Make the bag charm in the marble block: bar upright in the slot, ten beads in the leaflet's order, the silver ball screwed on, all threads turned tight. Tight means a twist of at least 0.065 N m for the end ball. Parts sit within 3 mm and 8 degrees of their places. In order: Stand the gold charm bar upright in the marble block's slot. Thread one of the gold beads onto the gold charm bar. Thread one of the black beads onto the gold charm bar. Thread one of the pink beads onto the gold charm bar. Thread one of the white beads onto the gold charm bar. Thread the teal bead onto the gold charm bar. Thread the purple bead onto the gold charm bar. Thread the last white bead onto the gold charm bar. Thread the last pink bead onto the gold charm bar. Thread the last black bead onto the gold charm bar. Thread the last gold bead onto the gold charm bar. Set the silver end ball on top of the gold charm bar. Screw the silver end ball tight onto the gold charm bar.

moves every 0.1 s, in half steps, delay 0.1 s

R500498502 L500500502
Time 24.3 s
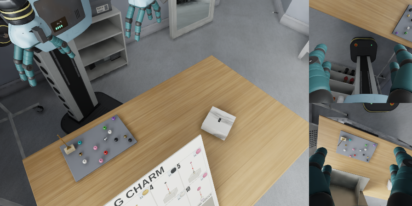C551 R426587357500600500555500584112t519434631i519566631m481566631r481434631e350537356 L490589407500600500445500416112t519566631i519434631m481434631r481566631e484546482

B501501497
B502504488
L500498504 B504507476
R500500504 B506511463
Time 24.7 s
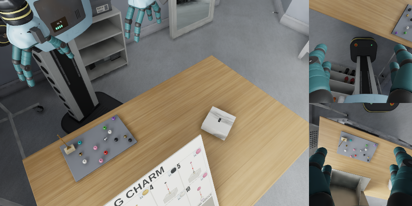C551 R425587356500600500556500583112t519434631i519566631m481566631r481434631e349537357 L490589405500600500444500417112t519566631i519434631m481434631r481566631e485547481

B508515451
B510518441
L500500504 B512520433
B514522427
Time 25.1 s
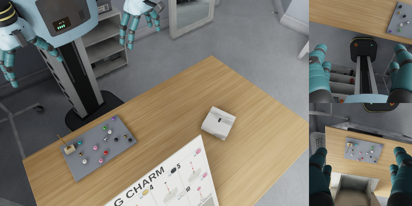C551 R416587355500600500568500574112t519434631i519566631m481566631r481434631e342537365 L488589393500600500432500426112t519566631i519434631m481434631r481566631e493546471

B515523422
B515523419
B515524418
B515524420
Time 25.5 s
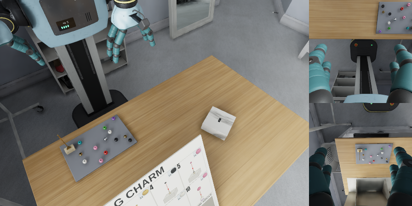C551 R402587354500600500583500556112t519434631i519566631m481566631r481434631e332537381 L481589376500600500418500443112t519566631i519434631m481434631r481566631e502547451

B514523424
B513520430
B511518437
B509516446
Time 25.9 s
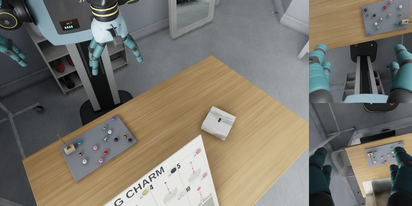C551 R390587357500600500592500540112t519434631i519566631m481566631r481434631e326537398 L472589363500600500408500460112t519566631i519434631m481434631r481566631e508546429

B507513456
B506510468
B504506481
hold
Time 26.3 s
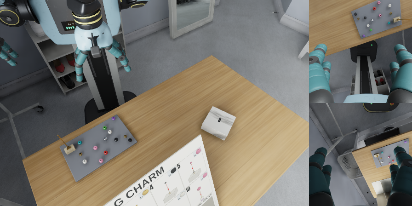C551 R382587360500600500596500527112t519434631i519566631m481566631r481434631e324537409 L463589355500600500404500473112t519566631i519434631m481434631r481566631e508546416

hold
hold
R500498504
hold
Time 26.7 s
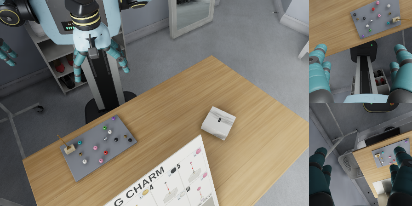C551 R382587360500600500597500526112t519434631i519566631m481566631r481434631e324537410 L463589355500600500403500474112t519566631i519434631m481434631r481566631e508546415

hold
hold
hold
hold
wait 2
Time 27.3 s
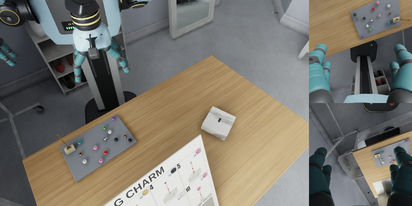C551 R382587360500600500597500526112t519434631i519566631m481566631r481434631e324537410 L463589354500600500403500474112t519566631i519434631m481434631r481566631e508546415

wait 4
L493508491494508500500t500492500i500508500m500508500r500492500
L484522479488516497500t500488500i500512500m500512500r500488500
L473544462476536496500t500488500i500512500m500512500r500488500
L466564449464554497500t500489500i500511500m500511500r500489500
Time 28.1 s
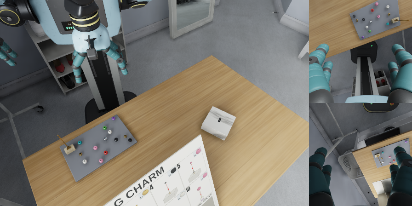C551 R382587360500600500597500526112t519434631i519566631m481566631r481434631e324537410 L463589354500600499403500475109t519562631i519437631m481437631r481563631e508547414

L458582445452572500500t500489500i500511500m500511500r500489500
L454594448444582504500t500489495i500511497m500511497r500489497
L447602462439588512500t500489489i500511492m500511492r500489492
L438608475436590519500t500484483i500513486m500513486r500487486
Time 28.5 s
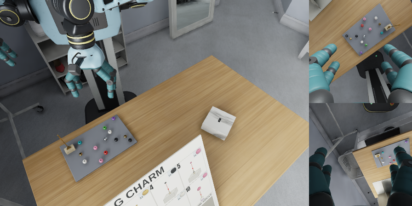C551 R382587360500600500597500526112t519434631i519566631m481566631r481434631e324537410 L456601344498597477400500509076t519545631i519453631m481453631r481547631e510551412

L426612491440588528500t500486484i500516483m500516483r500484483e568578505
L418614502444584532500t500489489i500513486m500513486r500487486
L417610510454570531500t500491493i500510489m500510489r500490489
L421602512464556529500t500491497i500508494m500508494r500492494
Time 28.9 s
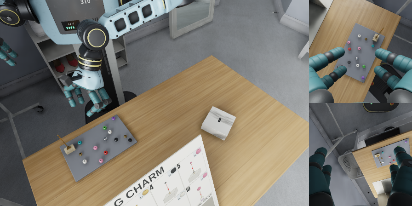C551 R382587360500600500597500526112t519434631i519566631m481566631r481434631e324537410 L445618340471585455415500553042t519528613i519470615m481470615r481530615e520562412

L437582507476536522500t500490498i500508496m500508496r500492496
L456560503485522515500t500494499i500510498m500510498r500490498
L474534500t500495499i500506499m500506499r500494499
L488518501t500497500i500505500m500505500r500495500
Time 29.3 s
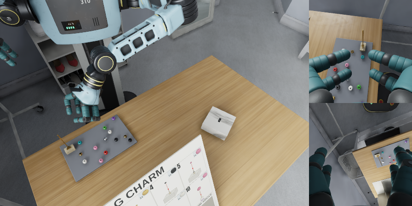C551 R382587360500600500597500526112t519434631i519566631m481566631r481434631e324537410 L435631340451573452430500572025t519519609i519478610m481478610r481522610e522574410

Lt500498499i500502499m500502499r500498499
Lt500495497i500507496m500507496r500493496
Lt500499499i500502499m500502499r500498499
Lt500496498i500506497m500506497r500494497
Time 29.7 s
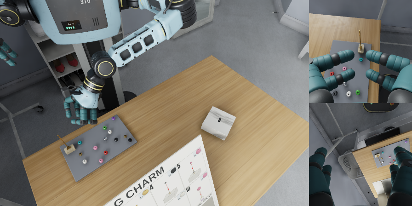C551 R382587360500600500597500526112t519434631i519566631m481566631r481434631e324537410 L432634340448571452433500574014t519515608i519484608m481484608r481516608e521575409

Lt500502502i500499502m500499502r500501502
hold
L500498504
hold
L502496504
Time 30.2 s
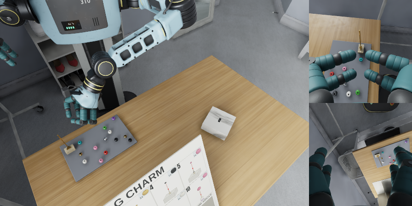C551 R382587360500600500597500526112t519434631i519566631m481566631r481434631e324537410 L432635340448571452433500574012t519514609i519486608m481486608r481514608e521575409

L502498504
hold
hold
L498500496498512504500
L497500490493522510500
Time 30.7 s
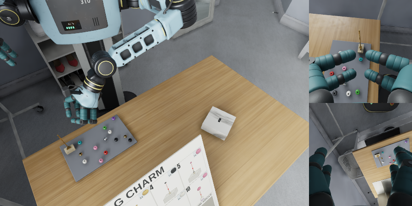C551 R382587360500600500597500526112t519434631i519566631m481566631r481434631e324537410 L432634340448571452433500574013t519515609i519486609m481486609r481515609e521575409

L495504482487532517500
L494506475482532525500
L492512473478528532500
L488516473475518538500
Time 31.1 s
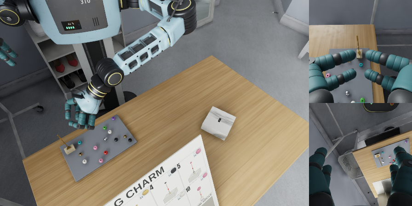C551 R382587360500600500597500526112t519434631i519566631m481566631r481434631e324537410 L431635337435563458445499584013t519515609i519485609m481485609r481515609e523581410

L486520475473506540500
L484524477473492540500
L483524483473482540500
L479524488473474538500
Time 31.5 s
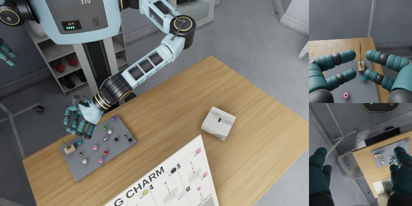C551 R382587360500600500597500526112t519434631i519566631m481566631r481434631e324537410 L428638333422542453448500586013t519515609i519485609m481485609r481515609e524598412

L478524494473470536500
L478522498474468532500e470476470
L482524501474466530500e466496473
L486524499474462526500
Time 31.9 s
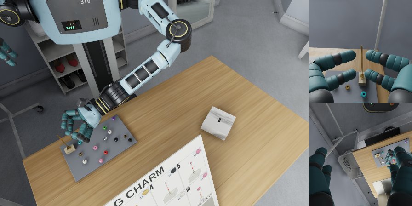C551 R382587360500600500597500526112t519434631i519566631m481566631r481434631e324537410 L424641331425519437436500577013t519515609i519485609m481485609r481515609e521601411

L488522499476464522500
L490520501481468517500
L492512503487478511500
hold
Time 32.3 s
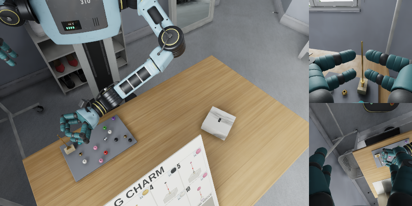C551 R382587360500600500597500526112t519434631i519566631m481566631r481434631e324537410 L423644330436503423423500564013t519515609i519485609m481485609r481515609e516605408

hold
hold
hold
L494498496
L489500489502500502500
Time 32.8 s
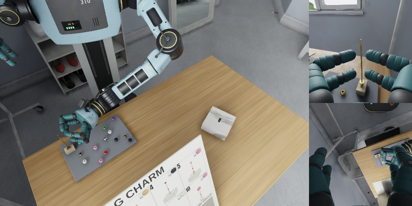C551 R382587360500600500597500526112t519434631i519566631m481566631r481434631e324537410 L422645330439500421421500561013t519515609i519485609m481485609r481515609e514608408

L483500485504500504500
L483500485
L489498489
L494498496502500502500
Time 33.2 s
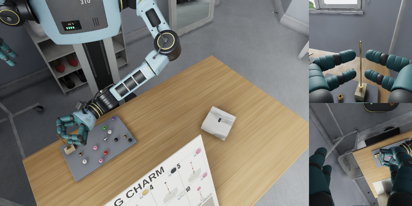C551 R382587360500600500597500526112t519434631i519566631m481566631r481434631e324537410 L420645328439500421421498561013t519515609i519485609m481485609r481515609e512609407

hold
Lt500495500i500505500m500505500r500495500
hold
Lt500495500
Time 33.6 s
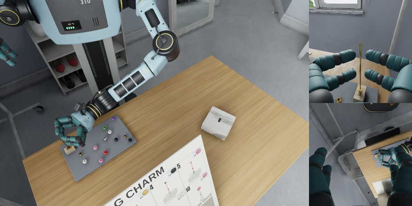C551 R382587360500600500597500526112t519434631i519566631m481566631r481434631e324537410 L419645327439500421421497561012t519514609i519486609m481486609r481514609e511609406

Lt500495500i500505500m500505500r500495500
Lt500495500i500505500m500505500r500495500
Lt500495500i500505500m500505500
L500498502t500499500i500501500m500501500r500499500
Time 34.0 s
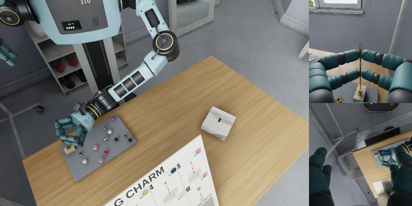C551 R382587360500600500597500526112t519434631i519566631m481566631r481434631e324537410 L419645327439501421421497561001t519508609i519491609m481491609r481509609e511609406

L496498500502500494500t500498498i500504498m500503498r500497498
L492500497505500490500t500497498i500505497m500504497r500495497
L490500495507502486500
L490500497509502487500t500497498i500504497r500497498
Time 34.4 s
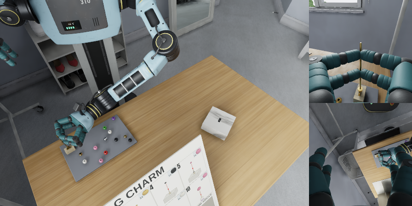C551 R382587360500600500597500526112t519434631i519566631m481566631r481434631e324537410 L419645327439503421421498561000t519506609i519494609m481495608r481506608e510608406

hold
L496498500
L498498500
Lt500498499m500503498
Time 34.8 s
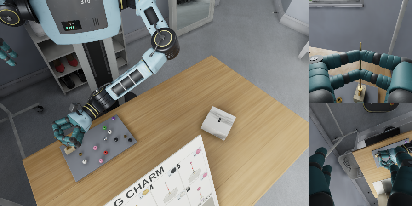C551 R382587360500600500597500526112t519434631i519566631m481566631r481434631e324537410 L417645326439509422421500562000t519505608i519495608m481495608r481505608e510605404

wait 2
Lt500496497i500507495m500507495r500493495
L500498500t500492493i500512489m500513489r500488489
L498498500t500489491i500516485m500516485r500484485
L500498500498500500500
L504498506492500505500
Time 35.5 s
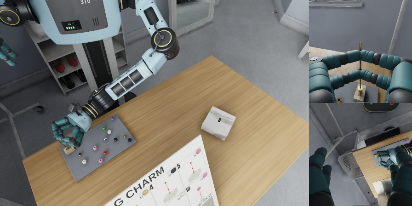C551 R382587360500600500597500526112t519434631i519566631m481566631r481434631e324537410 L417645326439509422421500562000t519505608i519495608m481495608r481505608e509605404

L509496513487498511500m500516484
L511490515485498511500
L509484513r500484484
L505484508494500504500
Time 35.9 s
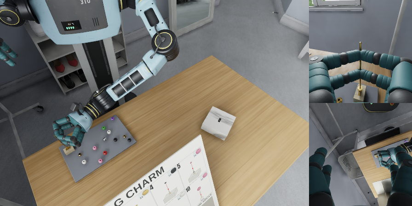C551 R382587360500600500597500526112t519434631i519566631m481566631r481434631e324537410 L418644327439503421421500561000t519505608i519495608m481495608r481505608e510608406

hold
hold
hold
hold
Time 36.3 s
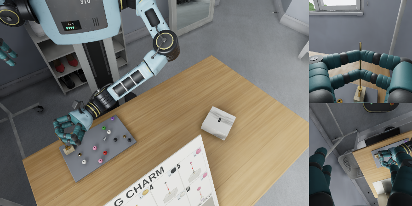C551 R382587360500600500597500526112t519434631i519566631m481566631r481434631e324537410 L418643328439500421421500561000t519505608i519495608m481495608r481505608e511608406

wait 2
L502482504
L504466504
L518448505
L538442507500496500500
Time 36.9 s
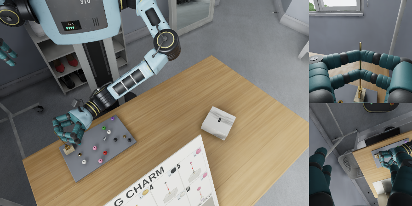C551 R382587360500600500597500526112t519434631i519566631m481566631r481434631e324537410 L418641328439500421421500561000t519505608i519495608m481495608r481505608e511607406

L574442509500492500500
L605448514500488500500
L631458516498488500500
L645466517498486500500
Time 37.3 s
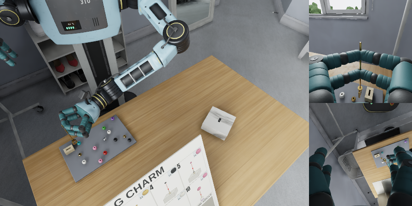C551 R382587360500600500597500526112t519434631i519566631m481566631r481434631e324537410 L430632329443501418418500557000t519505608i519495608m481495608r481505608e520601409

L649476517498486502500e586472581
L653480515500486502500e578476586
L653486515500486502500
L653490515500486500500
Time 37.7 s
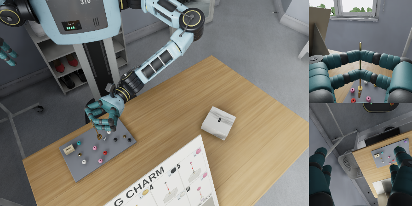C551 R382587360500600500597500526112t519434631i519566631m481566631r481434631e324537410 L453628331449500414414500551000t519505608i519495608m481495608r481505608e534596421

L655494515498486500500
L655496515500486500500
L655500517500488500500
L653502519500488500500e530486580
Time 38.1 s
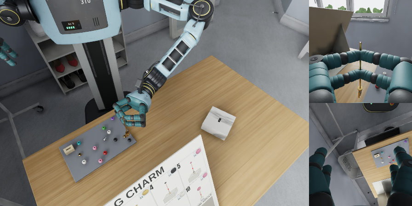C551 R382587360500600500597500526112t519434631i519566631m481566631r481434631e324537410 L474627333454500411411500546000t519505608i519495608m481495608r481505608e543595436

L653504519500488500500e523486572
L653504521500488500500e517484563
L653506523500490500500e514484559
L652508527500490500500t500490492i500516486m500516483r500484483e510486553
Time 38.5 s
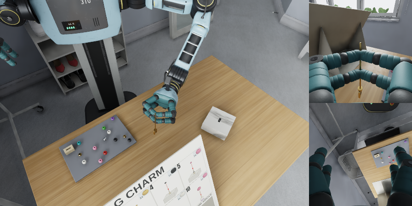C551 R382587360500600500597500526112t519434631i519566631m481566631r481434631e324537410 L502627336461500408408500539000t519505608i519495608m481495608r481505608e547593449

L650510529500490500500e507488545
L650512533500490500500
L648512537500492500500
L645512543500492500500
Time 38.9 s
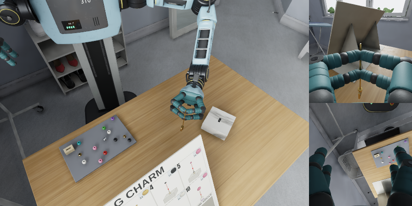C551 R382587360500600500597500526112t519434631i519566631m481566631r481434631e324537410 L526629340465500406406500535000t519505609i519495609m481495608r481505608e549590457

L643514551
L638514558500494500500
L628514563
L612514564
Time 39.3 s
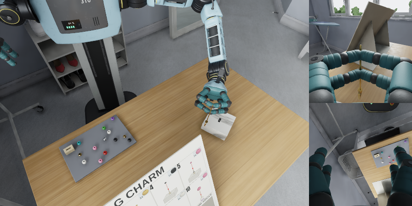C551 R382587360500600500597500526112t519434631i519566631m481566631r481434631e324537410 L548631348468500405405500532000t519505609i519495609m481495608r481505608e549590462

L584510554
L557506540
L532502524
hold
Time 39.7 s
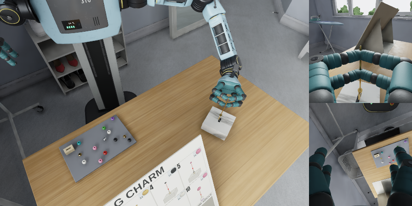C551 R382587360500600500597500526112t519434631i519566631m481566631r481434631e324537410 L562633356469500405405500531000t519505609i519495609m481495608r481505608e549591464

L504498506500498500500
hold
hold
hold
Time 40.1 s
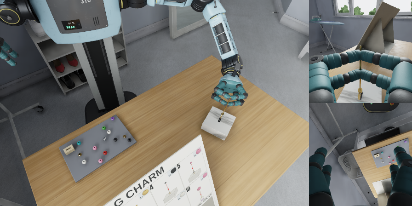C551 R382587360500600500597500526112t519434631i519566631m481566631r481434631e324537410 L563633357470500405405500530000t519505609i519495609m481495608r481505608e549591465

hold
hold
L496498500
hold
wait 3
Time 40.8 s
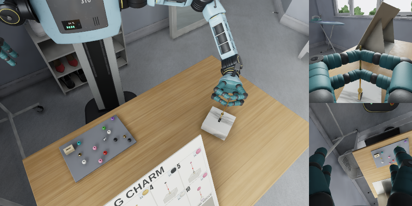C551 R382587360500600500597500526112t519434631i519566631m481566631r481434631e324537410 L563633356470500405405500530000t519505609i519495609m481495608r481505608e549591465

L494500496
L493504491500498500500
L493506491
L494506494
L496504498
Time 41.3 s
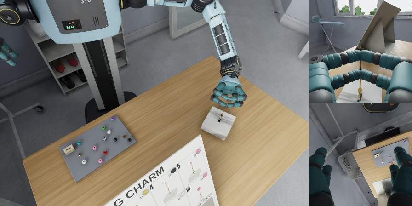C551 R382587360500600500597500526112t519434631i519566631m481566631r481434631e324537410 L562634355470500404404499530000t519505609i519495609m481495608r481505608e549591464

hold
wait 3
L500500502
hold
hold
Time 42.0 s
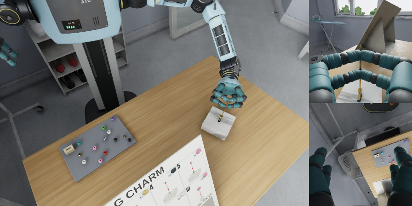C551 R382587360500600500597500526112t519434631i519566631m481566631r481434631e324537410 L562635355471500404404499529000t519505609i519495609m481495608r481505608e549591463

L498502502
L498502500
L496504500
L498506500
L498506500
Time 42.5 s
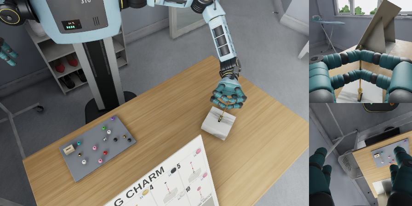C551 R382587360500600500597500526112t519434631i519566631m481566631r481434631e324537410 L562635355470500404404499530000t519505609i519495609m481495608r481505608e549591463

L498506500
L498504502
hold
L498500502
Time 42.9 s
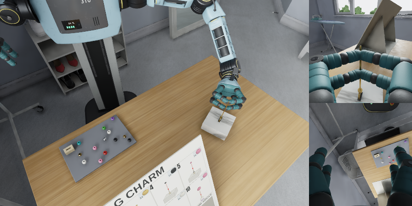C551 R382587360500600500597500526112t519434631i519566631m481566631r481434631e324537410 L562637355471500404404499529000t519505609i519495609m481495608r481505608e549592462

hold
hold
L498506502
L498512502
L498518502
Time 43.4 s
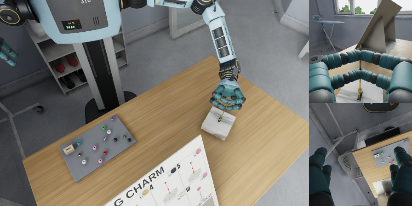C551 R382587360500600500597500526112t519434631i519566631m481566631r481434631e324537410 L562637355471500404404499529000t519505609i519495609m481495608r481505608e549592462

L498520500t500492494i500512490m500513487r500487487
L498514500t500497498i500504497m500505496r500495496
Lt500501500i500499500m500499500r500501500
L498502502t500504500i500497500m500496500r500503500
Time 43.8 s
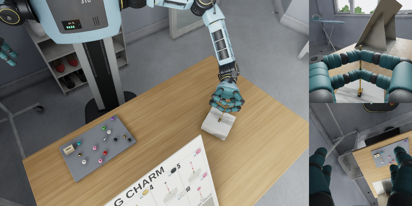C551 R382587360500600500597500526112t519434631i519566631m481566631r481434631e324537410 L562640355471500404404499529000t519505609i519495609m481495608r481505608e549593460

Lt500506500i500494500m500494500r500506500
Lt500509500i500491500m500491500r500510500
Lm500493501r500508501
hold
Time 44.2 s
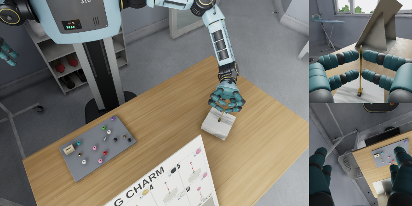C551 R382587360500600500597500526112t519434631i519566631m481566631r481434631e324537410 L562641355471500404404499529004t519510609i519490609m481490608r481510608e549593460

hold
hold
L500498504
L503498518
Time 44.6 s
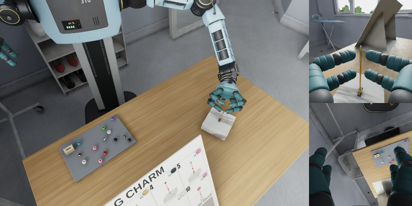C551 R382587360500600500597500526112t519434631i519566631m481566631r481434631e324537410 L562641355471500404404499529013t519515609i519485609m481486609r481515609e549593460

L509496539
L515486563502496498500
L519470576504488498500
L510432553512472497500
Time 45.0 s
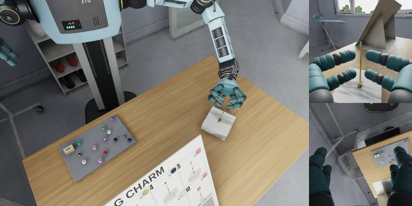C551 R382587360500600500597500526112t519434631i519566631m481566631r481434631e324537410 L564640360472501404404500528013t519515609i519485609m481485609r481515609e549592464

L495394516518456497500
L480364478524450496500
L469356458528452496500
L469370454526462498500
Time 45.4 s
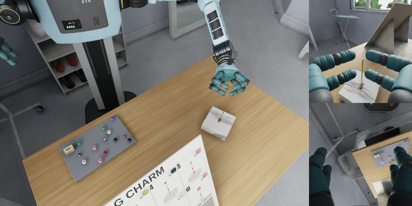C551 R382587360500600500597500526112t519434631i519566631m481566631r481434631e324537410 L564625362493510401400499507013t519515609i519485609m481485609r481515609e547588482

L473388456522470500500
Re500502500 L477406458520478501500e508472477
L474402450522482502500
L468390440526484502500
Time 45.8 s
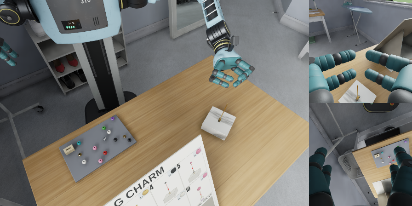C551 R382587360500600500597500526112t519434631i519566631m481566631r481434631e324537410 L561609356509522403400500491013t519515609i519485609m481485609r481515609e546585484

L459376427528490504500
L456370423530494504500
L454370418530502504500
L452372416530508504500
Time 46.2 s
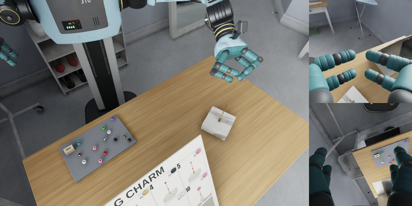C551 R382587360500600500597500526112t519434631i519566631m481566631r481434631e324537410 L556590343515538408401500484013t519515609i519485609m481485609r481515609e549585471

L448374412530518504500
L445378406530526502500
L441390401530534500500
L439408399530540498500
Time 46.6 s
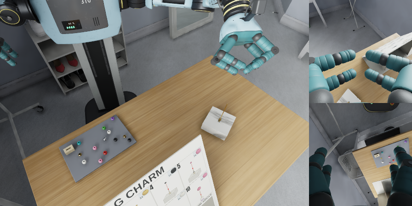C551 R382587360500600500597500526112t519434631i519566631m481566631r481434631e324537410 L549571329505552415400499494013t519515609i519485609m481485609r481515609e547583445

L442440414524538498500
L453472432516530497500
L469494458508518497500
hold
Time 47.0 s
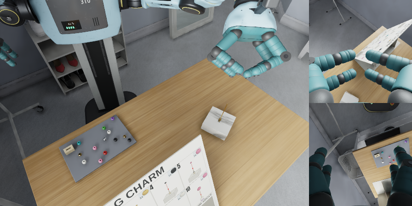C551 R382587360500600500597500526112t519434631i519566631m481566631r481434631e324537410 L539562316488563424401499514013t519515609i519485609m481485609r481515609e533571422

hold
hold
hold
hold
hold
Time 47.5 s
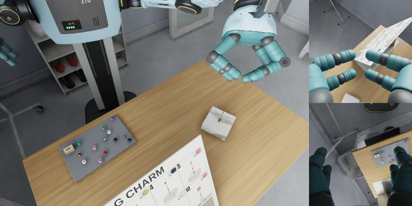C551 R382587360500600500597500526112t519434631i519566631m481566631r481434631e324537410 L538563314487564424401500516013t519515609i519485609m481485609r481515609e529569418

hold
L500500504
L502500504
L502500504
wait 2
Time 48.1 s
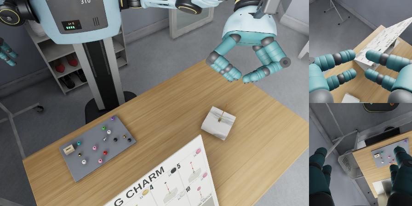C551 R382587360500600500597500526112t519434631i519566631m481566631r481434631e324537410 L539563314488564424401500516013t519515609i519485609m481485609r481515609e529569418

L481502507500494500500
L459508513500484500500
L426520521502464500500
L398534529502442500500
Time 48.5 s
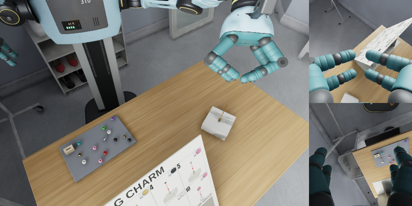C551 R382587360500600500597500526112t519434631i519566631m481566631r481434631e324537410 L537563314490564424401500513013t519515609i519485609m481485609r481515609e531570419

L379556533504426500500e506524500
L371576537504418502500
L375594537504422502500
L383608538502432502500
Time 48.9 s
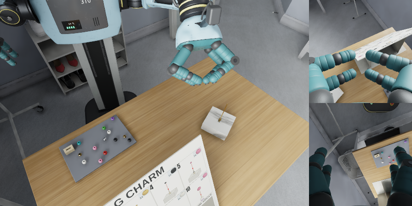C551 R382587360500600500597500526112t519434631i519566631m481566631r481434631e324537410 L521571319516566426402500479014t519515609i519485609m481485609r481515609e533574421

L391620540504446502500
L401630543504458502500
L409638543504470502500
L415644542506480502500
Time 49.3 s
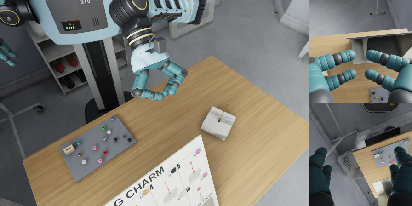C551 R382587360500600500597500526112t519434631i519566631m481566631r481434631e324537410 L504589325538567436414499449014t519515609i519485609m481485609r481515609e529578415

L419648540
L425650539506498502500
L427654539504506502500
L433656537504512502500
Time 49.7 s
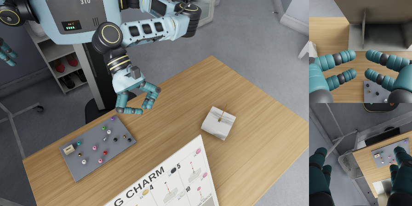C551 R382587360500600500597500526112t519434631i519566631m481566631r481434631e324537410 L492609330543568440419500441014t519515609i519485609m481485609r481515609e525587412

L435658535504516502500
L439656534504520502500
L442652528502520502500
L448642524502520502500
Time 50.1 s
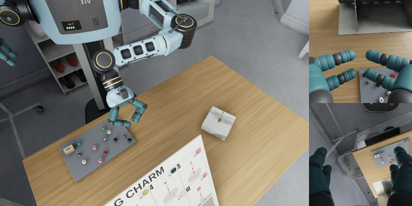C551 R382587360500600500597500526112t519434631i519566631m481566631r481434631e324537410 L481636336538570439415501447014t519515609i519485609m481485609r481515609e523598411

L459614517502516502500
L469582512502512502500
L483548507500508502500
hold
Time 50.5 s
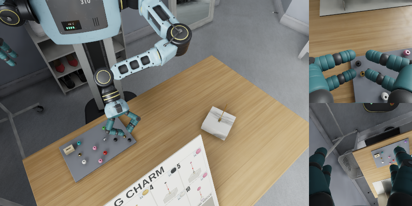C551 R382587360500600500597500526112t519434631i519566631m481566631r481434631e324537410 L473656339532570437411501455014t519515609i519485609m481485609r481515609e521606412

hold
hold
hold
L500510502
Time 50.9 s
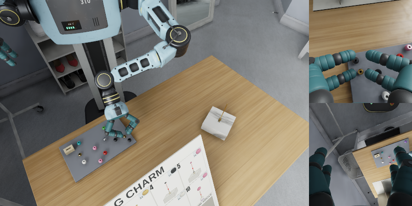C551 R382587360500600500597500526112t519434631i519566631m481566631r481434631e324537410 L472659339531570436410500457014t519515609i519485609m481485609r481515609e520608412

L498520502
L498526502
L500524502
L502516502
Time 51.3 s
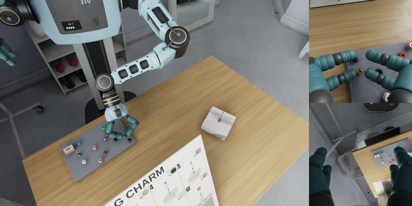C551 R382587360500600500597500526112t519434631i519566631m481566631r481434631e324537410 L472662339530571436410500457014t519515609i519485609m481485609r481515609e520609412

L502508502
hold
hold
Lt500495500i500505500m500505500r500495500
hold
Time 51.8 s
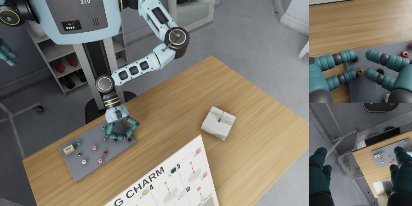C551 R382587360500600500597500526112t519434631i519566631m481566631r481434631e324537410 L472664339530570436410500457014t519515609i519485609m481485609r481515609e520609412

Lt500495500m500505500r500495500
Lt500495500i500505500m500505500r500495500
Lt500495500i500505500m500505500r500495500
Lt500495500i500505500m500505500r500495500
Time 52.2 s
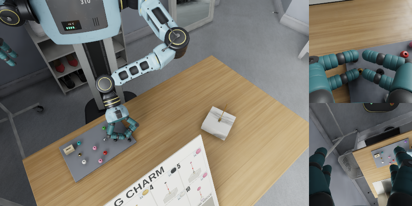C551 R382587360500600500597500526112t519434631i519566631m481566631r481434631e324537410 L472664339530571436410500457003t519509609i519490609m481491609r481510609e520609412

L500496502t500500499i500500499m500501499r500499499
L502484502t500500499i500502498m500504497r500496497
L504464500i500501498m500503497r500497497
L516434501t500499499i500502498m500504496r500496496
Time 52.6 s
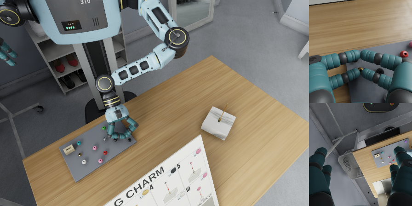C551 R382587360500600500597500526112t519434631i519566631m481566631r481434631e324537410 L472663339530571436410500457000t519507609i519492609m481491610r481509610e520609412

L530410502500498500500t500497498i500504497m500507495r500493495
L558398504500494500500t500497497i500506496m500508494r500492494
L584396506500490500500t500500499i500501499m500503497r500497497
L608404510500486500500t500501500
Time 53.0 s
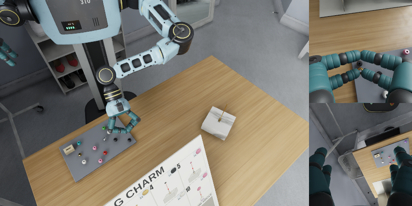C551 R382587360500600500597500526112t519434631i519566631m481566631r481434631e324537410 L475652339531571436410500456000t519506608i519494608m481491610r481509610e524604413

L621414513500480500500m500503498r500497498
L631426516500476500500m500503498r500497498
L637436518500472498500t500499500
L641446522500468498500
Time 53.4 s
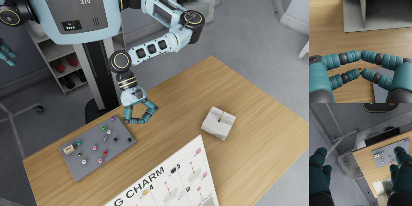C551 R382587360500600500597500526112t519434631i519566631m481566631r481434631e324537410 L493638340536571439414499449000t519507608i519493608m481491609r481509609e533597421

L642452526500466500500
L644460531500464500500
L644466533500462500500
L644470537500460498500
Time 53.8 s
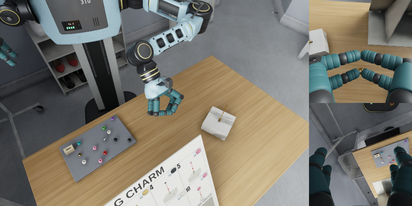C551 R382587360500600500597500526112t519434631i519566631m481566631r481434631e324537410 L516630344546571446424499435000t519507608i519493608m481491609r481509609e541593431

L644476539500460498500
L643482541500460498500
L643486541500462500500
L637494540500468500500
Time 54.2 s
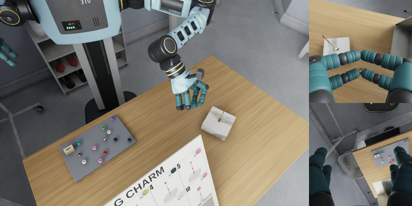C551 R382587360500600500597500526112t519434631i519566631m481566631r481434631e324537410 L536626349555571456438500422000t519507608i519493608m481491609r481509609e545591440

L626500537500474500500e513488541
L600502531500482498500
L572502523500488498500
L541502515
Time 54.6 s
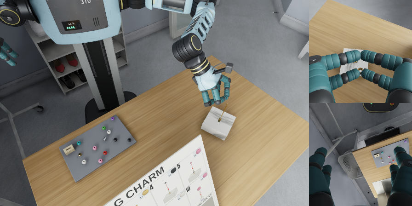C551 R382587360500600500597500526112t519434631i519566631m481566631r481434631e324537410 L559626355562571466453499412000t519507608i519493608m481491609r481509609e547590447

L520500507
hold
hold
hold
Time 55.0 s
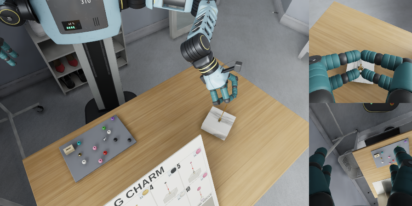C551 R382587360500600500597500526112t519434631i519566631m481566631r481434631e324537410 L564626357563571468455500411000t519507608i519493608m481491609r481509609e548589449

hold
hold
hold
L496498502
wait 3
L506500496
L513502493
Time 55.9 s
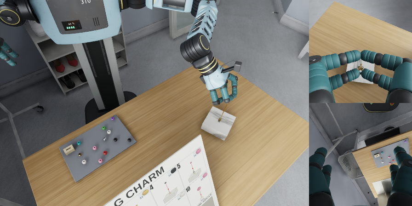C551 R382587360500600500597500526112t519434631i519566631m481566631r481434631e324537410 L564626357563571468455500411000t519507608i519493608m481491609r481509609e548589449

L517502491
L517502491
L511504493
L506506496
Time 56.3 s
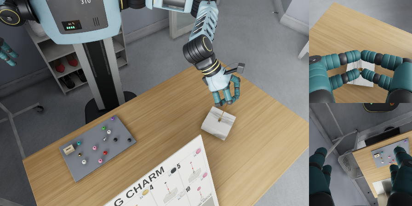C551 R382587360500600500597500526112t519434631i519566631m481566631r481434631e324537410 L566626355563571468455500411000t519507608i519493608m481491609r481509609e547590448

L500508500
L500510502
L498512502
L500514502
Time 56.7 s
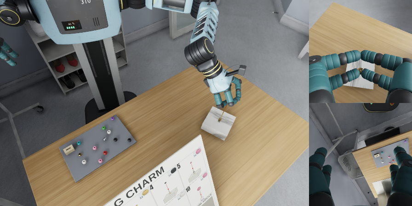C551 R382587360500600500597500526112t519434631i519566631m481566631r481434631e324537410 L567628355563571468455500411000t519507608i519493608m481491609r481509609e547590447

L498522502
L500532502
L498556502
L500580502
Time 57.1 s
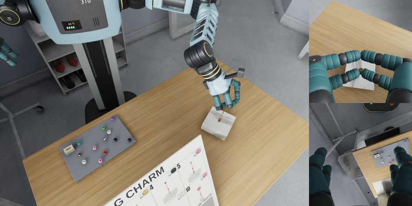C551 R382587360500600500597500526112t519434631i519566631m481566631r481434631e324537410 L567631355563571468455500411000t519507608i519493608m481491609r481509609e547591447

L500598502
L500604502
L500590504
L498570502
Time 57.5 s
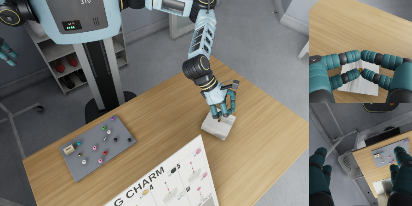C551 R382587360500600500597500526112t519434631i519566631m481566631r481434631e324537410 L568645355563571469455500411000t519507608i519493608m481491609r481509609e547595447

L498542502
hold
hold
hold
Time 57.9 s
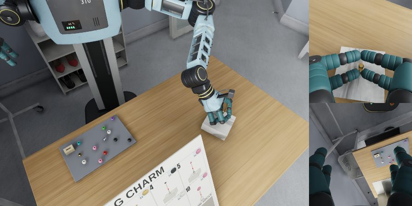C551 R382587360500600500597500526112t519434631i519566631m481566631r481434631e324537410 L568654355563571468455500411000t519507608i519493608m481491609r481509609e546598446

hold
hold
Lt500502500i500498500m500501498r500499498
Lt500505501i500495501m500497499r500503499
Lt500508501i500492501m500494500r500506500
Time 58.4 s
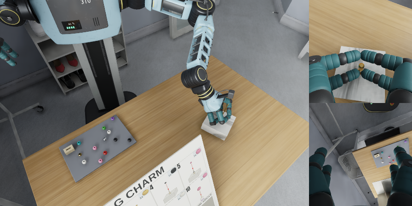C551 R382587360500600500597500526112t519434631i519566631m481566631r481434631e324537410 L568654355563571468455500411000t519508608i519492608m481491609r481509609e546598446

hold
hold
hold
hold
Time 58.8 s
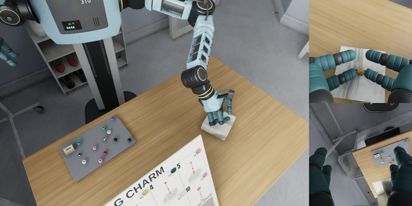C551 R382587360500600500597500526112t519434631i519566631m481566631r481434631e324537410 L568654355563571468455500411013t519515609i519486609m481486609r481514609e546598446

L496498504
L481498511
L462498519t500503500i500497500m500497500r500503500
L434496529
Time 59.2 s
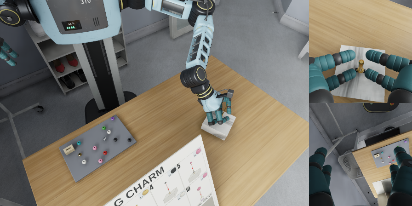C551 R382587360500600500597500526112t519434631i519566631m481566631r481434631e324537410 L566654355563571468455500411014t519515609i519485609m481485609r481515609e546598446

L409492531500502500500
L387486514500504500500
L372480491500510500500e487502457
L364480468500516500500
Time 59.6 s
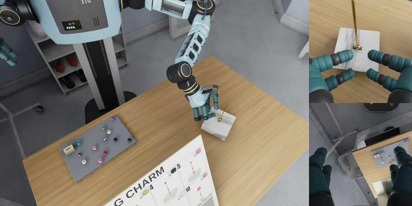C551 R382587360500600500597500526112t519434631i519566631m481566631r481434631e324537410 L555653359563570467454500411019t519518609i519482609m481483610r481518609e546598447

L363482456500520500500
L363486452500526500500
L363488450500530500500
L363494450500534500500
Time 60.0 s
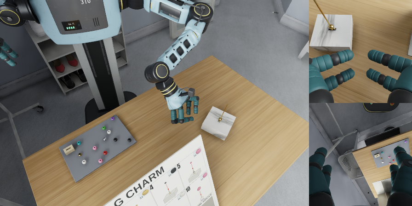C551 R382587360500600500597500526112t519434631i519566631m481566631r481434631e324537410 L534651353560570462446500416020t519518609i519482609m481482610r481518609e543599437

L363498450500536500500
L363504452500540502500
L363508454500542502500
L365514458500544502500
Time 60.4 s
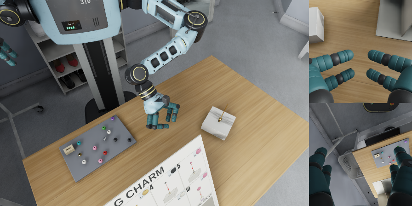C551 R382587360500600500597500526112t519434631i519566631m481566631r481434631e324537410 L510650344550571450429500429020t519518609i519482609m481482610r481518609e536601427

L367522460500544500500
L370534464500542500500
L380544469500538500500
L403546477498530502500
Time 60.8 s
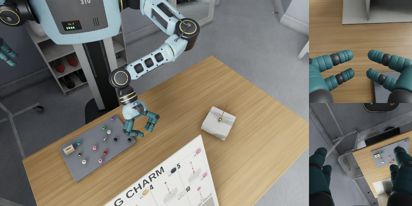C551 R382587360500600500597500526112t519434631i519566631m481566631r481434631e324537410 L489654337538571440415501447020t519518609i519482609m481482610r481518609e528604418

L431540485498520502500
L463526491
hold
hold
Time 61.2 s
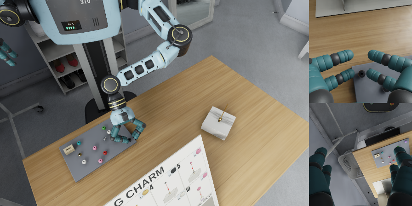C551 R382587360500600500597500526112t519434631i519566631m481566631r481434631e324537410 L478660334531571436410500456020t519518609i519482609m481482610r481518609e522608413

L500500502
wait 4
L502498502
L504498502
hold
hold
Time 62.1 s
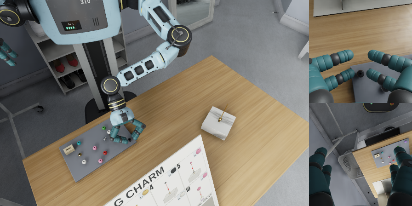C551 R382587360500600500597500526112t519434631i519566631m481566631r481434631e324537410 L477660334531570436410500457020t519518609i519482609m481482610r481518609e522608413

hold
L498510502
L498522502
L498528502
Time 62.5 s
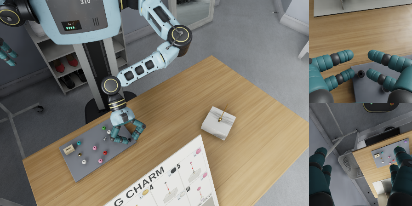C551 R382587360500600500597500526112t519434631i519566631m481566631r481434631e324537410 L478661334531570436410500457020t519518609i519482609m481482610r481518609e522608413

L500526502
hold
hold
L500502502
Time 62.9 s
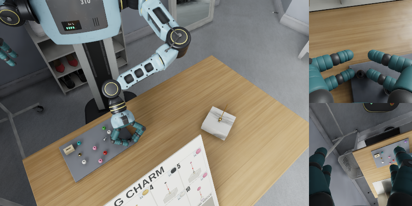C551 R382587360500600500597500526112t519434631i519566631m481566631r481434631e324537410 L477665334531570436410500457020t519518609i519482609m481482610r481518609e521610413

hold
Lt500495500i500505500m500505500r500495500
hold
Lt500495500m500505500r500495500
Lt500495500i500505500m500505500r500495500
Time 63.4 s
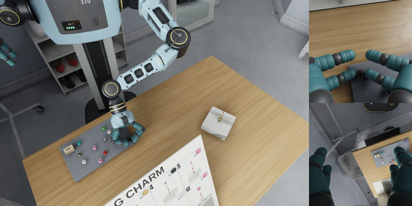C551 R382587360500600500597500526112t519434631i519566631m481566631r481434631e324537410 L477665334531571436410500457012t519514609i519486609m481485610r481514609e521610413

Lt500495500i500505500m500501499r500499499
Lt500495500i500505500m500500499r500500499
Lt500495500i500505500
Lt500495500i500505500
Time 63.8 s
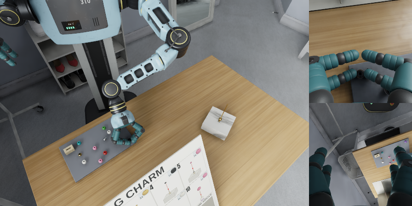C551 R382587360500600500597500526112t519434631i519566631m481566631r481434631e324537410 L477665334531571436410500457003t519509609i519490609m481486610r481514610e521610413

Lt500498500i500503500
Lt500500498i500501498m500503498r500497498
L502490502t500500498i500501498
L502476502t500498499i500502498m500504499r500496499
L508450503t500498499r500496499
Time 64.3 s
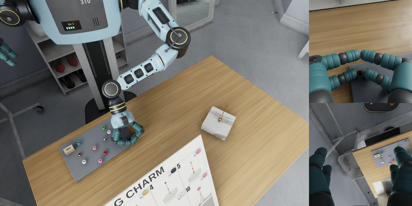C551 R382587360500600500597500526112t519434631i519566631m481566631r481434631e324537410 L477665334531571436410500457000t519507609i519493608m481486608r481513609e521610413

L518424503
L540404505500496500500t500499499
L566396507500494500500e547442521
L591398511500488500500e554444534
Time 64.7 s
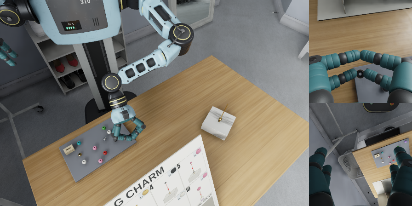C551 R382587360500600500597500526112t519434631i519566631m481566631r481434631e324537410 L480655334531570436410500457000t519506609i519493608m481487609r481513609e524606414

L609408516500484500500
L621418521500478500500
L628430525500474500500
L634440528500470500500
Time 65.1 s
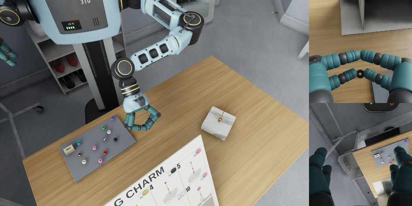C551 R382587360500600500597500526112t519434631i519566631m481566631r481434631e324537410 L495641336535571438413499450000t519506609i519493608m481487609r481513609e533598421

L636450532500468500500
L638456534500464500500
L638462538500462498500
L637468542502460498500
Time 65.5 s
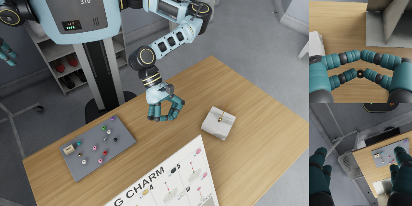C551 R382587360500600500597500526112t519434631i519566631m481566631r481434631e324537410 L516632340544571445422499437000t519506609i519493608m481487609r481513609e540594430

L637472544502460498500
L637478546500460500500
L639484548500460500500
L635490548500464500500
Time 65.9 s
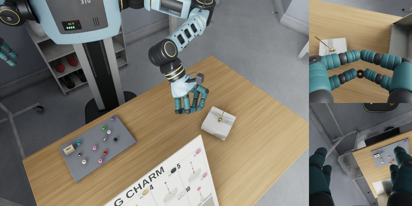C551 R382587360500600500597500526112t519434631i519566631m481566631r481434631e324537410 L538628347555571456437500422000t519506609i519493608m481487609r481513609e544591438

L627496547500470498500
L607502540500478498500
L580504532500486498500
L553504520
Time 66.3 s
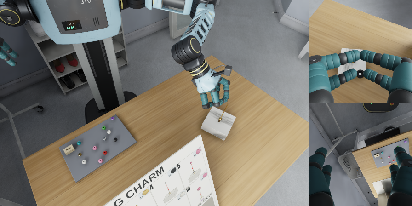C551 R382587360500600500597500526112t519434631i519566631m481566631r481434631e324537410 L559627354562571466452500412000t519506609i519493608m481487609r481513609e547591446

L527502512500496500500
hold
hold
hold
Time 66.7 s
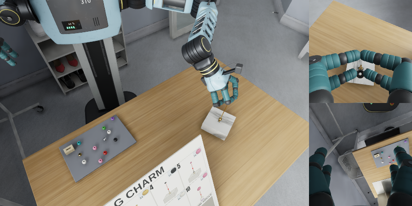C551 R382587360500600500597500526112t519434631i519566631m481566631r481434631e324537410 L565628356563571468455500411000t519506609i519493608m481487609r481513609e548591449

Li500501499
hold
hold
L498498502
L496498502
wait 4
L506498496
L515500491i500502499
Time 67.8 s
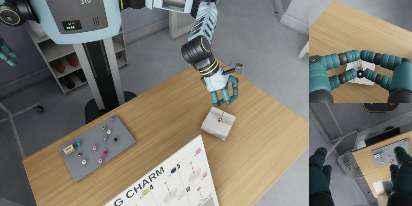C551 R382587360500600500597500526112t519434631i519566631m481566631r481434631e324537410 L565628356563571468455500411000t519506609i519493608m481487609r481513609e548591449

L519500487
L519502489
L513502493
L508506497
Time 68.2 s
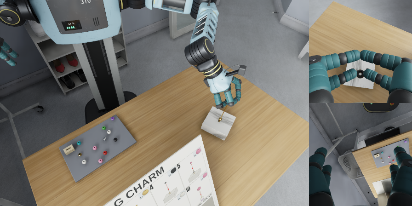C551 R382587360500600500597500526112t519434631i519566631m481566631r481434631e324537410 L568628355563571468455500411000t519506609i519493608m481487609r481513609e547591447

L502508500
L500508502
L498510502
L498512502
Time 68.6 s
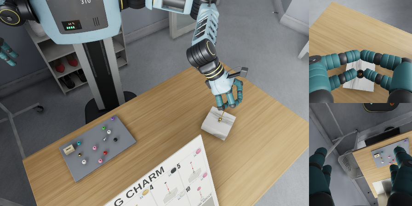C551 R382587360500600500597500526112t519434631i519566631m481566631r481434631e324537410 L569629354563571468455500411000t519506609i519493608m481487609r481513609e547591447

L498518502
L500528502
L500550502e498504494
L500572502e498510496
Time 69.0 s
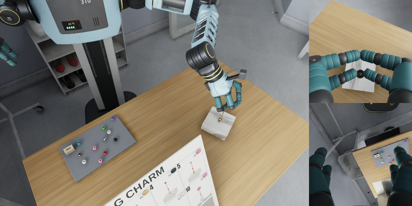C551 R382587360500600500597500526112t519434631i519566631m481566631r481434631e324537410 L569631354563571468455500411000t519506609i519493608m481487609r481513609e547592447

L500590502e496518494
L498598504
L498586504
L498566504
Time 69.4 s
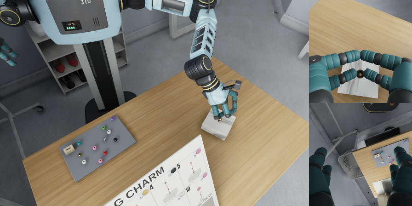C551 R382587360500600500597500526112t519434631i519566631m481566631r481434631e324537410 L569644354563571468455500411000t519506609i519493608m481487609r481513609e547594446

L498540502
hold
hold
hold
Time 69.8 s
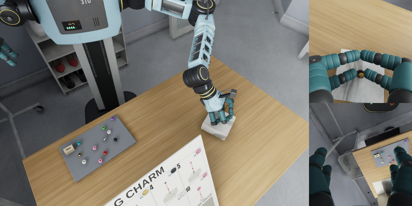C551 R382587360500600500597500526112t519434631i519566631m481566631r481434631e324537410 L569653354563571468455500411000t519506609i519493608m481487609r481513609e546597445

hold
Lt500500499i500501499r500497498
Lt500503500i500498500m500502499r500499499
Lt500508500i500493500m500498499r500502499
Lt500511501i500490501m500496500r500505500
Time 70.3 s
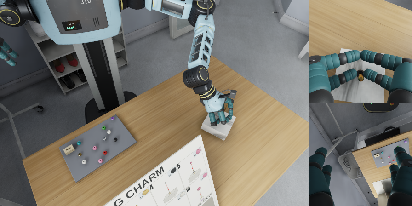C551 R382587360500600500597500526112t519434631i519566631m481566631r481434631e324537410 L569653354563571468455500411000t519508608i519492608m481487610r481513609e546597445

Li500491501m500495500
Lm500496500r500504500
Lm500498500r500502500
hold
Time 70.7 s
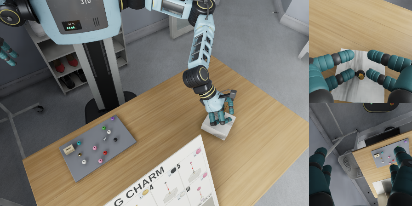C551 R382587360500600500597500526112t519434631i519566631m481566631r481434631e324537410 L569653354563571468455500411018t519517609i519483609m481482609r481518609e546597445

L496498504
L481498513
L460498521
L428494527
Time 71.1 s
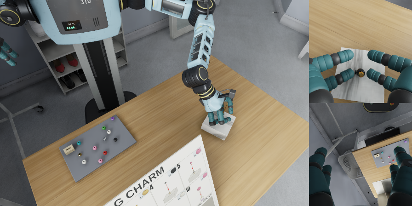C551 R382587360500600500597500526112t519434631i519566631m481566631r481434631e324537410 L567653355563571468455500411019t519518609i519482609m481482609r481518609e546597446

L400490525
L377486505500504500500
L365484478500508500500
L361484456500512500500
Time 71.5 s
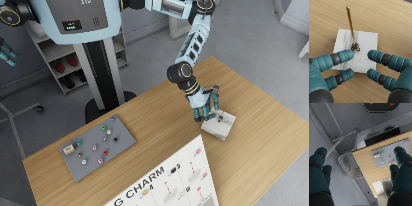C551 R382587360500600500597500526112t519434631i519566631m481566631r481434631e324537410 L553652358563571467454499411019t519518609i519482609m481482609r481518609e546597446

L360484442500516500500
L360486438500518500500
L360490436500522500500
L360492436500524500500e442506410
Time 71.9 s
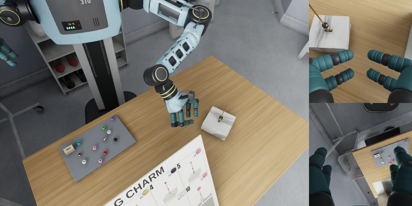C551 R382587360500600500597500526112t519434631i519566631m481566631r481434631e324537410 L531650348560571462447500415019t519518609i519482609m481482609r481518609e541600434

L360496434500526500500e436506413
L362498434500528500500
L362500436500528500500
L362502438500530500500
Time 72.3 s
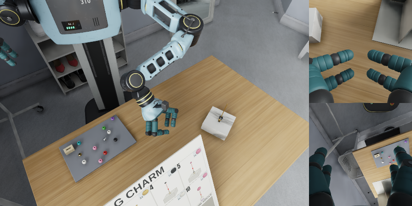C551 R382587360500600500597500526112t519434631i519566631m481566631r481434631e324537410 L512649339555571456437500422019t519518609i519482609m481482609r481518609e532601420

L360506440498532500500
L360508440498534502500
L360512442498536502500
L362518444498536502500
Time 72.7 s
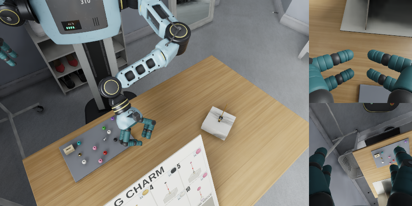C551 R382587360500600500597500526112t519434631i519566631m481566631r481434631e324537410 L487651327547571447424501435019t519518609i519482609m481482609r481518609e519603410

L362524446498536502500e409500453
L365534448500532502500e401498457
L375538453498530502500e400502463
L398538462498522500500e412506475
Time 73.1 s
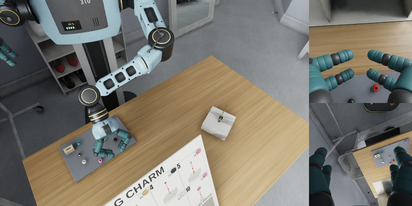C551 R382587360500600500597500526112t519434631i519566631m481566631r481434631e324537410 L465655318536571440414501449019t519518609i519482609m481482609r481518609e505603402

L426534475498516500500e433504485
L457522485
hold
L496504500
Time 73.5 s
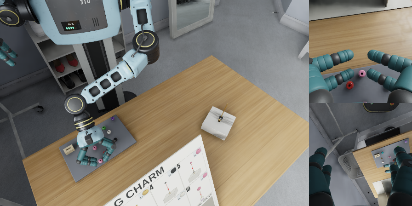C551 R382587360500600500597500526112t519434631i519566631m481566631r481434631e324537410 L453660314532570436410501456019t519518609i519482609m481482609r481518609e492604399

hold
hold
hold
hold
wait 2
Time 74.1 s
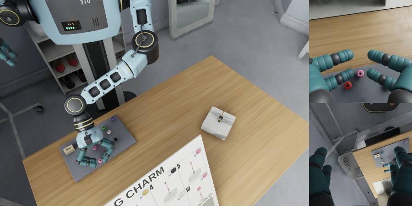C551 R382587360500600500597500526112t519434631i519566631m481566631r481434631e324537410 L453660314531570436410500457019t519518609i519482609m481482609r481518609e492604398

L504500502
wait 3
L502510502
L502520502
L500526502
L500522502e490500499
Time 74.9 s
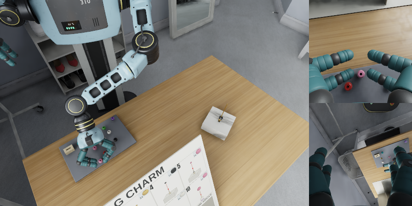C551 R382587360500600500597500526112t519434631i519566631m481566631r481434631e324537410 L453662313531570436410500457019t519518609i519482609m481482609r481518609e492605399

L500514504
hold
hold
L502500502
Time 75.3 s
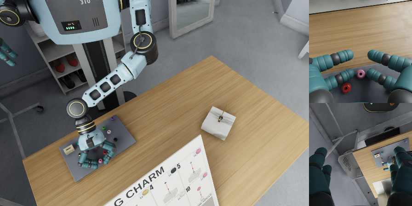C551 R382587360500600500597500526112t519434631i519566631m481566631r481434631e324537410 L453665314531570436410500457019t519518609i519482609m481482609r481518609e491605398

hold
Lt500495500i500505500m500505500r500495500
hold
Lt500495500i500505500m500505500r500495500
Lt500495500i500505500m500505500r500495500
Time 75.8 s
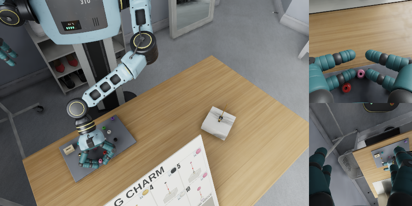C551 R382587360500600500597500526112t519434631i519566631m481566631r481434631e324537410 L453665314531571436410500457012t519514609i519486609m481485609r481515609e491605398

Lt500495500i500505500m500505500r500495500
Lt500495500i500505500m500500499r500500499
Lt500495500i500505500m500500499r500500499
Lt500495500i500505500
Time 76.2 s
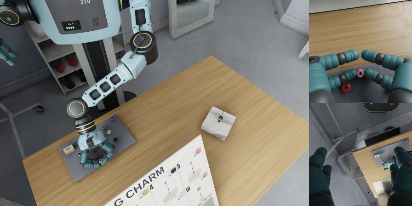C551 R382587360500600500597500526112t519434631i519566631m481566631r481434631e324537410 L453665314531571436410500457001t519508609i519491609m481487610r481514610e491605398

L502490502t500499499i500501499m500503499r500497499
L502474502t500499497i500503496m500506497r500494497
L512448505t500501498i500501497m500504498r500496498
L525422508
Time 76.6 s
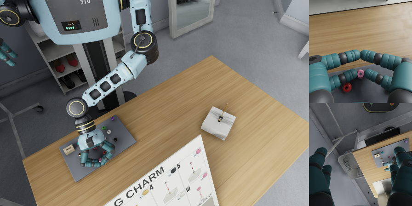C551 R382587360500600500597500526112t519434631i519566631m481566631r481434631e324537410 L453664314531571436410500457000t519506609i519493609m481487609r481514609e491604398

L549406514500498502500
L579400520500494500500
L602406528500490500500t500498499i500503498m500506497r500494497
L620416535500486500500t500496498i500505497m500508495r500492495
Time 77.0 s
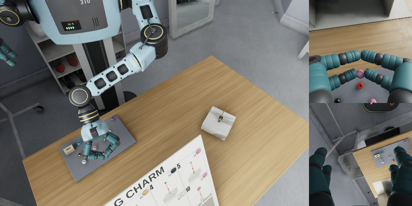C551 R382587360500600500597500526112t519434631i519566631m481566631r481434631e324537410 L461649315531570436410500456000t519507608i519493608m481487609r481513609e500598399

L629428540500482500500
L635438542502480500500t500499500i500501500m500503498r500497498
L639446546502478500500t500501500i500499500
L641452548502476500500
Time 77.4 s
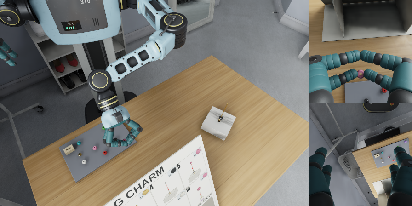C551 R382587360500600500597500526112t519434631i519566631m481566631r481434631e324537410 L481638321536570439414499448000t519506608i519493608m481488609r481513609e515592405

L641458550500474500500
L641464552500472500500t500499500i500502499m500504498r500496498
L640468554500470498500t500497498i500505497m500507496r500493496
L642470557502468498500i500506496m500508495r500492495
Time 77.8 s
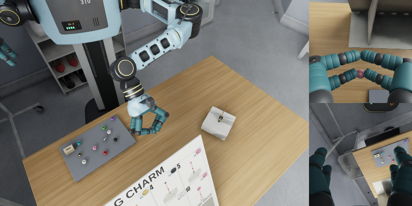C551 R382587360500600500597500526112t519434631i519566631m481566631r481434631e324537410 L503632329544571444422499437000t519507608i519493608m481488609r481513609e529588415

L642474559502468498500i500503498m500506496r500494496
L640478560502466500500t500500501i500499500m500503498r500497498
L640482562500466500500
L640486564500468500500
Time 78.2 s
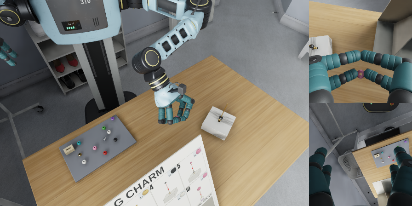C551 R382587360500600500597500526112t519434631i519566631m481566631r481434631e324537410 L525628338553571453434500425000t519506608i519493607m481488609r481513609e538587425

L638488564500468498500i500501500m500503499
L638492564500470498500t500499499i500502499m500504498r500495498
L634496564500474498500t500498498i500505497m500507496r500493496
L628502561500478500500t500497497i500506496m500508495r500492495
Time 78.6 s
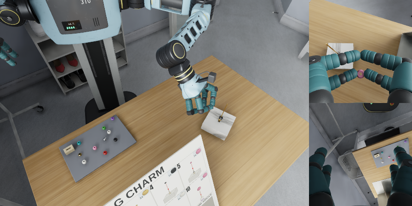C551 R382587360500600500597500526112t519434631i519566631m481566631r481434631e324537410 L547627347560571462447499415000t519506608i519493608m481487609r481513609e544586437

L608504552500484500500t500500499i500501500m500503498r500496498
L583504542t500501500i500499500r500497498
L554502528500494498500
hold
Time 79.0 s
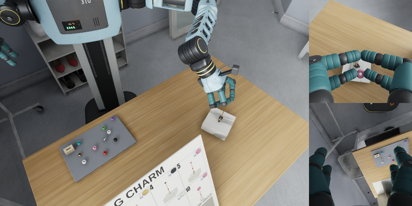C551 R382587360500600500597500526112t519434631i519566631m481566631r481434631e324537410 L563627355562571467454499411000t519507608i519493608m481487609r481513609e547587447

Lt500499499i500502499m500504497r500496497
Lt500497498i500504497m500507495r500493495
Lt500496498i500505497m500508495r500492495
Lt500498499i500503498m500506496r500494496
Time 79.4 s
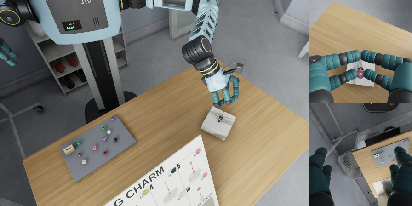C551 R382587360500600500597500526112t519434631i519566631m481566631r481434631e324537410 L566627356563570468455500411000t519507608i519493607m481488609r481513609e548587449

Lt500500501i500500501m500503499r500497499
hold
hold
L496498500
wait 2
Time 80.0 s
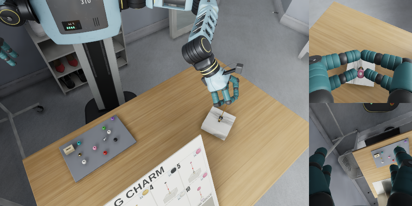C551 R382587360500600500597500526112t519434631i519566631m481566631r481434631e324537410 L566627356563570468455500411000t519507609i519493608m481487609r481513610e548587449

hold
L498498502
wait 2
L504500498
L510500495
L517502493
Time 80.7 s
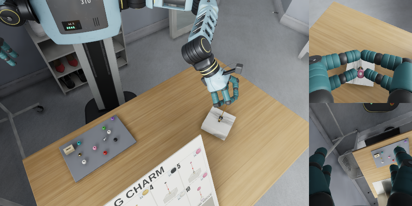C551 R382587360500600500597500526112t519434631i519566631m481566631r481434631e324537410 L566627356563570468455500411000t519507609i519493608m481487609r481513610e548587448

L517502493
L512504497
L506506498
L502508500500500500500e500496496
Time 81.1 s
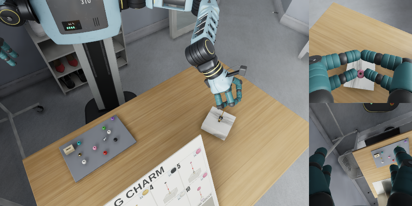C551 R382587360500600500597500526112t519434631i519566631m481566631r481434631e324537410 L568628355563571468455500411000t519507609i519493608m481487609r481513610e547587448

L500510502
L498512502
L498518502
L498532502
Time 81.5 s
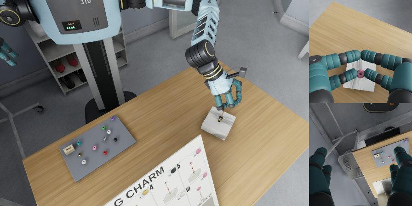C551 R382587360500600500597500526112t519434631i519566631m481566631r481434631e324537410 L568630355563571468455500411000t519507609i519493608m481487609r481513610e547587447

L498550502
L500576502
L500594502
L500594502
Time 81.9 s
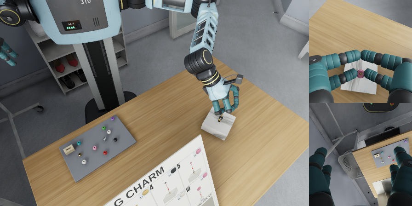C551 R382587360500600500597500526112t519434631i519566631m481566631r481434631e324537410 L568638354563571468455500411000t519507609i519493608m481487609r481513610e547589447

L500578504
L498548504
L498524502
hold
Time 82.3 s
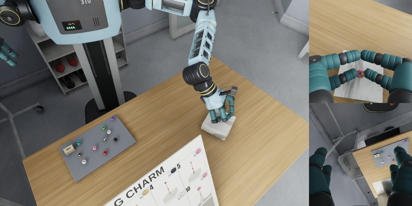C551 R382587360500600500597500526112t519434631i519566631m481566631r481434631e324537410 L569650355563571468455500410000t519507609i519493608m481487609r481513610e547593445

hold
hold
hold
hold
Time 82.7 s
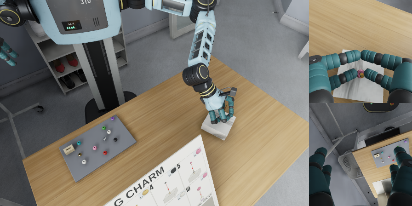C551 R382587360500600500597500526112t519434631i519566631m481566631r481434631e324537410 L569651354563571468455500411000t519507609i519493608m481487609r481513610e546593445

hold
Lt500501499i500499499m500502498r500498498
Lt500506500i500494500m500499499r500501499
Lt500510501i500490501m500495500r500504500
Lt500510501i500490501m500495500r500504500
Lm500495500r500504500
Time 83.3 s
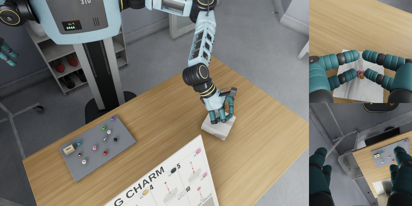C551 R382587360500600500597500526112t519434631i519566631m481566631r481434631e324537410 L569651354563571468455500411007t519512609i519489608m481486609r481515609e546593445

Lm500498500r500502500
hold
hold
L485498509
L467498518
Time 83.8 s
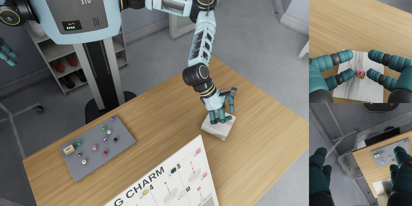C551 R382587360500600500597500526112t519434631i519566631m481566631r481434631e324537410 L569651354563571468455500411020t519518609i519482609m481482609r481518610e546593445

L436496527
L407492533
L382488523500504500500e497498488
L365486506500508500500e491496465
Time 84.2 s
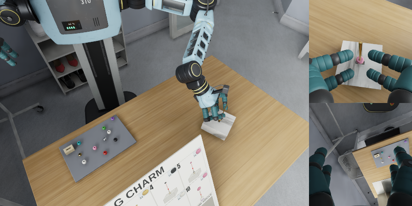C551 R382587360500600500597500526112t519434631i519566631m481566631r481434631e324537410 L561651358563570468455500411020t519518609i519482609m481482609r481518610e547593447

L355486487500512500500
L349488475500516500500
L346492471502520500500
L348494471502524500500
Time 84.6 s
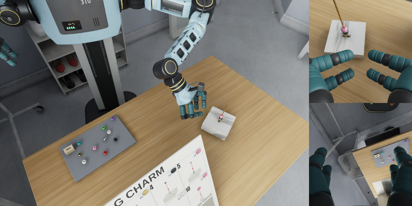C551 R382587360500600500597500526112t519434631i519566631m481566631r481434631e324537410 L542649358562570465451499413020t519518609i519482609m481482609r481518610e545593440

L348496471502526500500
L350500471500528502500
L348502471500532502500
L348506473500534502500
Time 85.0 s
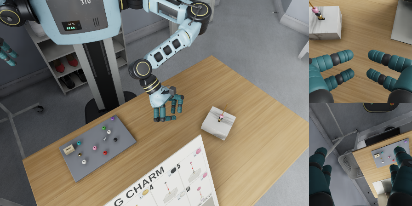C551 R382587360500600500597500526112t519434631i519566631m481566631r481434631e324537410 L516648352557570457439500421020t519518609i519482609m481482609r481518610e539595428

L349510475500536500500
L349514477500538500500
L351520479500538500500e430514437
L351526481500540502500e426512440
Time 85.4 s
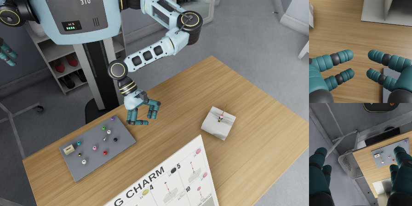C551 R382587360500600500597500526112t519434631i519566631m481566631r481434631e324537410 L492650347548571448426501433020t519518609i519482609m481482609r481518610e529598416

L355534483498538502500e424518446
L361544486498534502500
L384546490500528502500
L412542494500520502500
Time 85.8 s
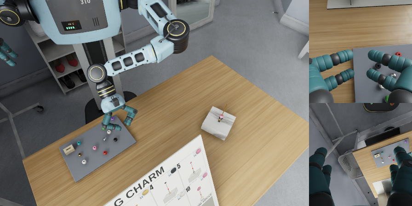C551 R382587360500600500597500526112t519434631i519566631m481566631r481434631e324537410 L468655344536571439414501449020t519518609i519482609m481482609r481518610e517600407

L446530498
hold
hold
hold
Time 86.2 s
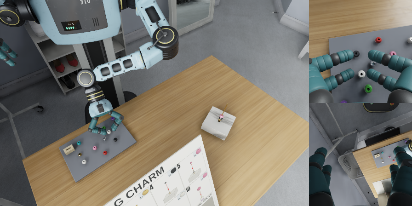C551 R382587360500600500597500526112t519434631i519566631m481566631r481434631e324537410 L457660343531571436410500456020t519518609i519482609m481482609r481518610e510604404

hold
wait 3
L504500502
hold
hold
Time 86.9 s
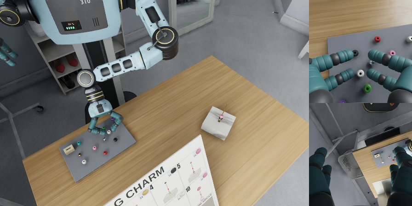C551 R382587360500600500597500526112t519434631i519566631m481566631r481434631e324537410 L457660343530571436410500457020t519518609i519482609m481482609r481518610e510604404

hold
L500510502
L500520502
L498526502
L500524502e494500498
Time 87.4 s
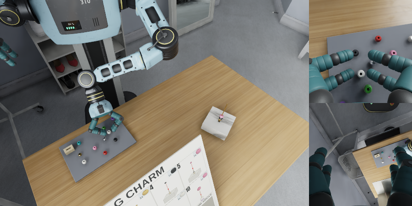C551 R382587360500600500597500526112t519434631i519566631m481566631r481434631e324537410 L457662343530571436410500457020t519518609i519482609m481482609r481518610e509604404

hold
L502508502
hold
hold
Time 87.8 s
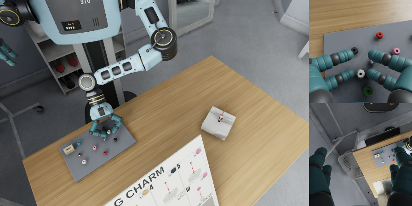C551 R382587360500600500597500526112t519434631i519566631m481566631r481434631e324537410 L457665343530571436410500457020t519518609i519482609m481482609r481518610e509605404

hold
Lt500495500i500505500m500505500r500495500
hold
Lt500495500i500505500m500505500r500495500
Lt500495500i500505500m500505500r500495500
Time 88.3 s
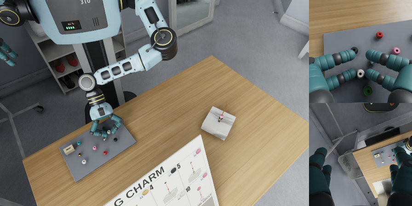C551 R382587360500600500597500526112t519434631i519566631m481566631r481434631e324537410 L456665343530571436410500457012t519514609i519486609m481485609r481515610e509604404

Lt500495500i500505500m500500499r500499500
Lt500495500i500505500m500500499r500500499
Lt500495500i500505500m500499499r500500499
Lt500495500i500505500
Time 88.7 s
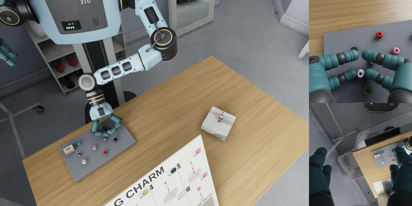C551 R382587360500600500597500526112t519434631i519566631m481566631r481434631e324537410 L456665343530571436410500457002t519509609i519491609m481486609r481515610e509604404

Lt500500499i500500499m500501499r500499499
Lt500499498i500502498m500504498r500496498
L502490502t500500498i500501498m500503499
L502474502t500499499i500502498m500504498r500496498
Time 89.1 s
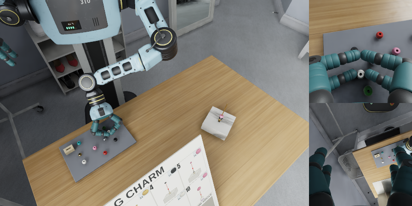C551 R382587360500600500597500526112t519434631i519566631m481566631r481434631e324537410 L457665343530571436410500457000t519507608i519493608m481487608r481514609e509604404

L512448501t500497498i500504497m500505497r500494496
L526420500t500499500i500501500m500502499r500498499
L552402500500496500500t500500499
L580398502500492500500t500501500
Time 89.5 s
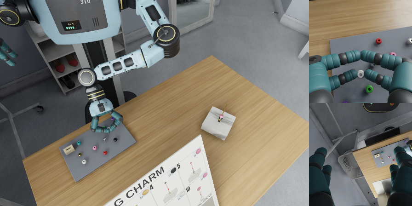C551 R382587360500600500597500526112t519434631i519566631m481566631r481434631e324537410 L459657343530571436410500457000t519506608i519493608m481487608r481514609e511601404

L604404502500488500500
L624412505498484500500
L634424508500482498500t500498499i500503498m500504498r500495497
L642434510500478498500t500496498i500505496m500507496r500493496
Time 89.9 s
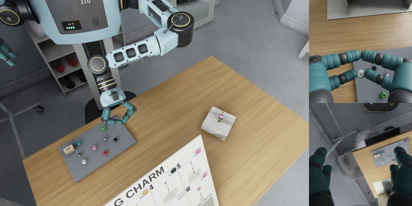C551 R382587360500600500597500526112t519434631i519566631m481566631r481434631e324537410 L472644343533571438412499453000t519507608i519493608m481487608r481514609e522594409

L645444513500474498500
L647452515500472500500t500499500i500500499m500502499r500498499
L647458519500470500500t500501500i500499500m500501499
L649462519500468500500
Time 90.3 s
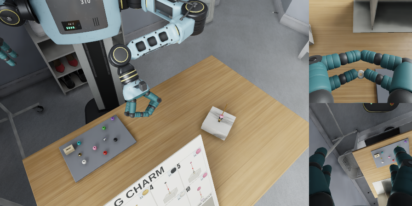C551 R382587360500600500597500526112t519434631i519566631m481566631r481434631e324537410 L497634344541571443419500441000t519506608i519493608m481488608r481514609e534589420

L649468523500466498500m500501499
L651472525500464498500t500499500i500502499m500503499r500497498e538484563
L650476527500464498500t500497498i500504497m500506497r500494496
L650480529500464500500t500496498i500505496m500507496r500493495
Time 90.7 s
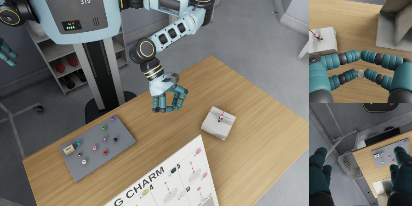C551 R382587360500600500597500526112t519434631i519566631m481566631r481434631e324537410 L521629348551571451431500427000t519507608i519493608m481487609r481514609e541587431

L650486531500466500500t500498499i500503498m500504497r500495497
L650490531500466500500t500500501i500500501m500501499r500498499
L646494531500470498500
L638500530500474498500
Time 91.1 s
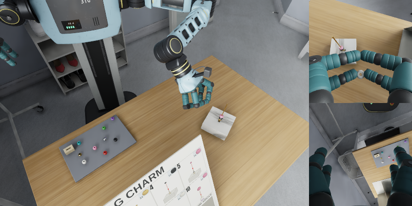C551 R382587360500600500597500526112t519434631i519566631m481566631r481434631e324537410 L541627351558571460444500417000t519506608i519494607m481487608r481513609e546585441

L618502527500482498500t500500499
L591504521498488498500t500500499i500501499
L559502514
hold
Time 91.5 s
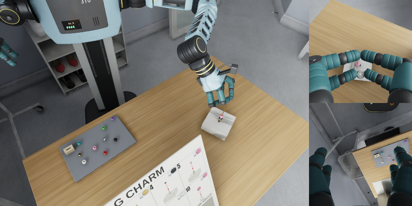C551 R382587360500600500597500526112t519434631i519566631m481566631r481434631e324537410 L563627356563571468454500411000t519507608i519493608m481487608r481514609e547586447

Lt500498499i500503498m500504498r500496497
Lt500499500i500500499m500502500r500498499
Lm500502499
hold
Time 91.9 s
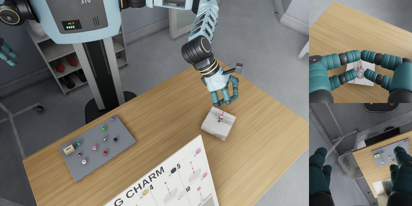C551 R382587360500600500597500526112t519434631i519566631m481566631r481434631e324537410 L565627356563571468455500411000t519507608i519493608m481487609r481513609e548586449

hold
Lt500498498i500503498m500504497r500496497
Lt500497497i500506496m500507495r500493495
L496498502
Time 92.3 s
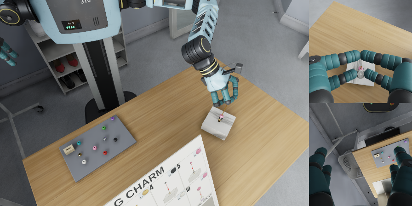C551 R382587360500600500597500526112t519434631i519566631m481566631r481434631e324537410 L565627356563570468455500411000t519506608i519493607m481487608r481513609e548586449

Lt500500501i500501500m500502499r500498499
Lt500501501i500499501m500501500
hold
Lr500498499
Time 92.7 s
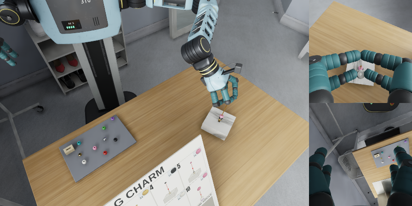C551 R382587360500600500597500526112t519434631i519566631m481566631r481434631e324537410 L565627356563570468455500411000t519507608i519493608m481487608r481514609e548586449

Lt500499499i500502499m500503498r500497498
Lt500497498i500504497m500506497r500494497
Lt500496497i500506496m500507495r500493495
L506498498t500498499i500503498m500504498r500495497
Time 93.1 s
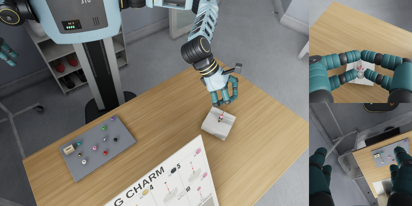C551 R382587360500600500597500526112t519434631i519566631m481566631r481434631e324537410 L565627356563570468455500411000t519506608i519494608m481488608r481513609e548586449

L515500493t500501500i500499500m500501499r500499499
L519500491i500499500
L519502491
L515504493500500500500t500499500r500498499
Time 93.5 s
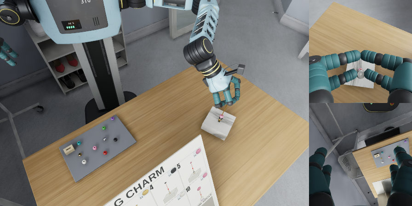C551 R382587360500600500597500526112t519434631i519566631m481566631r481434631e324537410 L567628355563571468455500411000t519507608i519493608m481487608r481514609e548586448

L506506496t500498499i500503498m500504498r500495497
L502508500t500496498i500506497m500507496r500493496
L500510502
L498512502t500499500i500501500m500502499r500498499
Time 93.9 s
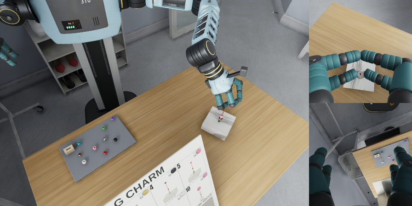C551 R382587360500600500597500526112t519434631i519566631m481566631r481434631e324537410 L569629354563571468455500411000t519506608i519494607m481488608r481513609e547586447

L498516502t500501500i500499500m500501499r500499499
L498526502
L498540502
L500564502t500499499i500502499m500503498r500497498
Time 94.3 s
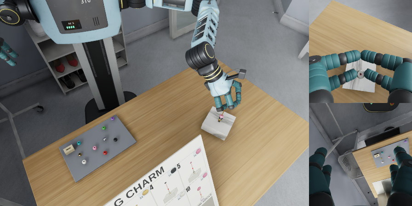C551 R382587360500600500597500526112t519434631i519566631m481566631r481434631e324537410 L569632354563571468455500411000t519507608i519493608m481487608r481514609e547587447

L500584502t500497498i500504497m500505496r500494496
L500584502t500496498i500505497m500507496r500493496e497518490
L500572502t500498499i500503498m500504498r500495497e497512490
L500544502t500500501i500500501m500501500r500499500
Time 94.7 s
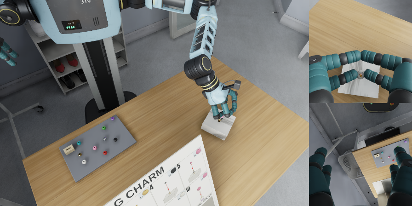C551 R382587360500600500597500526112t519434631i519566631m481566631r481434631e324537410 L569644354563571468455500411000t519506607i519494607m481488608r481513608e547590446

L498522502
Lr500498499
hold
Lt500500499
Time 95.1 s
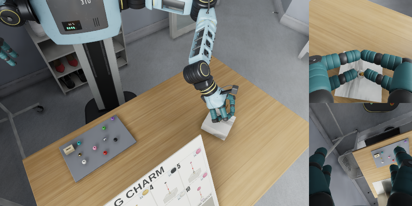C551 R382587360500600500597500526112t519434631i519566631m481566631r481434631e324537410 L569648354563571468455500411000t519507609i519493608m481487609r481514609e547591445

hold
Li500500499r500498499
Lt500502500i500498500m500500499r500500499
Lt500507501i500493501m500497500r500502500
Lt500510501i500490501m500495500r500504500
Li500491501
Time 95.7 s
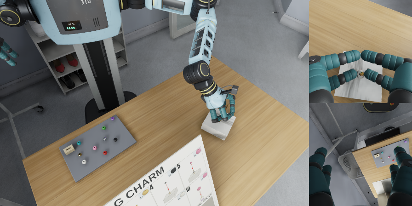C551 R382587360500600500597500526112t519434631i519566631m481566631r481434631e324537410 L569648354563571468455500411002t519509609i519491608m481486608r481514609e547591445

Lt500505500i500494500r500503500
hold
hold
L496498504
L481498511
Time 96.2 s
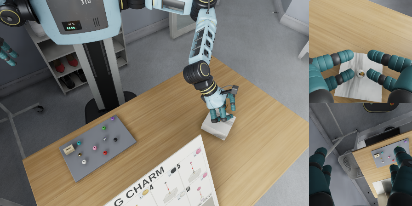C551 R382587360500600500597500526112t519434631i519566631m481566631r481434631e324537410 L569648354563571468455500411019t519518609i519482609m481482609r481518609e547591445

L460498519
L432496529
L405492531500502500500
L382490517500508500500
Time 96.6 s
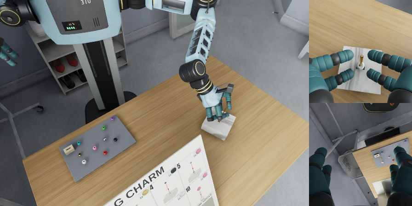C551 R382587360500600500597500526112t519434631i519566631m481566631r481434631e324537410 L565648356563571468455500411019t519518609i519482609m481482609r481518609e547591446

L366488498502516500500
L357490480502522500500
L354492469502526500500
L354494465500528500500
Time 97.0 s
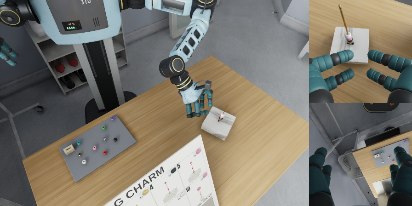C551 R382587360500600500597500526112t519434631i519566631m481566631r481434631e324537410 L545647357561570464449500414019t519518609i519482609m481482609r481518609e546592443

L354496463500532500500e469504430
L356498463500534502500e463502427
L356500463500536502500
L356502463500536502500
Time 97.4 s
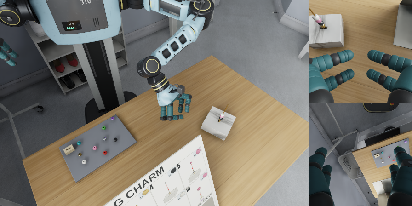C551 R382587360500600500597500526112t519434631i519566631m481566631r481434631e324537410 L522646351555570455436500423019t519518609i519482609m481482609r481518609e542593433

L356504463500538500500
L356504465500538500500
L356506465500540500500
L356508467500542502500
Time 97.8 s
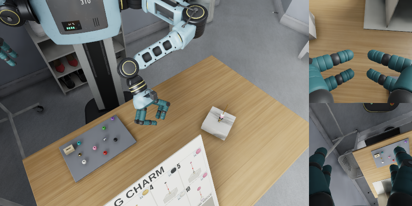C551 R382587360500600500597500526112t519434631i519566631m481566631r481434631e324537410 L499647345545571445422501437019t519518609i519482609m481482609r481518609e534594421

L356510469498542502500
L356512469498542502500
L356514471498542502500
L356516471500544502500
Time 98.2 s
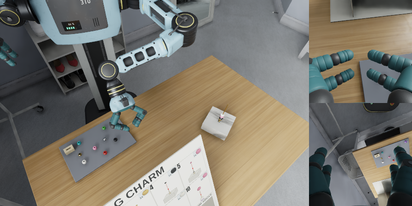C551 R382587360500600500597500526112t519434631i519566631m481566631r481434631e324537410 L477649339532571437411500455019t519518609i519482609m481482609r481518609e524596412

L358520474500544502500e425508454
L357524476500544500500
L359528478498542500500
L365536480498538502500
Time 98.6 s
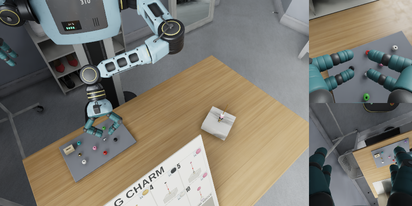C551 R382587360500600500597500526112t519434631i519566631m481566631r481434631e324537410 L454652334517571432403501477019t519518609i519482609m481482609r481518609e512598404

L373540481498534502500
L397538484500524502500
L424532490500516502500
L456520495
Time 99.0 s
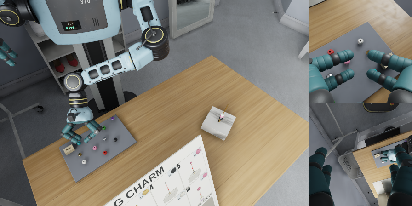C551 R382587360500600500597500526112t519434631i519566631m481566631r481434631e324537410 L433658331504571430400501495019t519518609i519482609m481482609r481518609e499601399

hold
hold
hold
hold
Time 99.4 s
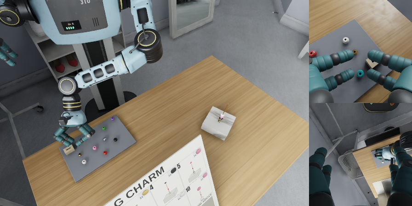C551 R382587360500600500597500526112t519434631i519566631m481566631r481434631e324537410 L427660330501571429400500498019t519518609i519482609m481482609r481518609e495603399

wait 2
L504500502
L506500502
hold
L504498502
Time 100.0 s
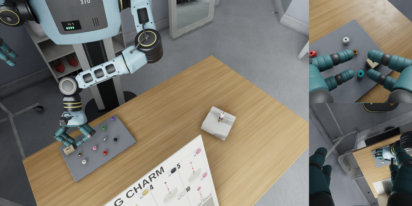C551 R382587360500600500597500526112t519434631i519566631m481566631r481434631e324537410 L427660330501571429400500499019t519518609i519482609m481482609r481518609e495603399

hold
hold
L500510502
L498520504
L498526504
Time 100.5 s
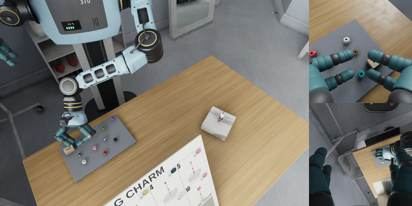C551 R382587360500600500597500526112t519434631i519566631m481566631r481434631e324537410 L428661330501571429400500499019t519518609i519482609m481482609r481518609e495603399

L498524504
L500516502
hold
L502502502
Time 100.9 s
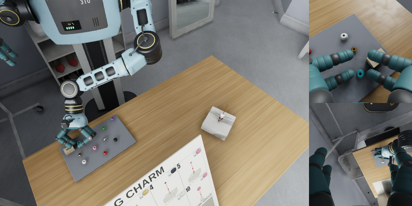C551 R382587360500600500597500526112t519434631i519566631m481566631r481434631e324537410 L427665330501571429400500498019t519518609i519482609m481482609r481518609e494605399

L502500502500502500500
Lt500495500i500505500m500505500r500495500
hold
Lt500495500i500505500r500495500
Lt500495500i500505500m500505500r500495500
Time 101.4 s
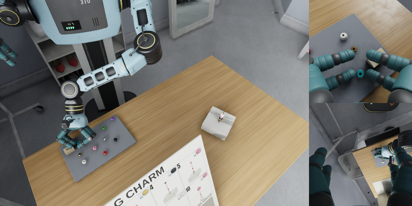C551 R382587360500600500597500526112t519434631i519566631m481566631r481434631e324537410 L427665330500571429400500499013t519514609i519485609m481485609r481516609e494605399

Lt500495500i500505500m500502500r500497500
Lt500495500i500505500m500499500r500501500
Lt500495500i500505500m500499500r500501500
Lt500495500i500505500
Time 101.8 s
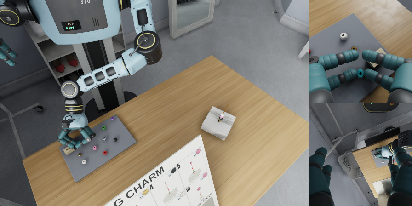C551 R382587360500600500597500526112t519434631i519566631m481566631r481434631e324537410 L427665330500571430400500499002t519509609i519490609m481486609r481514610e494605399

L500496502t500500499i500501499m500502499r500498499
L502482502t500499498i500502497m500504497r500495497
L504464502t500500498i500501498m500503498r500496498
L520438503498496500500i500502498m500504498r500496498
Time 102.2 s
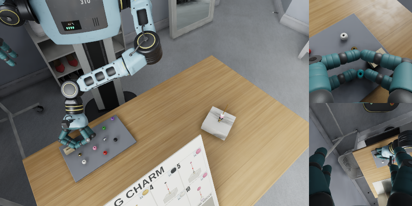C551 R382587360500600500597500526112t519434631i519566631m481566631r481434631e324537410 L427665330500571430400500499000t519507609i519493609m481486609r481514609e494605399

L538418505498494500500i500501500m500502499r500498499
L568408507500488500500
L594408509500482500500
L613418512500478500500
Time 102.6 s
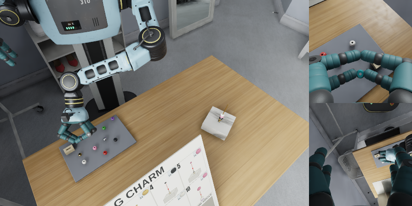C551 R382587360500600500597500526112t519434631i519566631m481566631r481434631e324537410 L432654331502570429400500497000t519507608i519493608m481487609r481513609e500599399

L625428513500474500500i500501499
L633438516500470500500
L639446518500466498500
L641452520500464498500
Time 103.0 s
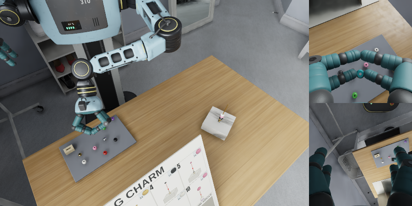C551 R382587360500600500597500526112t519434631i519566631m481566631r481434631e324537410 L450642332511570430401499484000t519507608i519493608m481487609r481513609e513593404

L643458522502464498500
L643462522502462500500
L645466525500462500500
L644470527500460500500
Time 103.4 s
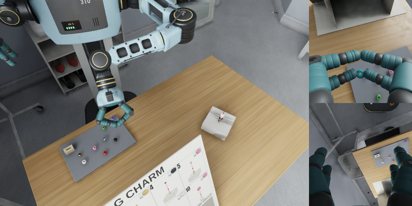C551 R382587360500600500597500526112t519434631i519566631m481566631r481434631e324537410 L472635335523571433406499466000t519507608i519493608m481487609r481513609e525590411

L644472529500460498500e556482558
L644474531500460498500e550480558
L644476533500460498500
L644480533500458498500
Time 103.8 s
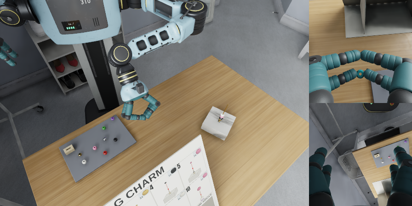C551 R382587360500600500597500526112t519434631i519566631m481566631r481434631e324537410 L495631339536571439415499448000t519507608i519493608m481487609r481513609e534587421

L644482535500458500500
L644486535502458500500
L644486537502460500500
L644490537500462498500
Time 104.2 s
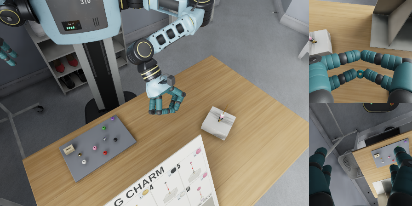C551 R382587360500600500597500526112t519434631i519566631m481566631r481434631e324537410 L517628344549571449428499431000t519507608i519493608m481487609r481513609e541586430

L644492539500464498500
L643494541500466498500
L642496538500470500500
L634500538500474500500
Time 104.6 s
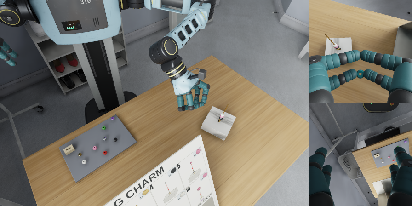C551 R382587360500600500597500526112t519434631i519566631m481566631r481434631e324537410 L540627350558571460443500418000t519507608i519493608m481487609r481513609e545586439

L622504533500480500500
L596504527500486498500
L569502521
L539500513
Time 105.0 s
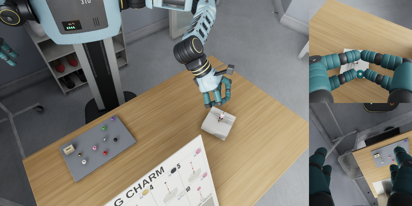C551 R382587360500600500597500526112t519434631i519566631m481566631r481434631e324537410 L560627355562571467454500411000t519507608i519493608m481487609r481513609e547587447

L520500507
hold
hold
hold
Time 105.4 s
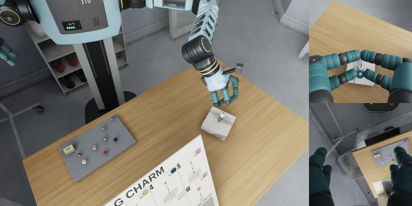C551 R382587360500600500597500526112t519434631i519566631m481566631r481434631e324537410 L565627356563571468455500411000t519507608i519493608m481487609r481513609e548587449

L498498502
hold
hold
L496498502
L494498502
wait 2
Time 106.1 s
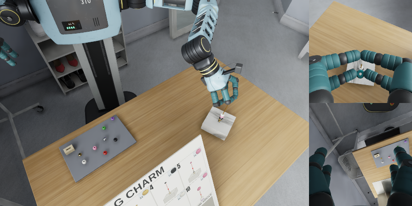C551 R382587360500600500597500526112t519434631i519566631m481566631r481434631e324537410 L565627356563571468455500411000t519507608i519493608m481487609r481513609e548587449

hold
hold
L508500497
L517500491
L523502488
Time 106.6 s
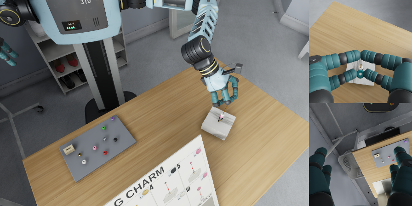C551 R382587360500600500597500526112t519434631i519566631m481566631r481434631e324537410 L566627356563571468455500411000t519507608i519493608m481487609r481513609e548587448

L523502488e499494488
L517504491
L508506495
L502506498
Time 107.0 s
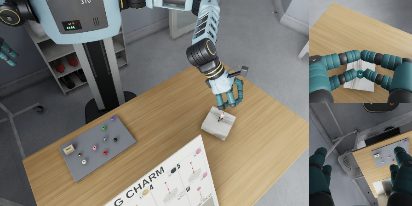C551 R382587360500600500597500526112t519434631i519566631m481566631r481434631e324537410 L569628354563571468455500411000t519507608i519493608m481487609r481513609e547586447

L498508502
L498510502
L498514502
L500522502
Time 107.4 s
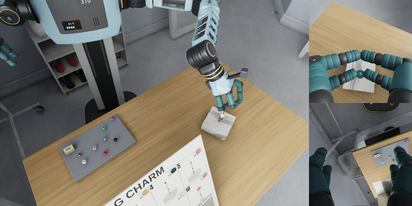C551 R382587360500600500597500526112t519434631i519566631m481566631r481434631e324537410 L569630354563571468455500411000t519507608i519493608m481487609r481513609e547586447

L500532502
L498554504
L498572504
L498574504
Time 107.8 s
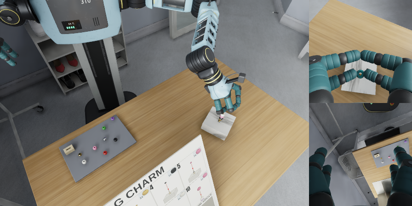C551 R382587360500600500597500526112t519434631i519566631m481566631r481434631e324537410 L569636354563571468455500411000t519507608i519493608m481487609r481513609e547588447

L498564504
L498540502
L498520502
hold
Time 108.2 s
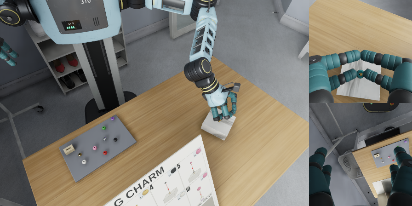C551 R382587360500600500597500526112t519434631i519566631m481566631r481434631e324537410 L569645354563571468455500411000t519507608i519493608m481487609r481513609e547591446

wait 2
Li500500499
Lt500503500i500498500m500501499r500500499
Lt500508501i500493501m500498500r500503500
Lt500511501i500490501m500496500r500504500
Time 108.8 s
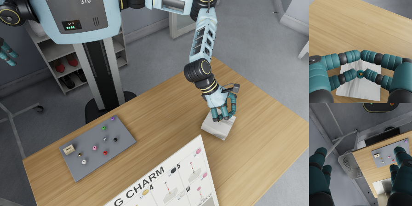C551 R382587360500600500597500526112t519434631i519566631m481566631r481434631e324537410 L569646354563571468455500411000t519507608i519493608m481487609r481513609e547591446

Li500491501m500495501r500504501
Lr500503500
Lm500498500
hold
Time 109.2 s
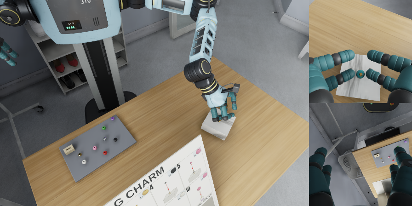C551 R382587360500600500597500526112t519434631i519566631m481566631r481434631e324537410 L569646354563571468455500411018t519517609i519483609m481482609r481517609e547591446

L496498504
L479498511
L458498521
L428496531
L403492535
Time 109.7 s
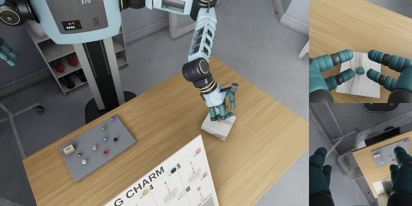C551 R382587360500600500597500526112t519434631i519566631m481566631r481434631e324537410 L567646355563571468455500411020t519518609i519482609m481482609r481518609e547591446

L378490527500504500500
L362490516500508500500e492496469
L351494503500512500500e486500451
L348496497500516500500
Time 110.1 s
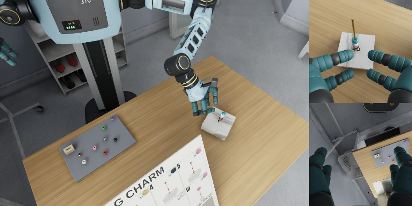C551 R382587360500600500597500526112t519434631i519566631m481566631r481434631e324537410 L550645359563570467453500412020t519518609i519482609m481482609r481518609e547591446

L346500495502520500500
L346504493502524500500
L346508495502528502500
L348510495500530502500
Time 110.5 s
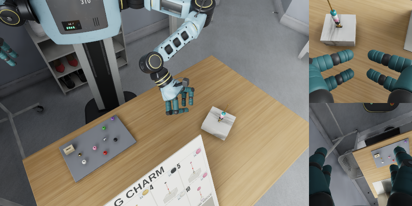C551 R382587360500600500597500526112t519434631i519566631m481566631r481434631e324537410 L526645358559570461445500417020t519518609i519482609m481482609r481518609e543592436

L348512497500534502500
L350516499500534500500
L349520503500538500500e445518430
L351526505500538500500e441518432
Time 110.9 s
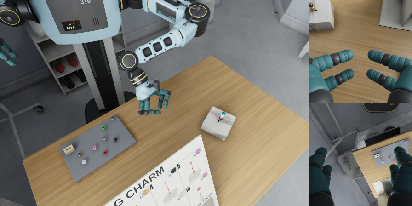C551 R382587360500600500597500526112t519434631i519566631m481566631r481434631e324537410 L502646357552570451431500427020t519518609i519482609m481482609r481518609e537595425

L351530507500540502500e435506431
L355536507500538502500e429502431
L359544510500536502500e425496432
L371550509500532502500e418494436
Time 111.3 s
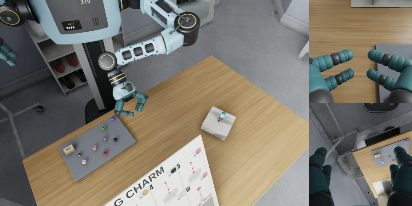C551 R382587360500600500597500526112t519434631i519566631m481566631r481434631e324537410 L482650357542570443420500441020t519518609i519482609m481482609r481518609e527597414

L397548509500524502500
L425540507500516502500
L458526505
hold
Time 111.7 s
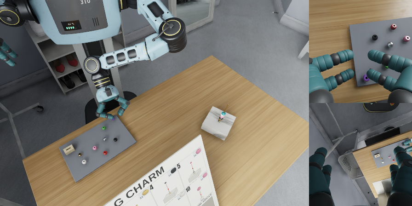C551 R382587360500600500597500526112t519434631i519566631m481566631r481434631e324537410 L461659358532570436411500455020t519518609i519482609m481482609r481518609e515597405

hold
L500502504500502500500
hold
hold
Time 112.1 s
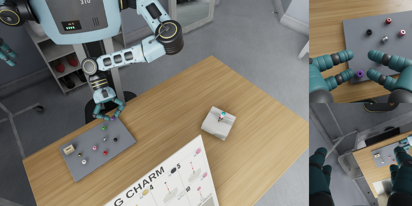C551 R382587360500600500597500526112t519434631i519566631m481566631r481434631e324537410 L458660358531570436410500456020t519518609i519482609m481482609r481518609e513598404

L502510502
L502520502
L502526502
L502524502
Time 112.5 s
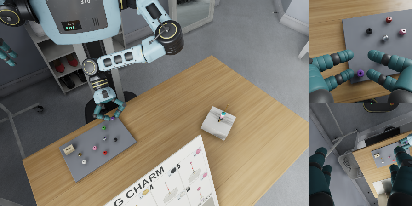C551 R382587360500600500597500526112t519434631i519566631m481566631r481434631e324537410 L458662358531570436410500457020t519518609i519482609m481482609r481518609e513599405

L500516502
hold
L500504502
hold
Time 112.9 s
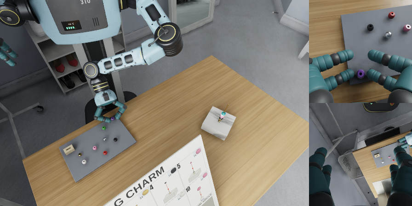C551 R382587360500600500597500526112t519434631i519566631m481566631r481434631e324537410 L458665358531570436410500457020t519518609i519482609m481482609r481518609e512601405

Lt500495500i500505500m500505500r500495500
hold
Lt500495500i500505500
Lt500495500i500505500m500505500r500495500
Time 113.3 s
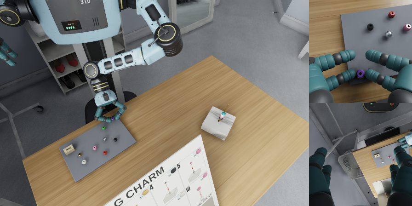C551 R382587360500600500597500526112t519434631i519566631m481566631r481434631e324537410 L458665358531570436410500457012t519514609i519486609m481485609r481515609e512601405

Lt500495500i500505500m500500501r500500501
Lt500495500i500505500m500499500r500501500
Lt500495500i500505500m500499500
Lt500495500i500505500
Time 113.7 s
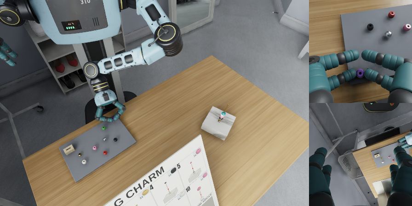C551 R382587360500600500597500526112t519434631i519566631m481566631r481434631e324537410 L458665358530570436410500457001t519508609i519491609m481485609r481514609e512601405

L502500502500500500500t500500499i500501499m500502499r500498499
Lt500499498i500503497m500505498r500495498
L502496502t500501499i500501498m500503499r500496499
L502482502t500499499i500502498m500504498r500496498
L504462500t500500499i500500499m500502499r500498499
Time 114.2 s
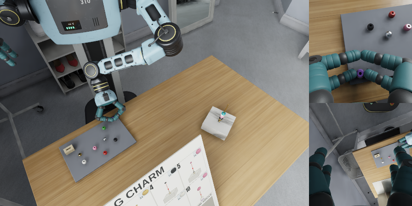C551 R382587360500600500597500526112t519434631i519566631m481566631r481434631e324537410 L458665358530571436410500457000t519507608i519493608m481486609r481513609e512601405

L516434499
L534412495500498500500
L563400491500494500500t500499500i500502499m500503498r500496498
L587400486500490500500t500498499i500504497m500506496r500494496
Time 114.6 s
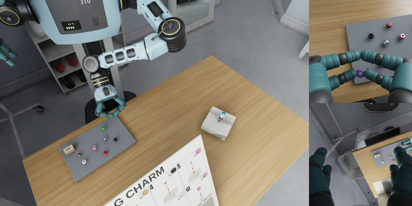C551 R382587360500600500597500526112t519434631i519566631m481566631r481434631e324537410 L461655358531571436410500457000t519507608i519493608m481486609r481514609e515596405

L611408486500486500500t500497498i500505496m500507495r500493495
L625418487500484500500t500498499i500503498m500505497r500495497
L635430488500480500500t500501500i500499500m500502499r500498499
L639438490498476500500
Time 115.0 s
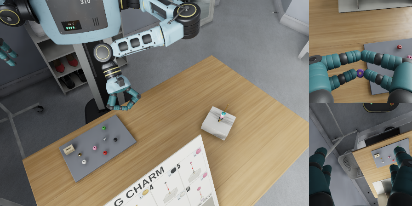C551 R382587360500600500597500526112t519434631i519566631m481566631r481434631e324537410 L478641355534571439413500451000t519506607i519494607m481487608r481513608e528588414

L643448492498474498500
L645454497500470498500t500499500i500502499m500503498r500497498
L647460497500468498500t500497498i500504497m500506496r500494496
L646466499500466500500t500496498i500506496m500507495r500493495
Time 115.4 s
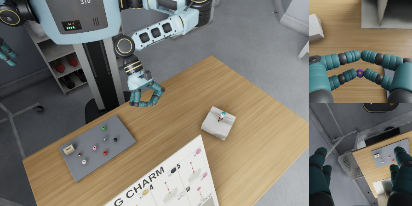C551 R382587360500600500597500526112t519434631i519566631m481566631r481434631e324537410 L497634354542571443419500441000t519507608i519493608m481486609r481513609e538584426

L648470501500466500500t500498499i500503498m500505497r500495497e531488564
L648474503500466498500t500501501i500500501m500502499r500498499
L650478507500464498500
L650480507498464498500
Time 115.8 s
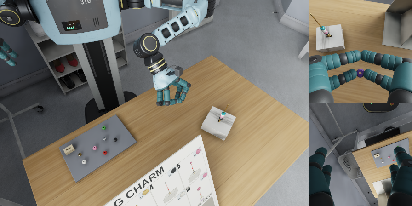C551 R382587360500600500597500526112t519434631i519566631m481566631r481434631e324537410 L524628354552571453433500426000t519507608i519494608m481486608r481513609e544582437

L650486509498466500500m500502499r500498499
L650492509498468500500t500499499i500501499m500503498r500497498
L644498511500472498500t500497498i500504497m500506496r500494496
L632502510500478498500t500496497i500505496m500507495r500493495
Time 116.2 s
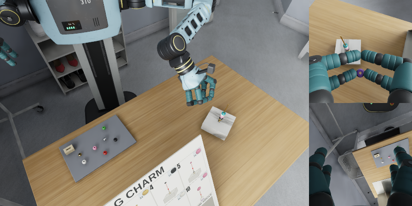C551 R382587360500600500597500526112t519434631i519566631m481566631r481434631e324537410 L547626355559571463447499415000t519507608i519493608m481486609r481513609e547582444

L604504508500486498500t500498499i500503498m500505497r500495497
L574504505500492498500t500501500i500499500m500501499r500498499
L542502503m500501500
hold
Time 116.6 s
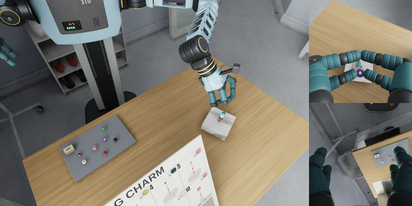C551 R382587360500600500597500526112t519434631i519566631m481566631r481434631e324537410 L564627356563571468455500411000t519507608i519493608m481486608r481513609e547583448

Lr500498499
L500498502t500498499i500503498m500505497r500496497
Lt500496498i500505497m500508496r500493496
Lm500508495
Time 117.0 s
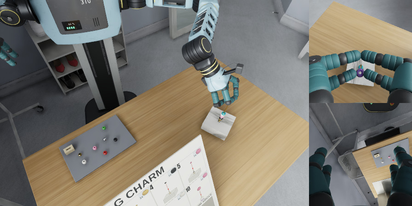C551 R382587360500600500597500526112t519434631i519566631m481566631r481434631e324537410 L566627356563571468455500411000t519507608i519493607m481486609r481513608e548584448

Lt500499500i500502499m500504498r500496498
L500498500t500501500i500499500m500501499r500499499
L506500496t500501500e498492496
L513502493t500501500i500499500
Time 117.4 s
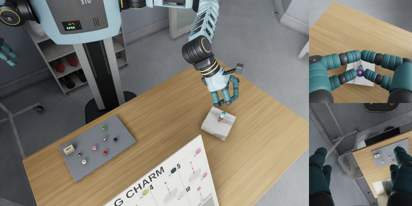C551 R382587360500600500597500526112t519434631i519566631m481566631r481434631e324537410 L566627356563571468455500411000t519507608i519493607m481486609r481513609e548584448

L517502491t500499500i500501500r500498499
L517502491t500498499i500503498m500505497r500495497
L511504493t500496498i500505497m500507496r500493496
L506506496
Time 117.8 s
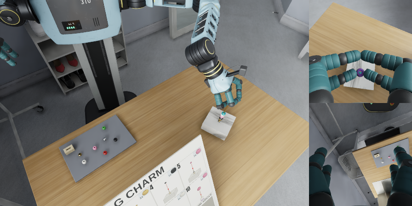C551 R382587360500600500597500526112t519434631i519566631m481566631r481434631e324537410 L568628354563571468455500411000t519507608i519493607m481487609r481513608e547583447

L502508500t500500501i500500501m500501499r500499499
L500510502m500501499
L500510502t500501500
L498512502i500500499
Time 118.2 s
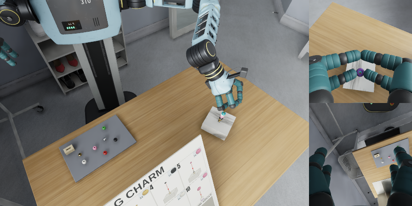C551 R382587360500600500597500526112t519434631i519566631m481566631r481434631e324537410 L569629354563571468455500411000t519507609i519493608m481486609r481513608e547583447

L498516502r500498499
L498526502t500498498i500503497m500505497r500495497
L498546502t500496498i500505497m500507496r500493496
L498562504i500505497
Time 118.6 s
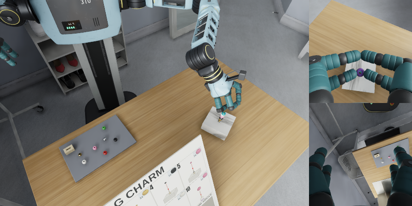C551 R382587360500600500597500526112t519434631i519566631m481566631r481434631e324537410 L569633354563571468455500411000t519507608i519494607m481487608r481513608e547584446

L498564504t500500501i500500501m500501500r500499500
L498554504
L498534502m500501499r500499499
hold
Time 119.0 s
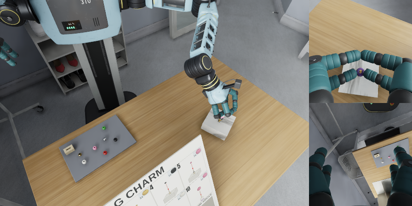C551 R382587360500600500597500526112t519434631i519566631m481566631r481434631e324537410 L569642354563571468455500411000t519507609i519493608m481487609r481513609e547587445

L498504502i500500499
hold
hold
Lt500499499i500502499m500503498r500496498
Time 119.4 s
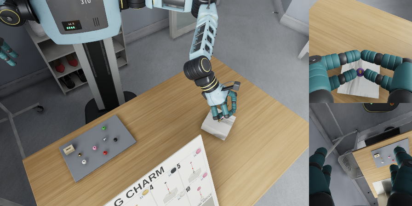C551 R382587360500600500597500526112t519434631i519566631m481566631r481434631e324537410 L569644354563571468455500411000t519507609i519493608m481487609r481513609e547587445

Lm500504498
Lt500503500i500498500m500501499r500499499
Lt500509501i500492501m500497500r500504500
Lt500511501i500489502m500495501r500505501
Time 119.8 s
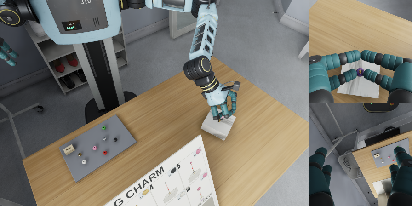C551 R382587360500600500597500526112t519434631i519566631m481566631r481434631e324537410 L569643354563571468455500411000t519508608i519492608m481487608r481513609e547587445

Li500491501r500505501
hold
Lr500502500
hold
L492498505
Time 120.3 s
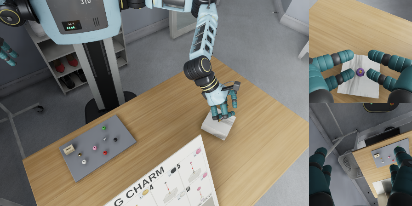C551 R382587360500600500597500526112t519434631i519566631m481566631r481434631e324537410 L569643354563571468455500411019t519518609i519483609m481482609r481518609e547587445

L475498514
L448498522
L418494528
L390492522
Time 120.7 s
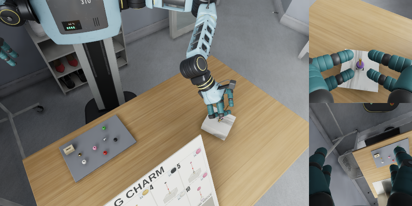C551 R382587360500600500597500526112t519434631i519566631m481566631r481434631e324537410 L564643356563571468455500411020t519518609i519482609m481482609r481518609e547587446

L372492499500504500500e487494455
L361494476500508500500
L355498455500512500500
L354500445500514500500
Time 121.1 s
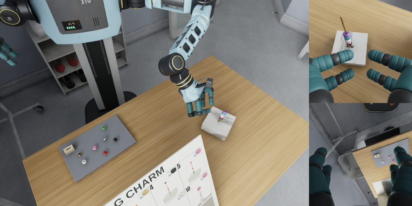C551 R382587360500600500597500526112t519434631i519566631m481566631r481434631e324537410 L545642355562570466452500412020t519518609i519482609m481482609r481518609e546587442

L354502441500516502500
L356504439500520502500
L356506439500522502500
L358508439500524500500
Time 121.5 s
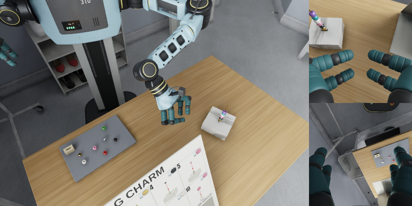C551 R382587360500600500597500526112t519434631i519566631m481566631r481434631e324537410 L522643346559571461445500416020t519518609i519482609m481482609r481518609e539588427

L356510441500524500500e422504414
L356512441500526500500
L356514443500528500500
L358516443498528502500
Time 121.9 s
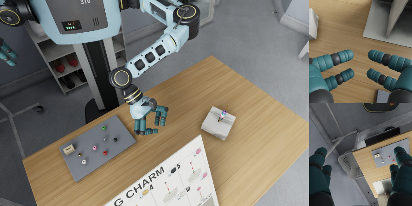C551 R382587360500600500597500526112t519434631i519566631m481566631r481434631e324537410 L500645336554571454435501424020t519518609i519482609m481482609r481518609e527589413

L358518445498530502500
L360520446498530502500
L358524445498532502500
L359528448498532500500
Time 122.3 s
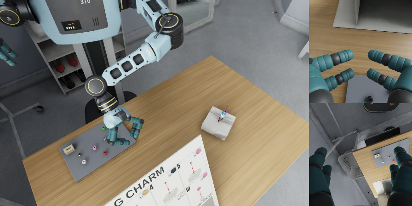C551 R382587360500600500597500526112t519434631i519566631m481566631r481434631e324537410 L477648327546571447424500435020t519518609i519482609m481482609r481518609e513591403

L359532450498532500500
L361536452500532500500
L365542454500528502500
L379544459498524502500
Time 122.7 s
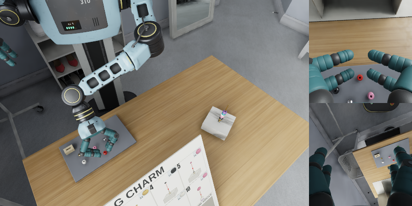C551 R382587360500600500597500526112t519434631i519566631m481566631r481434631e324537410 L455653318537571440415501448020t519518609i519482609m481482609r481518609e495595397

L404542469498518502500
L435532481
L465518489498508502500
L486508497
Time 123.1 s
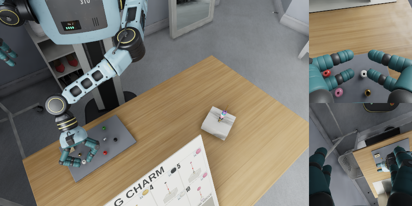C551 R382587360500600500597500526112t519434631i519566631m481566631r481434631e324537410 L439660313532571437410501456020t519518609i519482609m481482609r481518609e479599397

hold
hold
hold
hold
hold
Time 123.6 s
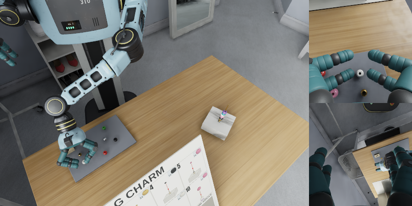C551 R382587360500600500597500526112t519434631i519566631m481566631r481434631e324537410 L438660313530571436410500457020t519518609i519482609m481482609r481518609e477600397

L506498502
L506500502
hold
hold
hold
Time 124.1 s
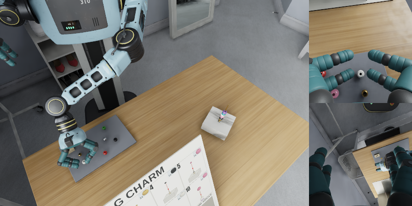C551 R382587360500600500597500526112t519434631i519566631m481566631r481434631e324537410 L439660313530571436410500457020t519518609i519482609m481482609r481518609e477600397

L502510502
L500520502
L500526504
L500524504
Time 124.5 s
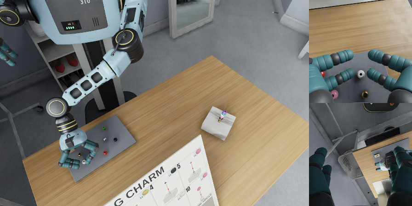C551 R382587360500600500597500526112t519434631i519566631m481566631r481434631e324537410 L439662312530571436410500457020t519518609i519482609m481482609r481518609e477601397

L500516504
hold
hold
hold
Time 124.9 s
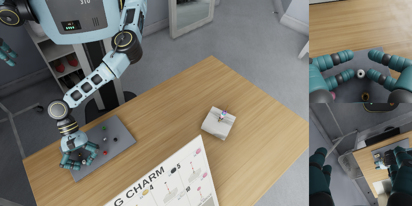C551 R382587360500600500597500526112t519434631i519566631m481566631r481434631e324537410 L439665313530571436410500457020t519518609i519482609m481482609r481518609e476603397

Lt500495500i500505500m500505500r500495500
hold
Lt500495500i500505500m500505500r500495500
Lt500495500i500505500m500505500r500495500
Lt500495500i500505500m500501500r500499500
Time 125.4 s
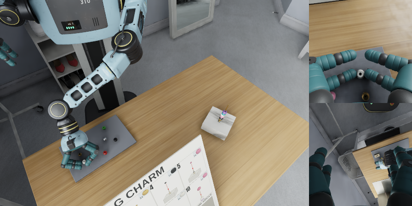C551 R382587360500600500597500526112t519434631i519566631m481566631r481434631e324537410 L439665313530571436410500457010t519513609i519487609m481486609r481514609e476603397

Lt500495500i500505500
Lt500495500i500505500m500500499r500501499
Lt500495500i500505500
Lt500499499i500501499m500503499r500497499
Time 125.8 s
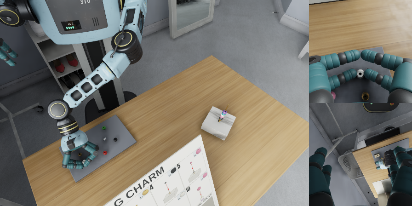C551 R382587360500600500597500526112t519434631i519566631m481566631r481434631e324537410 L439665313530571436410500457000t519507609i519492609m481486609r481514609e476603397

Lt500499497i500502497m500505497r500494497
L502490502t500501498i500501497m500504498r500496498
L502472502t500500499i500501498
L514448505r500498499
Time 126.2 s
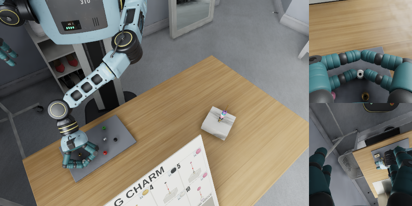C551 R382587360500600500597500526112t519434631i519566631m481566631r481434631e324537410 L439665313530571436410500457000t519507608i519493608m481487609r481513609e476603397

L529422508500498500500
L555408514500496500500t500498499i500503498m500505497r500495497
L585402520500494500500t500497497i500505496m500508495r500492495
L608410526500492500500t500497498i500505497
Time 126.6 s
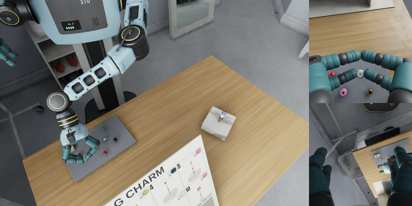C551 R382587360500600500597500526112t519434631i519566631m481566631r481434631e324537410 L442655313530571436410500457000t519507608i519493608m481487609r481513609e482597396

L626420531500488500500t500500501i500500501m500503498r500497498
L634430536500484500500t500501501i500499501m500502499r500498499
L639440540500482500500
L641448542502480500500
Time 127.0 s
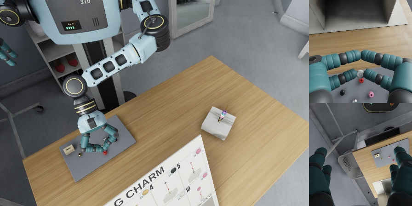C551 R382587360500600500597500526112t519434631i519566631m481566631r481434631e324537410 L460642317533570437412499452000t519507608i519493608m481487609r481513609e501589398

L645454545502478498500t500499499i500502499m500504498r500497498
L645460547502476498500t500497498i500504497m500507496r500494496
L647464549502474498500t500496497i500505496m500508495r500493495
L645468551502474500500t500498499i500503498m500506497r500495497
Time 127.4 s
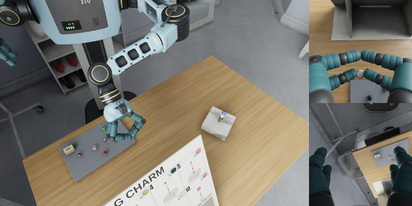C551 R382587360500600500597500526112t519434631i519566631m481566631r481434631e324537410 L484634325541570442419499442000t519507608i519494607m481487609r481513609e517585406

L647472551502472500500t500501500i500499500m500502498r500498499
L645474553500472500500t500501501
L644478555500470498500
L644480557500470498500
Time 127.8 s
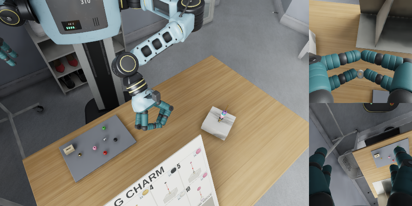C551 R382587360500600500597500526112t519434631i519566631m481566631r481434631e324537410 L504630331547571448426499433000t519507608i519493608m481487609r481513609e530583416

L644484557502470498500t500498499i500503498m500505497r500495497
L644486557502470500500t500496497i500505496m500508495r500492495
L644488559500470500500
L642490561500472500500t500499499i500503499m500505497r500495497
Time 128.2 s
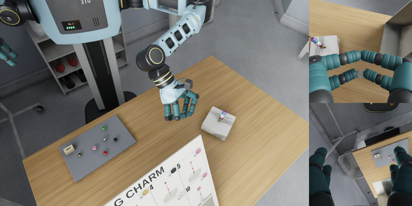C551 R382587360500600500597500526112t519434631i519566631m481566631r481434631e324537410 L527627340555571456438500422000t519506608i519494607m481487609r481512609e539582428

L642494561500474500500t500501501i500499501m500502499r500498499
L638498558500478498500e529500572
L630502556500482498500e523500566
L611504548500486498500
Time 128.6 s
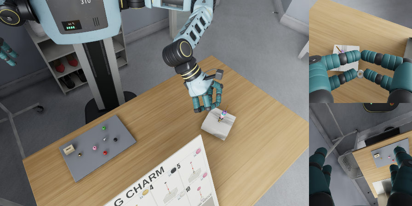C551 R382587360500600500597500526112t519434631i519566631m481566631r481434631e324537410 L552626350561571465450499413000t519507608i519493608m481487609r481513609e545583440

L583504538t500498499i500503498m500505497r500495497
L556502526500494500500t500497497i500505496m500508495r500493495
hold
Lt500500499i500501500m500503498r500498499
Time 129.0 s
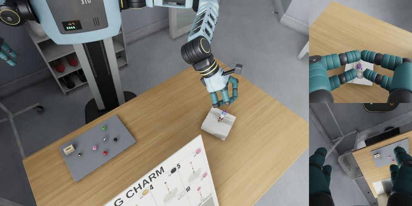C551 R382587360500600500597500526112t519434631i519566631m481566631r481434631e324537410 L565627356563571468455500411000t519506607i519494607m481487609r481512609e547583448

Lt500501501i500499501m500502499
hold
hold
Lt500499500i500501500m500504498r500496498
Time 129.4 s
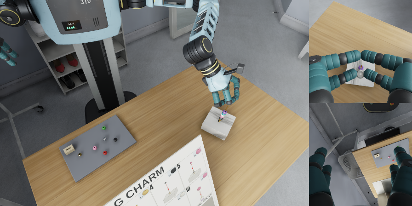C551 R382587360500600500597500526112t519434631i519566631m481566631r481434631e324537410 L566627356563571468455500411000t519507608i519493608m481487609r481513609e548583448

Lt500497498i500504498m500507496r500494496
L496498502t500496497i500505497m500508495r500492495
Lt500498498i500503498m500505496r500495496
Lt500501500i500499500m500502498r500498498
Lr500498499
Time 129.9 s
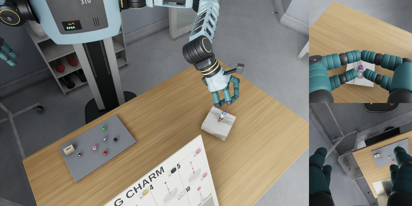C551 R382587360500600500597500526112t519434631i519566631m481566631r481434631e324537410 L566627356563571468455500411000t519506607i519494607m481487609r481512609e548583448

hold
hold
L506500496t500498499i500503498m500505497r500495497
L515502493t500496498i500505497m500508495r500492495
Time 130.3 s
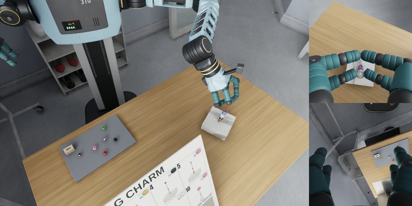C551 R382587360500600500597500526112t519434631i519566631m481566631r481434631e324537410 L566627356563571468455500411000t519508608i519493608m481487609r481513609e548583448

L521504489
L521504487t500498499i500502499m500505497r500495497
L515504491t500501501i500499501m500502499r500498499
L506506496
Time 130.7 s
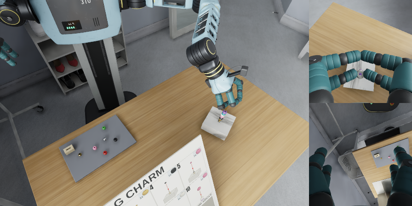C551 R382587360500600500597500526112t519434631i519566631m481566631r481434631e324537410 L569628354563571468455500411000t519506608i519494607m481487609r481512609e547584447

L502508500t500501500
L500510502
L500514502t500498499i500503498m500505497r500495497
L498518502t500496497i500505496m500508495r500492495
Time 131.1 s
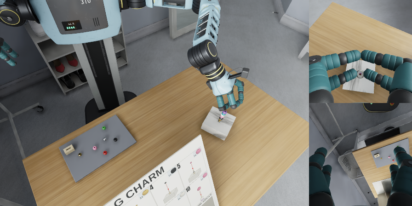C551 R382587360500600500597500526112t519434631i519566631m481566631r481434631e324537410 L570630354563571468455500411000t519508608i519493608m481487609r481513609e547584447

L498532502
L498544502t500498499i500502499m500505497r500495497
L498554504t500501501i500499501m500502499r500498499
L496554504
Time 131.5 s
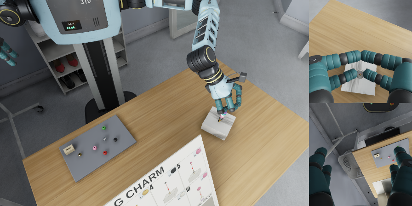C551 R382587360500600500597500526112t519434631i519566631m481566631r481434631e324537410 L570635354563571468455500411000t519506607i519494607m481487609r481512609e547585446

L498538504
hold
L498508502t500498499i500503498m500505497r500495497
Lt500496497i500505496m500508495r500493495
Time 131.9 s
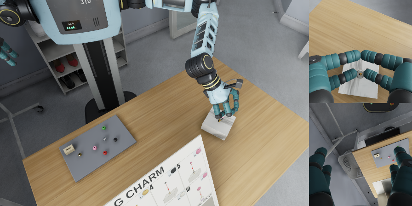C551 R382587360500600500597500526112t519434631i519566631m481566631r481434631e324537410 L569641354563571468455500411000t519507608i519493608m481487609r481513609e547587446

L498500502
Lt500500499i500501500m500503498r500497498
Lt500501501i500499501m500502499r500498499
Lt500504501i500496501m500500499r500500499
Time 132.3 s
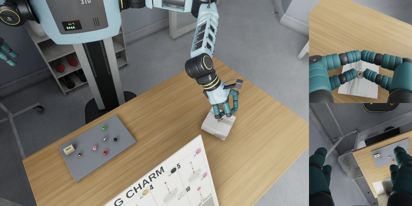C551 R382587360500600500597500526112t519434631i519566631m481566631r481434631e324537410 L569641354563571468455500411000t519507608i519494607m481487609r481513609e547587446

Lt500507501i500492501m500498499r500503500
Lt500510501i500490501m500496500r500505500
Li500491501m500496500
hold
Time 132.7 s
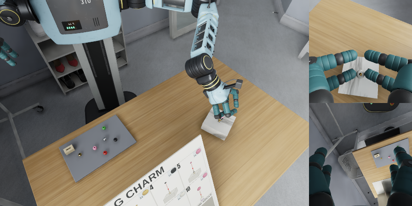C551 R382587360500600500597500526112t519434631i519566631m481566631r481434631e324537410 L569641354563571468455500411012t519515609i519486609m481484609r481516609e547587446

Lt500502500
hold
L496498504
L481498511
L462498519
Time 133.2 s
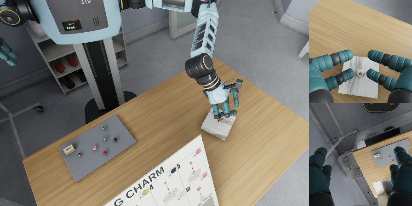C551 R382587360500600500597500526112t519434631i519566631m481566631r481434631e324537410 L569641354563571468455500411020t519518609i519482609m481482609r481518609e547587446

L434496527
L408494529500502500500
L385494516500506500500e495494480
L368494494500510500500
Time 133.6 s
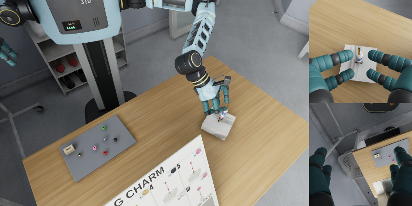C551 R382587360500600500597500526112t519434631i519566631m481566631r481434631e324537410 L559641358563571467455499411020t519518609i519482609m481482609r481518609e547587447

L362496474502516500500
L358500462502520500500
L359504458502522500500
L359508456500524500500
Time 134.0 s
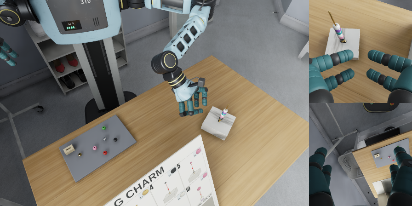C551 R382587360500600500597500526112t519434631i519566631m481566631r481434631e324537410 L538640354560571463447500415020t519518609i519482609m481482609r481518609e545587440

L359510456500528500500
L361512454500530500500e452504420
L361512454500532502500e446502422
L363514456500532502500
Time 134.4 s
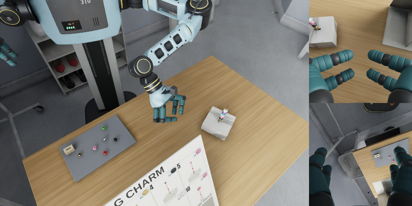C551 R382587360500600500597500526112t519434631i519566631m481566631r481434631e324537410 L516642346555570455436501423020t519518609i519482609m481482609r481518609e539588427

L363516458500534502500
L363520460498536502500
L363522460498536500500
L363524460498536500500
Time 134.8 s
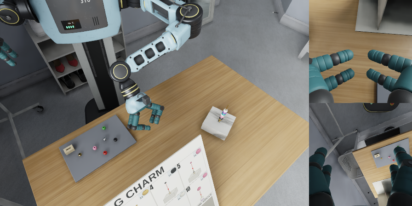C551 R382587360500600500597500526112t519434631i519566631m481566631r481434631e324536410 L494645339545571446423500436020t519518609i519482609m481482609r481518609e530589416

L362526462500538500500
L362530464500538502500
L362532466500538502500
L366538468498538502500
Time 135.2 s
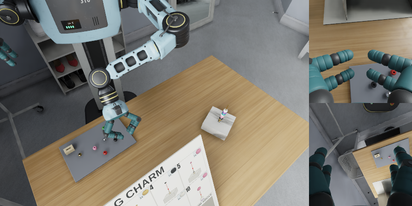C551 R382587360500600500597500526112t519434631i519566631m481566631r481434631e324536410 L472649332534571438412501452020t519518609i519482609m481482609r481518609e518592407

L370544470498534502500
L380548473498530502500
L403546479500522502500
L431536485500516502500
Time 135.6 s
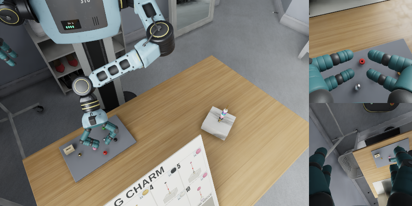C551 R382587360500600500597500526112t519434631i519566631m481566631r481434631e324536410 L452656327523571433405500468020t519518609i519482609m481482609r481518609e505596401

L460524493
hold
L496504502498502500500
hold
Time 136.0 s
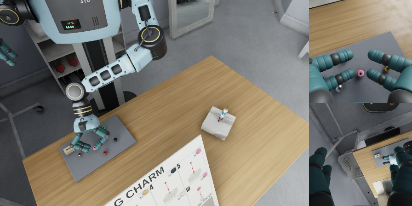C551 R382587360500600500597500526112t519434631i519566631m481566631r481434631e324536410 L445660325519571432404500473020t519518609i519482609m481482609r481518609e498599399

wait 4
L504498502
hold
L504498502
hold
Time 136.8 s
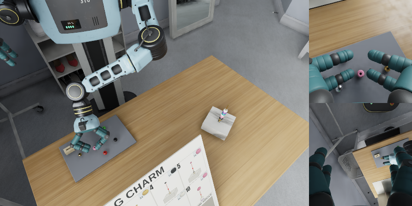C551 R382587360500600500597500526112t519434631i519566631m481566631r481434631e324536410 L445660325519571432404500473020t519518609i519482609m481482609r481518609e498599399

hold
L500510502
L500522502
L500528502
L500526502
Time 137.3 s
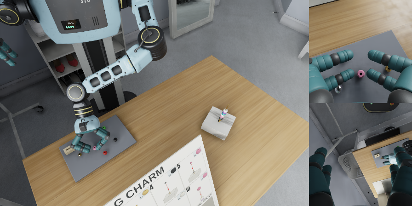C551 R382587360500600500597500526112t519434631i519566631m481566631r481434631e324536410 L445662325519571432404500473020t519518609i519482609m481482609r481518609e498600399

hold
hold
L502502502
hold
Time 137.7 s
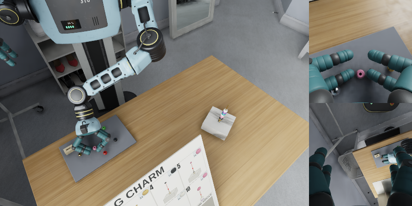C551 R382587360500600500597500526112t519434631i519566631m481566631r481434631e324536410 L445665325519571432404500473020t519518609i519482609m481482609r481518609e497602399

Lt500495500i500505500m500505500r500495500
hold
Lt500495500i500505500m500505500
Lt500495500i500505500m500505500r500495500
Lt500495500i500505500m500501500r500499500
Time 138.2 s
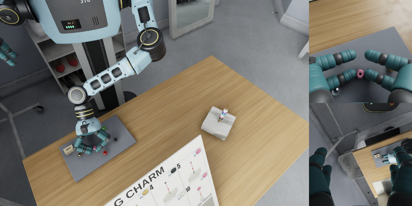C551 R382587360500600500597500526112t519434631i519566631m481566631r481434631e324536410 L445665325519571432404500473010t519513609i519487609m481485609r481514609e497602399

Lt500495500i500505500r500501500
Lt500495500i500505500r500501500
Lt500495500i500505500
Lt500500499i500501499m500502499r500499499
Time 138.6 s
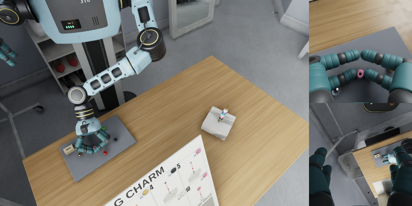C551 R382587360500600500597500526112t519434631i519566631m481566631r481434631e324536410 L445665325519571432404500473000t519507609i519492609m481486609r481514609e497602399

Lt500499498i500502498m500504498r500496498
L502490502t500500498i500501498m500503498r500497498
L502474502i500502498m500504498r500496498
L512446503
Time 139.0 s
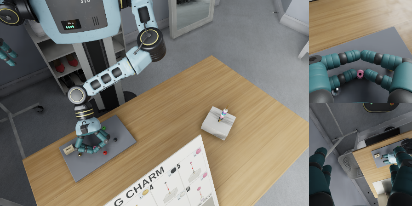C551 R382587360500600500597500526112t519434631i519566631m481566631r481434631e324536410 L445665325519571432404500473000t519507608i519493608m481486609r481513609e497602399

L530420506500498500500i500501499m500503499r500498499
L558404508500494500500
L587400512500488500500
L611406516500484500500e584442528
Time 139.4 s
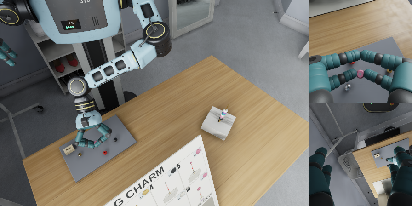C551 R382587360500600500597500526112t519434631i519566631m481566631r481434631e324536410 L450653326520571432404500472000t519507608i519493608m481486609r481513609e502597400

L629416521500480500500
L639428524500476500500
L644438529500472500500
L646446531502470500500
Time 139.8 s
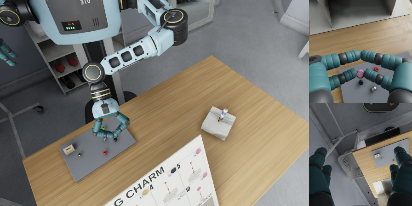C551 R382587360500600500597500526112t519434631i519566631m481566631r481434631e324537410 L469640329526570434407499462000t519507608i519493608m481486609r481513609e516588405

L648454533502468500500
L650460535502466498500
L652464537500464498500
L652468539500462498500
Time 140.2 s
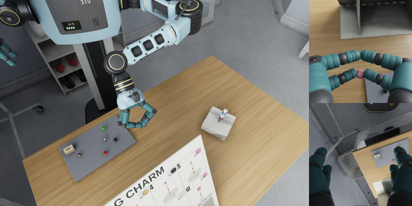C551 R382587360500600500597500526112t519434631i519566631m481566631r481434631e324537410 L489634333535571439414499449000t519507608i519493608m481486609r481513609e529585415

L651470541500462500500
L651474543500462500500
L651478545500462500500e540490563
L651482545500462498500
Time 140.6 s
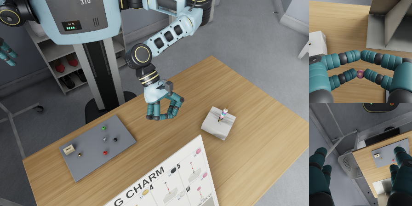C551 R382587360500600500597500526112t519434631i519566631m481566631r481434631e324537410 L516629340548571448427499432000t519507608i519493608m481486609r481513609e538583426

L649486547500462498500
L649490549500462498500
L649492551500464500500
L645496549500470500500
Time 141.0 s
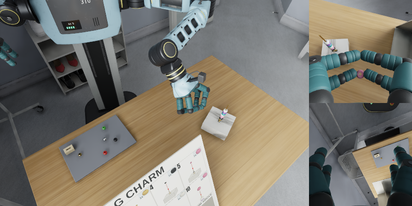C551 R382587360500600500597500526112t519434631i519566631m481566631r481434631e324537410 L540627347557571459442499419000t519507608i519493608m481486609r481513609e543583436

L637500546500476500500
L617504541500482498500
L592504533500488498500
L559502522500492498500
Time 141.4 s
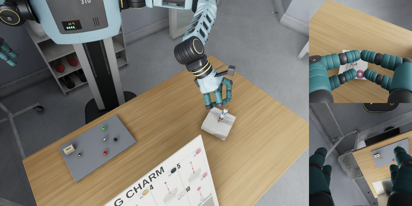C551 R382587360500600500597500526112t519434631i519566631m481566631r481434631e324537410 L561627354562571466453499412000t519507608i519493608m481486609r481513609e547584445

L531500512
hold
hold
hold
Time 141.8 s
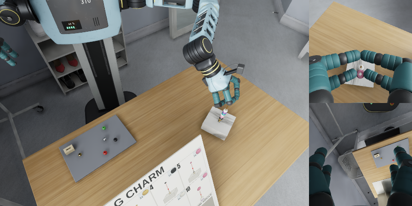C551 R382587360500600500597500526112t519434631i519566631m481566631r481434631e324537410 L566627356563571468455500411000t519507608i519493608m481486609r481513609e548584448

hold
hold
hold
L496498502
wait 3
L506500496
L513502493
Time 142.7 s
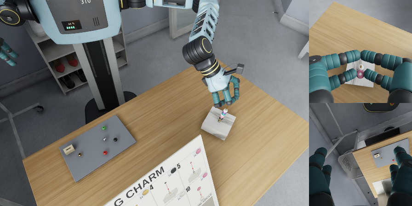C551 R382587360500600500597500526112t519434631i519566631m481566631r481434631e324537410 L566627356563571468455500410000t519507608i519493608m481486609r481513609e548584448

L519502489
L519502491
L513504493
L506506496
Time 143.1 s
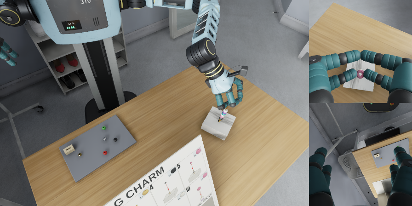C551 R382587360500600500597500526112t519434631i519566631m481566631r481434631e324537410 L569628354563571468456500410000t519507608i519493608m481486609r481513609e547584447

L502508500
L500510502
L500512502
L498514502
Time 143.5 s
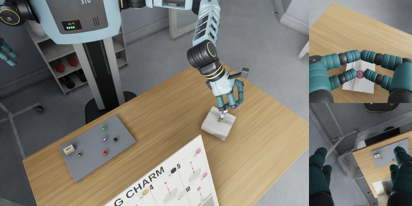C551 R382587360500600500597500526112t519434631i519566631m481566631r481434631e324537410 L570629354563571468455500410000t519507608i519493608m481486609r481513609e547585447

L498522502
L498532504
L498542504e500504494
L498544504
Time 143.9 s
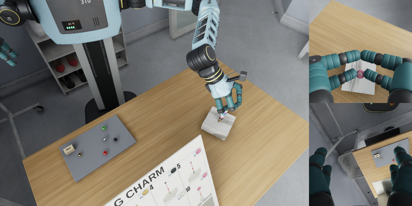C551 R382587360500600500597500526112t519434631i519566631m481566631r481434631e324537410 L569633354563571468455500410000t519507608i519493608m481486609r481513609e547586446

L498530502
L498518502
hold
hold
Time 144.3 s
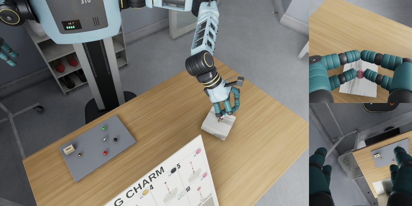C551 R382587360500600500597500526112t519434631i519566631m481566631r481434631e324537410 L569638354563570468455500410000t519507608i519493608m481486609r481513609e547586446

hold
hold
hold
Lt500501500i500500499m500502498
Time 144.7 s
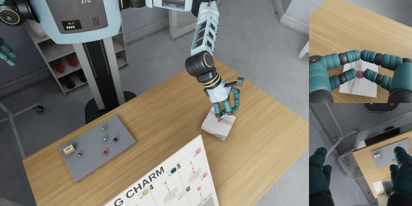C551 R382587360500600500597500526112t519434631i519566631m481566631r481434631e324537410 L569639354563571468455500410000t519507608i519493608m481486609r481513609e547586446

Lt500505501i500495501m500499499r500501500
Lt500510501i500491501m500497499r500504500
Lt500510501i500490501m500496500r500505500
Lm500496500
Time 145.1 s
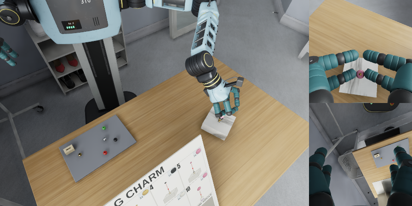C551 R382587360500600500597500526112t519434631i519566631m481566631r481434631e324537410 L569639354563571468455500410009t519513609i519488609m481485609r481515609e547586446

Lm500498500
Lm500499500
hold
L489498507
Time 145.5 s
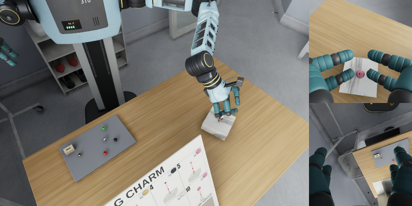C551 R382587360500600500597500526112t519434631i519566631m481566631r481434631e324537410 L569639354563571468455500410019t519518609i519482609m481482609r481518609e547586446

L471498516
L444496526
L417494532
L392494524500502500500
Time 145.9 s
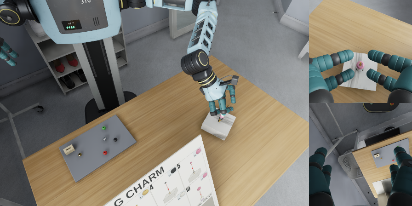C551 R382587360500600500597500526112t519434631i519566631m481566631r481434631e324537410 L564638356563570468455500411019t519518609i519482609m481482609r481518609e547586447

L371496505502506500500
L361500484502508500500
L356506469502512500500e474498420
L354510461500516500500
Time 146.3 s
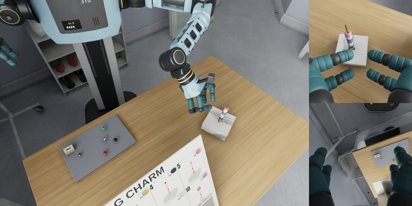C551 R382587360500600500597500526112t519434631i519566631m481566631r481434631e324537410 L548638357563570467453500412019t519518609i519482609m481482609r481518609e546587443

L355514459500520500500
L357518457500522502500
L359522460500524502500
L359526460500528502500
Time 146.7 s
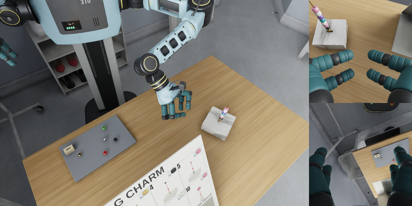C551 R382587360500600500597500526112t519434631i519566631m481566631r481434631e324537410 L523640350559570460444500417019t519518609i519482609m481482609r481518609e541587430

L358528462500530500500
L358530464500532500500
L358534466500534500500
L360538466500534502500e430516437
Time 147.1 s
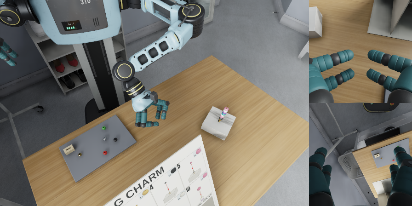C551 R382587360500600500597500526112t519434631i519566631m481566631r481434631e324537410 L501645343552570452432501427019t519518609i519482609m481482609r481518609e532590418

L362544470500536502500
L366550472498534502500
L372556475498532502500
L389556480498526502500
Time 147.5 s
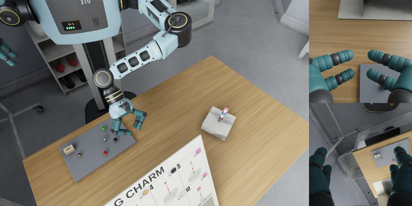C551 R382587360500600500597500526112t519434631i519566631m481566631r481434631e324537410 L479652338543571443420501440019t519518609i519482609m481482609r481518609e520593408

L415548486500518502500
L444536492500512502500
hold
hold
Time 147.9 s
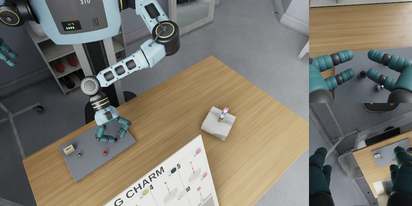C551 R382587360500600500597500526112t519434631i519566631m481566631r481434631e324537410 L465660335537571440414500448019t519518609i519482609m481482609r481518609e510598403

hold
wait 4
L504500502
hold
hold
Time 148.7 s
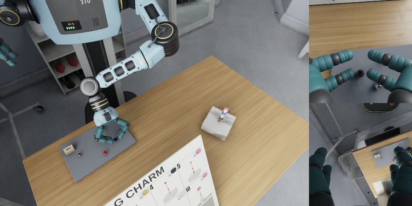C551 R382587360500600500597500526112t519434631i519566631m481566631r481434631e324537410 L464660335536571439414500449019t519518609i519482609m481482609r481518609e509598403

hold
L502498502
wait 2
L500510502
L498520502
L498526502
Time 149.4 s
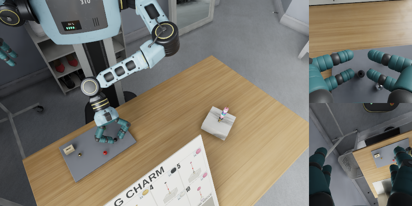C551 R382587360500600500597500526112t519434631i519566631m481566631r481434631e324537410 L465660335536571439414500449019t519518609i519482609m481482609r481518609e510599403

L500524500
L500516502
hold
hold
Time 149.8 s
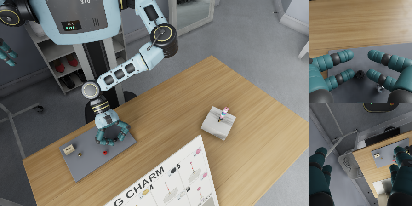C551 R382587360500600500597500526112t519434631i519566631m481566631r481434631e324537410 L464665334536571439414500449019t519518609i519482609m481482609r481518609e508601403

L502500502
Lt500495500i500505500m500505500r500495500
hold
Lt500495500i500505500m500505500
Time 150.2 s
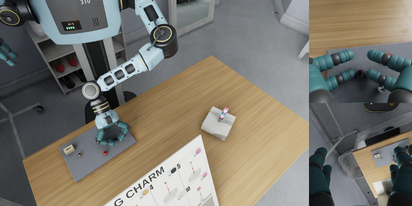C551 R382587360500600500597500526112t519434631i519566631m481566631r481434631e324537410 L464665335536571439414500449016t519516609i519484609m481484609r481517609e508601403

Lt500495500i500505500m500505500r500495500
Lt500495500i500505500m500499500r500501500
Lt500495500i500505500m500499500r500501500
Lt500495500i500505500
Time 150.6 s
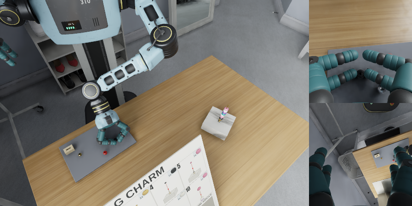C551 R382587360500600500597500526112t519434631i519566631m481566631r481434631e324537410 L464665335536571439414500449004t519510609i519490609m481486610r481514610e508601403

Lt500495500i500505500
Lt500500499i500501499m500502499r500498499
Lt500499497i500502497m500505497r500495497
L500496502t500500498i500501498m500503498r500497498
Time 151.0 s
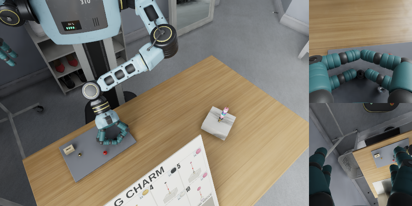C551 R382587360500600500597500526112t519434631i519566631m481566631r481434631e324537410 L464665335536571439414500449000t519507609i519493609m481486609r481515609e508601403

L502482502i500502498m500503498r500496498
L504464502i500500499m500502499r500498499
L516436503
L532414502
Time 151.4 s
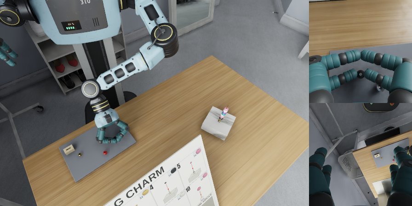C551 R382587360500600500597500526112t519434631i519566631m481566631r481434631e324537410 L465662335535571439414500449000t519507608i519493608m481487608r481514609e509600403

L560402504500496500500i500501500
L586400508500494498500t500498499i500503499m500504498r500496498
L607408512500490500500t500497498i500506497m500507496r500493496
L621418515500488500500t500498499i500504498m500505497r500495497
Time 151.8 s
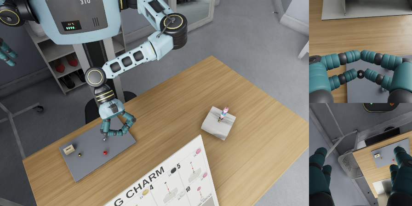C551 R382587360500600500597500526112t519434631i519566631m481566631r481434631e324537410 L474648335536571440414500448000t519506608i519493608m481487608r481514609e516593405

L631430518500484500500t500501500i500500499m500501499r500498499
L637438520500480498500i500499500
L639446524500476498500
L640454526500474498500t500499500
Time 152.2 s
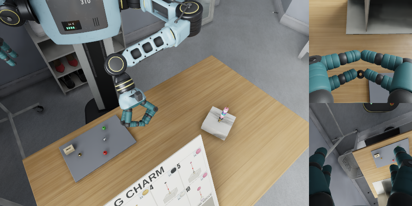C551 R382587360500600500597500526112t519434631i519566631m481566631r481434631e324537410 L491638337540571442418499443000t519507608i519493608m481487608r481514609e529587415

L640460530500472500500t500498499i500503498m500504498r500496497
L642464532500470500500t500496498i500506497m500507496r500493496e547484568
L642468534500470500500e541484567
L642474536500468498500t500500499i500501500m500502499r500498499
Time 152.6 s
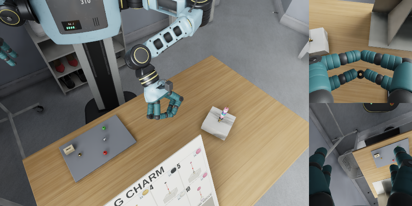C551 R382587360500600500597500526112t519434631i519566631m481566631r481434631e324537410 L516630342549571449428500430000t519506608i519494607m481487608r481513608e538584426

L642480538500468498500t500501500i500499500m500501499r500499499
L642482538500468498500
L641486540500468500500
L641490542500470500500t500499499i500502499m500503498r500497498
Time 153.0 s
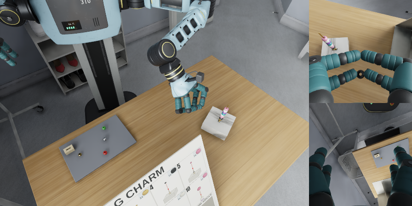C551 R382587360500600500597500526112t519434631i519566631m481566631r481434631e324537410 L538627347557571458441500419000t519507608i519493608m481487608r481514609e544583436

L633496542500474500500t500497498i500504497m500506496r500494496
L621502539500480498500t500496498i500505497m500507496r500493496
L596504531500486498500t500498499i500503498m500504498r500495497
L570504523t500500501i500500501m500501500r500499500
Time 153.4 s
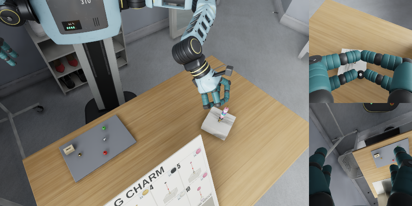C551 R382587360500600500597500526112t519434631i519566631m481566631r481434631e324537410 L559627354562571467453500412000t519506607i519494607m481488608r481513608e547584445

L541502513r500499499
L520500507500498500500
Li500500499
hold
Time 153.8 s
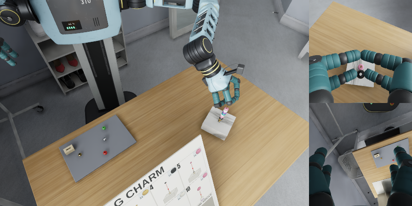C551 R382587360500600500597500526112t519434631i519566631m481566631r481434631e324537410 L566627356563571468455500411000t519507609i519493609m481487609r481514609e548584448

Lr500498499
Lt500499498i500502498m500503498r500497498
Lt500497498i500505497m500506497r500494497
Lt500497497i500506496m500507495r500493495
L496498502t500499500i500501500m500502499r500498499
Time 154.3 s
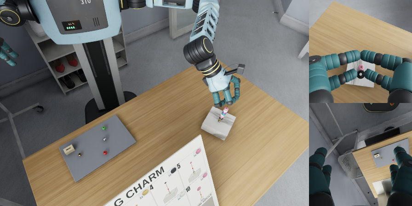C551 R382587360500600500597500526112t519434631i519566631m481566631r481434631e324537410 L567627356563571468455500411000t519506608i519493607m481487608r481514608e548584448

Lt500501500m500501499
hold
hold
Lt500499500
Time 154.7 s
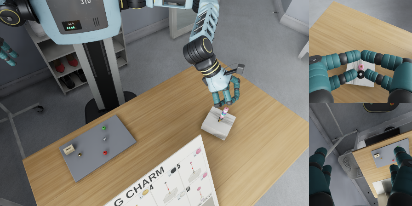C551 R382587360500600500597500526112t519434631i519566631m481566631r481434631e324537410 L566627356563571468455500411000t519507608i519493608m481487608r481514609e548584448

L498498502t500498499i500501499m500503498r500497498
Lt500497498i500504497m500505497r500494497
Lt500499500i500500499m500502499r500498499
L502498498
L510500495
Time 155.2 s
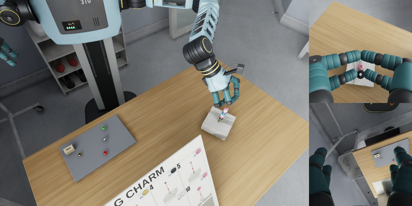C551 R382587360500600500597500526112t519434631i519566631m481566631r481434631e324537410 L566627356563571468455500411000t519506608i519493608m481487608r481513609e548584448

L517502491i500501500
L519502489i500501500
L517504491
L510504495
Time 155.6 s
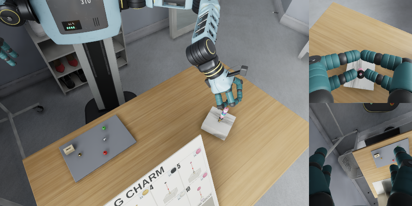C551 R382587360500600500597500526112t519434631i519566631m481566631r481434631e324537410 L569628354563571469455500411000t519507608i519493608m481487608r481514609e547584447

L504506498
L500508502
L498510502
L498510502
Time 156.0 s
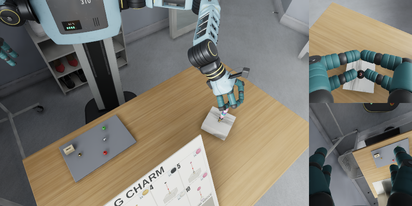C551 R382587360500600500597500526112t519434631i519566631m481566631r481434631e324537410 L570629353563571468455500411000t519507608i519493608m481487608r481514609e547585447

L500514502
L500518502
L498524502e496500496
L498530504
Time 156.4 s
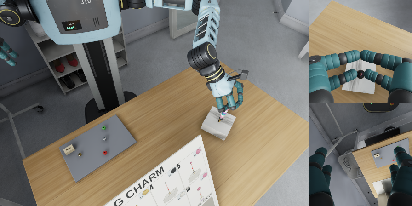C551 R382587360500600500597500526112t519434631i519566631m481566631r481434631e324537410 L570632354563571468455500411000t519507608i519493608m481487608r481514609e547585446

L498528504
L498520504
hold
hold
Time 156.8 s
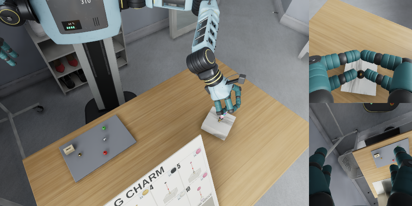C551 R382587360500600500597500526112t519434631i519566631m481566631r481434631e324537410 L570636354563571468455500411000t519507608i519493608m481487608r481514609e547586446

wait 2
Lt500501500i500500499m500501500r500499499
Lt500505500i500496500m500499500r500501499
Lt500510500i500491501m500496500r500503500
Lt500510500i500490501m500495500r500504500
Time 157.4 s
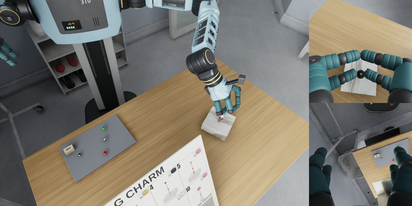C551 R382587360500600500597500526112t519434631i519566631m481566631r481434631e324537410 L569636354563571468455500411000t519507609i519492608m481487609r481514609e547586446

hold
hold
hold
hold
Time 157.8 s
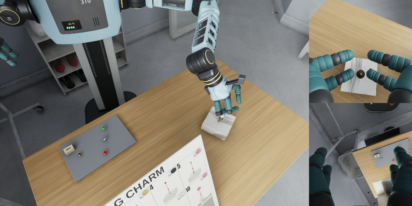C551 R382587360500600500597500526112t519434631i519566631m481566631r481434631e324537410 L569636354563571468455500411019t519518609i519482609m481482609r481518609e547586446

L490498505
L473498514
L446496524t500499500i500502499m500501499r500499499
L417494532t500498499i500504498m500504498r500496498
L392494522500502500500t500499500i500501500m500501500r500499500
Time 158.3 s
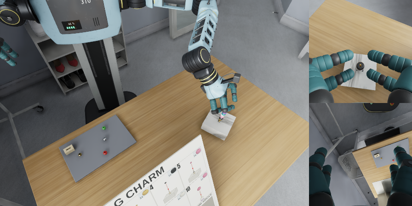C551 R382587360500600500597500526112t519434631i519566631m481566631r481434631e324537410 L565636356563571468455500411019t519517609i519483609m481482609r481518609e547586447

L373496503500504500500t500498499i500503498m500504498r500496498
L363500482500508500500t500500501i500500501m500500501r500500501
L358504466500510500500t500498499i500503499m500503499r500497499e472498418
L357506459500512500500t500500501i500500501m500500501r500500501e465498409
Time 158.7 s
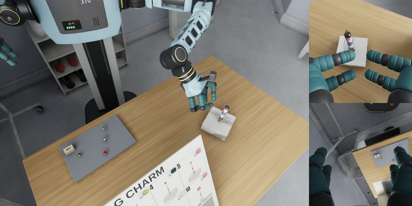C551 R382587360500600500597500526112t519434631i519566631m481566631r481434631e324537410 L546635356562571466453500412015t519516608i519485608m481485608r481515608e546586444

L357508455500514500500t500498499i500503499m500503499r500497499e457500407
L359510456500516500500t500500501i500500501m500500501r500500501e449502406
L359512454500518500500i500499501m500499501r500501501
L359514454500520500500
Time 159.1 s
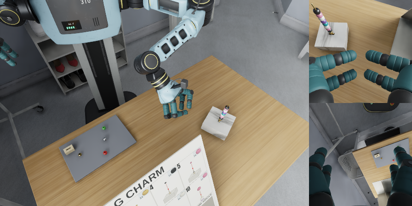C551 R382587360500600500597500526112t519434631i519566631m481566631r481434631e324537410 L524637349560570462446500416012t519515608i519486608m481486608r481514608e540586430

L359518454500522500500m500499501r500501501
L359518454500524502500
L361520456500526502500
L361520458500526502500
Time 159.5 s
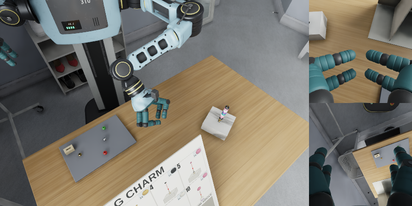C551 R382587360500600500597500526112t519434631i519566631m481566631r481434631e324537410 L504639342556570456438500421014t519515609i519485609m481485609r481515609e530588416

L361522458500526502500
L361526458500528500500
L361526460498528500500
L362530462498530500500
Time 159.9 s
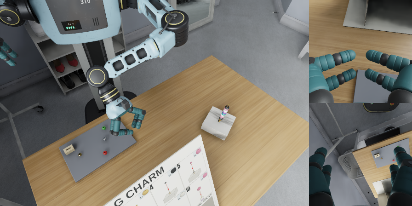C551 R382587360500600500597500526112t519434631i519566631m481566631r481434631e324537410 L480644334549571449427501432014t519515609i519485609m481485609r481515609e517590406

L362530462498530502500
L364534464498530502500
L364536464498530502500
L366542466498528502500
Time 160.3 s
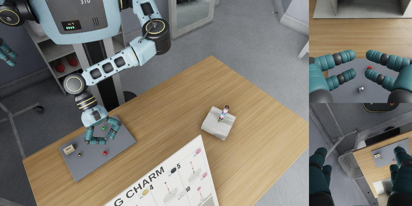C551 R382587360500600500597500526112t519434631i519566631m481566631r481434631e324537410 L458649327540571442418501443014t519515609i519485609m481485609r481515609e502593399

L372546467498526502500
L390548474500520502500
L415540480500514500500
L445528488498510502500
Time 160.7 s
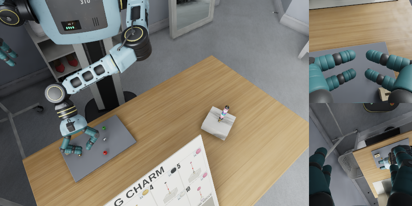C551 R382587360500600500597500526112t519434631i519566631m481566631r481434631e324537410 L440655322533571438412501453014t519515609i519485609m481485609r481515609e485598396

L472516494
hold
hold
L502500502500500500500
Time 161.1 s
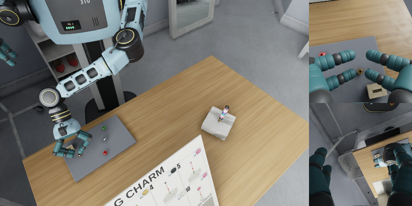C551 R382587360500600500597500526112t519434631i519566631m481566631r481434631e324537410 L432659320530571436410500457014t519515609i519485609m481485609r481515609e478600397

L502498502
hold
hold
L502510502
L502520502
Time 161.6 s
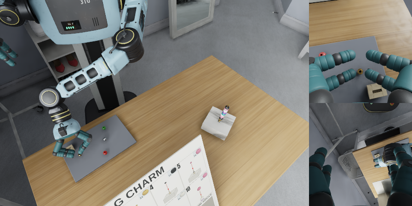C551 R382587360500600500597500526112t519434631i519566631m481566631r481434631e324537410 L432659320531571436410500457014t519515609i519485609m481485609r481515609e477600397

L502528502
L502524502
L502516502
hold
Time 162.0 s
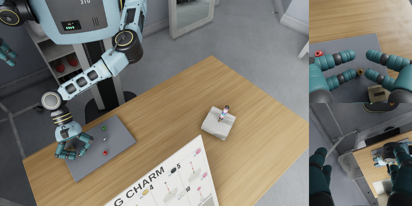C551 R382587360500600500597500526112t519434631i519566631m481566631r481434631e324537410 L433663320531571436410500457014t519515609i519485609m481485609r481515609e476602397

hold
hold
Lt500495500i500505500m500505500r500495500
hold
Lt500495500m500505500r500495500
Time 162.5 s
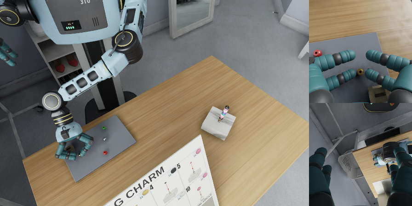C551 R382587360500600500597500526112t519434631i519566631m481566631r481434631e324537410 L433664320531571436410500457014t519515609i519485609m481485609r481515609e476602397

Lt500495500i500505500m500505500r500495500
Lt500495500i500505500m500505500r500495500
Lt500495500i500505500m500505500r500495500
L502496502t500499500i500501500m500501499r500499499
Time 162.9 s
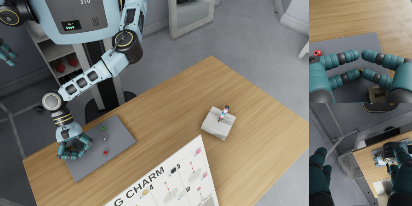C551 R382587360500600500597500526112t519434631i519566631m481566631r481434631e324537410 L433664320531571436410500457000t519508609i519492609m481491609r481509609e476602397

L502482502t500500499i500501498m500503497r500497497
L506462502i500501498
L522434506t500499498i500502498m500504497r500496497
L543412509500498500500t500497497i500505496m500506495r500493495
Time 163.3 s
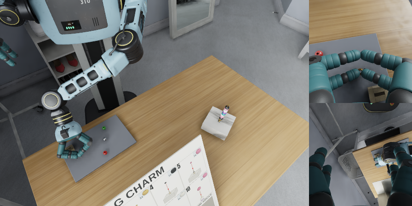C551 R382587360500600500597500526112t519434631i519566631m481566631r481434631e324537410 L433662320531571436410500457000t519507609i519493609m481491610r481509610e477601397

L575404514500496500500t500498498i500504497m500506496r500494496
L603404518500492500500t500500501i500500499m500503498r500497498
L623416523500488500500t500500501
L634426526500486500500
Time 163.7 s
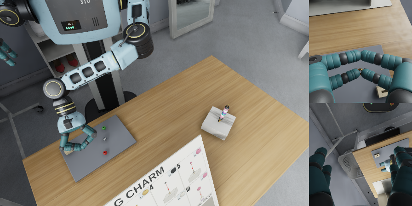C551 R382587360500600500597500526112t519434631i519566631m481566631r481434631e324537410 L442648322531571436410500456000t519506608i519494607m481491609r481509610e489594396

L642436530500484500500i500501500
L646444533500480498500t500499499i500502499m500504497r500496497
L648450535502478498500t500497497i500505497m500506495r500493495
L650458537502476500500i500506496m500508494r500492494
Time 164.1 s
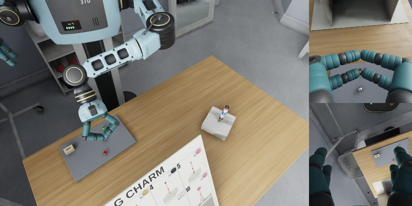C551 R382587360500600500597500526112t519434631i519566631m481566631r481434631e324537410 L463637326535570438414499449000t519507609i519493608m481491609r481509610e507588400

L650462539502476500500t500500499i500501500m500503498r500497498
L651468541500474500500t500500501
L651470543500472500500
L651474543500472498500
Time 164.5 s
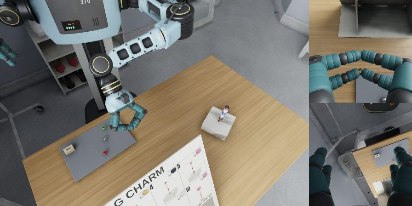C551 R382587360500600500597500526112t519434631i519566631m481566631r481434631e324537410 L483632330542571443419499441000t519507608i519494608m481491609r481509610e523584409

L651476545502470498500i500500499
L651478545502470498500
L649480547500470500500
L649484549500470500500t500500499
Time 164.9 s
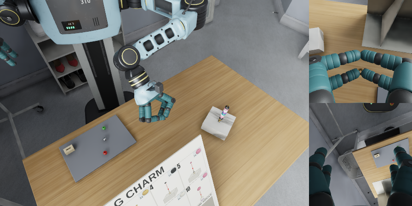C551 R382587360500600500597500526112t519434631i519566631m481566631r481434631e324537410 L509627338551571451430500428000t519507609i519493608m481491609r481509610e534583421

L649488551500470500500t500499499i500502499m500504497r500496497
L649490551500472498500t500498497i500505497m500506495r500493495
L649494551500474498500t500497497i500506496m500508494r500492494
L647496551500476498500t500499500i500501500m500503498r500497498e529496570
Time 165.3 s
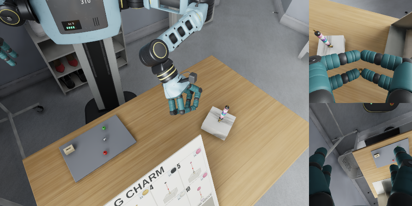C551 R382587360500600500597500526112t519434631i519566631m481566631r481434631e324537410 L533625345557571459442499418000t519506608i519493608m481491609r481509610e542583433

L639500550500478500500t500500501
L629502548500482500500
L602504538
L574502527
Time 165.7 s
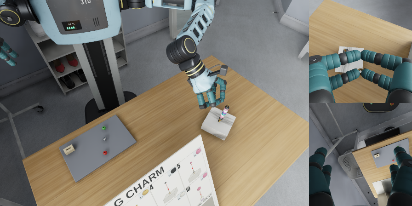C551 R382587360500600500597500526112t519434631i519566631m481566631r481434631e324537410 L555625353562571466452499412000t519507609i519493608m481491609r481509610e546583444

L543502517500496498500
hold
hold
hold
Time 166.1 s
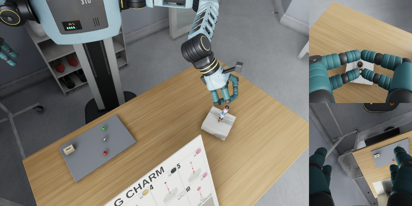C551 R382587360500600500597500526112t519434631i519566631m481566631r481434631e324537410 L565626356563571468455500411000t519507609i519493608m481491609r481509610e548584448

L500498502500500500500
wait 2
L498498502
L500498500
L506500496
L513502493
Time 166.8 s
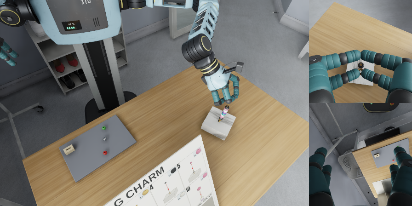C551 R382587360500600500597500526112t519434631i519566631m481566631r481434631e324537410 L565626356563571468455500411000t519507609i519493608m481491609r481509610e548584448

L517502489
L517502489
L511504493
L504508498
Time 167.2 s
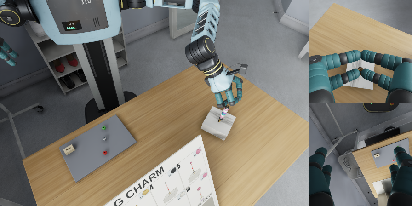C551 R382587360500600500597500526112t519434631i519566631m481566631r481434631e324537410 L568626354563571468455500411000t519507609i519493608m481491609r481509610e547584447

L500510502
L500510502
L500512502
L500514502
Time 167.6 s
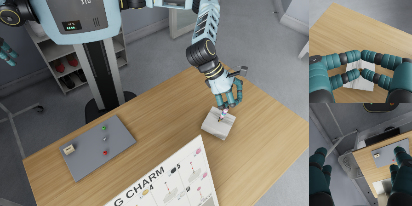C551 R382587360500600500597500526112t519434631i519566631m481566631r481434631e324537410 L568628354563571468455500411000t519507609i519493608m481491609r481509610e547584447

L498520502
L498520502
L498516502
hold
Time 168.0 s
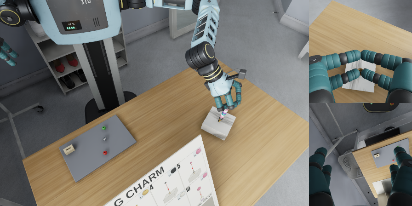C551 R382587360500600500597500526112t519434631i519566631m481566631r481434631e324537410 L568631354563571468455500411000t519507609i519493608m481491609r481509610e547585447

hold
hold
hold
Lt500500499i500500499m500502498r500498498
Lt500503500i500497500m500499499r500500499
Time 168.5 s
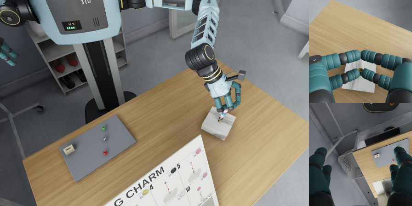C551 R382587360500600500597500526112t519434631i519566631m481566631r481434631e324537410 L568632354563571468455500411000t519507609i519493608m481491609r481509610e547585447

Lt500506500i500494500m500496499r500504499
Lt500508501i500492501m500494500r500506500
Li500494501
hold
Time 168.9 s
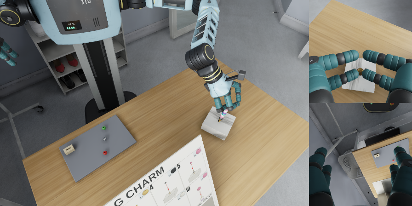C551 R382587360500600500597500526112t519434631i519566631m481566631r481434631e324537410 L568632354563571468455500411004t519511609i519490608m481490609r481510609e547585447

Lt500501500
hold
L492498505
L475498514
L452498523500498500500t500503500i500497500m500497500r500503500
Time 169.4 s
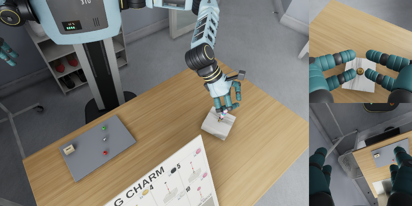C551 R382587360500600500597500526112t519434631i519566631m481566631r481434631e324537410 L568632354563571468455500411014t519515609i519485609m481485609r481515610e547585447

L426496531502494502500
L400496529502480506500i500497500
L381500513505456514500
L368508494506432523500e453494378
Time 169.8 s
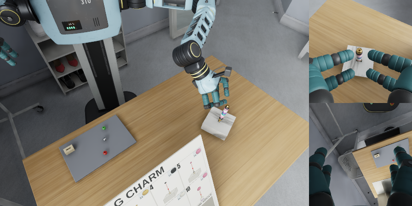C551 R382587360500600500597500526112t519434631i519566631m481566631r481434631e324537410 L557632358564572471460499408019t519518609i519483609m481483609r481518610e547585447

L363516480506414529500
L358522472506406532500
Re500502498 L356526471502404534500e407496367
Re500502500 L354528469495404536500e406486387
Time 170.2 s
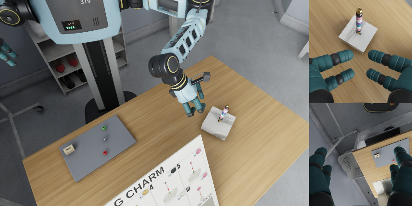C551 R382587360500600500597500526112t519434631i519566631m481566631r481434631e324537410 L536635356558582501503499400020t519518609i519482609m481482609r481518610e539585427

L356530469490406533500e409484405
L356530467486408533500e417498426
L354534467482410531500
L354540467478412528500
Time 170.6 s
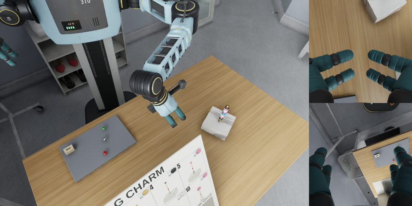C551 R382587360500600500597500526112t519434631i519566631m481566631r481434631e324537410 L516639352539590520546499411020t519518609i519482609m481482609r481518610e525584411

L352542467476414526500
L352546465472418524500
L352548465470422520500
L354552465469426516500
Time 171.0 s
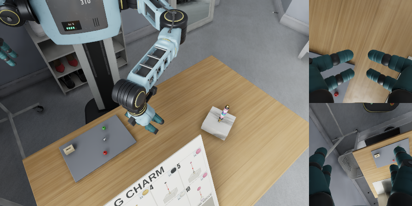C551 R382587360500600500597500526112t519434631i519566631m481566631r481434631e324537410 L489647346514597520585499447020t519518609i519482609m481482609r481518610e515588404

L354554465469432514500
L358558466471440512500
L366562468473448508500
L382562471477460506500
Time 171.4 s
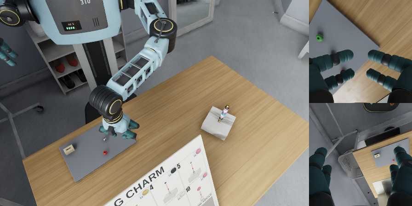C551 R382587360500600500597500526112t519434631i519566631m481566631r481434631e324537410 L466656340503600509598499481020t519518609i519482609m481482609r481518610e506594401

L409554479484472503500
L439540486
L469524492492494501500
hold
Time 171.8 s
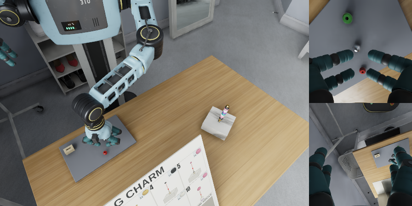C551 R382587360500600500597500526112t519434631i519566631m481566631r481434631e324537410 L452664336501600502600499496020t519518609i519482609m481482609r481518610e496598398

L498504500496500502500
hold
hold
hold
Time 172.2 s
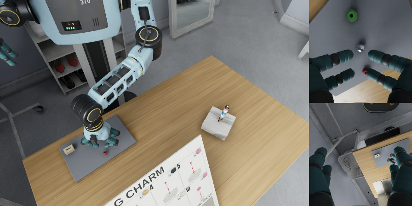C551 R382587360500600500597500526112t519434631i519566631m481566631r481434631e324537410 L451665335500600500600500497020t519518609i519482609m481482609r481518610e494599398

hold
hold
L504498504
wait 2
L504498502
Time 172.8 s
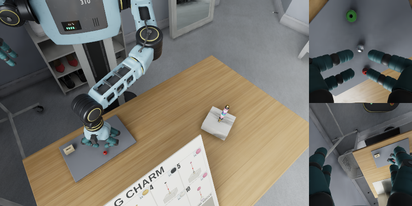C551 R382587360500600500597500526112t519434631i519566631m481566631r481434631e324537410 L451665336500600500600500496020t519518609i519482609m481482609r481518610e495599398

hold
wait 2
L500512502
L498524502
L498530502
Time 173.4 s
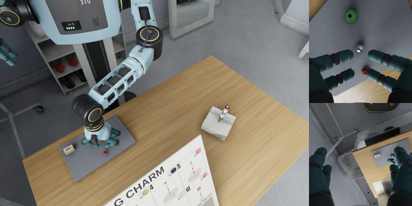C551 R382587360500600500597500526112t519434631i519566631m481566631r481434631e324537410 L451665336500600500600500497020t519518609i519482609m481482609r481518610e495599398

L500526502
hold
L502508504t500495500i500505500m500505500r500494500
hold
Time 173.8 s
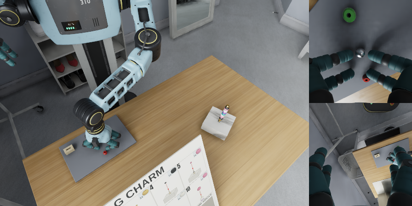C551 R382587360500600500597500526112t519434631i519566631m481566631r481434631e324537410 L451669335500600500600500497020t519518609i519482609m481482609r481518610e494601398

Lt500495500i500505500m500505500
L500500502t500495500i500505500m500505500r500495500
Lt500500499i500500499m500505500r500495500
Lm500505500r500495500
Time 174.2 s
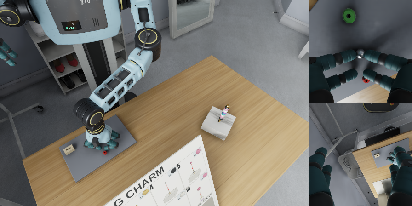C551 R382587360500600500597500526112t519434631i519566631m481566631r481434631e324537410 L451670336500600500600500496010t519513610i519486610m481488609r481511610e494601398

Lm500505500r500495500
Lm500505500r500495500
Lt500499500i500502499m500501499r500499499
Lt500497499i500505498m500503497r500497497
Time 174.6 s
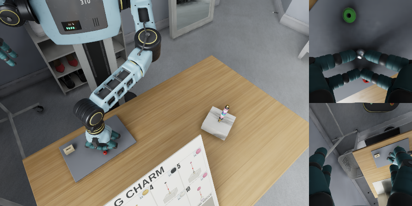C551 R382587360500600500597500526112t519434631i519566631m481566631r481434631e324537410 L451670335500600500600500497012t519514609i519485609m481493610r481507610e494601398

Lt500495498i500508496m500505495r500495495
Lt500495497r500494495
L502496502t500495497i500507496m500506496
L502482504
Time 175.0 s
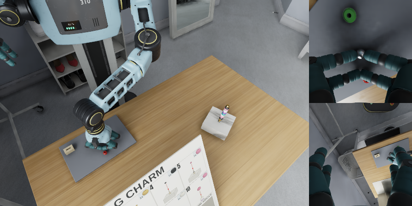C551 R382587360500600500597500526112t519434631i519566631m481566631r481434631e324537410 L451670335500600500600500496009t519513608i519488608m481494608r481506608e494601398

L504464504500498500500
L516440505500494500500
L532420504500488500500
L560408508500478500500
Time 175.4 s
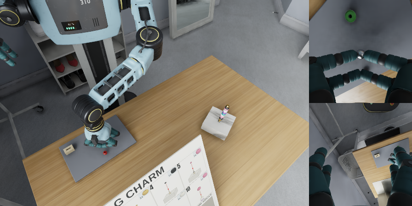C551 R382587360500600500597500526112t519434631i519566631m481566631r481434631e324537410 L452664336500600500600500498009t519512608i519488608m481494608r481506608e495599398

L583406510500468500500
L605414516502458500500
L619424517502450500500
L625436519502446500500
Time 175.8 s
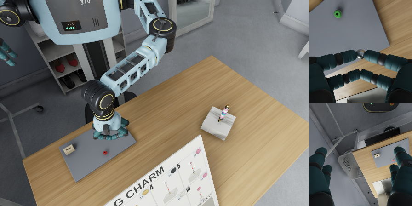C551 R382587360500600500597500526112t519434631i519566631m481566631r481434631e324537410 L464650337500600499599500515009t519512608i519488608m481494608r481506608e506593400

L629444521502442500500
L633452524502440500500
L635456524500438500500
L637462524500438500500
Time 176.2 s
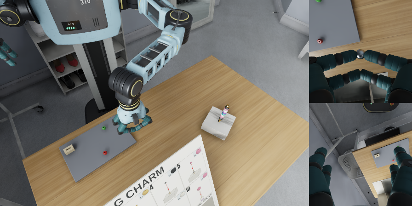C551 R382587360500600500597500526112t519434631i519566631m481566631r481434631e324537410 L484642340500600500590500544009t519512608i519488608m481494608r481506608e519589407

L637466524500436500500
L636470526502436500500
L636472526502436500500
L638474528502436500500
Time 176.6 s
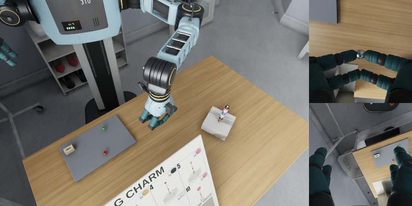C551 R382587360500600500597500526112t519434631i519566631m481566631r481434631e324537410 L505636343499600500569501572009t519512608i519488608m481494608r481506608e529587415

L638478528500438498500
L640482530500438498500
L638484530500440498500
L640486530500442498500
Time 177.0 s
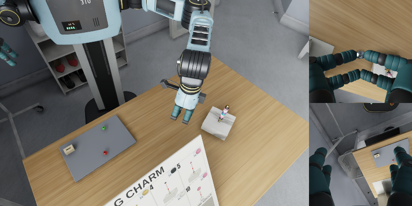C551 R382587360500600500597500526112t519434631i519566631m481566631r481434631e324537410 L527633347499600500541500591008t519512608i519488608m481494608r481506608e536586422

L640490530500444498500
L642494532500448498500
L640496534500454500500
L634500536500462500500
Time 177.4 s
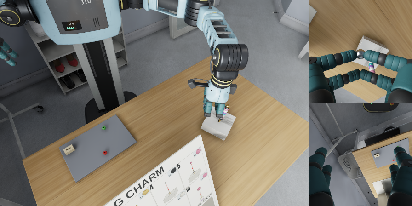C551 R382587360500600500597500526112t519434631i519566631m481566631r481434631e324537410 L546632351500600500516500599008t519512608i519488608m481494608r481506608e539585427

L620502533500472498500
L594504527500482498500
L567504519500490496500
L539502511500494498500
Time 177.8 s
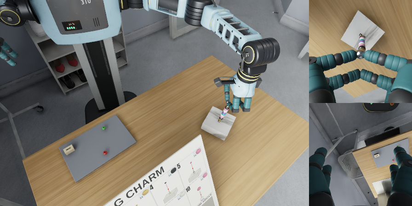C551 R382587360500600500597500526112t519434631i519566631m481566631r481434631e324537410 L566632356499600500498500600008t519512608i519488608m481494608r481506608e539585427

hold
hold
hold
hold
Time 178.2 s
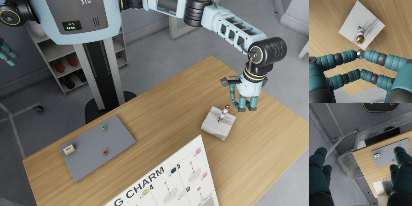C551 R382587360500600500597500526112t519434631i519566631m481566631r481434631e324537410 L571633357499600500495500600008t519512608i519488608m481494608r481506608e538584425

hold
hold
hold
L494498502
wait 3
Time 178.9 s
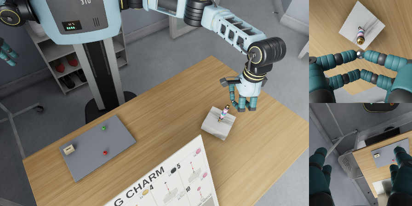C551 R382587360500600500597500526112t519434631i519566631m481566631r481434631e324537410 L571633357500600500495500600008t519512608i519488608m481494608r481506608e538585426

hold
L488502503
L480506503
L480506503
L486504503
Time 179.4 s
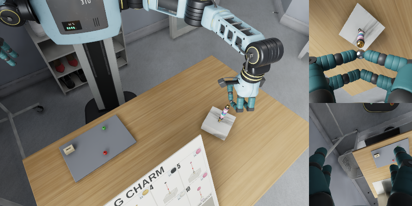C551 R382587360500600500597500526112t519434631i519566631m481566631r481434631e324537410 L569633357500600500495500600008t519512608i519488608m481494608r481506608e538585427

L492504501
L496506502
L498506502
L498506502
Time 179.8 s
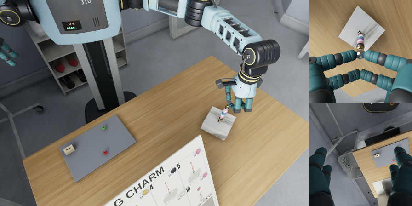C551 R382587360500600500597500526112t519434631i519566631m481566631r481434631e324537410 L568634357500600500495500600008t519512608i519488608m481494608r481506608e539586427

L498508502
L498510502
hold
hold
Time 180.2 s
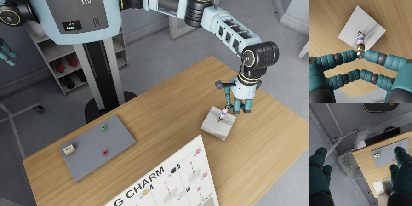C551 R382587360500600500597500526112t519434631i519566631m481566631r481434631e324537410 L568636357500600500495500600008t519512608i519488608m481494608r481506608e539586427

hold
L498500500500528500500t500495497i500508495m500506495r500493495
L496500494500560500500i500509495m500507495
L493500489498600500500t500494497r500492495
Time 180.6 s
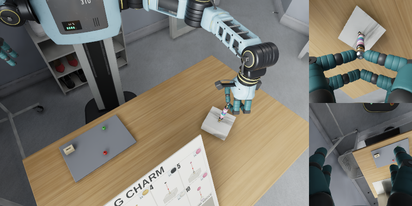C551 R382587360500600500597500526112t519434631i519566631m481566631r481434631e324537410 L568636357499600500501500600008t519512608i519488608m481494608r481505608e539586427

L489500485498628498500
L485500485498646498500
L481500485500654498500
L479500488500658498500
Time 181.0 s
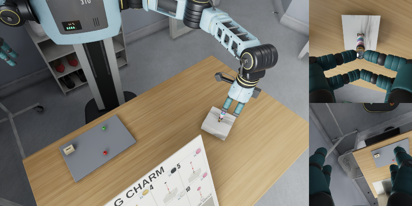C551 R382587360500600500597500526112t519434631i519566631m481566631r481434631e324537410 L567636354500600500563500578008t519512608i519488608m481494608r481505608e538586425

L477500492500658500500
L476500498500660500500e504496504
L474500504500658500500e509496511
L475500508498658500500e513498517
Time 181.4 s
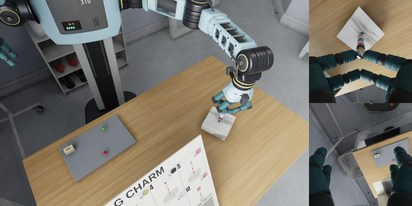C551 R382587360500600500597500526112t519434631i519566631m481566631r481434631e324537410 L563636353500600500600500503008t519512608i519488608m481494608r481505608e537586424

L477500512500658500500e513500519
L481500517500658500500e514502521
L484500521500658500500e514502523
L488500523500658500500e516502525
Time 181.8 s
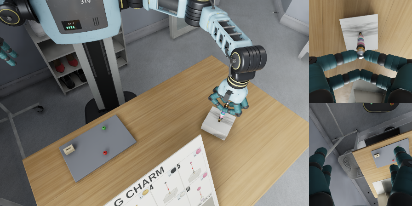C551 R382587360500600500597500526112t519434631i519566631m481566631r481434631e324537410 L560636354500600500568500427008t519512608i519488608m481494608r481505608e539586428

L492500525500658500500e514502527
L496500526500660500500e514502525
L502500526500660500500e512502523
L508500525500658502500e511500521
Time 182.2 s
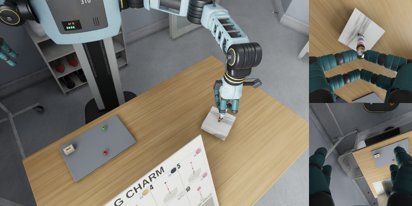C551 R382587360500600500597500526112t519434631i519566631m481566631r481434631e324537410 L559636357501600500500500400008t519512608i519488609m481494608r481505608e542586432

L512500523500658502500e507500517
L517500519500658500500e505500510
L519500515500658500500e504500506
L521500510500658500500e500500500
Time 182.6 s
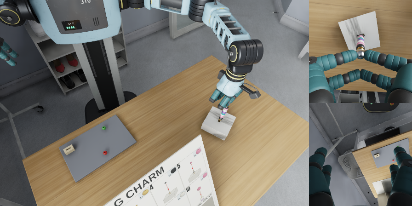C551 R382587360500600500597500526112t519434631i519566631m481566631r481434631e324537410 L561636361500600500418500443008t519512608i519488609m481494608r481505608e543586436

L524500506500658500500e494500494
L522500500500658500500e493498487
L522500496500656500500
L519500493500640500500
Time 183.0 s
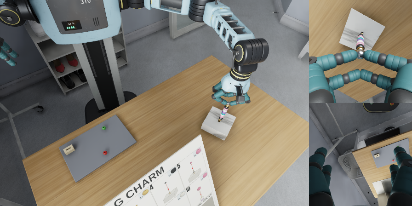C551 R382587360500600500597500526112t519434631i519566631m481566631r481434631e324537410 L564636362500600500403500525008t519512608i519488609m481494608r481505608e543586436

L513500493500618498500t500496497i500507496m500506496r500495496
L508500495500578498500t500499499i500502499m500502499r500498499
Lt500501500i500499500m500499500r500501500
Lt500503500i500497500m500497500r500503500
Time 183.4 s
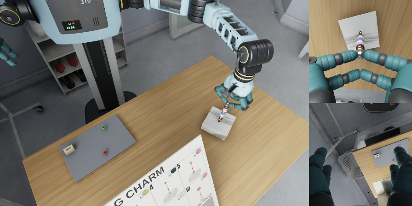C551 R382587360500600500597500526112t519434631i519566631m481566631r481434631e324537410 L567636360500600500434500575009t519512608i519487609m481494608r481506608e542585433

Lt500505500i500495500m500495500r500505500
L498500502500502500500t500507500i500493500m500490500r500511500
hold
L498498502t500501500i500499500
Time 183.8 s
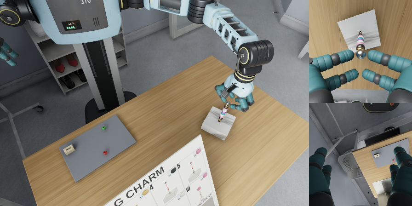C551 R382587360500600500597500526112t519434631i519566631m481566631r481434631e324537410 L567636360500600500437500578020t519518609i519482609m481487609r481512609e542585433

L498498504500494500500
L496498506500464500500
L489498509500428500500
L485498511500392500500
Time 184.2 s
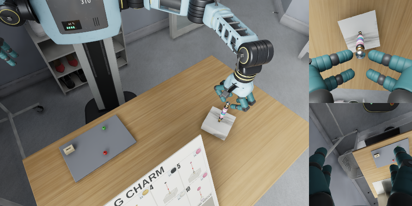C551 R382587360500600500597500526112t519434631i519566631m481566631r481434631e324537410 L567636360500600500431500572020t519518608i519482609m481483609r481518609e542585433

L479496511500368500500
L477496508500354500500
L475496506500348500500
L474498500500348500500
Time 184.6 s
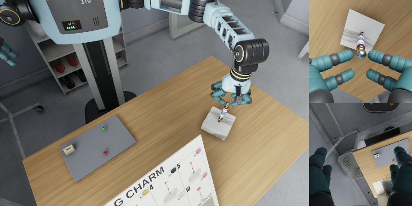C551 R382587360500600500597500526112t519434631i519566631m481566631r481434631e324537410 L564636362500600500401500512020t519518608i519482609m481483609r481518609e543586435

L476498496500346500500
L479498490500346500500e497496490
L481496487500346500500e493496487
L483496483500346500500e491496481
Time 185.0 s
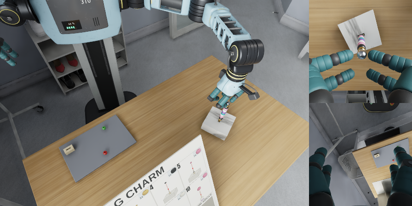C551 R382587360500600500597500526112t519434631i519566631m481566631r481434631e324537410 L561636361500600500418500443020t519518608i519482609m481483609r481518609e543586435

L487496481500346500500e488500477
L493496479500346500500e486500475
L498496478500346500500e484500473
L502496478500346500500e482498471
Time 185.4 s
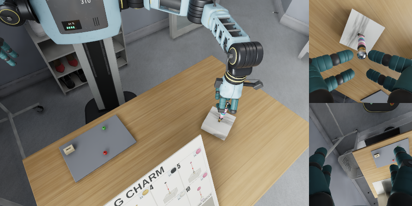C551 R382587360500600500597500526112t519434631i519566631m481566631r481434631e324537410 L559636357499600500498500400020t519518608i519482609m481483609r481518609e542586433

L507496480500346498500e482496471
L511496483500346498500
L515496485500348498500
L519498489500346500500
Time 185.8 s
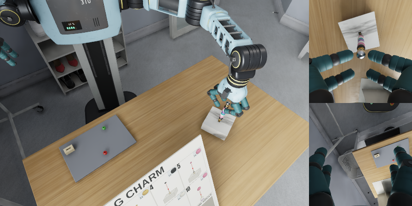C551 R382587360500600500597500526112t519434631i519566631m481566631r481434631e324537410 L560635354500600500565500424020t519518608i519482609m481483609r481518609e539585428

L521498493500346500500
L522498500500346500500
L522498504500348500500
L521496510500348500500
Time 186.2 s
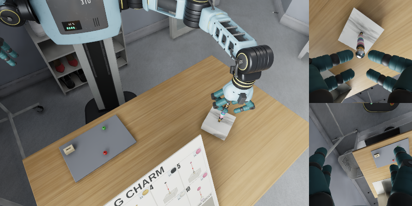C551 R382587360500600500597500526112t519434631i519566631m481566631r481434631e324537410 L564635353500600500600500507020t519518608i519482609m481483609r481518609e537585425

L519496513500346500500
L517496517500346500500
L513498521500348500500
L508498523500358500500
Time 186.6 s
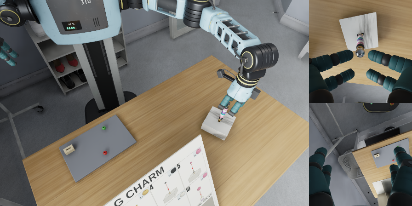C551 R382587360500600500597500526112t519434631i519566631m481566631r481434631e324537410 L567635354500600500562500578020t519518608i519482609m481483609r481518609e537585425

L504498522500374500500
L503498516500412500500
L499498510500450500500
hold
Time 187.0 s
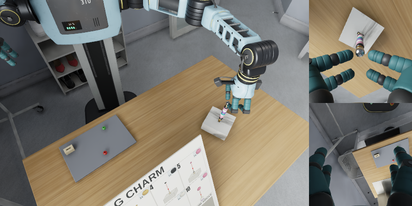C551 R382587360500600500597500526112t519434631i519566631m481566631r481434631e324537410 L568635357500600500503500600020t519518608i519482609m481483609r481518609e539586428

hold
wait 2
L496496502
Lt500496500i500505500m500505500r500495500
hold
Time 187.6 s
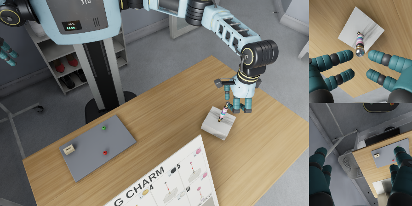C551 R382587360500600500597500526112t519434631i519566631m481566631r481434631e324537410 L568635357500600500498500600020t519518608i519482609m481483609r481518609e540586429

Lt500496500
Lt500496500i500505500m500505500r500495500
Lt500496500i500505500m500504500r500495500
Lt500496500m500504500
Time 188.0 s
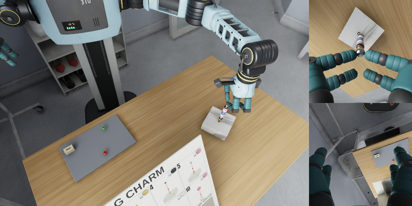C551 R382587360500600500597500526112t519434631i519566631m481566631r481434631e324537410 L568634357500600500498500600009t519513608i519488609m481488609r481512609e540586429

Lt500496500i500505500m500505500r500495500
Lt500501500i500499500r500495500
Li500499500m500504500
Lt500498498i500504497m500502498r500498498
L498500502500504500500t500496498i500505497m500502497r500498497
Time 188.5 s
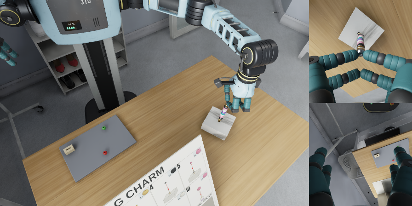C551 R382587360500600500597500526112t519434631i519566631m481566631r481434631e324537410 L568634357500600500498500600007t519512609i519489609m481493609r481506609e540586429

L496500498500528500500
L497498492500560500500m500502498
L493498487500598500500i500505497m500503498r500498498
L491500483500628500500t500496498i500506496r500497498
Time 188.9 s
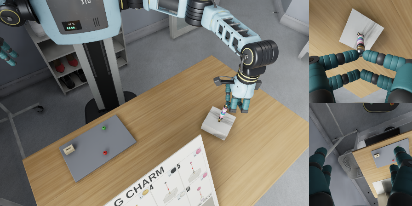C551 R382587360500600500597500526112t519434631i519566631m481566631r481434631e324537410 L567634356500600500516500599004t519511608i519490609m481493607r481506608e539585428

L485500483500646498500i500507496m500504498
L481498485498654498500m500504497r500496497
L477500488498658498500t500495497i500508495m500505497r500495497
L477500492500658500500
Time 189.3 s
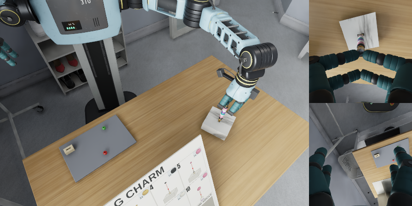C551 R382587360500600500597500526112t519434631i519566631m481566631r481434631e324537410 L566634354500600500573500568004t519511609i519490609m481494607r481506607e537585425

L476500498500658500500t500494496i500509494m500506496r500494496
L476500502500658500500
L475500508500658500500t500493496i500510493m500507495r500493495
Re502498498 L477500512500658500500t500493495i500511492r500493494e513496519
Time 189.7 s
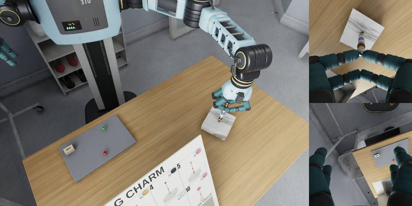C551 R382587360500600500597500526112t519434631i519566631m481566631r481434631e324537410 L562634353500600500598500479004t519510609i519490609m481494607r481506607e538585425

L481500517500658500500i500512491m500508494r500492494
L485500519500658500500
L488500523500658500500t500492494i500513490m500509493r500491493
L492500525500658500500
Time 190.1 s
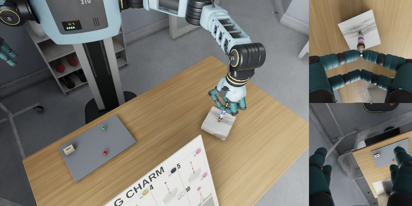C551 R382587360500600500597500526112t519434631i519566631m481566631r481434631e324537410 L559634355500600500548500412004t519510609i519490609m481495607r481505607e540585429

L498500526500658500500
L502500524500660502500t500491493i500514489m500510492r500490492
L508500523500660502500
L513500521500658500500
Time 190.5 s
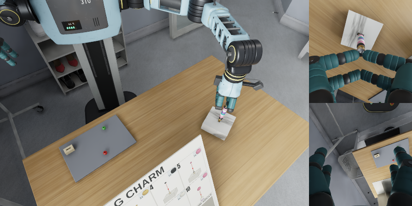C551 R382587360500600500597500526112t519434631i519566631m481566631r481434631e324537410 L559634359500600500465500406004t519510609i519490609m481495607r481505607e542585433

L515500517500658500500
L519500515500658500500
L519500509500658500500
L522500506500658500500
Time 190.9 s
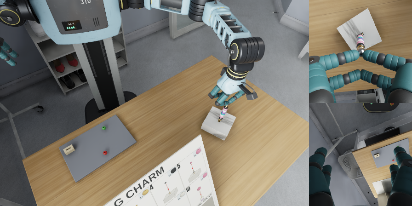C551 R382587360500600500597500526112t519434631i519566631m481566631r481434631e324537410 L561634361500600500406500465004t519510609i519490609m481495607r481505607e543586435

L522500500500658500500
L520500495500656500500
L517500493500640500500
L513500493500618500500t500493495i500511492m500508494r500492494
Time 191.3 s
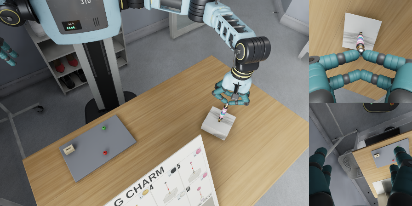C551 R382587360500600500597500526112t519434631i519566631m481566631r481434631e324537410 L565634361500600500412500547004t519510609i519490609m481495607r481505607e543586435

L508500495500578500500t500497498i500504497m500503498r500497498
Lt500501500i500499500m500499500r500501500
Lt500504500i500496500m500497500r500503500
Lt500505500i500495500m500496500r500504500
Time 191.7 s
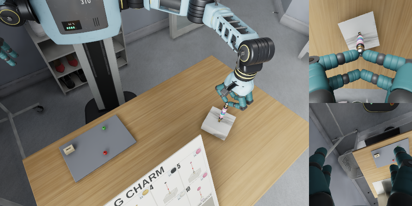C551 R382587360500600500597500526112t519434631i519566631m481566631r481434631e324537410 L566634360499600500439500579005t519511609i519490609m481494608r481507608e542586432

hold
Lt500501500m500495500r500505500
Lm500495501r500505501
L498498504500494500500e498494498
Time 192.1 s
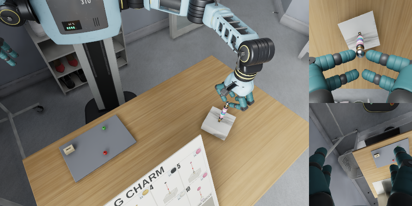C551 R382587360500600500597500526112t519434631i519566631m481566631r481434631e324537410 L566635360500600500439500580013t519515609i519485609m481489608r481511608e542586432

L494498506500466500500e502494502
L489498509500430500500
L485498511500392500500m500499501
L481498511500368500500
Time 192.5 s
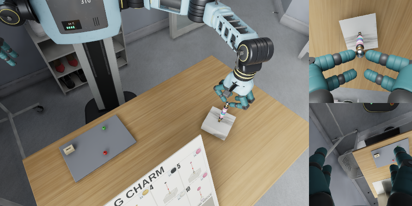C551 R382587360500600500597500526112t519434631i519566631m481566631r481434631e324537410 L565635360500600500424500565013t519514609i519485609m481486608r481514608e542585433

L477498508500354500500
L475498506500348500500
L476498500500346500500
L476498496500346500500
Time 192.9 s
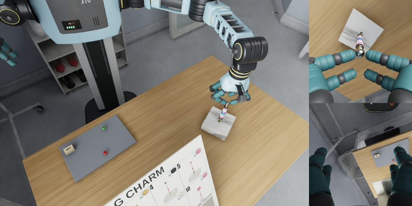C551 R382587360500600500597500526112t519434631i519566631m481566631r481434631e324537410 L562635361500600500400500494013t519514609i519485609m481486609r481514608e543585436

L479498490500346500500
Re502502498 L481500489500346500500e493496485
L485500485500346500500
L487498481500346500500
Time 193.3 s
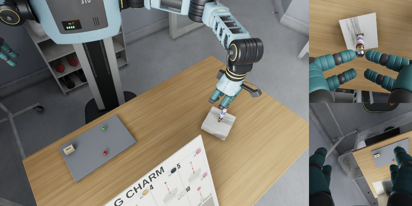C551 R382587360500600500597500526112t519434631i519566631m481566631r481434631e324537410 L560635360500600500430500429013t519514609i519485609m481486609r481514608e543586435

L493496479500346500500
L497498480500346500500
L501498480500346500500
L505500480500346500500
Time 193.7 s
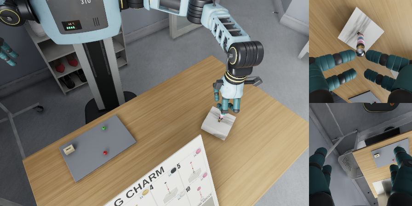C551 R382587360500600500597500526112t519434631i519566631m481566631r481434631e324537410 L559634356500600500516500401013t519514609i519485609m481486609r481514608e541585431

L511498483500346500500
L515498485500346500500
L519498491500346500500
L519498493500346498500
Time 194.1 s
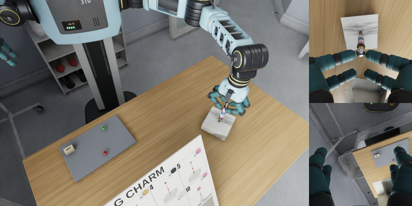C551 R382587360500600500597500526112t519434631i519566631m481566631r481434631e324537410 L560634353499600500584501445013t519514609i519485609m481486609r481514608e539585427

L520500499500346498500
L520498503500346498500
L519498509500346500500
L519498513500346500500
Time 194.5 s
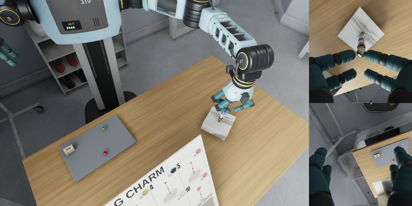C551 R382587360500600500597500526112t519434631i519566631m481566631r481434631e324537410 L564635353500600500597500525013t519514609i519485609m481486609r481514608e537585425

L517498517500346500500
L515500519500354500500
L509498515500392500500
L503500510
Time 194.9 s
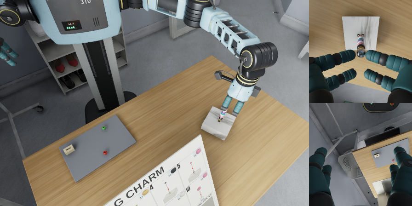C551 R382587360500600500597500526112t519434631i519566631m481566631r481434631e324537410 L567635355500600500548500588013t519514609i519485609m481486609r481514608e538586426

L500498506500474500500
hold
hold
hold
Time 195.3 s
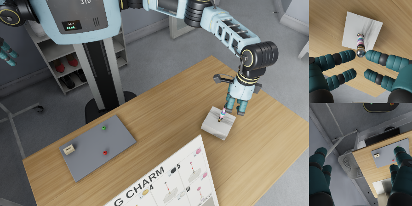C551 R382587360500600500597500526112t519434631i519566631m481566631r481434631e324537410 L567635356500600500531500595013t519514609i519485609m481486609r481514608e538586427

Re502500498 L499498508500464500500e504494506
L499498512500436500500
L501498512500436500500
L499498508500458500500
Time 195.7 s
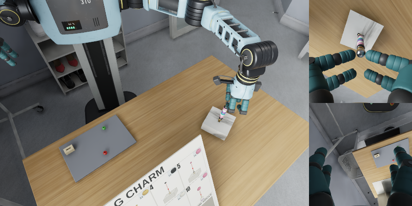C551 R382587360500600500597500526112t519434631i519566631m481566631r481434631e324537410 L567634356500600500513500599013t519514609i519485609m481486609r481514608e539585428

hold
hold
hold
hold
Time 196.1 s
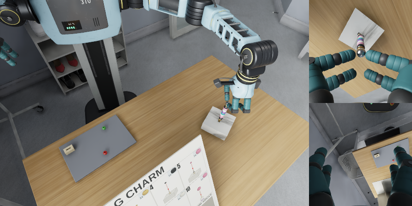C551 R382587360500600500597500526112t519434631i519566631m481566631r481434631e324537410 L567634357500600500500500600013t519514609i519485609m481486609r481514608e540585428

L498500504
L500500506t500495501i500505500m500505500r500496501
hold
Lt500495500i500505500m500505500r500495500
Lt500500499i500500499m500505500r500495500
Li500499500m500505500r500495500
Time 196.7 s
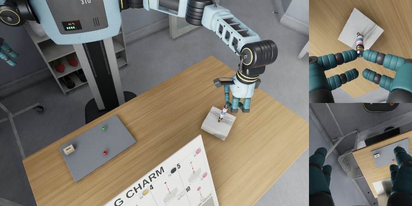C551 R382587360500600500597500526112t519434631i519566631m481566631r481434631e324537410 L567635357500600500500500600006t519511610i519488609m481489609r481511609e540585429

Lt500501500m500505500r500495500
Lt500497499i500504498m500502498r500498498
Lt500496498i500505497m500502497r500498497
L498498500498504500500i500506497
L498498498498528500500m500503498r500497498
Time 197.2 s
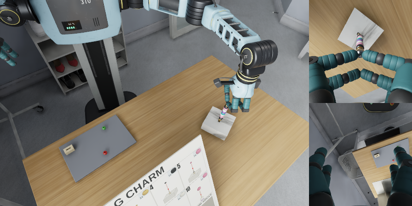C551 R382587360500600500597500526112t519434631i519566631m481566631r481434631e324537410 L567635357500600500500500600005t519510609i519489609m481493609r481507609e540585429

L497498492500560500500m500503498
L493498487500598500500t500497498i500505497r500497498
L489500483500628500500t500496498i500506497m500504497r500496497
L485500483500646500500
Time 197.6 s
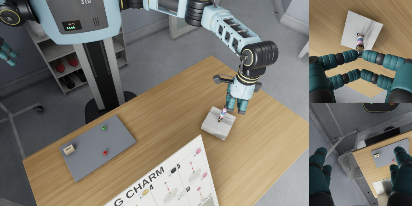C551 R382587360500600500597500526112t519434631i519566631m481566631r481434631e324537410 L567635356500600500533500594004t519510609i519489609m481494608r481506608e539585427

L481498485498654498500t500495497i500507495m500505496r500495496
L479500488498658498500i500508495
L477500492498658498500m500506496r500494496
L476500498500658500500t500494496i500509493m500506495
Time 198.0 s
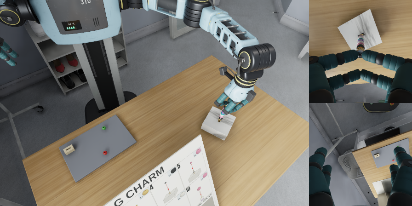C551 R382587360500600500597500526112t519434631i519566631m481566631r481434631e324537410 L564635353500600500592500540004t519510609i519489609m481494608r481506607e538585425

L476500502500658500500i500510493m500507495r500493495
L475500508500658500500
L477500512500658500500t500493495i500511492m500508494r500492494
L481500517500658500500
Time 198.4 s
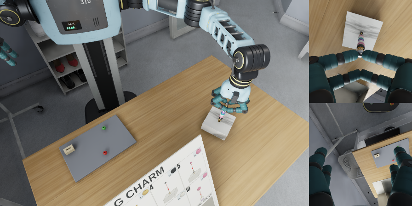C551 R382587360500600500597500526112t519434631i519566631m481566631r481434631e324537410 L561635353500600500590500457004t519510609i519489609m481495607r481506607e538585426

L485500519500658500500t500492494i500512491m500509493r500491493
L488500523500658500500
L492500525500658500500i500513490m500510492r500491492
L498500526500658500500
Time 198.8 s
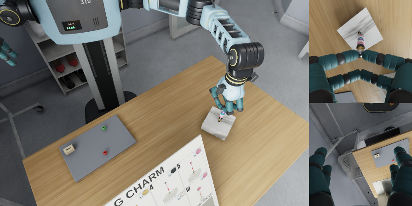C551 R382587360500600500597500526112t519434631i519566631m481566631r481434631e324537410 L558635356500600500527500404004t519510609i519489609m481495607r481505607e540586430

L502500524500658500500t500491493i500514489m500511491r500490491
Re500500498 L508500523500660500500e509494519
L511500521500660502500
L517500519500658502500
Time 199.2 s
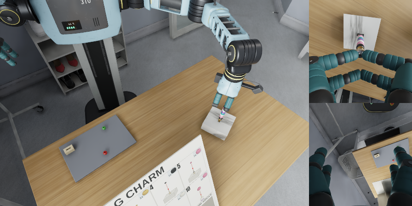C551 R382587360500600500597500526112t519434631i519566631m481566631r481434631e324537410 L559635360501600500445500417004t519510609i519489609m481495607r481505607e543586434

L519500513500658500500
L521500510500658500500
L522500504500658500500
L522500500500658500500
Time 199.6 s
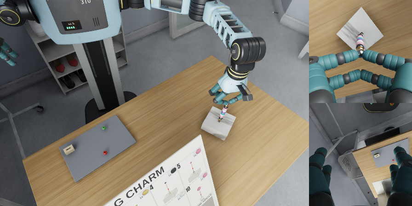C551 R382587360500600500597500526112t519434631i519566631m481566631r481434631e324537410 L562635361500600500401500487004t519510609i519489609m481495607r481505607e543585436

L520500495500656500500
L517500493500640500500
L513500493500616500500t500493495i500511492m500508494r500492494
L508500495500578500500t500498498i500504497m500503498r500497498
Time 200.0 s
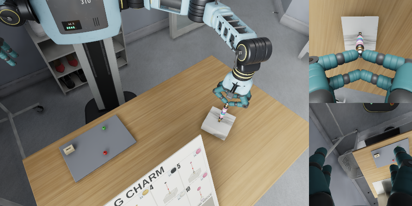C551 R382587360500600500597500526112t519434631i519566631m481566631r481434631e324537410 L565635361500600500422500563004t519510609i519489609m481495607r481505607e543585434

Lt500501500i500499500m500499500r500501500
Lt500503500i500496500m500497500r500503500
Lt500505500i500495500m500496499r500504499
hold
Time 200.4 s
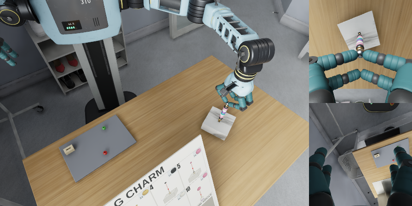C551 R382587360500600500597500526112t519434631i519566631m481566631r481434631e324537410 L566635360499600500441500581008t519511609i519488609m481493608r481508608e542585432

L498498502t500502500i500498500m500495500r500505500
Li500500501m500495501r500504501
L498498504500494500500i500501500r500504501
L494498506500466500500m500497501r500503501
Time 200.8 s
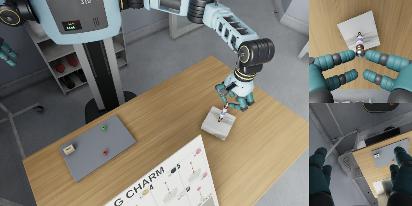C551 R382587360500600500597500526112t519434631i519566631m481566631r481434631e324537410 L566635360500600500441500581014t519515609i519485609m481489608r481512607e542585432

L491498509500430500500r500502501
L485498511500392500500m500499501r500501501
L481498513500368500500
Re502500496 L477498510500354500500e507496515
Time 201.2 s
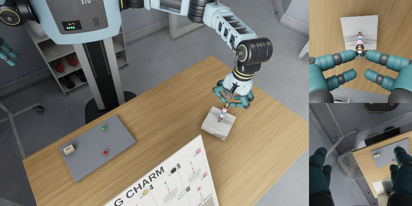C551 R382587360500600500597500526112t519434631i519566631m481566631r481434631e324537410 L565635361500600500415500553013t519514609i519486609m481486609r481514608e542585434

L475498506500348500500
L476498500500346500500
L476498496500344500500
L479498490500344500500
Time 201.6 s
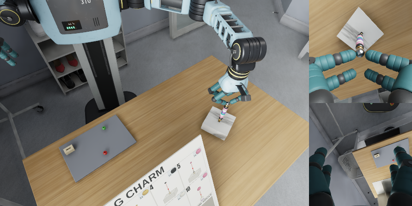C551 R382587360500600500597500526112t519434631i519566631m481566631r481434631e324537410 L562635361500600500403500475013t519514609i519486609m481486609r481514609e543585436

L481498489500346500500
L483500485500346500500
L487500481500346500500
L491498479500346500500
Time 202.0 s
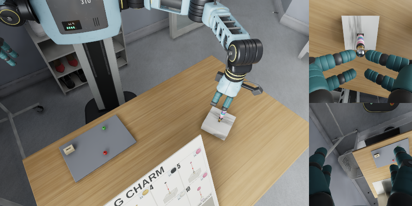C551 R382587360500600500597500526112t519434631i519566631m481566631r481434631e324537410 L559635360500600500445500417013t519514609i519486609m481486609r481514609e543585434

L497498480500346500500
L501498480500346500500
L507498480500344500500
L509498483500346500500
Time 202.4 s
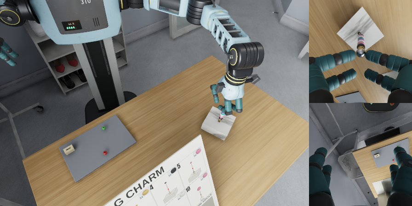C551 R382587360500600500597500526112t519434631i519566631m481566631r481434631e324537410 L559635356500600500525500403013t519514609i519486609m481486609r481514609e541586431

L513498485500346500500
L517498491500346500500
Re502500496 L521498493500346500500e486492479
L522498500500346500500
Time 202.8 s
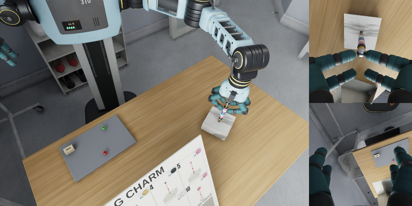C551 R382587360500600500597500526112t519434631i519566631m481566631r481434631e324537410 L561635353499600500593500463013t519514609i519486609m481486609r481514609e538586427

L522498504500346500500
L520498507500346500500
L519500511500344500500
L517500517500344500500
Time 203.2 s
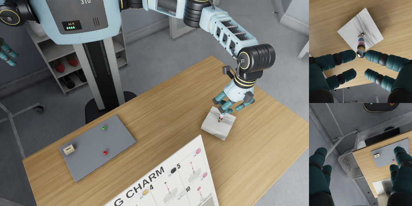C551 R382587360500600500597500526112t519434631i519566631m481566631r481434631e324537410 L565635353499600500590501544013t519514609i519486609m481486609r481514609e537585425

L513500519500352500500
L507498517500392500500
L503498510
L500498506500474500500
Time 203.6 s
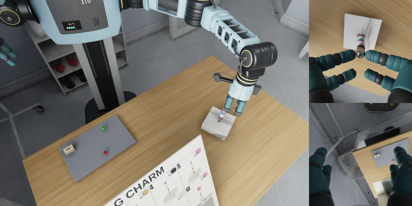C551 R382587360500600500597500526112t519434631i519566631m481566631r481434631e324537410 L567635355500600500538501593013t519514609i519486609m481486609r481514609e539585427

hold
L498498502
hold
L500498502500496500500
L499498508500466500500
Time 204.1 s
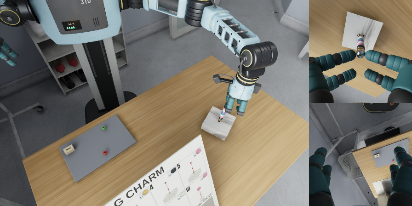C551 R382587360500600500597500526112t519434631i519566631m481566631r481434631e324537410 L567635356500600500531500595013t519514609i519486609m481486609r481514609e539585427

L499498512500436500500
L499498512500438500500
L499498510500458500500
hold
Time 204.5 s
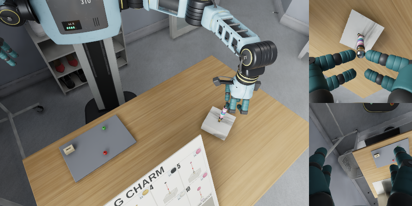C551 R382587360500600500597500526112t519434631i519566631m481566631r481434631e324537410 L567635357500600500508500600013t519514609i519486609m481486609r481514609e540585429

hold
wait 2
L500498502
Lt500495500i500505500m500505500r500495500
hold
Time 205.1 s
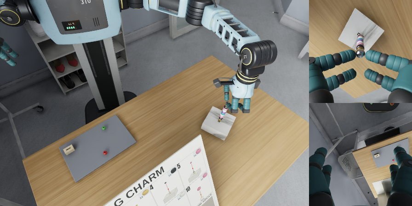C551 R382587360500600500597500526112t519434631i519566631m481566631r481434631e324537410 L567635357500600500500500600013t519514609i519486609m481486609r481514609e540585429

Li500505500m500505500
Lt500501500i500499500m500505500r500495500
Lt500501500i500499500m500505500r500495500
Lm500505500
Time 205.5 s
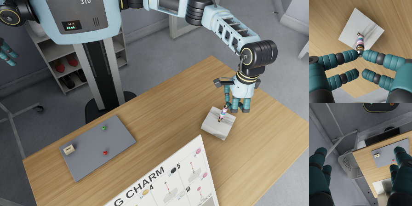C551 R382587360500600500597500526112t519434631i519566631m481566631r481434631e324537410 L567635357500600500500500600006t519511609i519489609m481491609r481509609e540585429

Lt500498499i500503498m500502499r500499499
Lt500497498i500505497m500502497r500498497
L500500500500506500500t500497498i500506497m500503497r500497497
L498498498500530500500i500504498
L497498492500560500500
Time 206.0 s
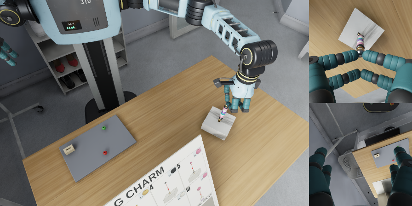C551 R382587360500600500597500526112t519434631i519566631m481566631r481434631e324537410 L567635357500600500501500600004t519510608i519490608m481494608r481507608e540585429

L493498487500598500500t500497499i500504498m500503498r500497498
L489500483500626500500i500505497m500504497r500496497
L485500483500646498500t500496498i500506497
L483500485498654498500i500507496m500505496r500495496
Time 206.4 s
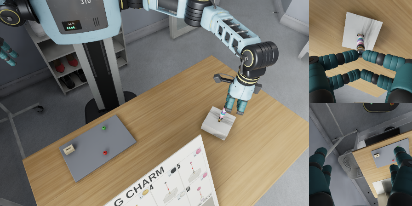C551 R382587360500600500597500526112t519434631i519566631m481566631r481434631e324537410 L567635355499600500542500591004t519510608i519490609m481494608r481506608e538585426

L479500488498658498500t500495497r500494496
L477500492500658500500i500508495m500506496
L476500498500658500500
L476500502500658500500t500494496i500509494m500507495r500493495
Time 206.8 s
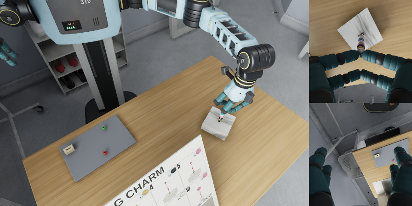C551 R382587360500600500597500526112t519434631i519566631m481566631r481434631e324537410 L564635353500600500596500529004t519510608i519490609m481494608r481506607e537585425

L475500508500658500500
L477500512500658500500t500493495i500510493m500508494r500492494
L481500517500658500500
L484500521500658500500i500511492m500509493r500491493
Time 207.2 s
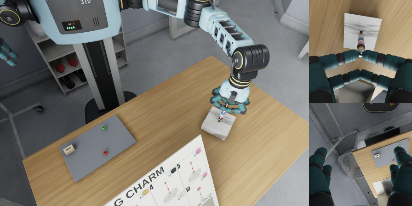C551 R382587360500600500597500526112t519434631i519566631m481566631r481434631e324537410 L560635353500600500585500447004t519510608i519490609m481495608r481506607e538585427

L488500523498658500500
L494500526500658500500t500492494i500513491m500510492r500490492e516496527
L498500526500658500500
L502500524500658500500t500491494i500513490m500511491r500489492
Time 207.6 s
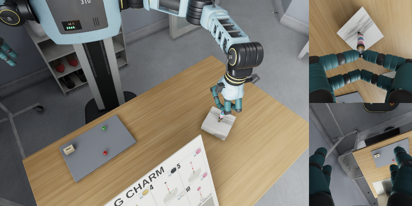C551 R382587360500600500597500526112t519434631i519566631m481566631r481434631e324537410 L558635356500600500516500401004t519510608i519490609m481495607r481505607e541586431

L508500523500658502500
L513500521500660502500
L517500517500660500500
L519500513500660500500
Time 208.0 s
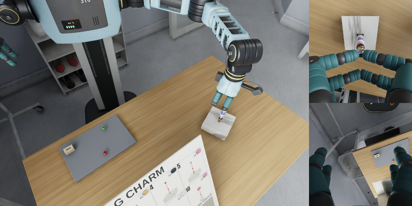C551 R382587360500600500597500526112t519434631i519566631m481566631r481434631e324537410 L559635359500600500444500417004t519510609i519490609m481495607r481505607e543585435

L519500509500658500500
L522500506500658500500
L522500500500658500500
L520500495500656500500
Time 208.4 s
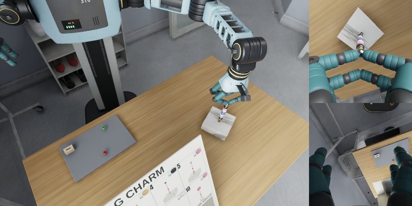C551 R382587360500600500597500526112t519434631i519566631m481566631r481434631e324537410 L562635361500600500401500488004t519510609i519490609m481495607r481505607e543585435

L517500491500640500500
L513500491500616500500t500493495i500510493m500508494r500492494
L508500495500578498500t500498498i500504498m500503498r500497498
Lt500501500i500499500m500499500r500501500
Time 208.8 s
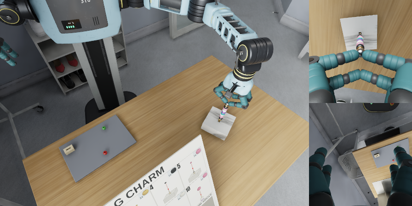C551 R382587360500600500597500526112t519434631i519566631m481566631r481434631e324537410 L566635360499600500428500569004t519510609i519490609m481495607r481505607e542585433

Lt500503500i500496500m500497500r500503500
Lt500505500i500495500m500496499r500504499
hold
Lt500502500i500498500m500495500r500505500
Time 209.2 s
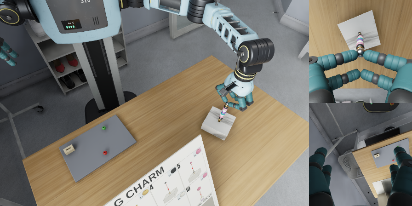C551 R382587360500600500597500526112t519434631i519566631m481566631r481434631e324537410 L566635360500600500442500581009t519513609i519487609m481492608r481508608e542585432

L498498502m500495501r500505501
L498498502500494500500
L494498506500464500500r500503501
L489498509500428500500
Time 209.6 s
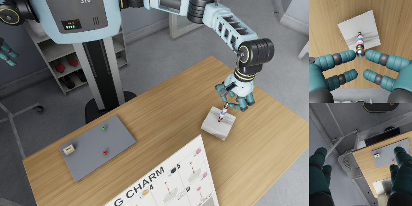C551 R382587360500600500597500526112t519434631i519566631m481566631r481434631e324537410 L566635360500600500441500581013t519515609i519486609m481487608r481513608e542585432

L485498513500392500500m500499501r500501501
Re502502498 L481498513498368500500e507496517
L477498508498354500500
L476498504498348500500
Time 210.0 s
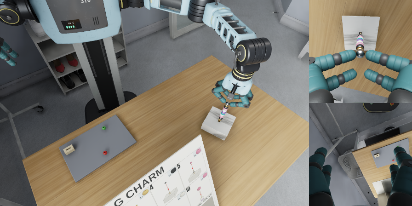C551 R382587360500600500597500526112t519434631i519566631m481566631r481434631e324537410 L565635361500600500411500545013t519515609i519486609m481486609r481514609e543585434

L474498500500346502500
L476498496500346502500
L478498492500346502500
L481498489500346500500
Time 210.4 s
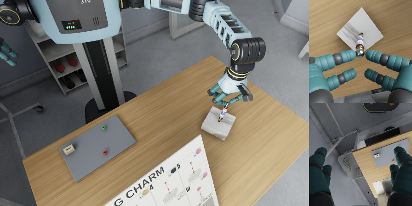C551 R382587360500600500597500526112t519434631i519566631m481566631r481434631e324537410 L562635361500600500403500475013t519515609i519486609m481486609r481515609e543585436

L485498485500346500500
L487500481500346500500
L491500479500346500500
L495500480500346500500
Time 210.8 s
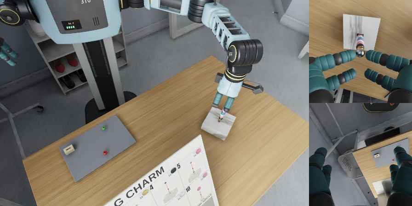C551 R382587360500600500597500526112t519434631i519566631m481566631r481434631e324537410 L559635359500600500453500412013t519515609i519486609m481486609r481515609e542586433

L501498480500346500500
Re502502498 L507498480500346500500e484494471
L511498483500346500500
L515498485500346500500
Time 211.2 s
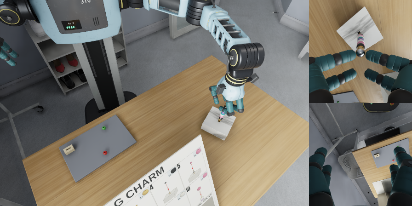C551 R382587360500600500597500526112t519434631i519566631m481566631r481434631e324537410 L559635355500600500543500410013t519515609i519486609m481486609r481515609e540586429

L517498489500346500500
L519498493500346500500
L520498499500346500500
L522498504500346500500
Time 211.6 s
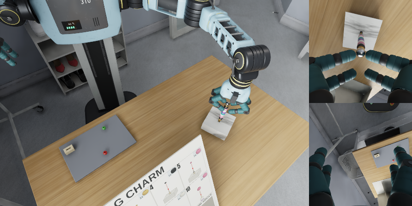C551 R382587360500600500597500526112t519434631i519566631m481566631r481434631e324537410 L562635353499600500596501472013t519515609i519486609m481486609r481515609e538585426

L521498510500346498500
L519498513500346498500
L517498517500344500500
L513498519500352500500
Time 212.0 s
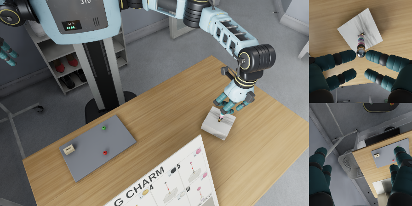C551 R382587360500600500597500526112t519434631i519566631m481566631r481434631e324537410 L565635353500600500585500552013t519515609i519486609m481486609r481515609e537585425

L507500515500392500500
L503500510500438500500
hold
hold
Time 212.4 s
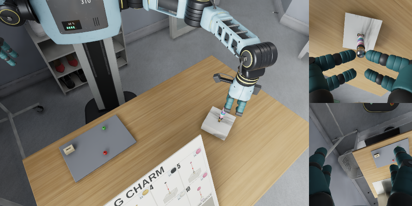C551 R382587360500600500597500526112t519434631i519566631m481566631r481434631e324537410 L567635355500600500539500592013t519515609i519486609m481486609r481515609e539586427

L498498502
hold
L498498502500494500500
L499498508500464500500
L499498512500436500500
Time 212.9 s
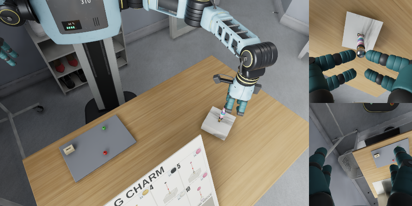C551 R382587360500600500597500526112t519434631i519566631m481566631r481434631e324537410 L567635355500600500532500595013t519515609i519486609m481486609r481515609e539586427

L501498512500438500500
hold
L500498506500482500500
hold
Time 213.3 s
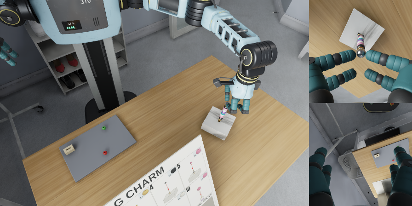C551 R382587360500600500597500526112t519434631i519566631m481566631r481434631e324537410 L567635357500600500504500600013t519515609i519486609m481486609r481515609e539586428

hold
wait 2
Lt500496500i500505500m500505500r500495500
hold
Lt500496500m500505500r500495500
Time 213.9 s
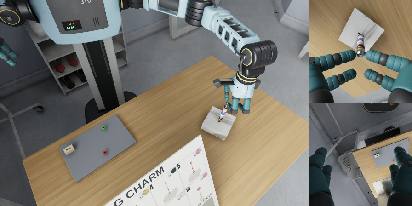C551 R382587360500600500597500526112t519434631i519566631m481566631r481434631e324537410 L567635357500600500501500600012t519514609i519486609m481486609r481514609e540586428

Lt500495500i500505500m500505500r500495500
Lt500501500i500499500m500505500r500495500
L500500504i500499500m500505500r500495500
Lt500497498i500505496m500503497r500497497
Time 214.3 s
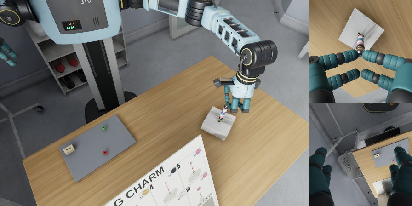C551 R382587360500600500597500526112t519434631i519566631m481566631r481434631e324537410 L567635357500600500501500600005t519510609i519489610m481492609r481508609e540586428

hold
L498500502500504500500i500505498
L496498498500528500500i500505498m500502498r500498498
L497500492500560500500i500506497m500503498r500497498
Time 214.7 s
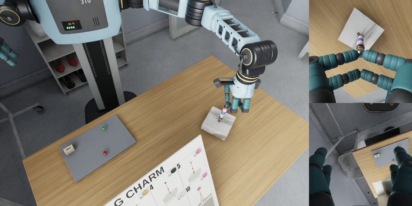C551 R382587360500600500597500526112t519434631i519566631m481566631r481434631e324537410 L567635357500600500502500600004t519510609i519490609m481494608r481507608e540586429

L493500487500598500500t500496498m500504498
L489500483500628500500t500495497i500507496m500504497r500496497
L485500483500646500500
L483500485498654500500t500495496i500508494m500505496r500495496
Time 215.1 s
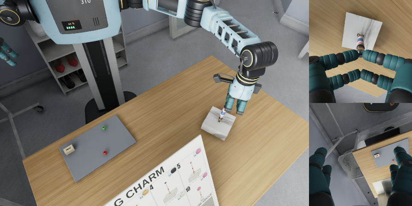C551 R382587360500600500597500526112t519434631i519566631m481566631r481434631e324537410 L567635355500600500543500590004t519510609i519490609m481494608r481506608e538586426

L479500488498658500500
L477500492498658500500t500494496i500509494m500506496r500494496
L474500498498658498500
L476500502500658498500t500493495i500510493m500507495r500493495
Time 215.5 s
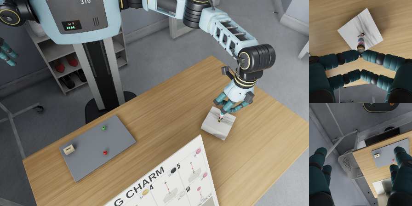C551 R382587360500600500597500526112t519434631i519566631m481566631r481434631e324537410 L564635353499600500596501529004t519510609i519490609m481494607r481506607e537586425

L475500508500658500500
Re502500498 L477500512500660500500t500492495i500512492m500508494r500492494e511494517
L481500517500660500500
L484500521500658500500t500492494i500513491m500509493r500491493
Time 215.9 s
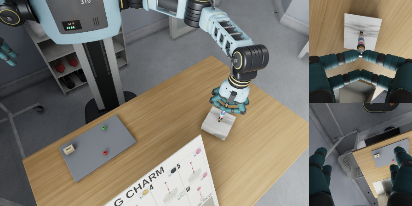C551 R382587360500600500597500526112t519434631i519566631m481566631r481434631e324537410 L561635353500600500590500456004t519510609i519490609m481495607r481506607e539586427

L488500523500658500500
L494500524500658500500t500491493i500514489m500510492r500490492
L498500524500658502500
L504500524500658502500
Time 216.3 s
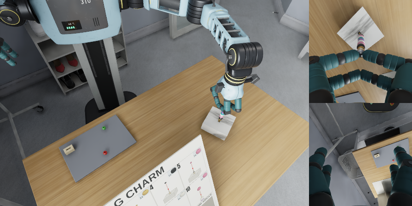C551 R382587360500600500597500526112t519434631i519566631m481566631r481434631e324537410 L558635357501600500515500401004t519510609i519490609m481495607r481505607e541585431

L508500525500658500500t500490492i500515488m500511491r500489491
L513500521500658500500
L517500517500660500500t500489491i500516487m500512490r500488490
L519500513500660500500
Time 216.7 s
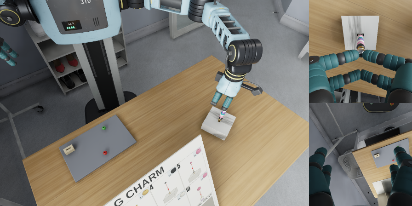C551 R382587360500600500597500526112t519434631i519566631m481566631r481434631e324537410 L559635360500600500443500417004t519510609i519490609m481495607r481505607e543585435

L521500510500658500500t500488490i500517485m500513488r500487488
L522500504500658500500
L522500500500658500500
L521500493500656500500t500487489i500518484m500514487r500486487
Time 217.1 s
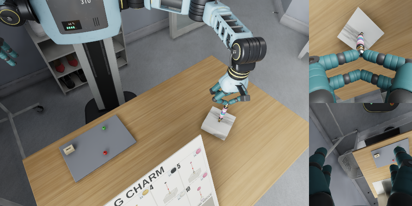C551 R382587360500600500597500526112t519434631i519566631m481566631r481434631e324537410 L563635361500600500400500499004t519510609i519490609m481495607r481505607e543586436

L517500491500640500500
L511500491500618500500t500490492i500515488m500511490r500489490
L506500494500578500500t500496497i500506496m500504497r500496497
Lt500501500i500499500m500499500r500501500
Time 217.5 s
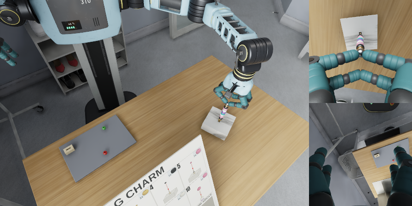C551 R382587360500600500597500526112t519434631i519566631m481566631r481434631e324537410 L566635360500600500428500570004t519510609i519490609m481495607r481505607e542586433

Lt500504500i500496500m500497500r500503500
Lt500505500i500495500m500496500r500504500
hold
Lt500501500i500498500m500495500r500505500
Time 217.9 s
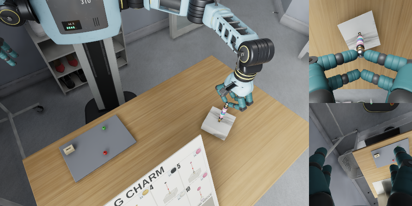C551 R382587360500600500597500526112t519434631i519566631m481566631r481434631e324537410 L566635360500600500442500582010t519513609i519487609m481492607r481508607e542586432

Lm500495501r500504501
L498498504500494500500r500504501
L496498506500464500500m500497501r500503501
Re502500496 L489498509500426500500r500502501e505494510
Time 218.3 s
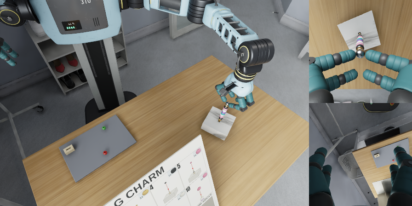C551 R382587360500600500597500526112t519434631i519566631m481566631r481434631e324537410 L566635360500600500442500581013t519514609i519485609m481487608r481512608e542586432

L485498513500386500500
L479498513500360500500
L477498510500346500500
L476498504500340500500
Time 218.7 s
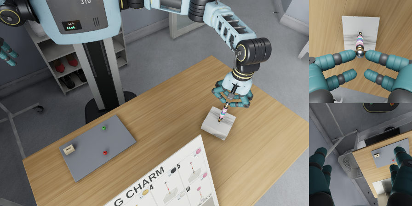C551 R382587360500600500597500526112t519434631i519566631m481566631r481434631e324538410 L565635361500600500415500553013t519514609i519485609m481486608r481514608e543585435

L474498500500338500500
L476500494500338500500
L477500490500338500500
L481498487500338500500
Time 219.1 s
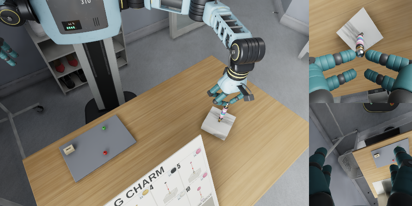C551 R382587360500600500597500526112t519434631i519566631m481566631r481434631e324538410 L561635361500600500408500460013t519514609i519485609m481486608r481514609e543585436

L485498483500338500500
L489498479500338500500
Re502500498 L494498477500338500500e486494473
L498498478500338500500
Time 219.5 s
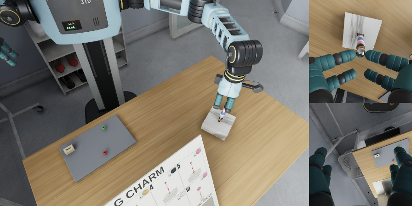C551 R382587360500600500597500526112t519434631i519566631m481566631r481434631e324538410 L559635358500600500472500404013t519514609i519485609m481486608r481514609e542586433

L505498480500336500500
L509498481500336500500
L515498485500336500500
L517498487500338500500
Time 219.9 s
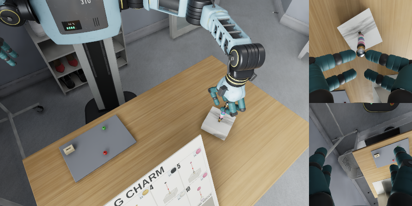C551 R382587360500600500597500526112t519434631i519566631m481566631r481434631e324538410 L559635355500600500556500417013t519514609i519485609m481486608r481514609e540585429

L521500493500338498500
L522500498500338498500
L522500504500338498500
L520498507500340500500
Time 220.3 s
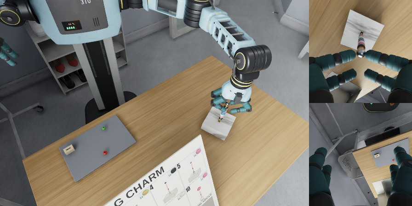C551 R382587360500600500597500526112t519434631i519566631m481566631r481434631e324538410 L562635353500600500600500491013t519514609i519485609m481486608r481514609e538585425

L517498511500350500500
L515498513500366500500
L509498511500408500500
L505498508500448500500
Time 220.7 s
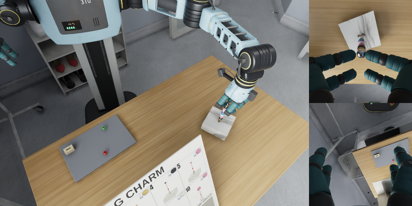C551 R382587360500600500597500526112t519434631i519566631m481566631r481434631e324538410 L565635354500600500574500567013t519514609i519485609m481486608r481514609e537585425

hold
hold
hold
hold
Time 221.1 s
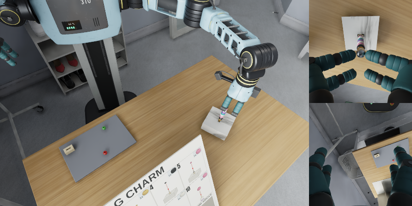C551 R382587360500600500597500526112t519434631i519566631m481566631r481434631e324538410 L566635355500600500557500582013t519514609i519485609m481486608r481514609e538585426

hold
L500498502t500495500i500505500m500504501r500496501
hold
Lt500495500i500505500m500505500r500495500
Lt500501500i500500499m500505500r500495500
Lt500501500m500505500r500495500
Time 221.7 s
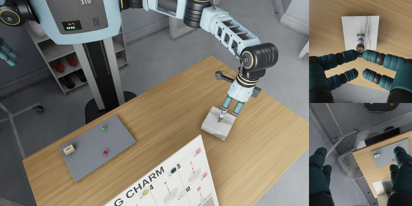C551 R382587360500600500597500526112t519434631i519566631m481566631r481434631e324538410 L567635354500600500557500582006t519510609i519489610m481489609r481511609e538585425

Li500500499m500505500r500495500
Lt500496498i500505497m500503497r500497497
hold
L498498502500504500500i500505498m500502497r500498497
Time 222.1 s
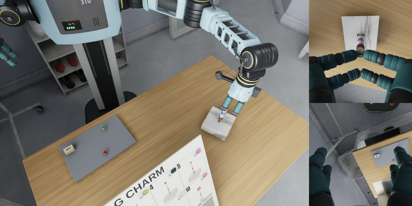C551 R382587360500600500597500526112t519434631i519566631m481566631r481434631e324538410 L567635354500600500557500582006t519511609i519489609m481493609r481507609e538585425

L496498500500526500500
L492498495498556500500t500497498i500505497m500503498r500497498
L486500493498594500500t500496498i500506497
L480500493498622500500i500506496m500504497r500496497
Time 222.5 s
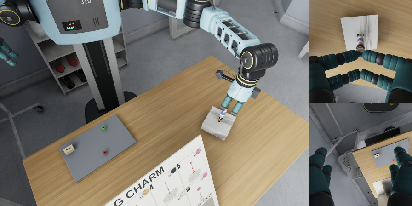C551 R382587360500600500597500526112t519434631i519566631m481566631r481434631e324538410 L566635354500600500566500575004t519510609i519490609m481494608r481506608e537585425

L476500494500640498500
L476500496500646498500t500495497i500508495m500505496r500495496
L476500500500650498500
L476500504500650500500
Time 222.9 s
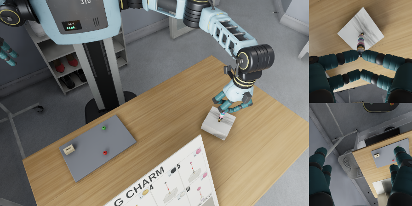C551 R382587360500600500597500526112t519434631i519566631m481566631r481434631e324538410 L563635353500600500599500516004t519510609i519490609m481494607r481506607e537585425

L477500510500652500500t500494496i500509494m500506496r500494496
L479500514500652500500i500510493m500507495r500493495
L483500519500652500500
Re500500498 L486500521500650500500t500493495i500511492m500508494r500492494e514496523
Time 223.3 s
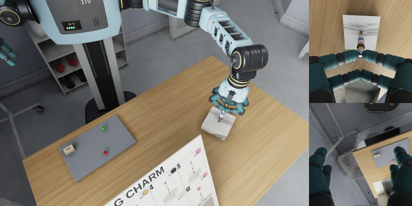C551 R382587360500600500597500526112t519434631i519566631m481566631r481434631e324538410 L560635354500600500579500439004t519510609i519490609m481494607r481506607e539586427

L490500523500650500500
L494500524500650500500t500492495i500512491m500509494r500491494
L498500524500652502500
L502500524500652502500t500492494i500513490m500510493r500490493
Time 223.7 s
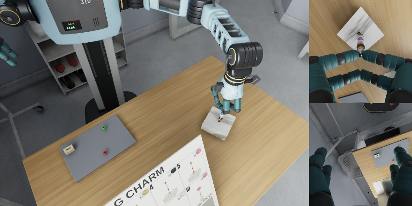C551 R382587360500600500597500526112t519434631i519566631m481566631r481434631e324538410 L558635357501600500510500401004t519510609i519490609m481495607r481505607e541585432

L508500523500652500500
L511500519500650500500t500491493i500514489m500511491r500489491
L515500517500644500500i500515488m500511490r500489490
L515500513500638500500
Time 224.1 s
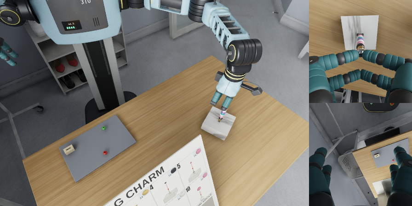C551 R382587360500600500597500526112t519434631i519566631m481566631r481434631e324538410 L559635360500600500442500418004t519510609i519490609m481495607r481505607e543585435

L515500509500626500500t500490492i500516487m500512489r500488489
L516500505500616500500
L516500503500606500500t500489491i500517485r500487488
L514500501500598500500m500513488
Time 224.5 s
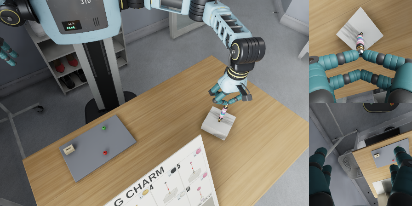C551 R382587360500600500597500526112t519434631i519566631m481566631r481434631e324538410 L562635361500600500401500485004t519510609i519490609m481495607r481505607e543586436

L512500499500594500500
L510500497500592500500t500488490i500518484m500514487r500486487
L510500495500592500500
L508500495500588500500t500490493i500515488m500511490r500489490
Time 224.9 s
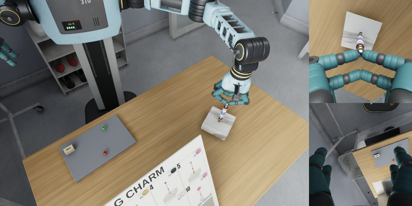C551 R382587360500600500597500526112t519434631i519566631m481566631r481434631e324538410 L564635361500600500407500537004t519510609i519490609m481495607r481505607e543586435

L506500496500564500500t500497498i500506497m500504497r500496497
Lt500501500i500499500m500499500r500501500
L500500500500516498500t500504500i500497500m500497500r500503500
Lt500505500i500495500m500496500r500504500
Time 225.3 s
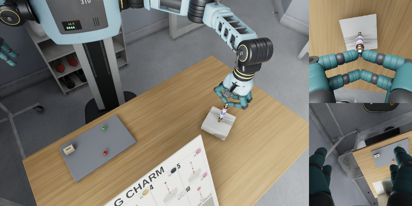C551 R382587360500600500597500526112t519434631i519566631m481566631r481434631e324538410 L566635360499600500428500569004t519510609i519490609m481494607r481506607e542586433

Li500495500
Lt500502500i500497500m500495500r500505500
Li500499500m500495501r500505501
L498498502500494500500i500501500
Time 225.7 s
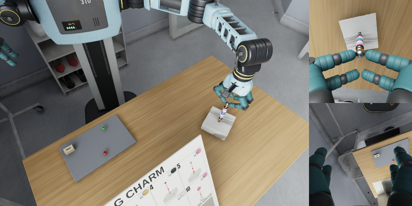C551 R382587360500600500597500526112t519434631i519566631m481566631r481434631e324538410 L566635360500600500429500571013t519515609i519485609m481490607r481510607e542586433

L496498506500472500500i500501500m500497501r500503501
Re502500496 L491498507500444500500e504494506
Re504496502 L487498509500416500500m500499501r500501501
L483498509500398500500
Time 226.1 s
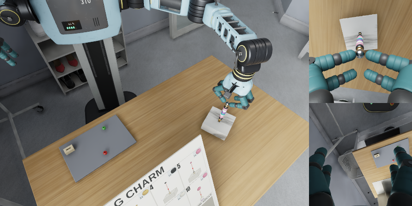C551 R382587360500600500597500526112t519434631i519566631m481566631r481434631e324538410 L565635360500600500422500562013t519515609i519486609m481486608r481514608e542586434

L483498507500388500500
L482498505500386500500
L482498503500390500500
L484498501500402500500
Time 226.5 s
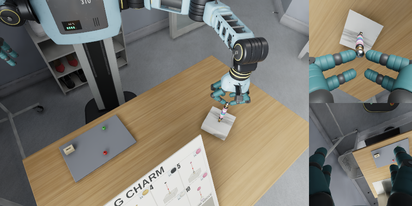C551 R382587360500600500597500526112t519434631i519566631m481566631r481434631e324537410 L563635361500600500401500510013t519515609i519486609m481486609r481514609e543585435

L488498501500432500500
L492498501498462500500
hold
hold
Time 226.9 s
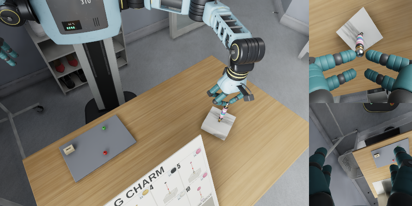C551 R382587360500600500597500526112t519434631i519566631m481566631r481434631e324537410 L561635361500600500405500468013t519515609i519486609m481486609r481514609e543585436

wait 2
L500500502
L502500502t500495500i500505500m500505500r500495500
hold
Lt500495500m500505500r500495500
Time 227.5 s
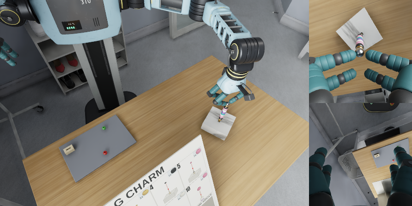C551 R382587360500600500597500526112t519434631i519566631m481566631r481434631e324537410 L561635361500600499406500466011t519514609i519486609m481486609r481514609e544585436

Lt500499500i500499500m500505500r500495500
Lt500501500i500499500m500505500r500495500
Lm500505500r500495500
Lt500497498i500505497m500503497r500497497
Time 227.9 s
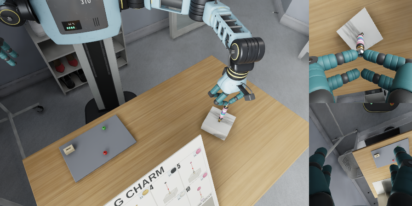C551 R382587360500600500597500526112t519434631i519566631m481566631r481434631e324537410 L561635361500600499406500466006t519511609i519488609m481492609r481508609e544585436

Lt500496498
L500500502500502500500
L502500502500516500500
L504500504500532500500i500505498m500503498r500497498
L508500505500552500500t500496498
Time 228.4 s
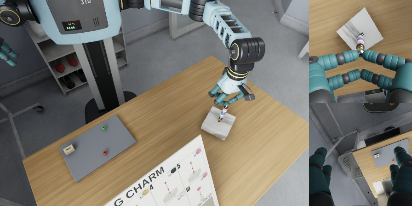C551 R382587360500600500597500526112t519434631i519566631m481566631r481434631e324537410 L561635361500600499405500467004t519510609i519489608m481494608r481506608e544586436

L510500505500566500500i500506497m500504498r500496498
L510500503500574500500
L510500501500576500500t500495497i500507496m500505497r500495497
L510500499500578500500i500508495m500505496r500495496
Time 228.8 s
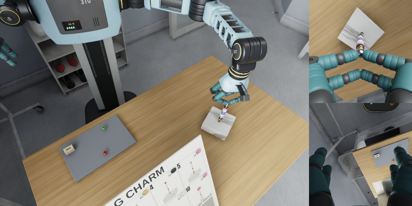C551 R382587360500600500597500526112t519434631i519566631m481566631r481434631e324537410 L563635362500600499400500498004t519510609i519489609m481494608r481506608e544586436

L510500499500578500500
L510500497500578500500t500494496i500509494m500506495r500494495
L510500497500576498500
L508500497500570498500i500511493m500507495r500493495
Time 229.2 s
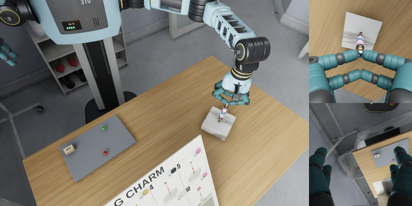C551 R382587360500600500597500526112t519434631i519566631m481566631r481434631e324537410 L565635361499600499408500538004t519510609i519489609m481494607r481506607e543586435

L506500496500562498500i500508495m500506496r500494496
L504500498500542500500t500498499i500503499m500502499r500498499
L502500498500524500500t500501500i500498500m500499500r500501500
Lt500504500i500496500m500497500r500503500
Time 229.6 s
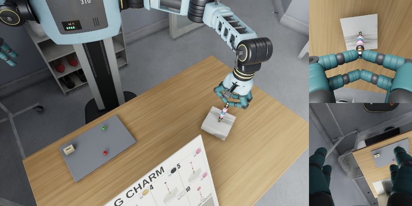C551 R382587360500600500597500526112t519434631i519566631m481566631r481434631e324537410 L566635360500600500426500567004t519510609i519490609m481494607r481506607e542585434

Lt500505500i500495500m500495500r500505500
hold
Li500499500
Lm500496500r500504500
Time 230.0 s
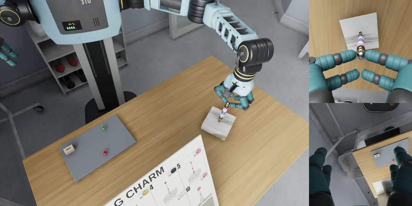C551 R382587360500600500597500526112t519434631i519566631m481566631r481434631e324537410 L566635360500600500429500570012t519514609i519485609m481490608r481510608e542586433

L498498504500496500500m500497501r500503501
L496498506500474500500m500497501r500503501
L491498507500446500500
L487498509500416500500
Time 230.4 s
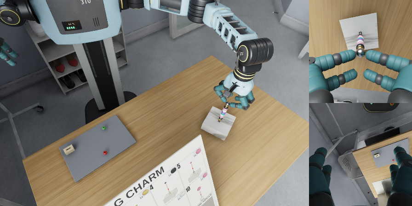C551 R382587360500600500597500526112t519434631i519566631m481566631r481434631e324537410 L566635360500600500427500568013t519515609i519486609m481487608r481513608e542586433

L483498509500398500500e503496508
L481498507500386500500e501496508
L482500505500384500500e502498506
L482500503500390500500e500496502
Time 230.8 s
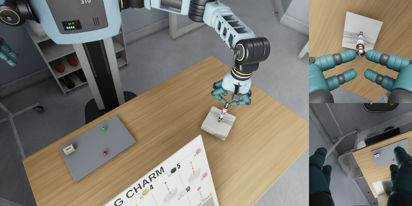C551 R382587360500600500597500526112t519434631i519566631m481566631r481434631e324537410 L564635361500600500403500526013t519515609i519486609m481486609r481514609e543585435

L484498501500402500500
L488498501500432500500
hold
hold
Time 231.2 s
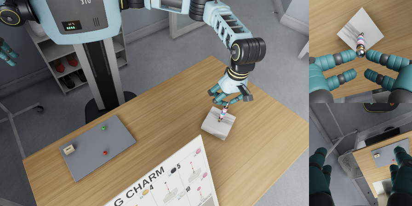C551 R382587360500600500597500526112t519434631i519566631m481566631r481434631e324537410 L562635361500600500404500472013t519515609i519486609m481486609r481514609e543585436

hold
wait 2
L500498502
Lt500495500i500505500m500505500r500495500
hold
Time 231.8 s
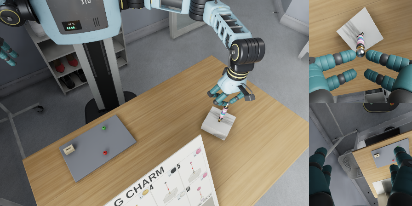C551 R382587360500600500597500526112t519434631i519566631m481566631r481434631e324537410 L561635361500600500406500466013t519515609i519486609m481486609r481514609e543585436

Lt500495500i500505500
Lt500501500i500499500m500505500r500495500
L498498502t500501500i500499500m500505501r500495501
Lr500495500
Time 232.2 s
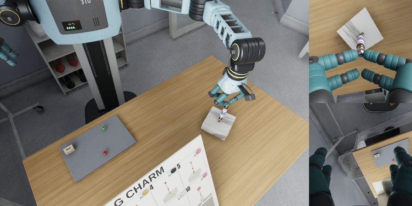C551 R382587360500600500597500526112t519434631i519566631m481566631r481434631e324537410 L561635361500600500406500466006t519511609i519489610m481491609r481509609e543585436

Lt500497498i500505497m500502498r500498498
Lt500496498m500502497r500498497
L500498502500502500500t500496498i500506497
L502498502500516500500
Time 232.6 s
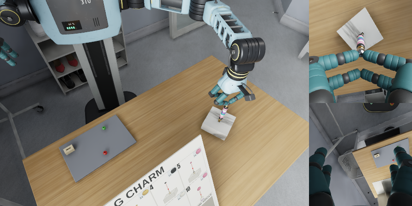C551 R382587360500600500597500526112t519434631i519566631m481566631r481434631e324537410 L561635361500600500406500466004t519510608i519490608m481493608r481507608e543585436

L504498504500532500500m500503498r500497498
L506498504500552500500t500497498i500505497
L508500505500564500500t500496498i500506497m500504497r500496497
L510500503500574500500
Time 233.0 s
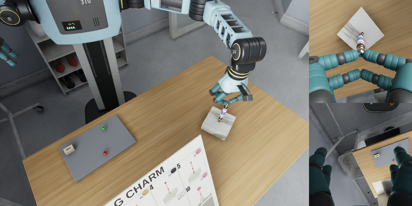C551 R382587360500600500597500526112t519434631i519566631m481566631r481434631e324537410 L562635361500600500402500479004t519510609i519490609m481494608r481506608e543585436

L510500501500576500500t500495497i500507496m500505496r500495496
L512500501500578500500
L510500499500578500500t500494497i500508495m500506496r500494496
L510500497500578500500t500494496i500509494m500506495r500494495
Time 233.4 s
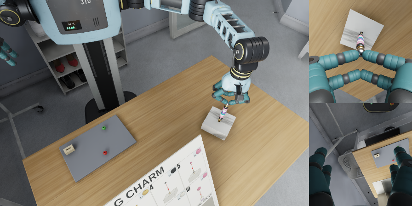C551 R382587360500600500597500526112t519434631i519566631m481566631r481434631e324537410 L564635361500600500403500524004t519510609i519490609m481494607r481506607e543585435

L510500497500576500500
L508500497500570500500t500493495i500510492m500507494r500493494
L506500496500560500500t500495496i500508494m500506496r500494496
L504500498500542500500t500498499i500503498m500502499r500498499
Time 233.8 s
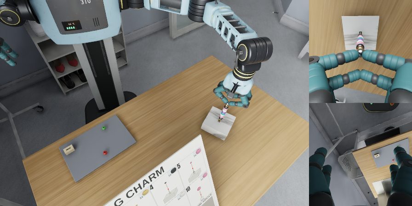C551 R382587360500600500597500526112t519434631i519566631m481566631r481434631e324537410 L566635361500600500420500560004t519510609i519490609m481494607r481505607e543585434

Lt500501500i500499500m500499500r500501500
Lt500504500i500496500m500497500r500503500
Lt500506500i500494500m500495500r500505500
Lt500507500i500493500m500492500r500508500
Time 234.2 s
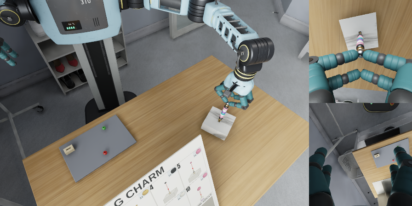C551 R382587360500600500597500526112t519434631i519566631m481566631r481434631e324537410 L566635360499600500429500570005t519511609i519489609m481493608r481507608e542585433

Lt500503500i500496500m500493501r500507501
L498498502i500499500
Lm500497501r500503501
hold
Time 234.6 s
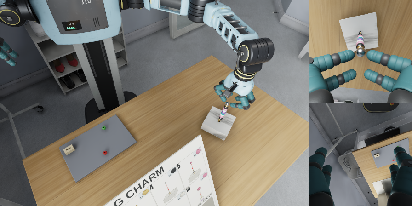C551 R382587360500600500597500526112t519434631i519566631m481566631r481434631e324537410 L566635360500600500429500571016t519516609i519484609m481485608r481515608e542585433

hold
L498482502t500507500i500493500m500492500r500508500
L498464502
L496444504500494500500
L493436508500488500500t500504501i500495501m500495501r500505501
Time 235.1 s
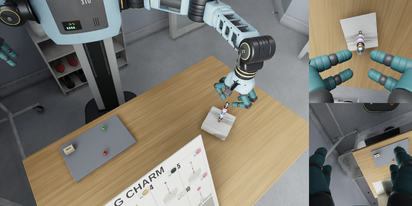C551 R382587360500600500597500526112t519434631i519566631m481566631r481434631e324537410 L566632360500600500429500570027t519522609i519479609m481479609r481521609e542584433

L491436511500474500500t500505503i500494503m500494503r500506503
L489442517500464500500
L487454519500454500500
L484462521500450500500
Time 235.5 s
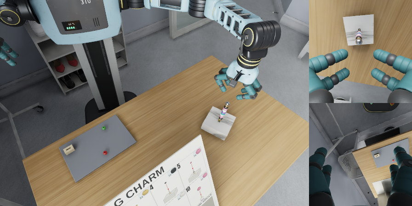C551 R382587360500600500597500526112t519434631i519566631m481566631r481434631e324537410 L565623362500600500420500560037t519527611i519473611m481473611r481527611e542581434

L484468523500448500500
L484470523500450500500
L486472523500450500500
L486474523502450500500
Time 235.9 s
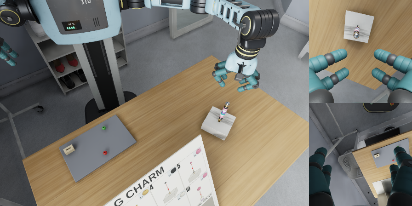C551 R382587360500600500597500526112t519434631i519566631m481566631r481434631e324537410 L563618365500600499407500536039t519527612i519472612m481473612r481527612e544580437

L486478521502454500500
L489480519502462500500
L491486513500474500500
hold
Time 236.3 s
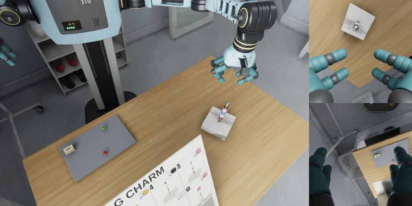C551 R382587360500600500597500526112t519434631i519566631m481566631r481434631e324537410 L561614368500600500401500513039t519527612i519472612m481473612r481527612e545579440

hold
hold
hold
hold
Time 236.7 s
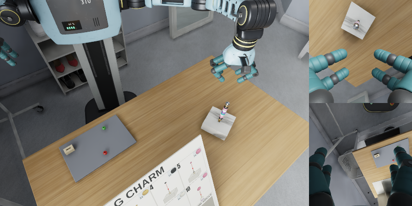C551 R382587360500600500597500526112t519434631i519566631m481566631r481434631e324537410 L561614368500600500400500508039t519527612i519472612m481473612r481527612e545579441

hold
hold
hold
hold
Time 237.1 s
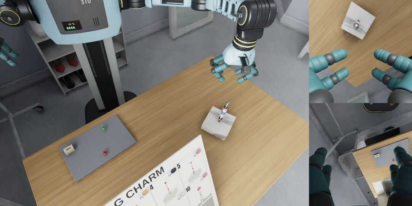C551 R382587360500600500597500526112t519434631i519566631m481566631r481434631e324537410 L561614368500600500400500509039t519527612i519472612m481473612r481527612e545579441

hold
hold
hold
hold
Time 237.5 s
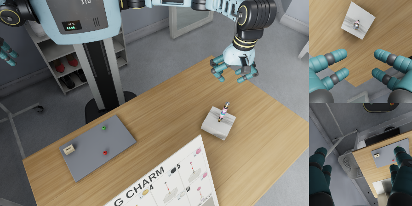C551 R382587360500600500597500526112t519434631i519566631m481566631r481434631e324537410 L561614368500600500400500509039t519527612i519472612m481473612r481527612e545579441

done
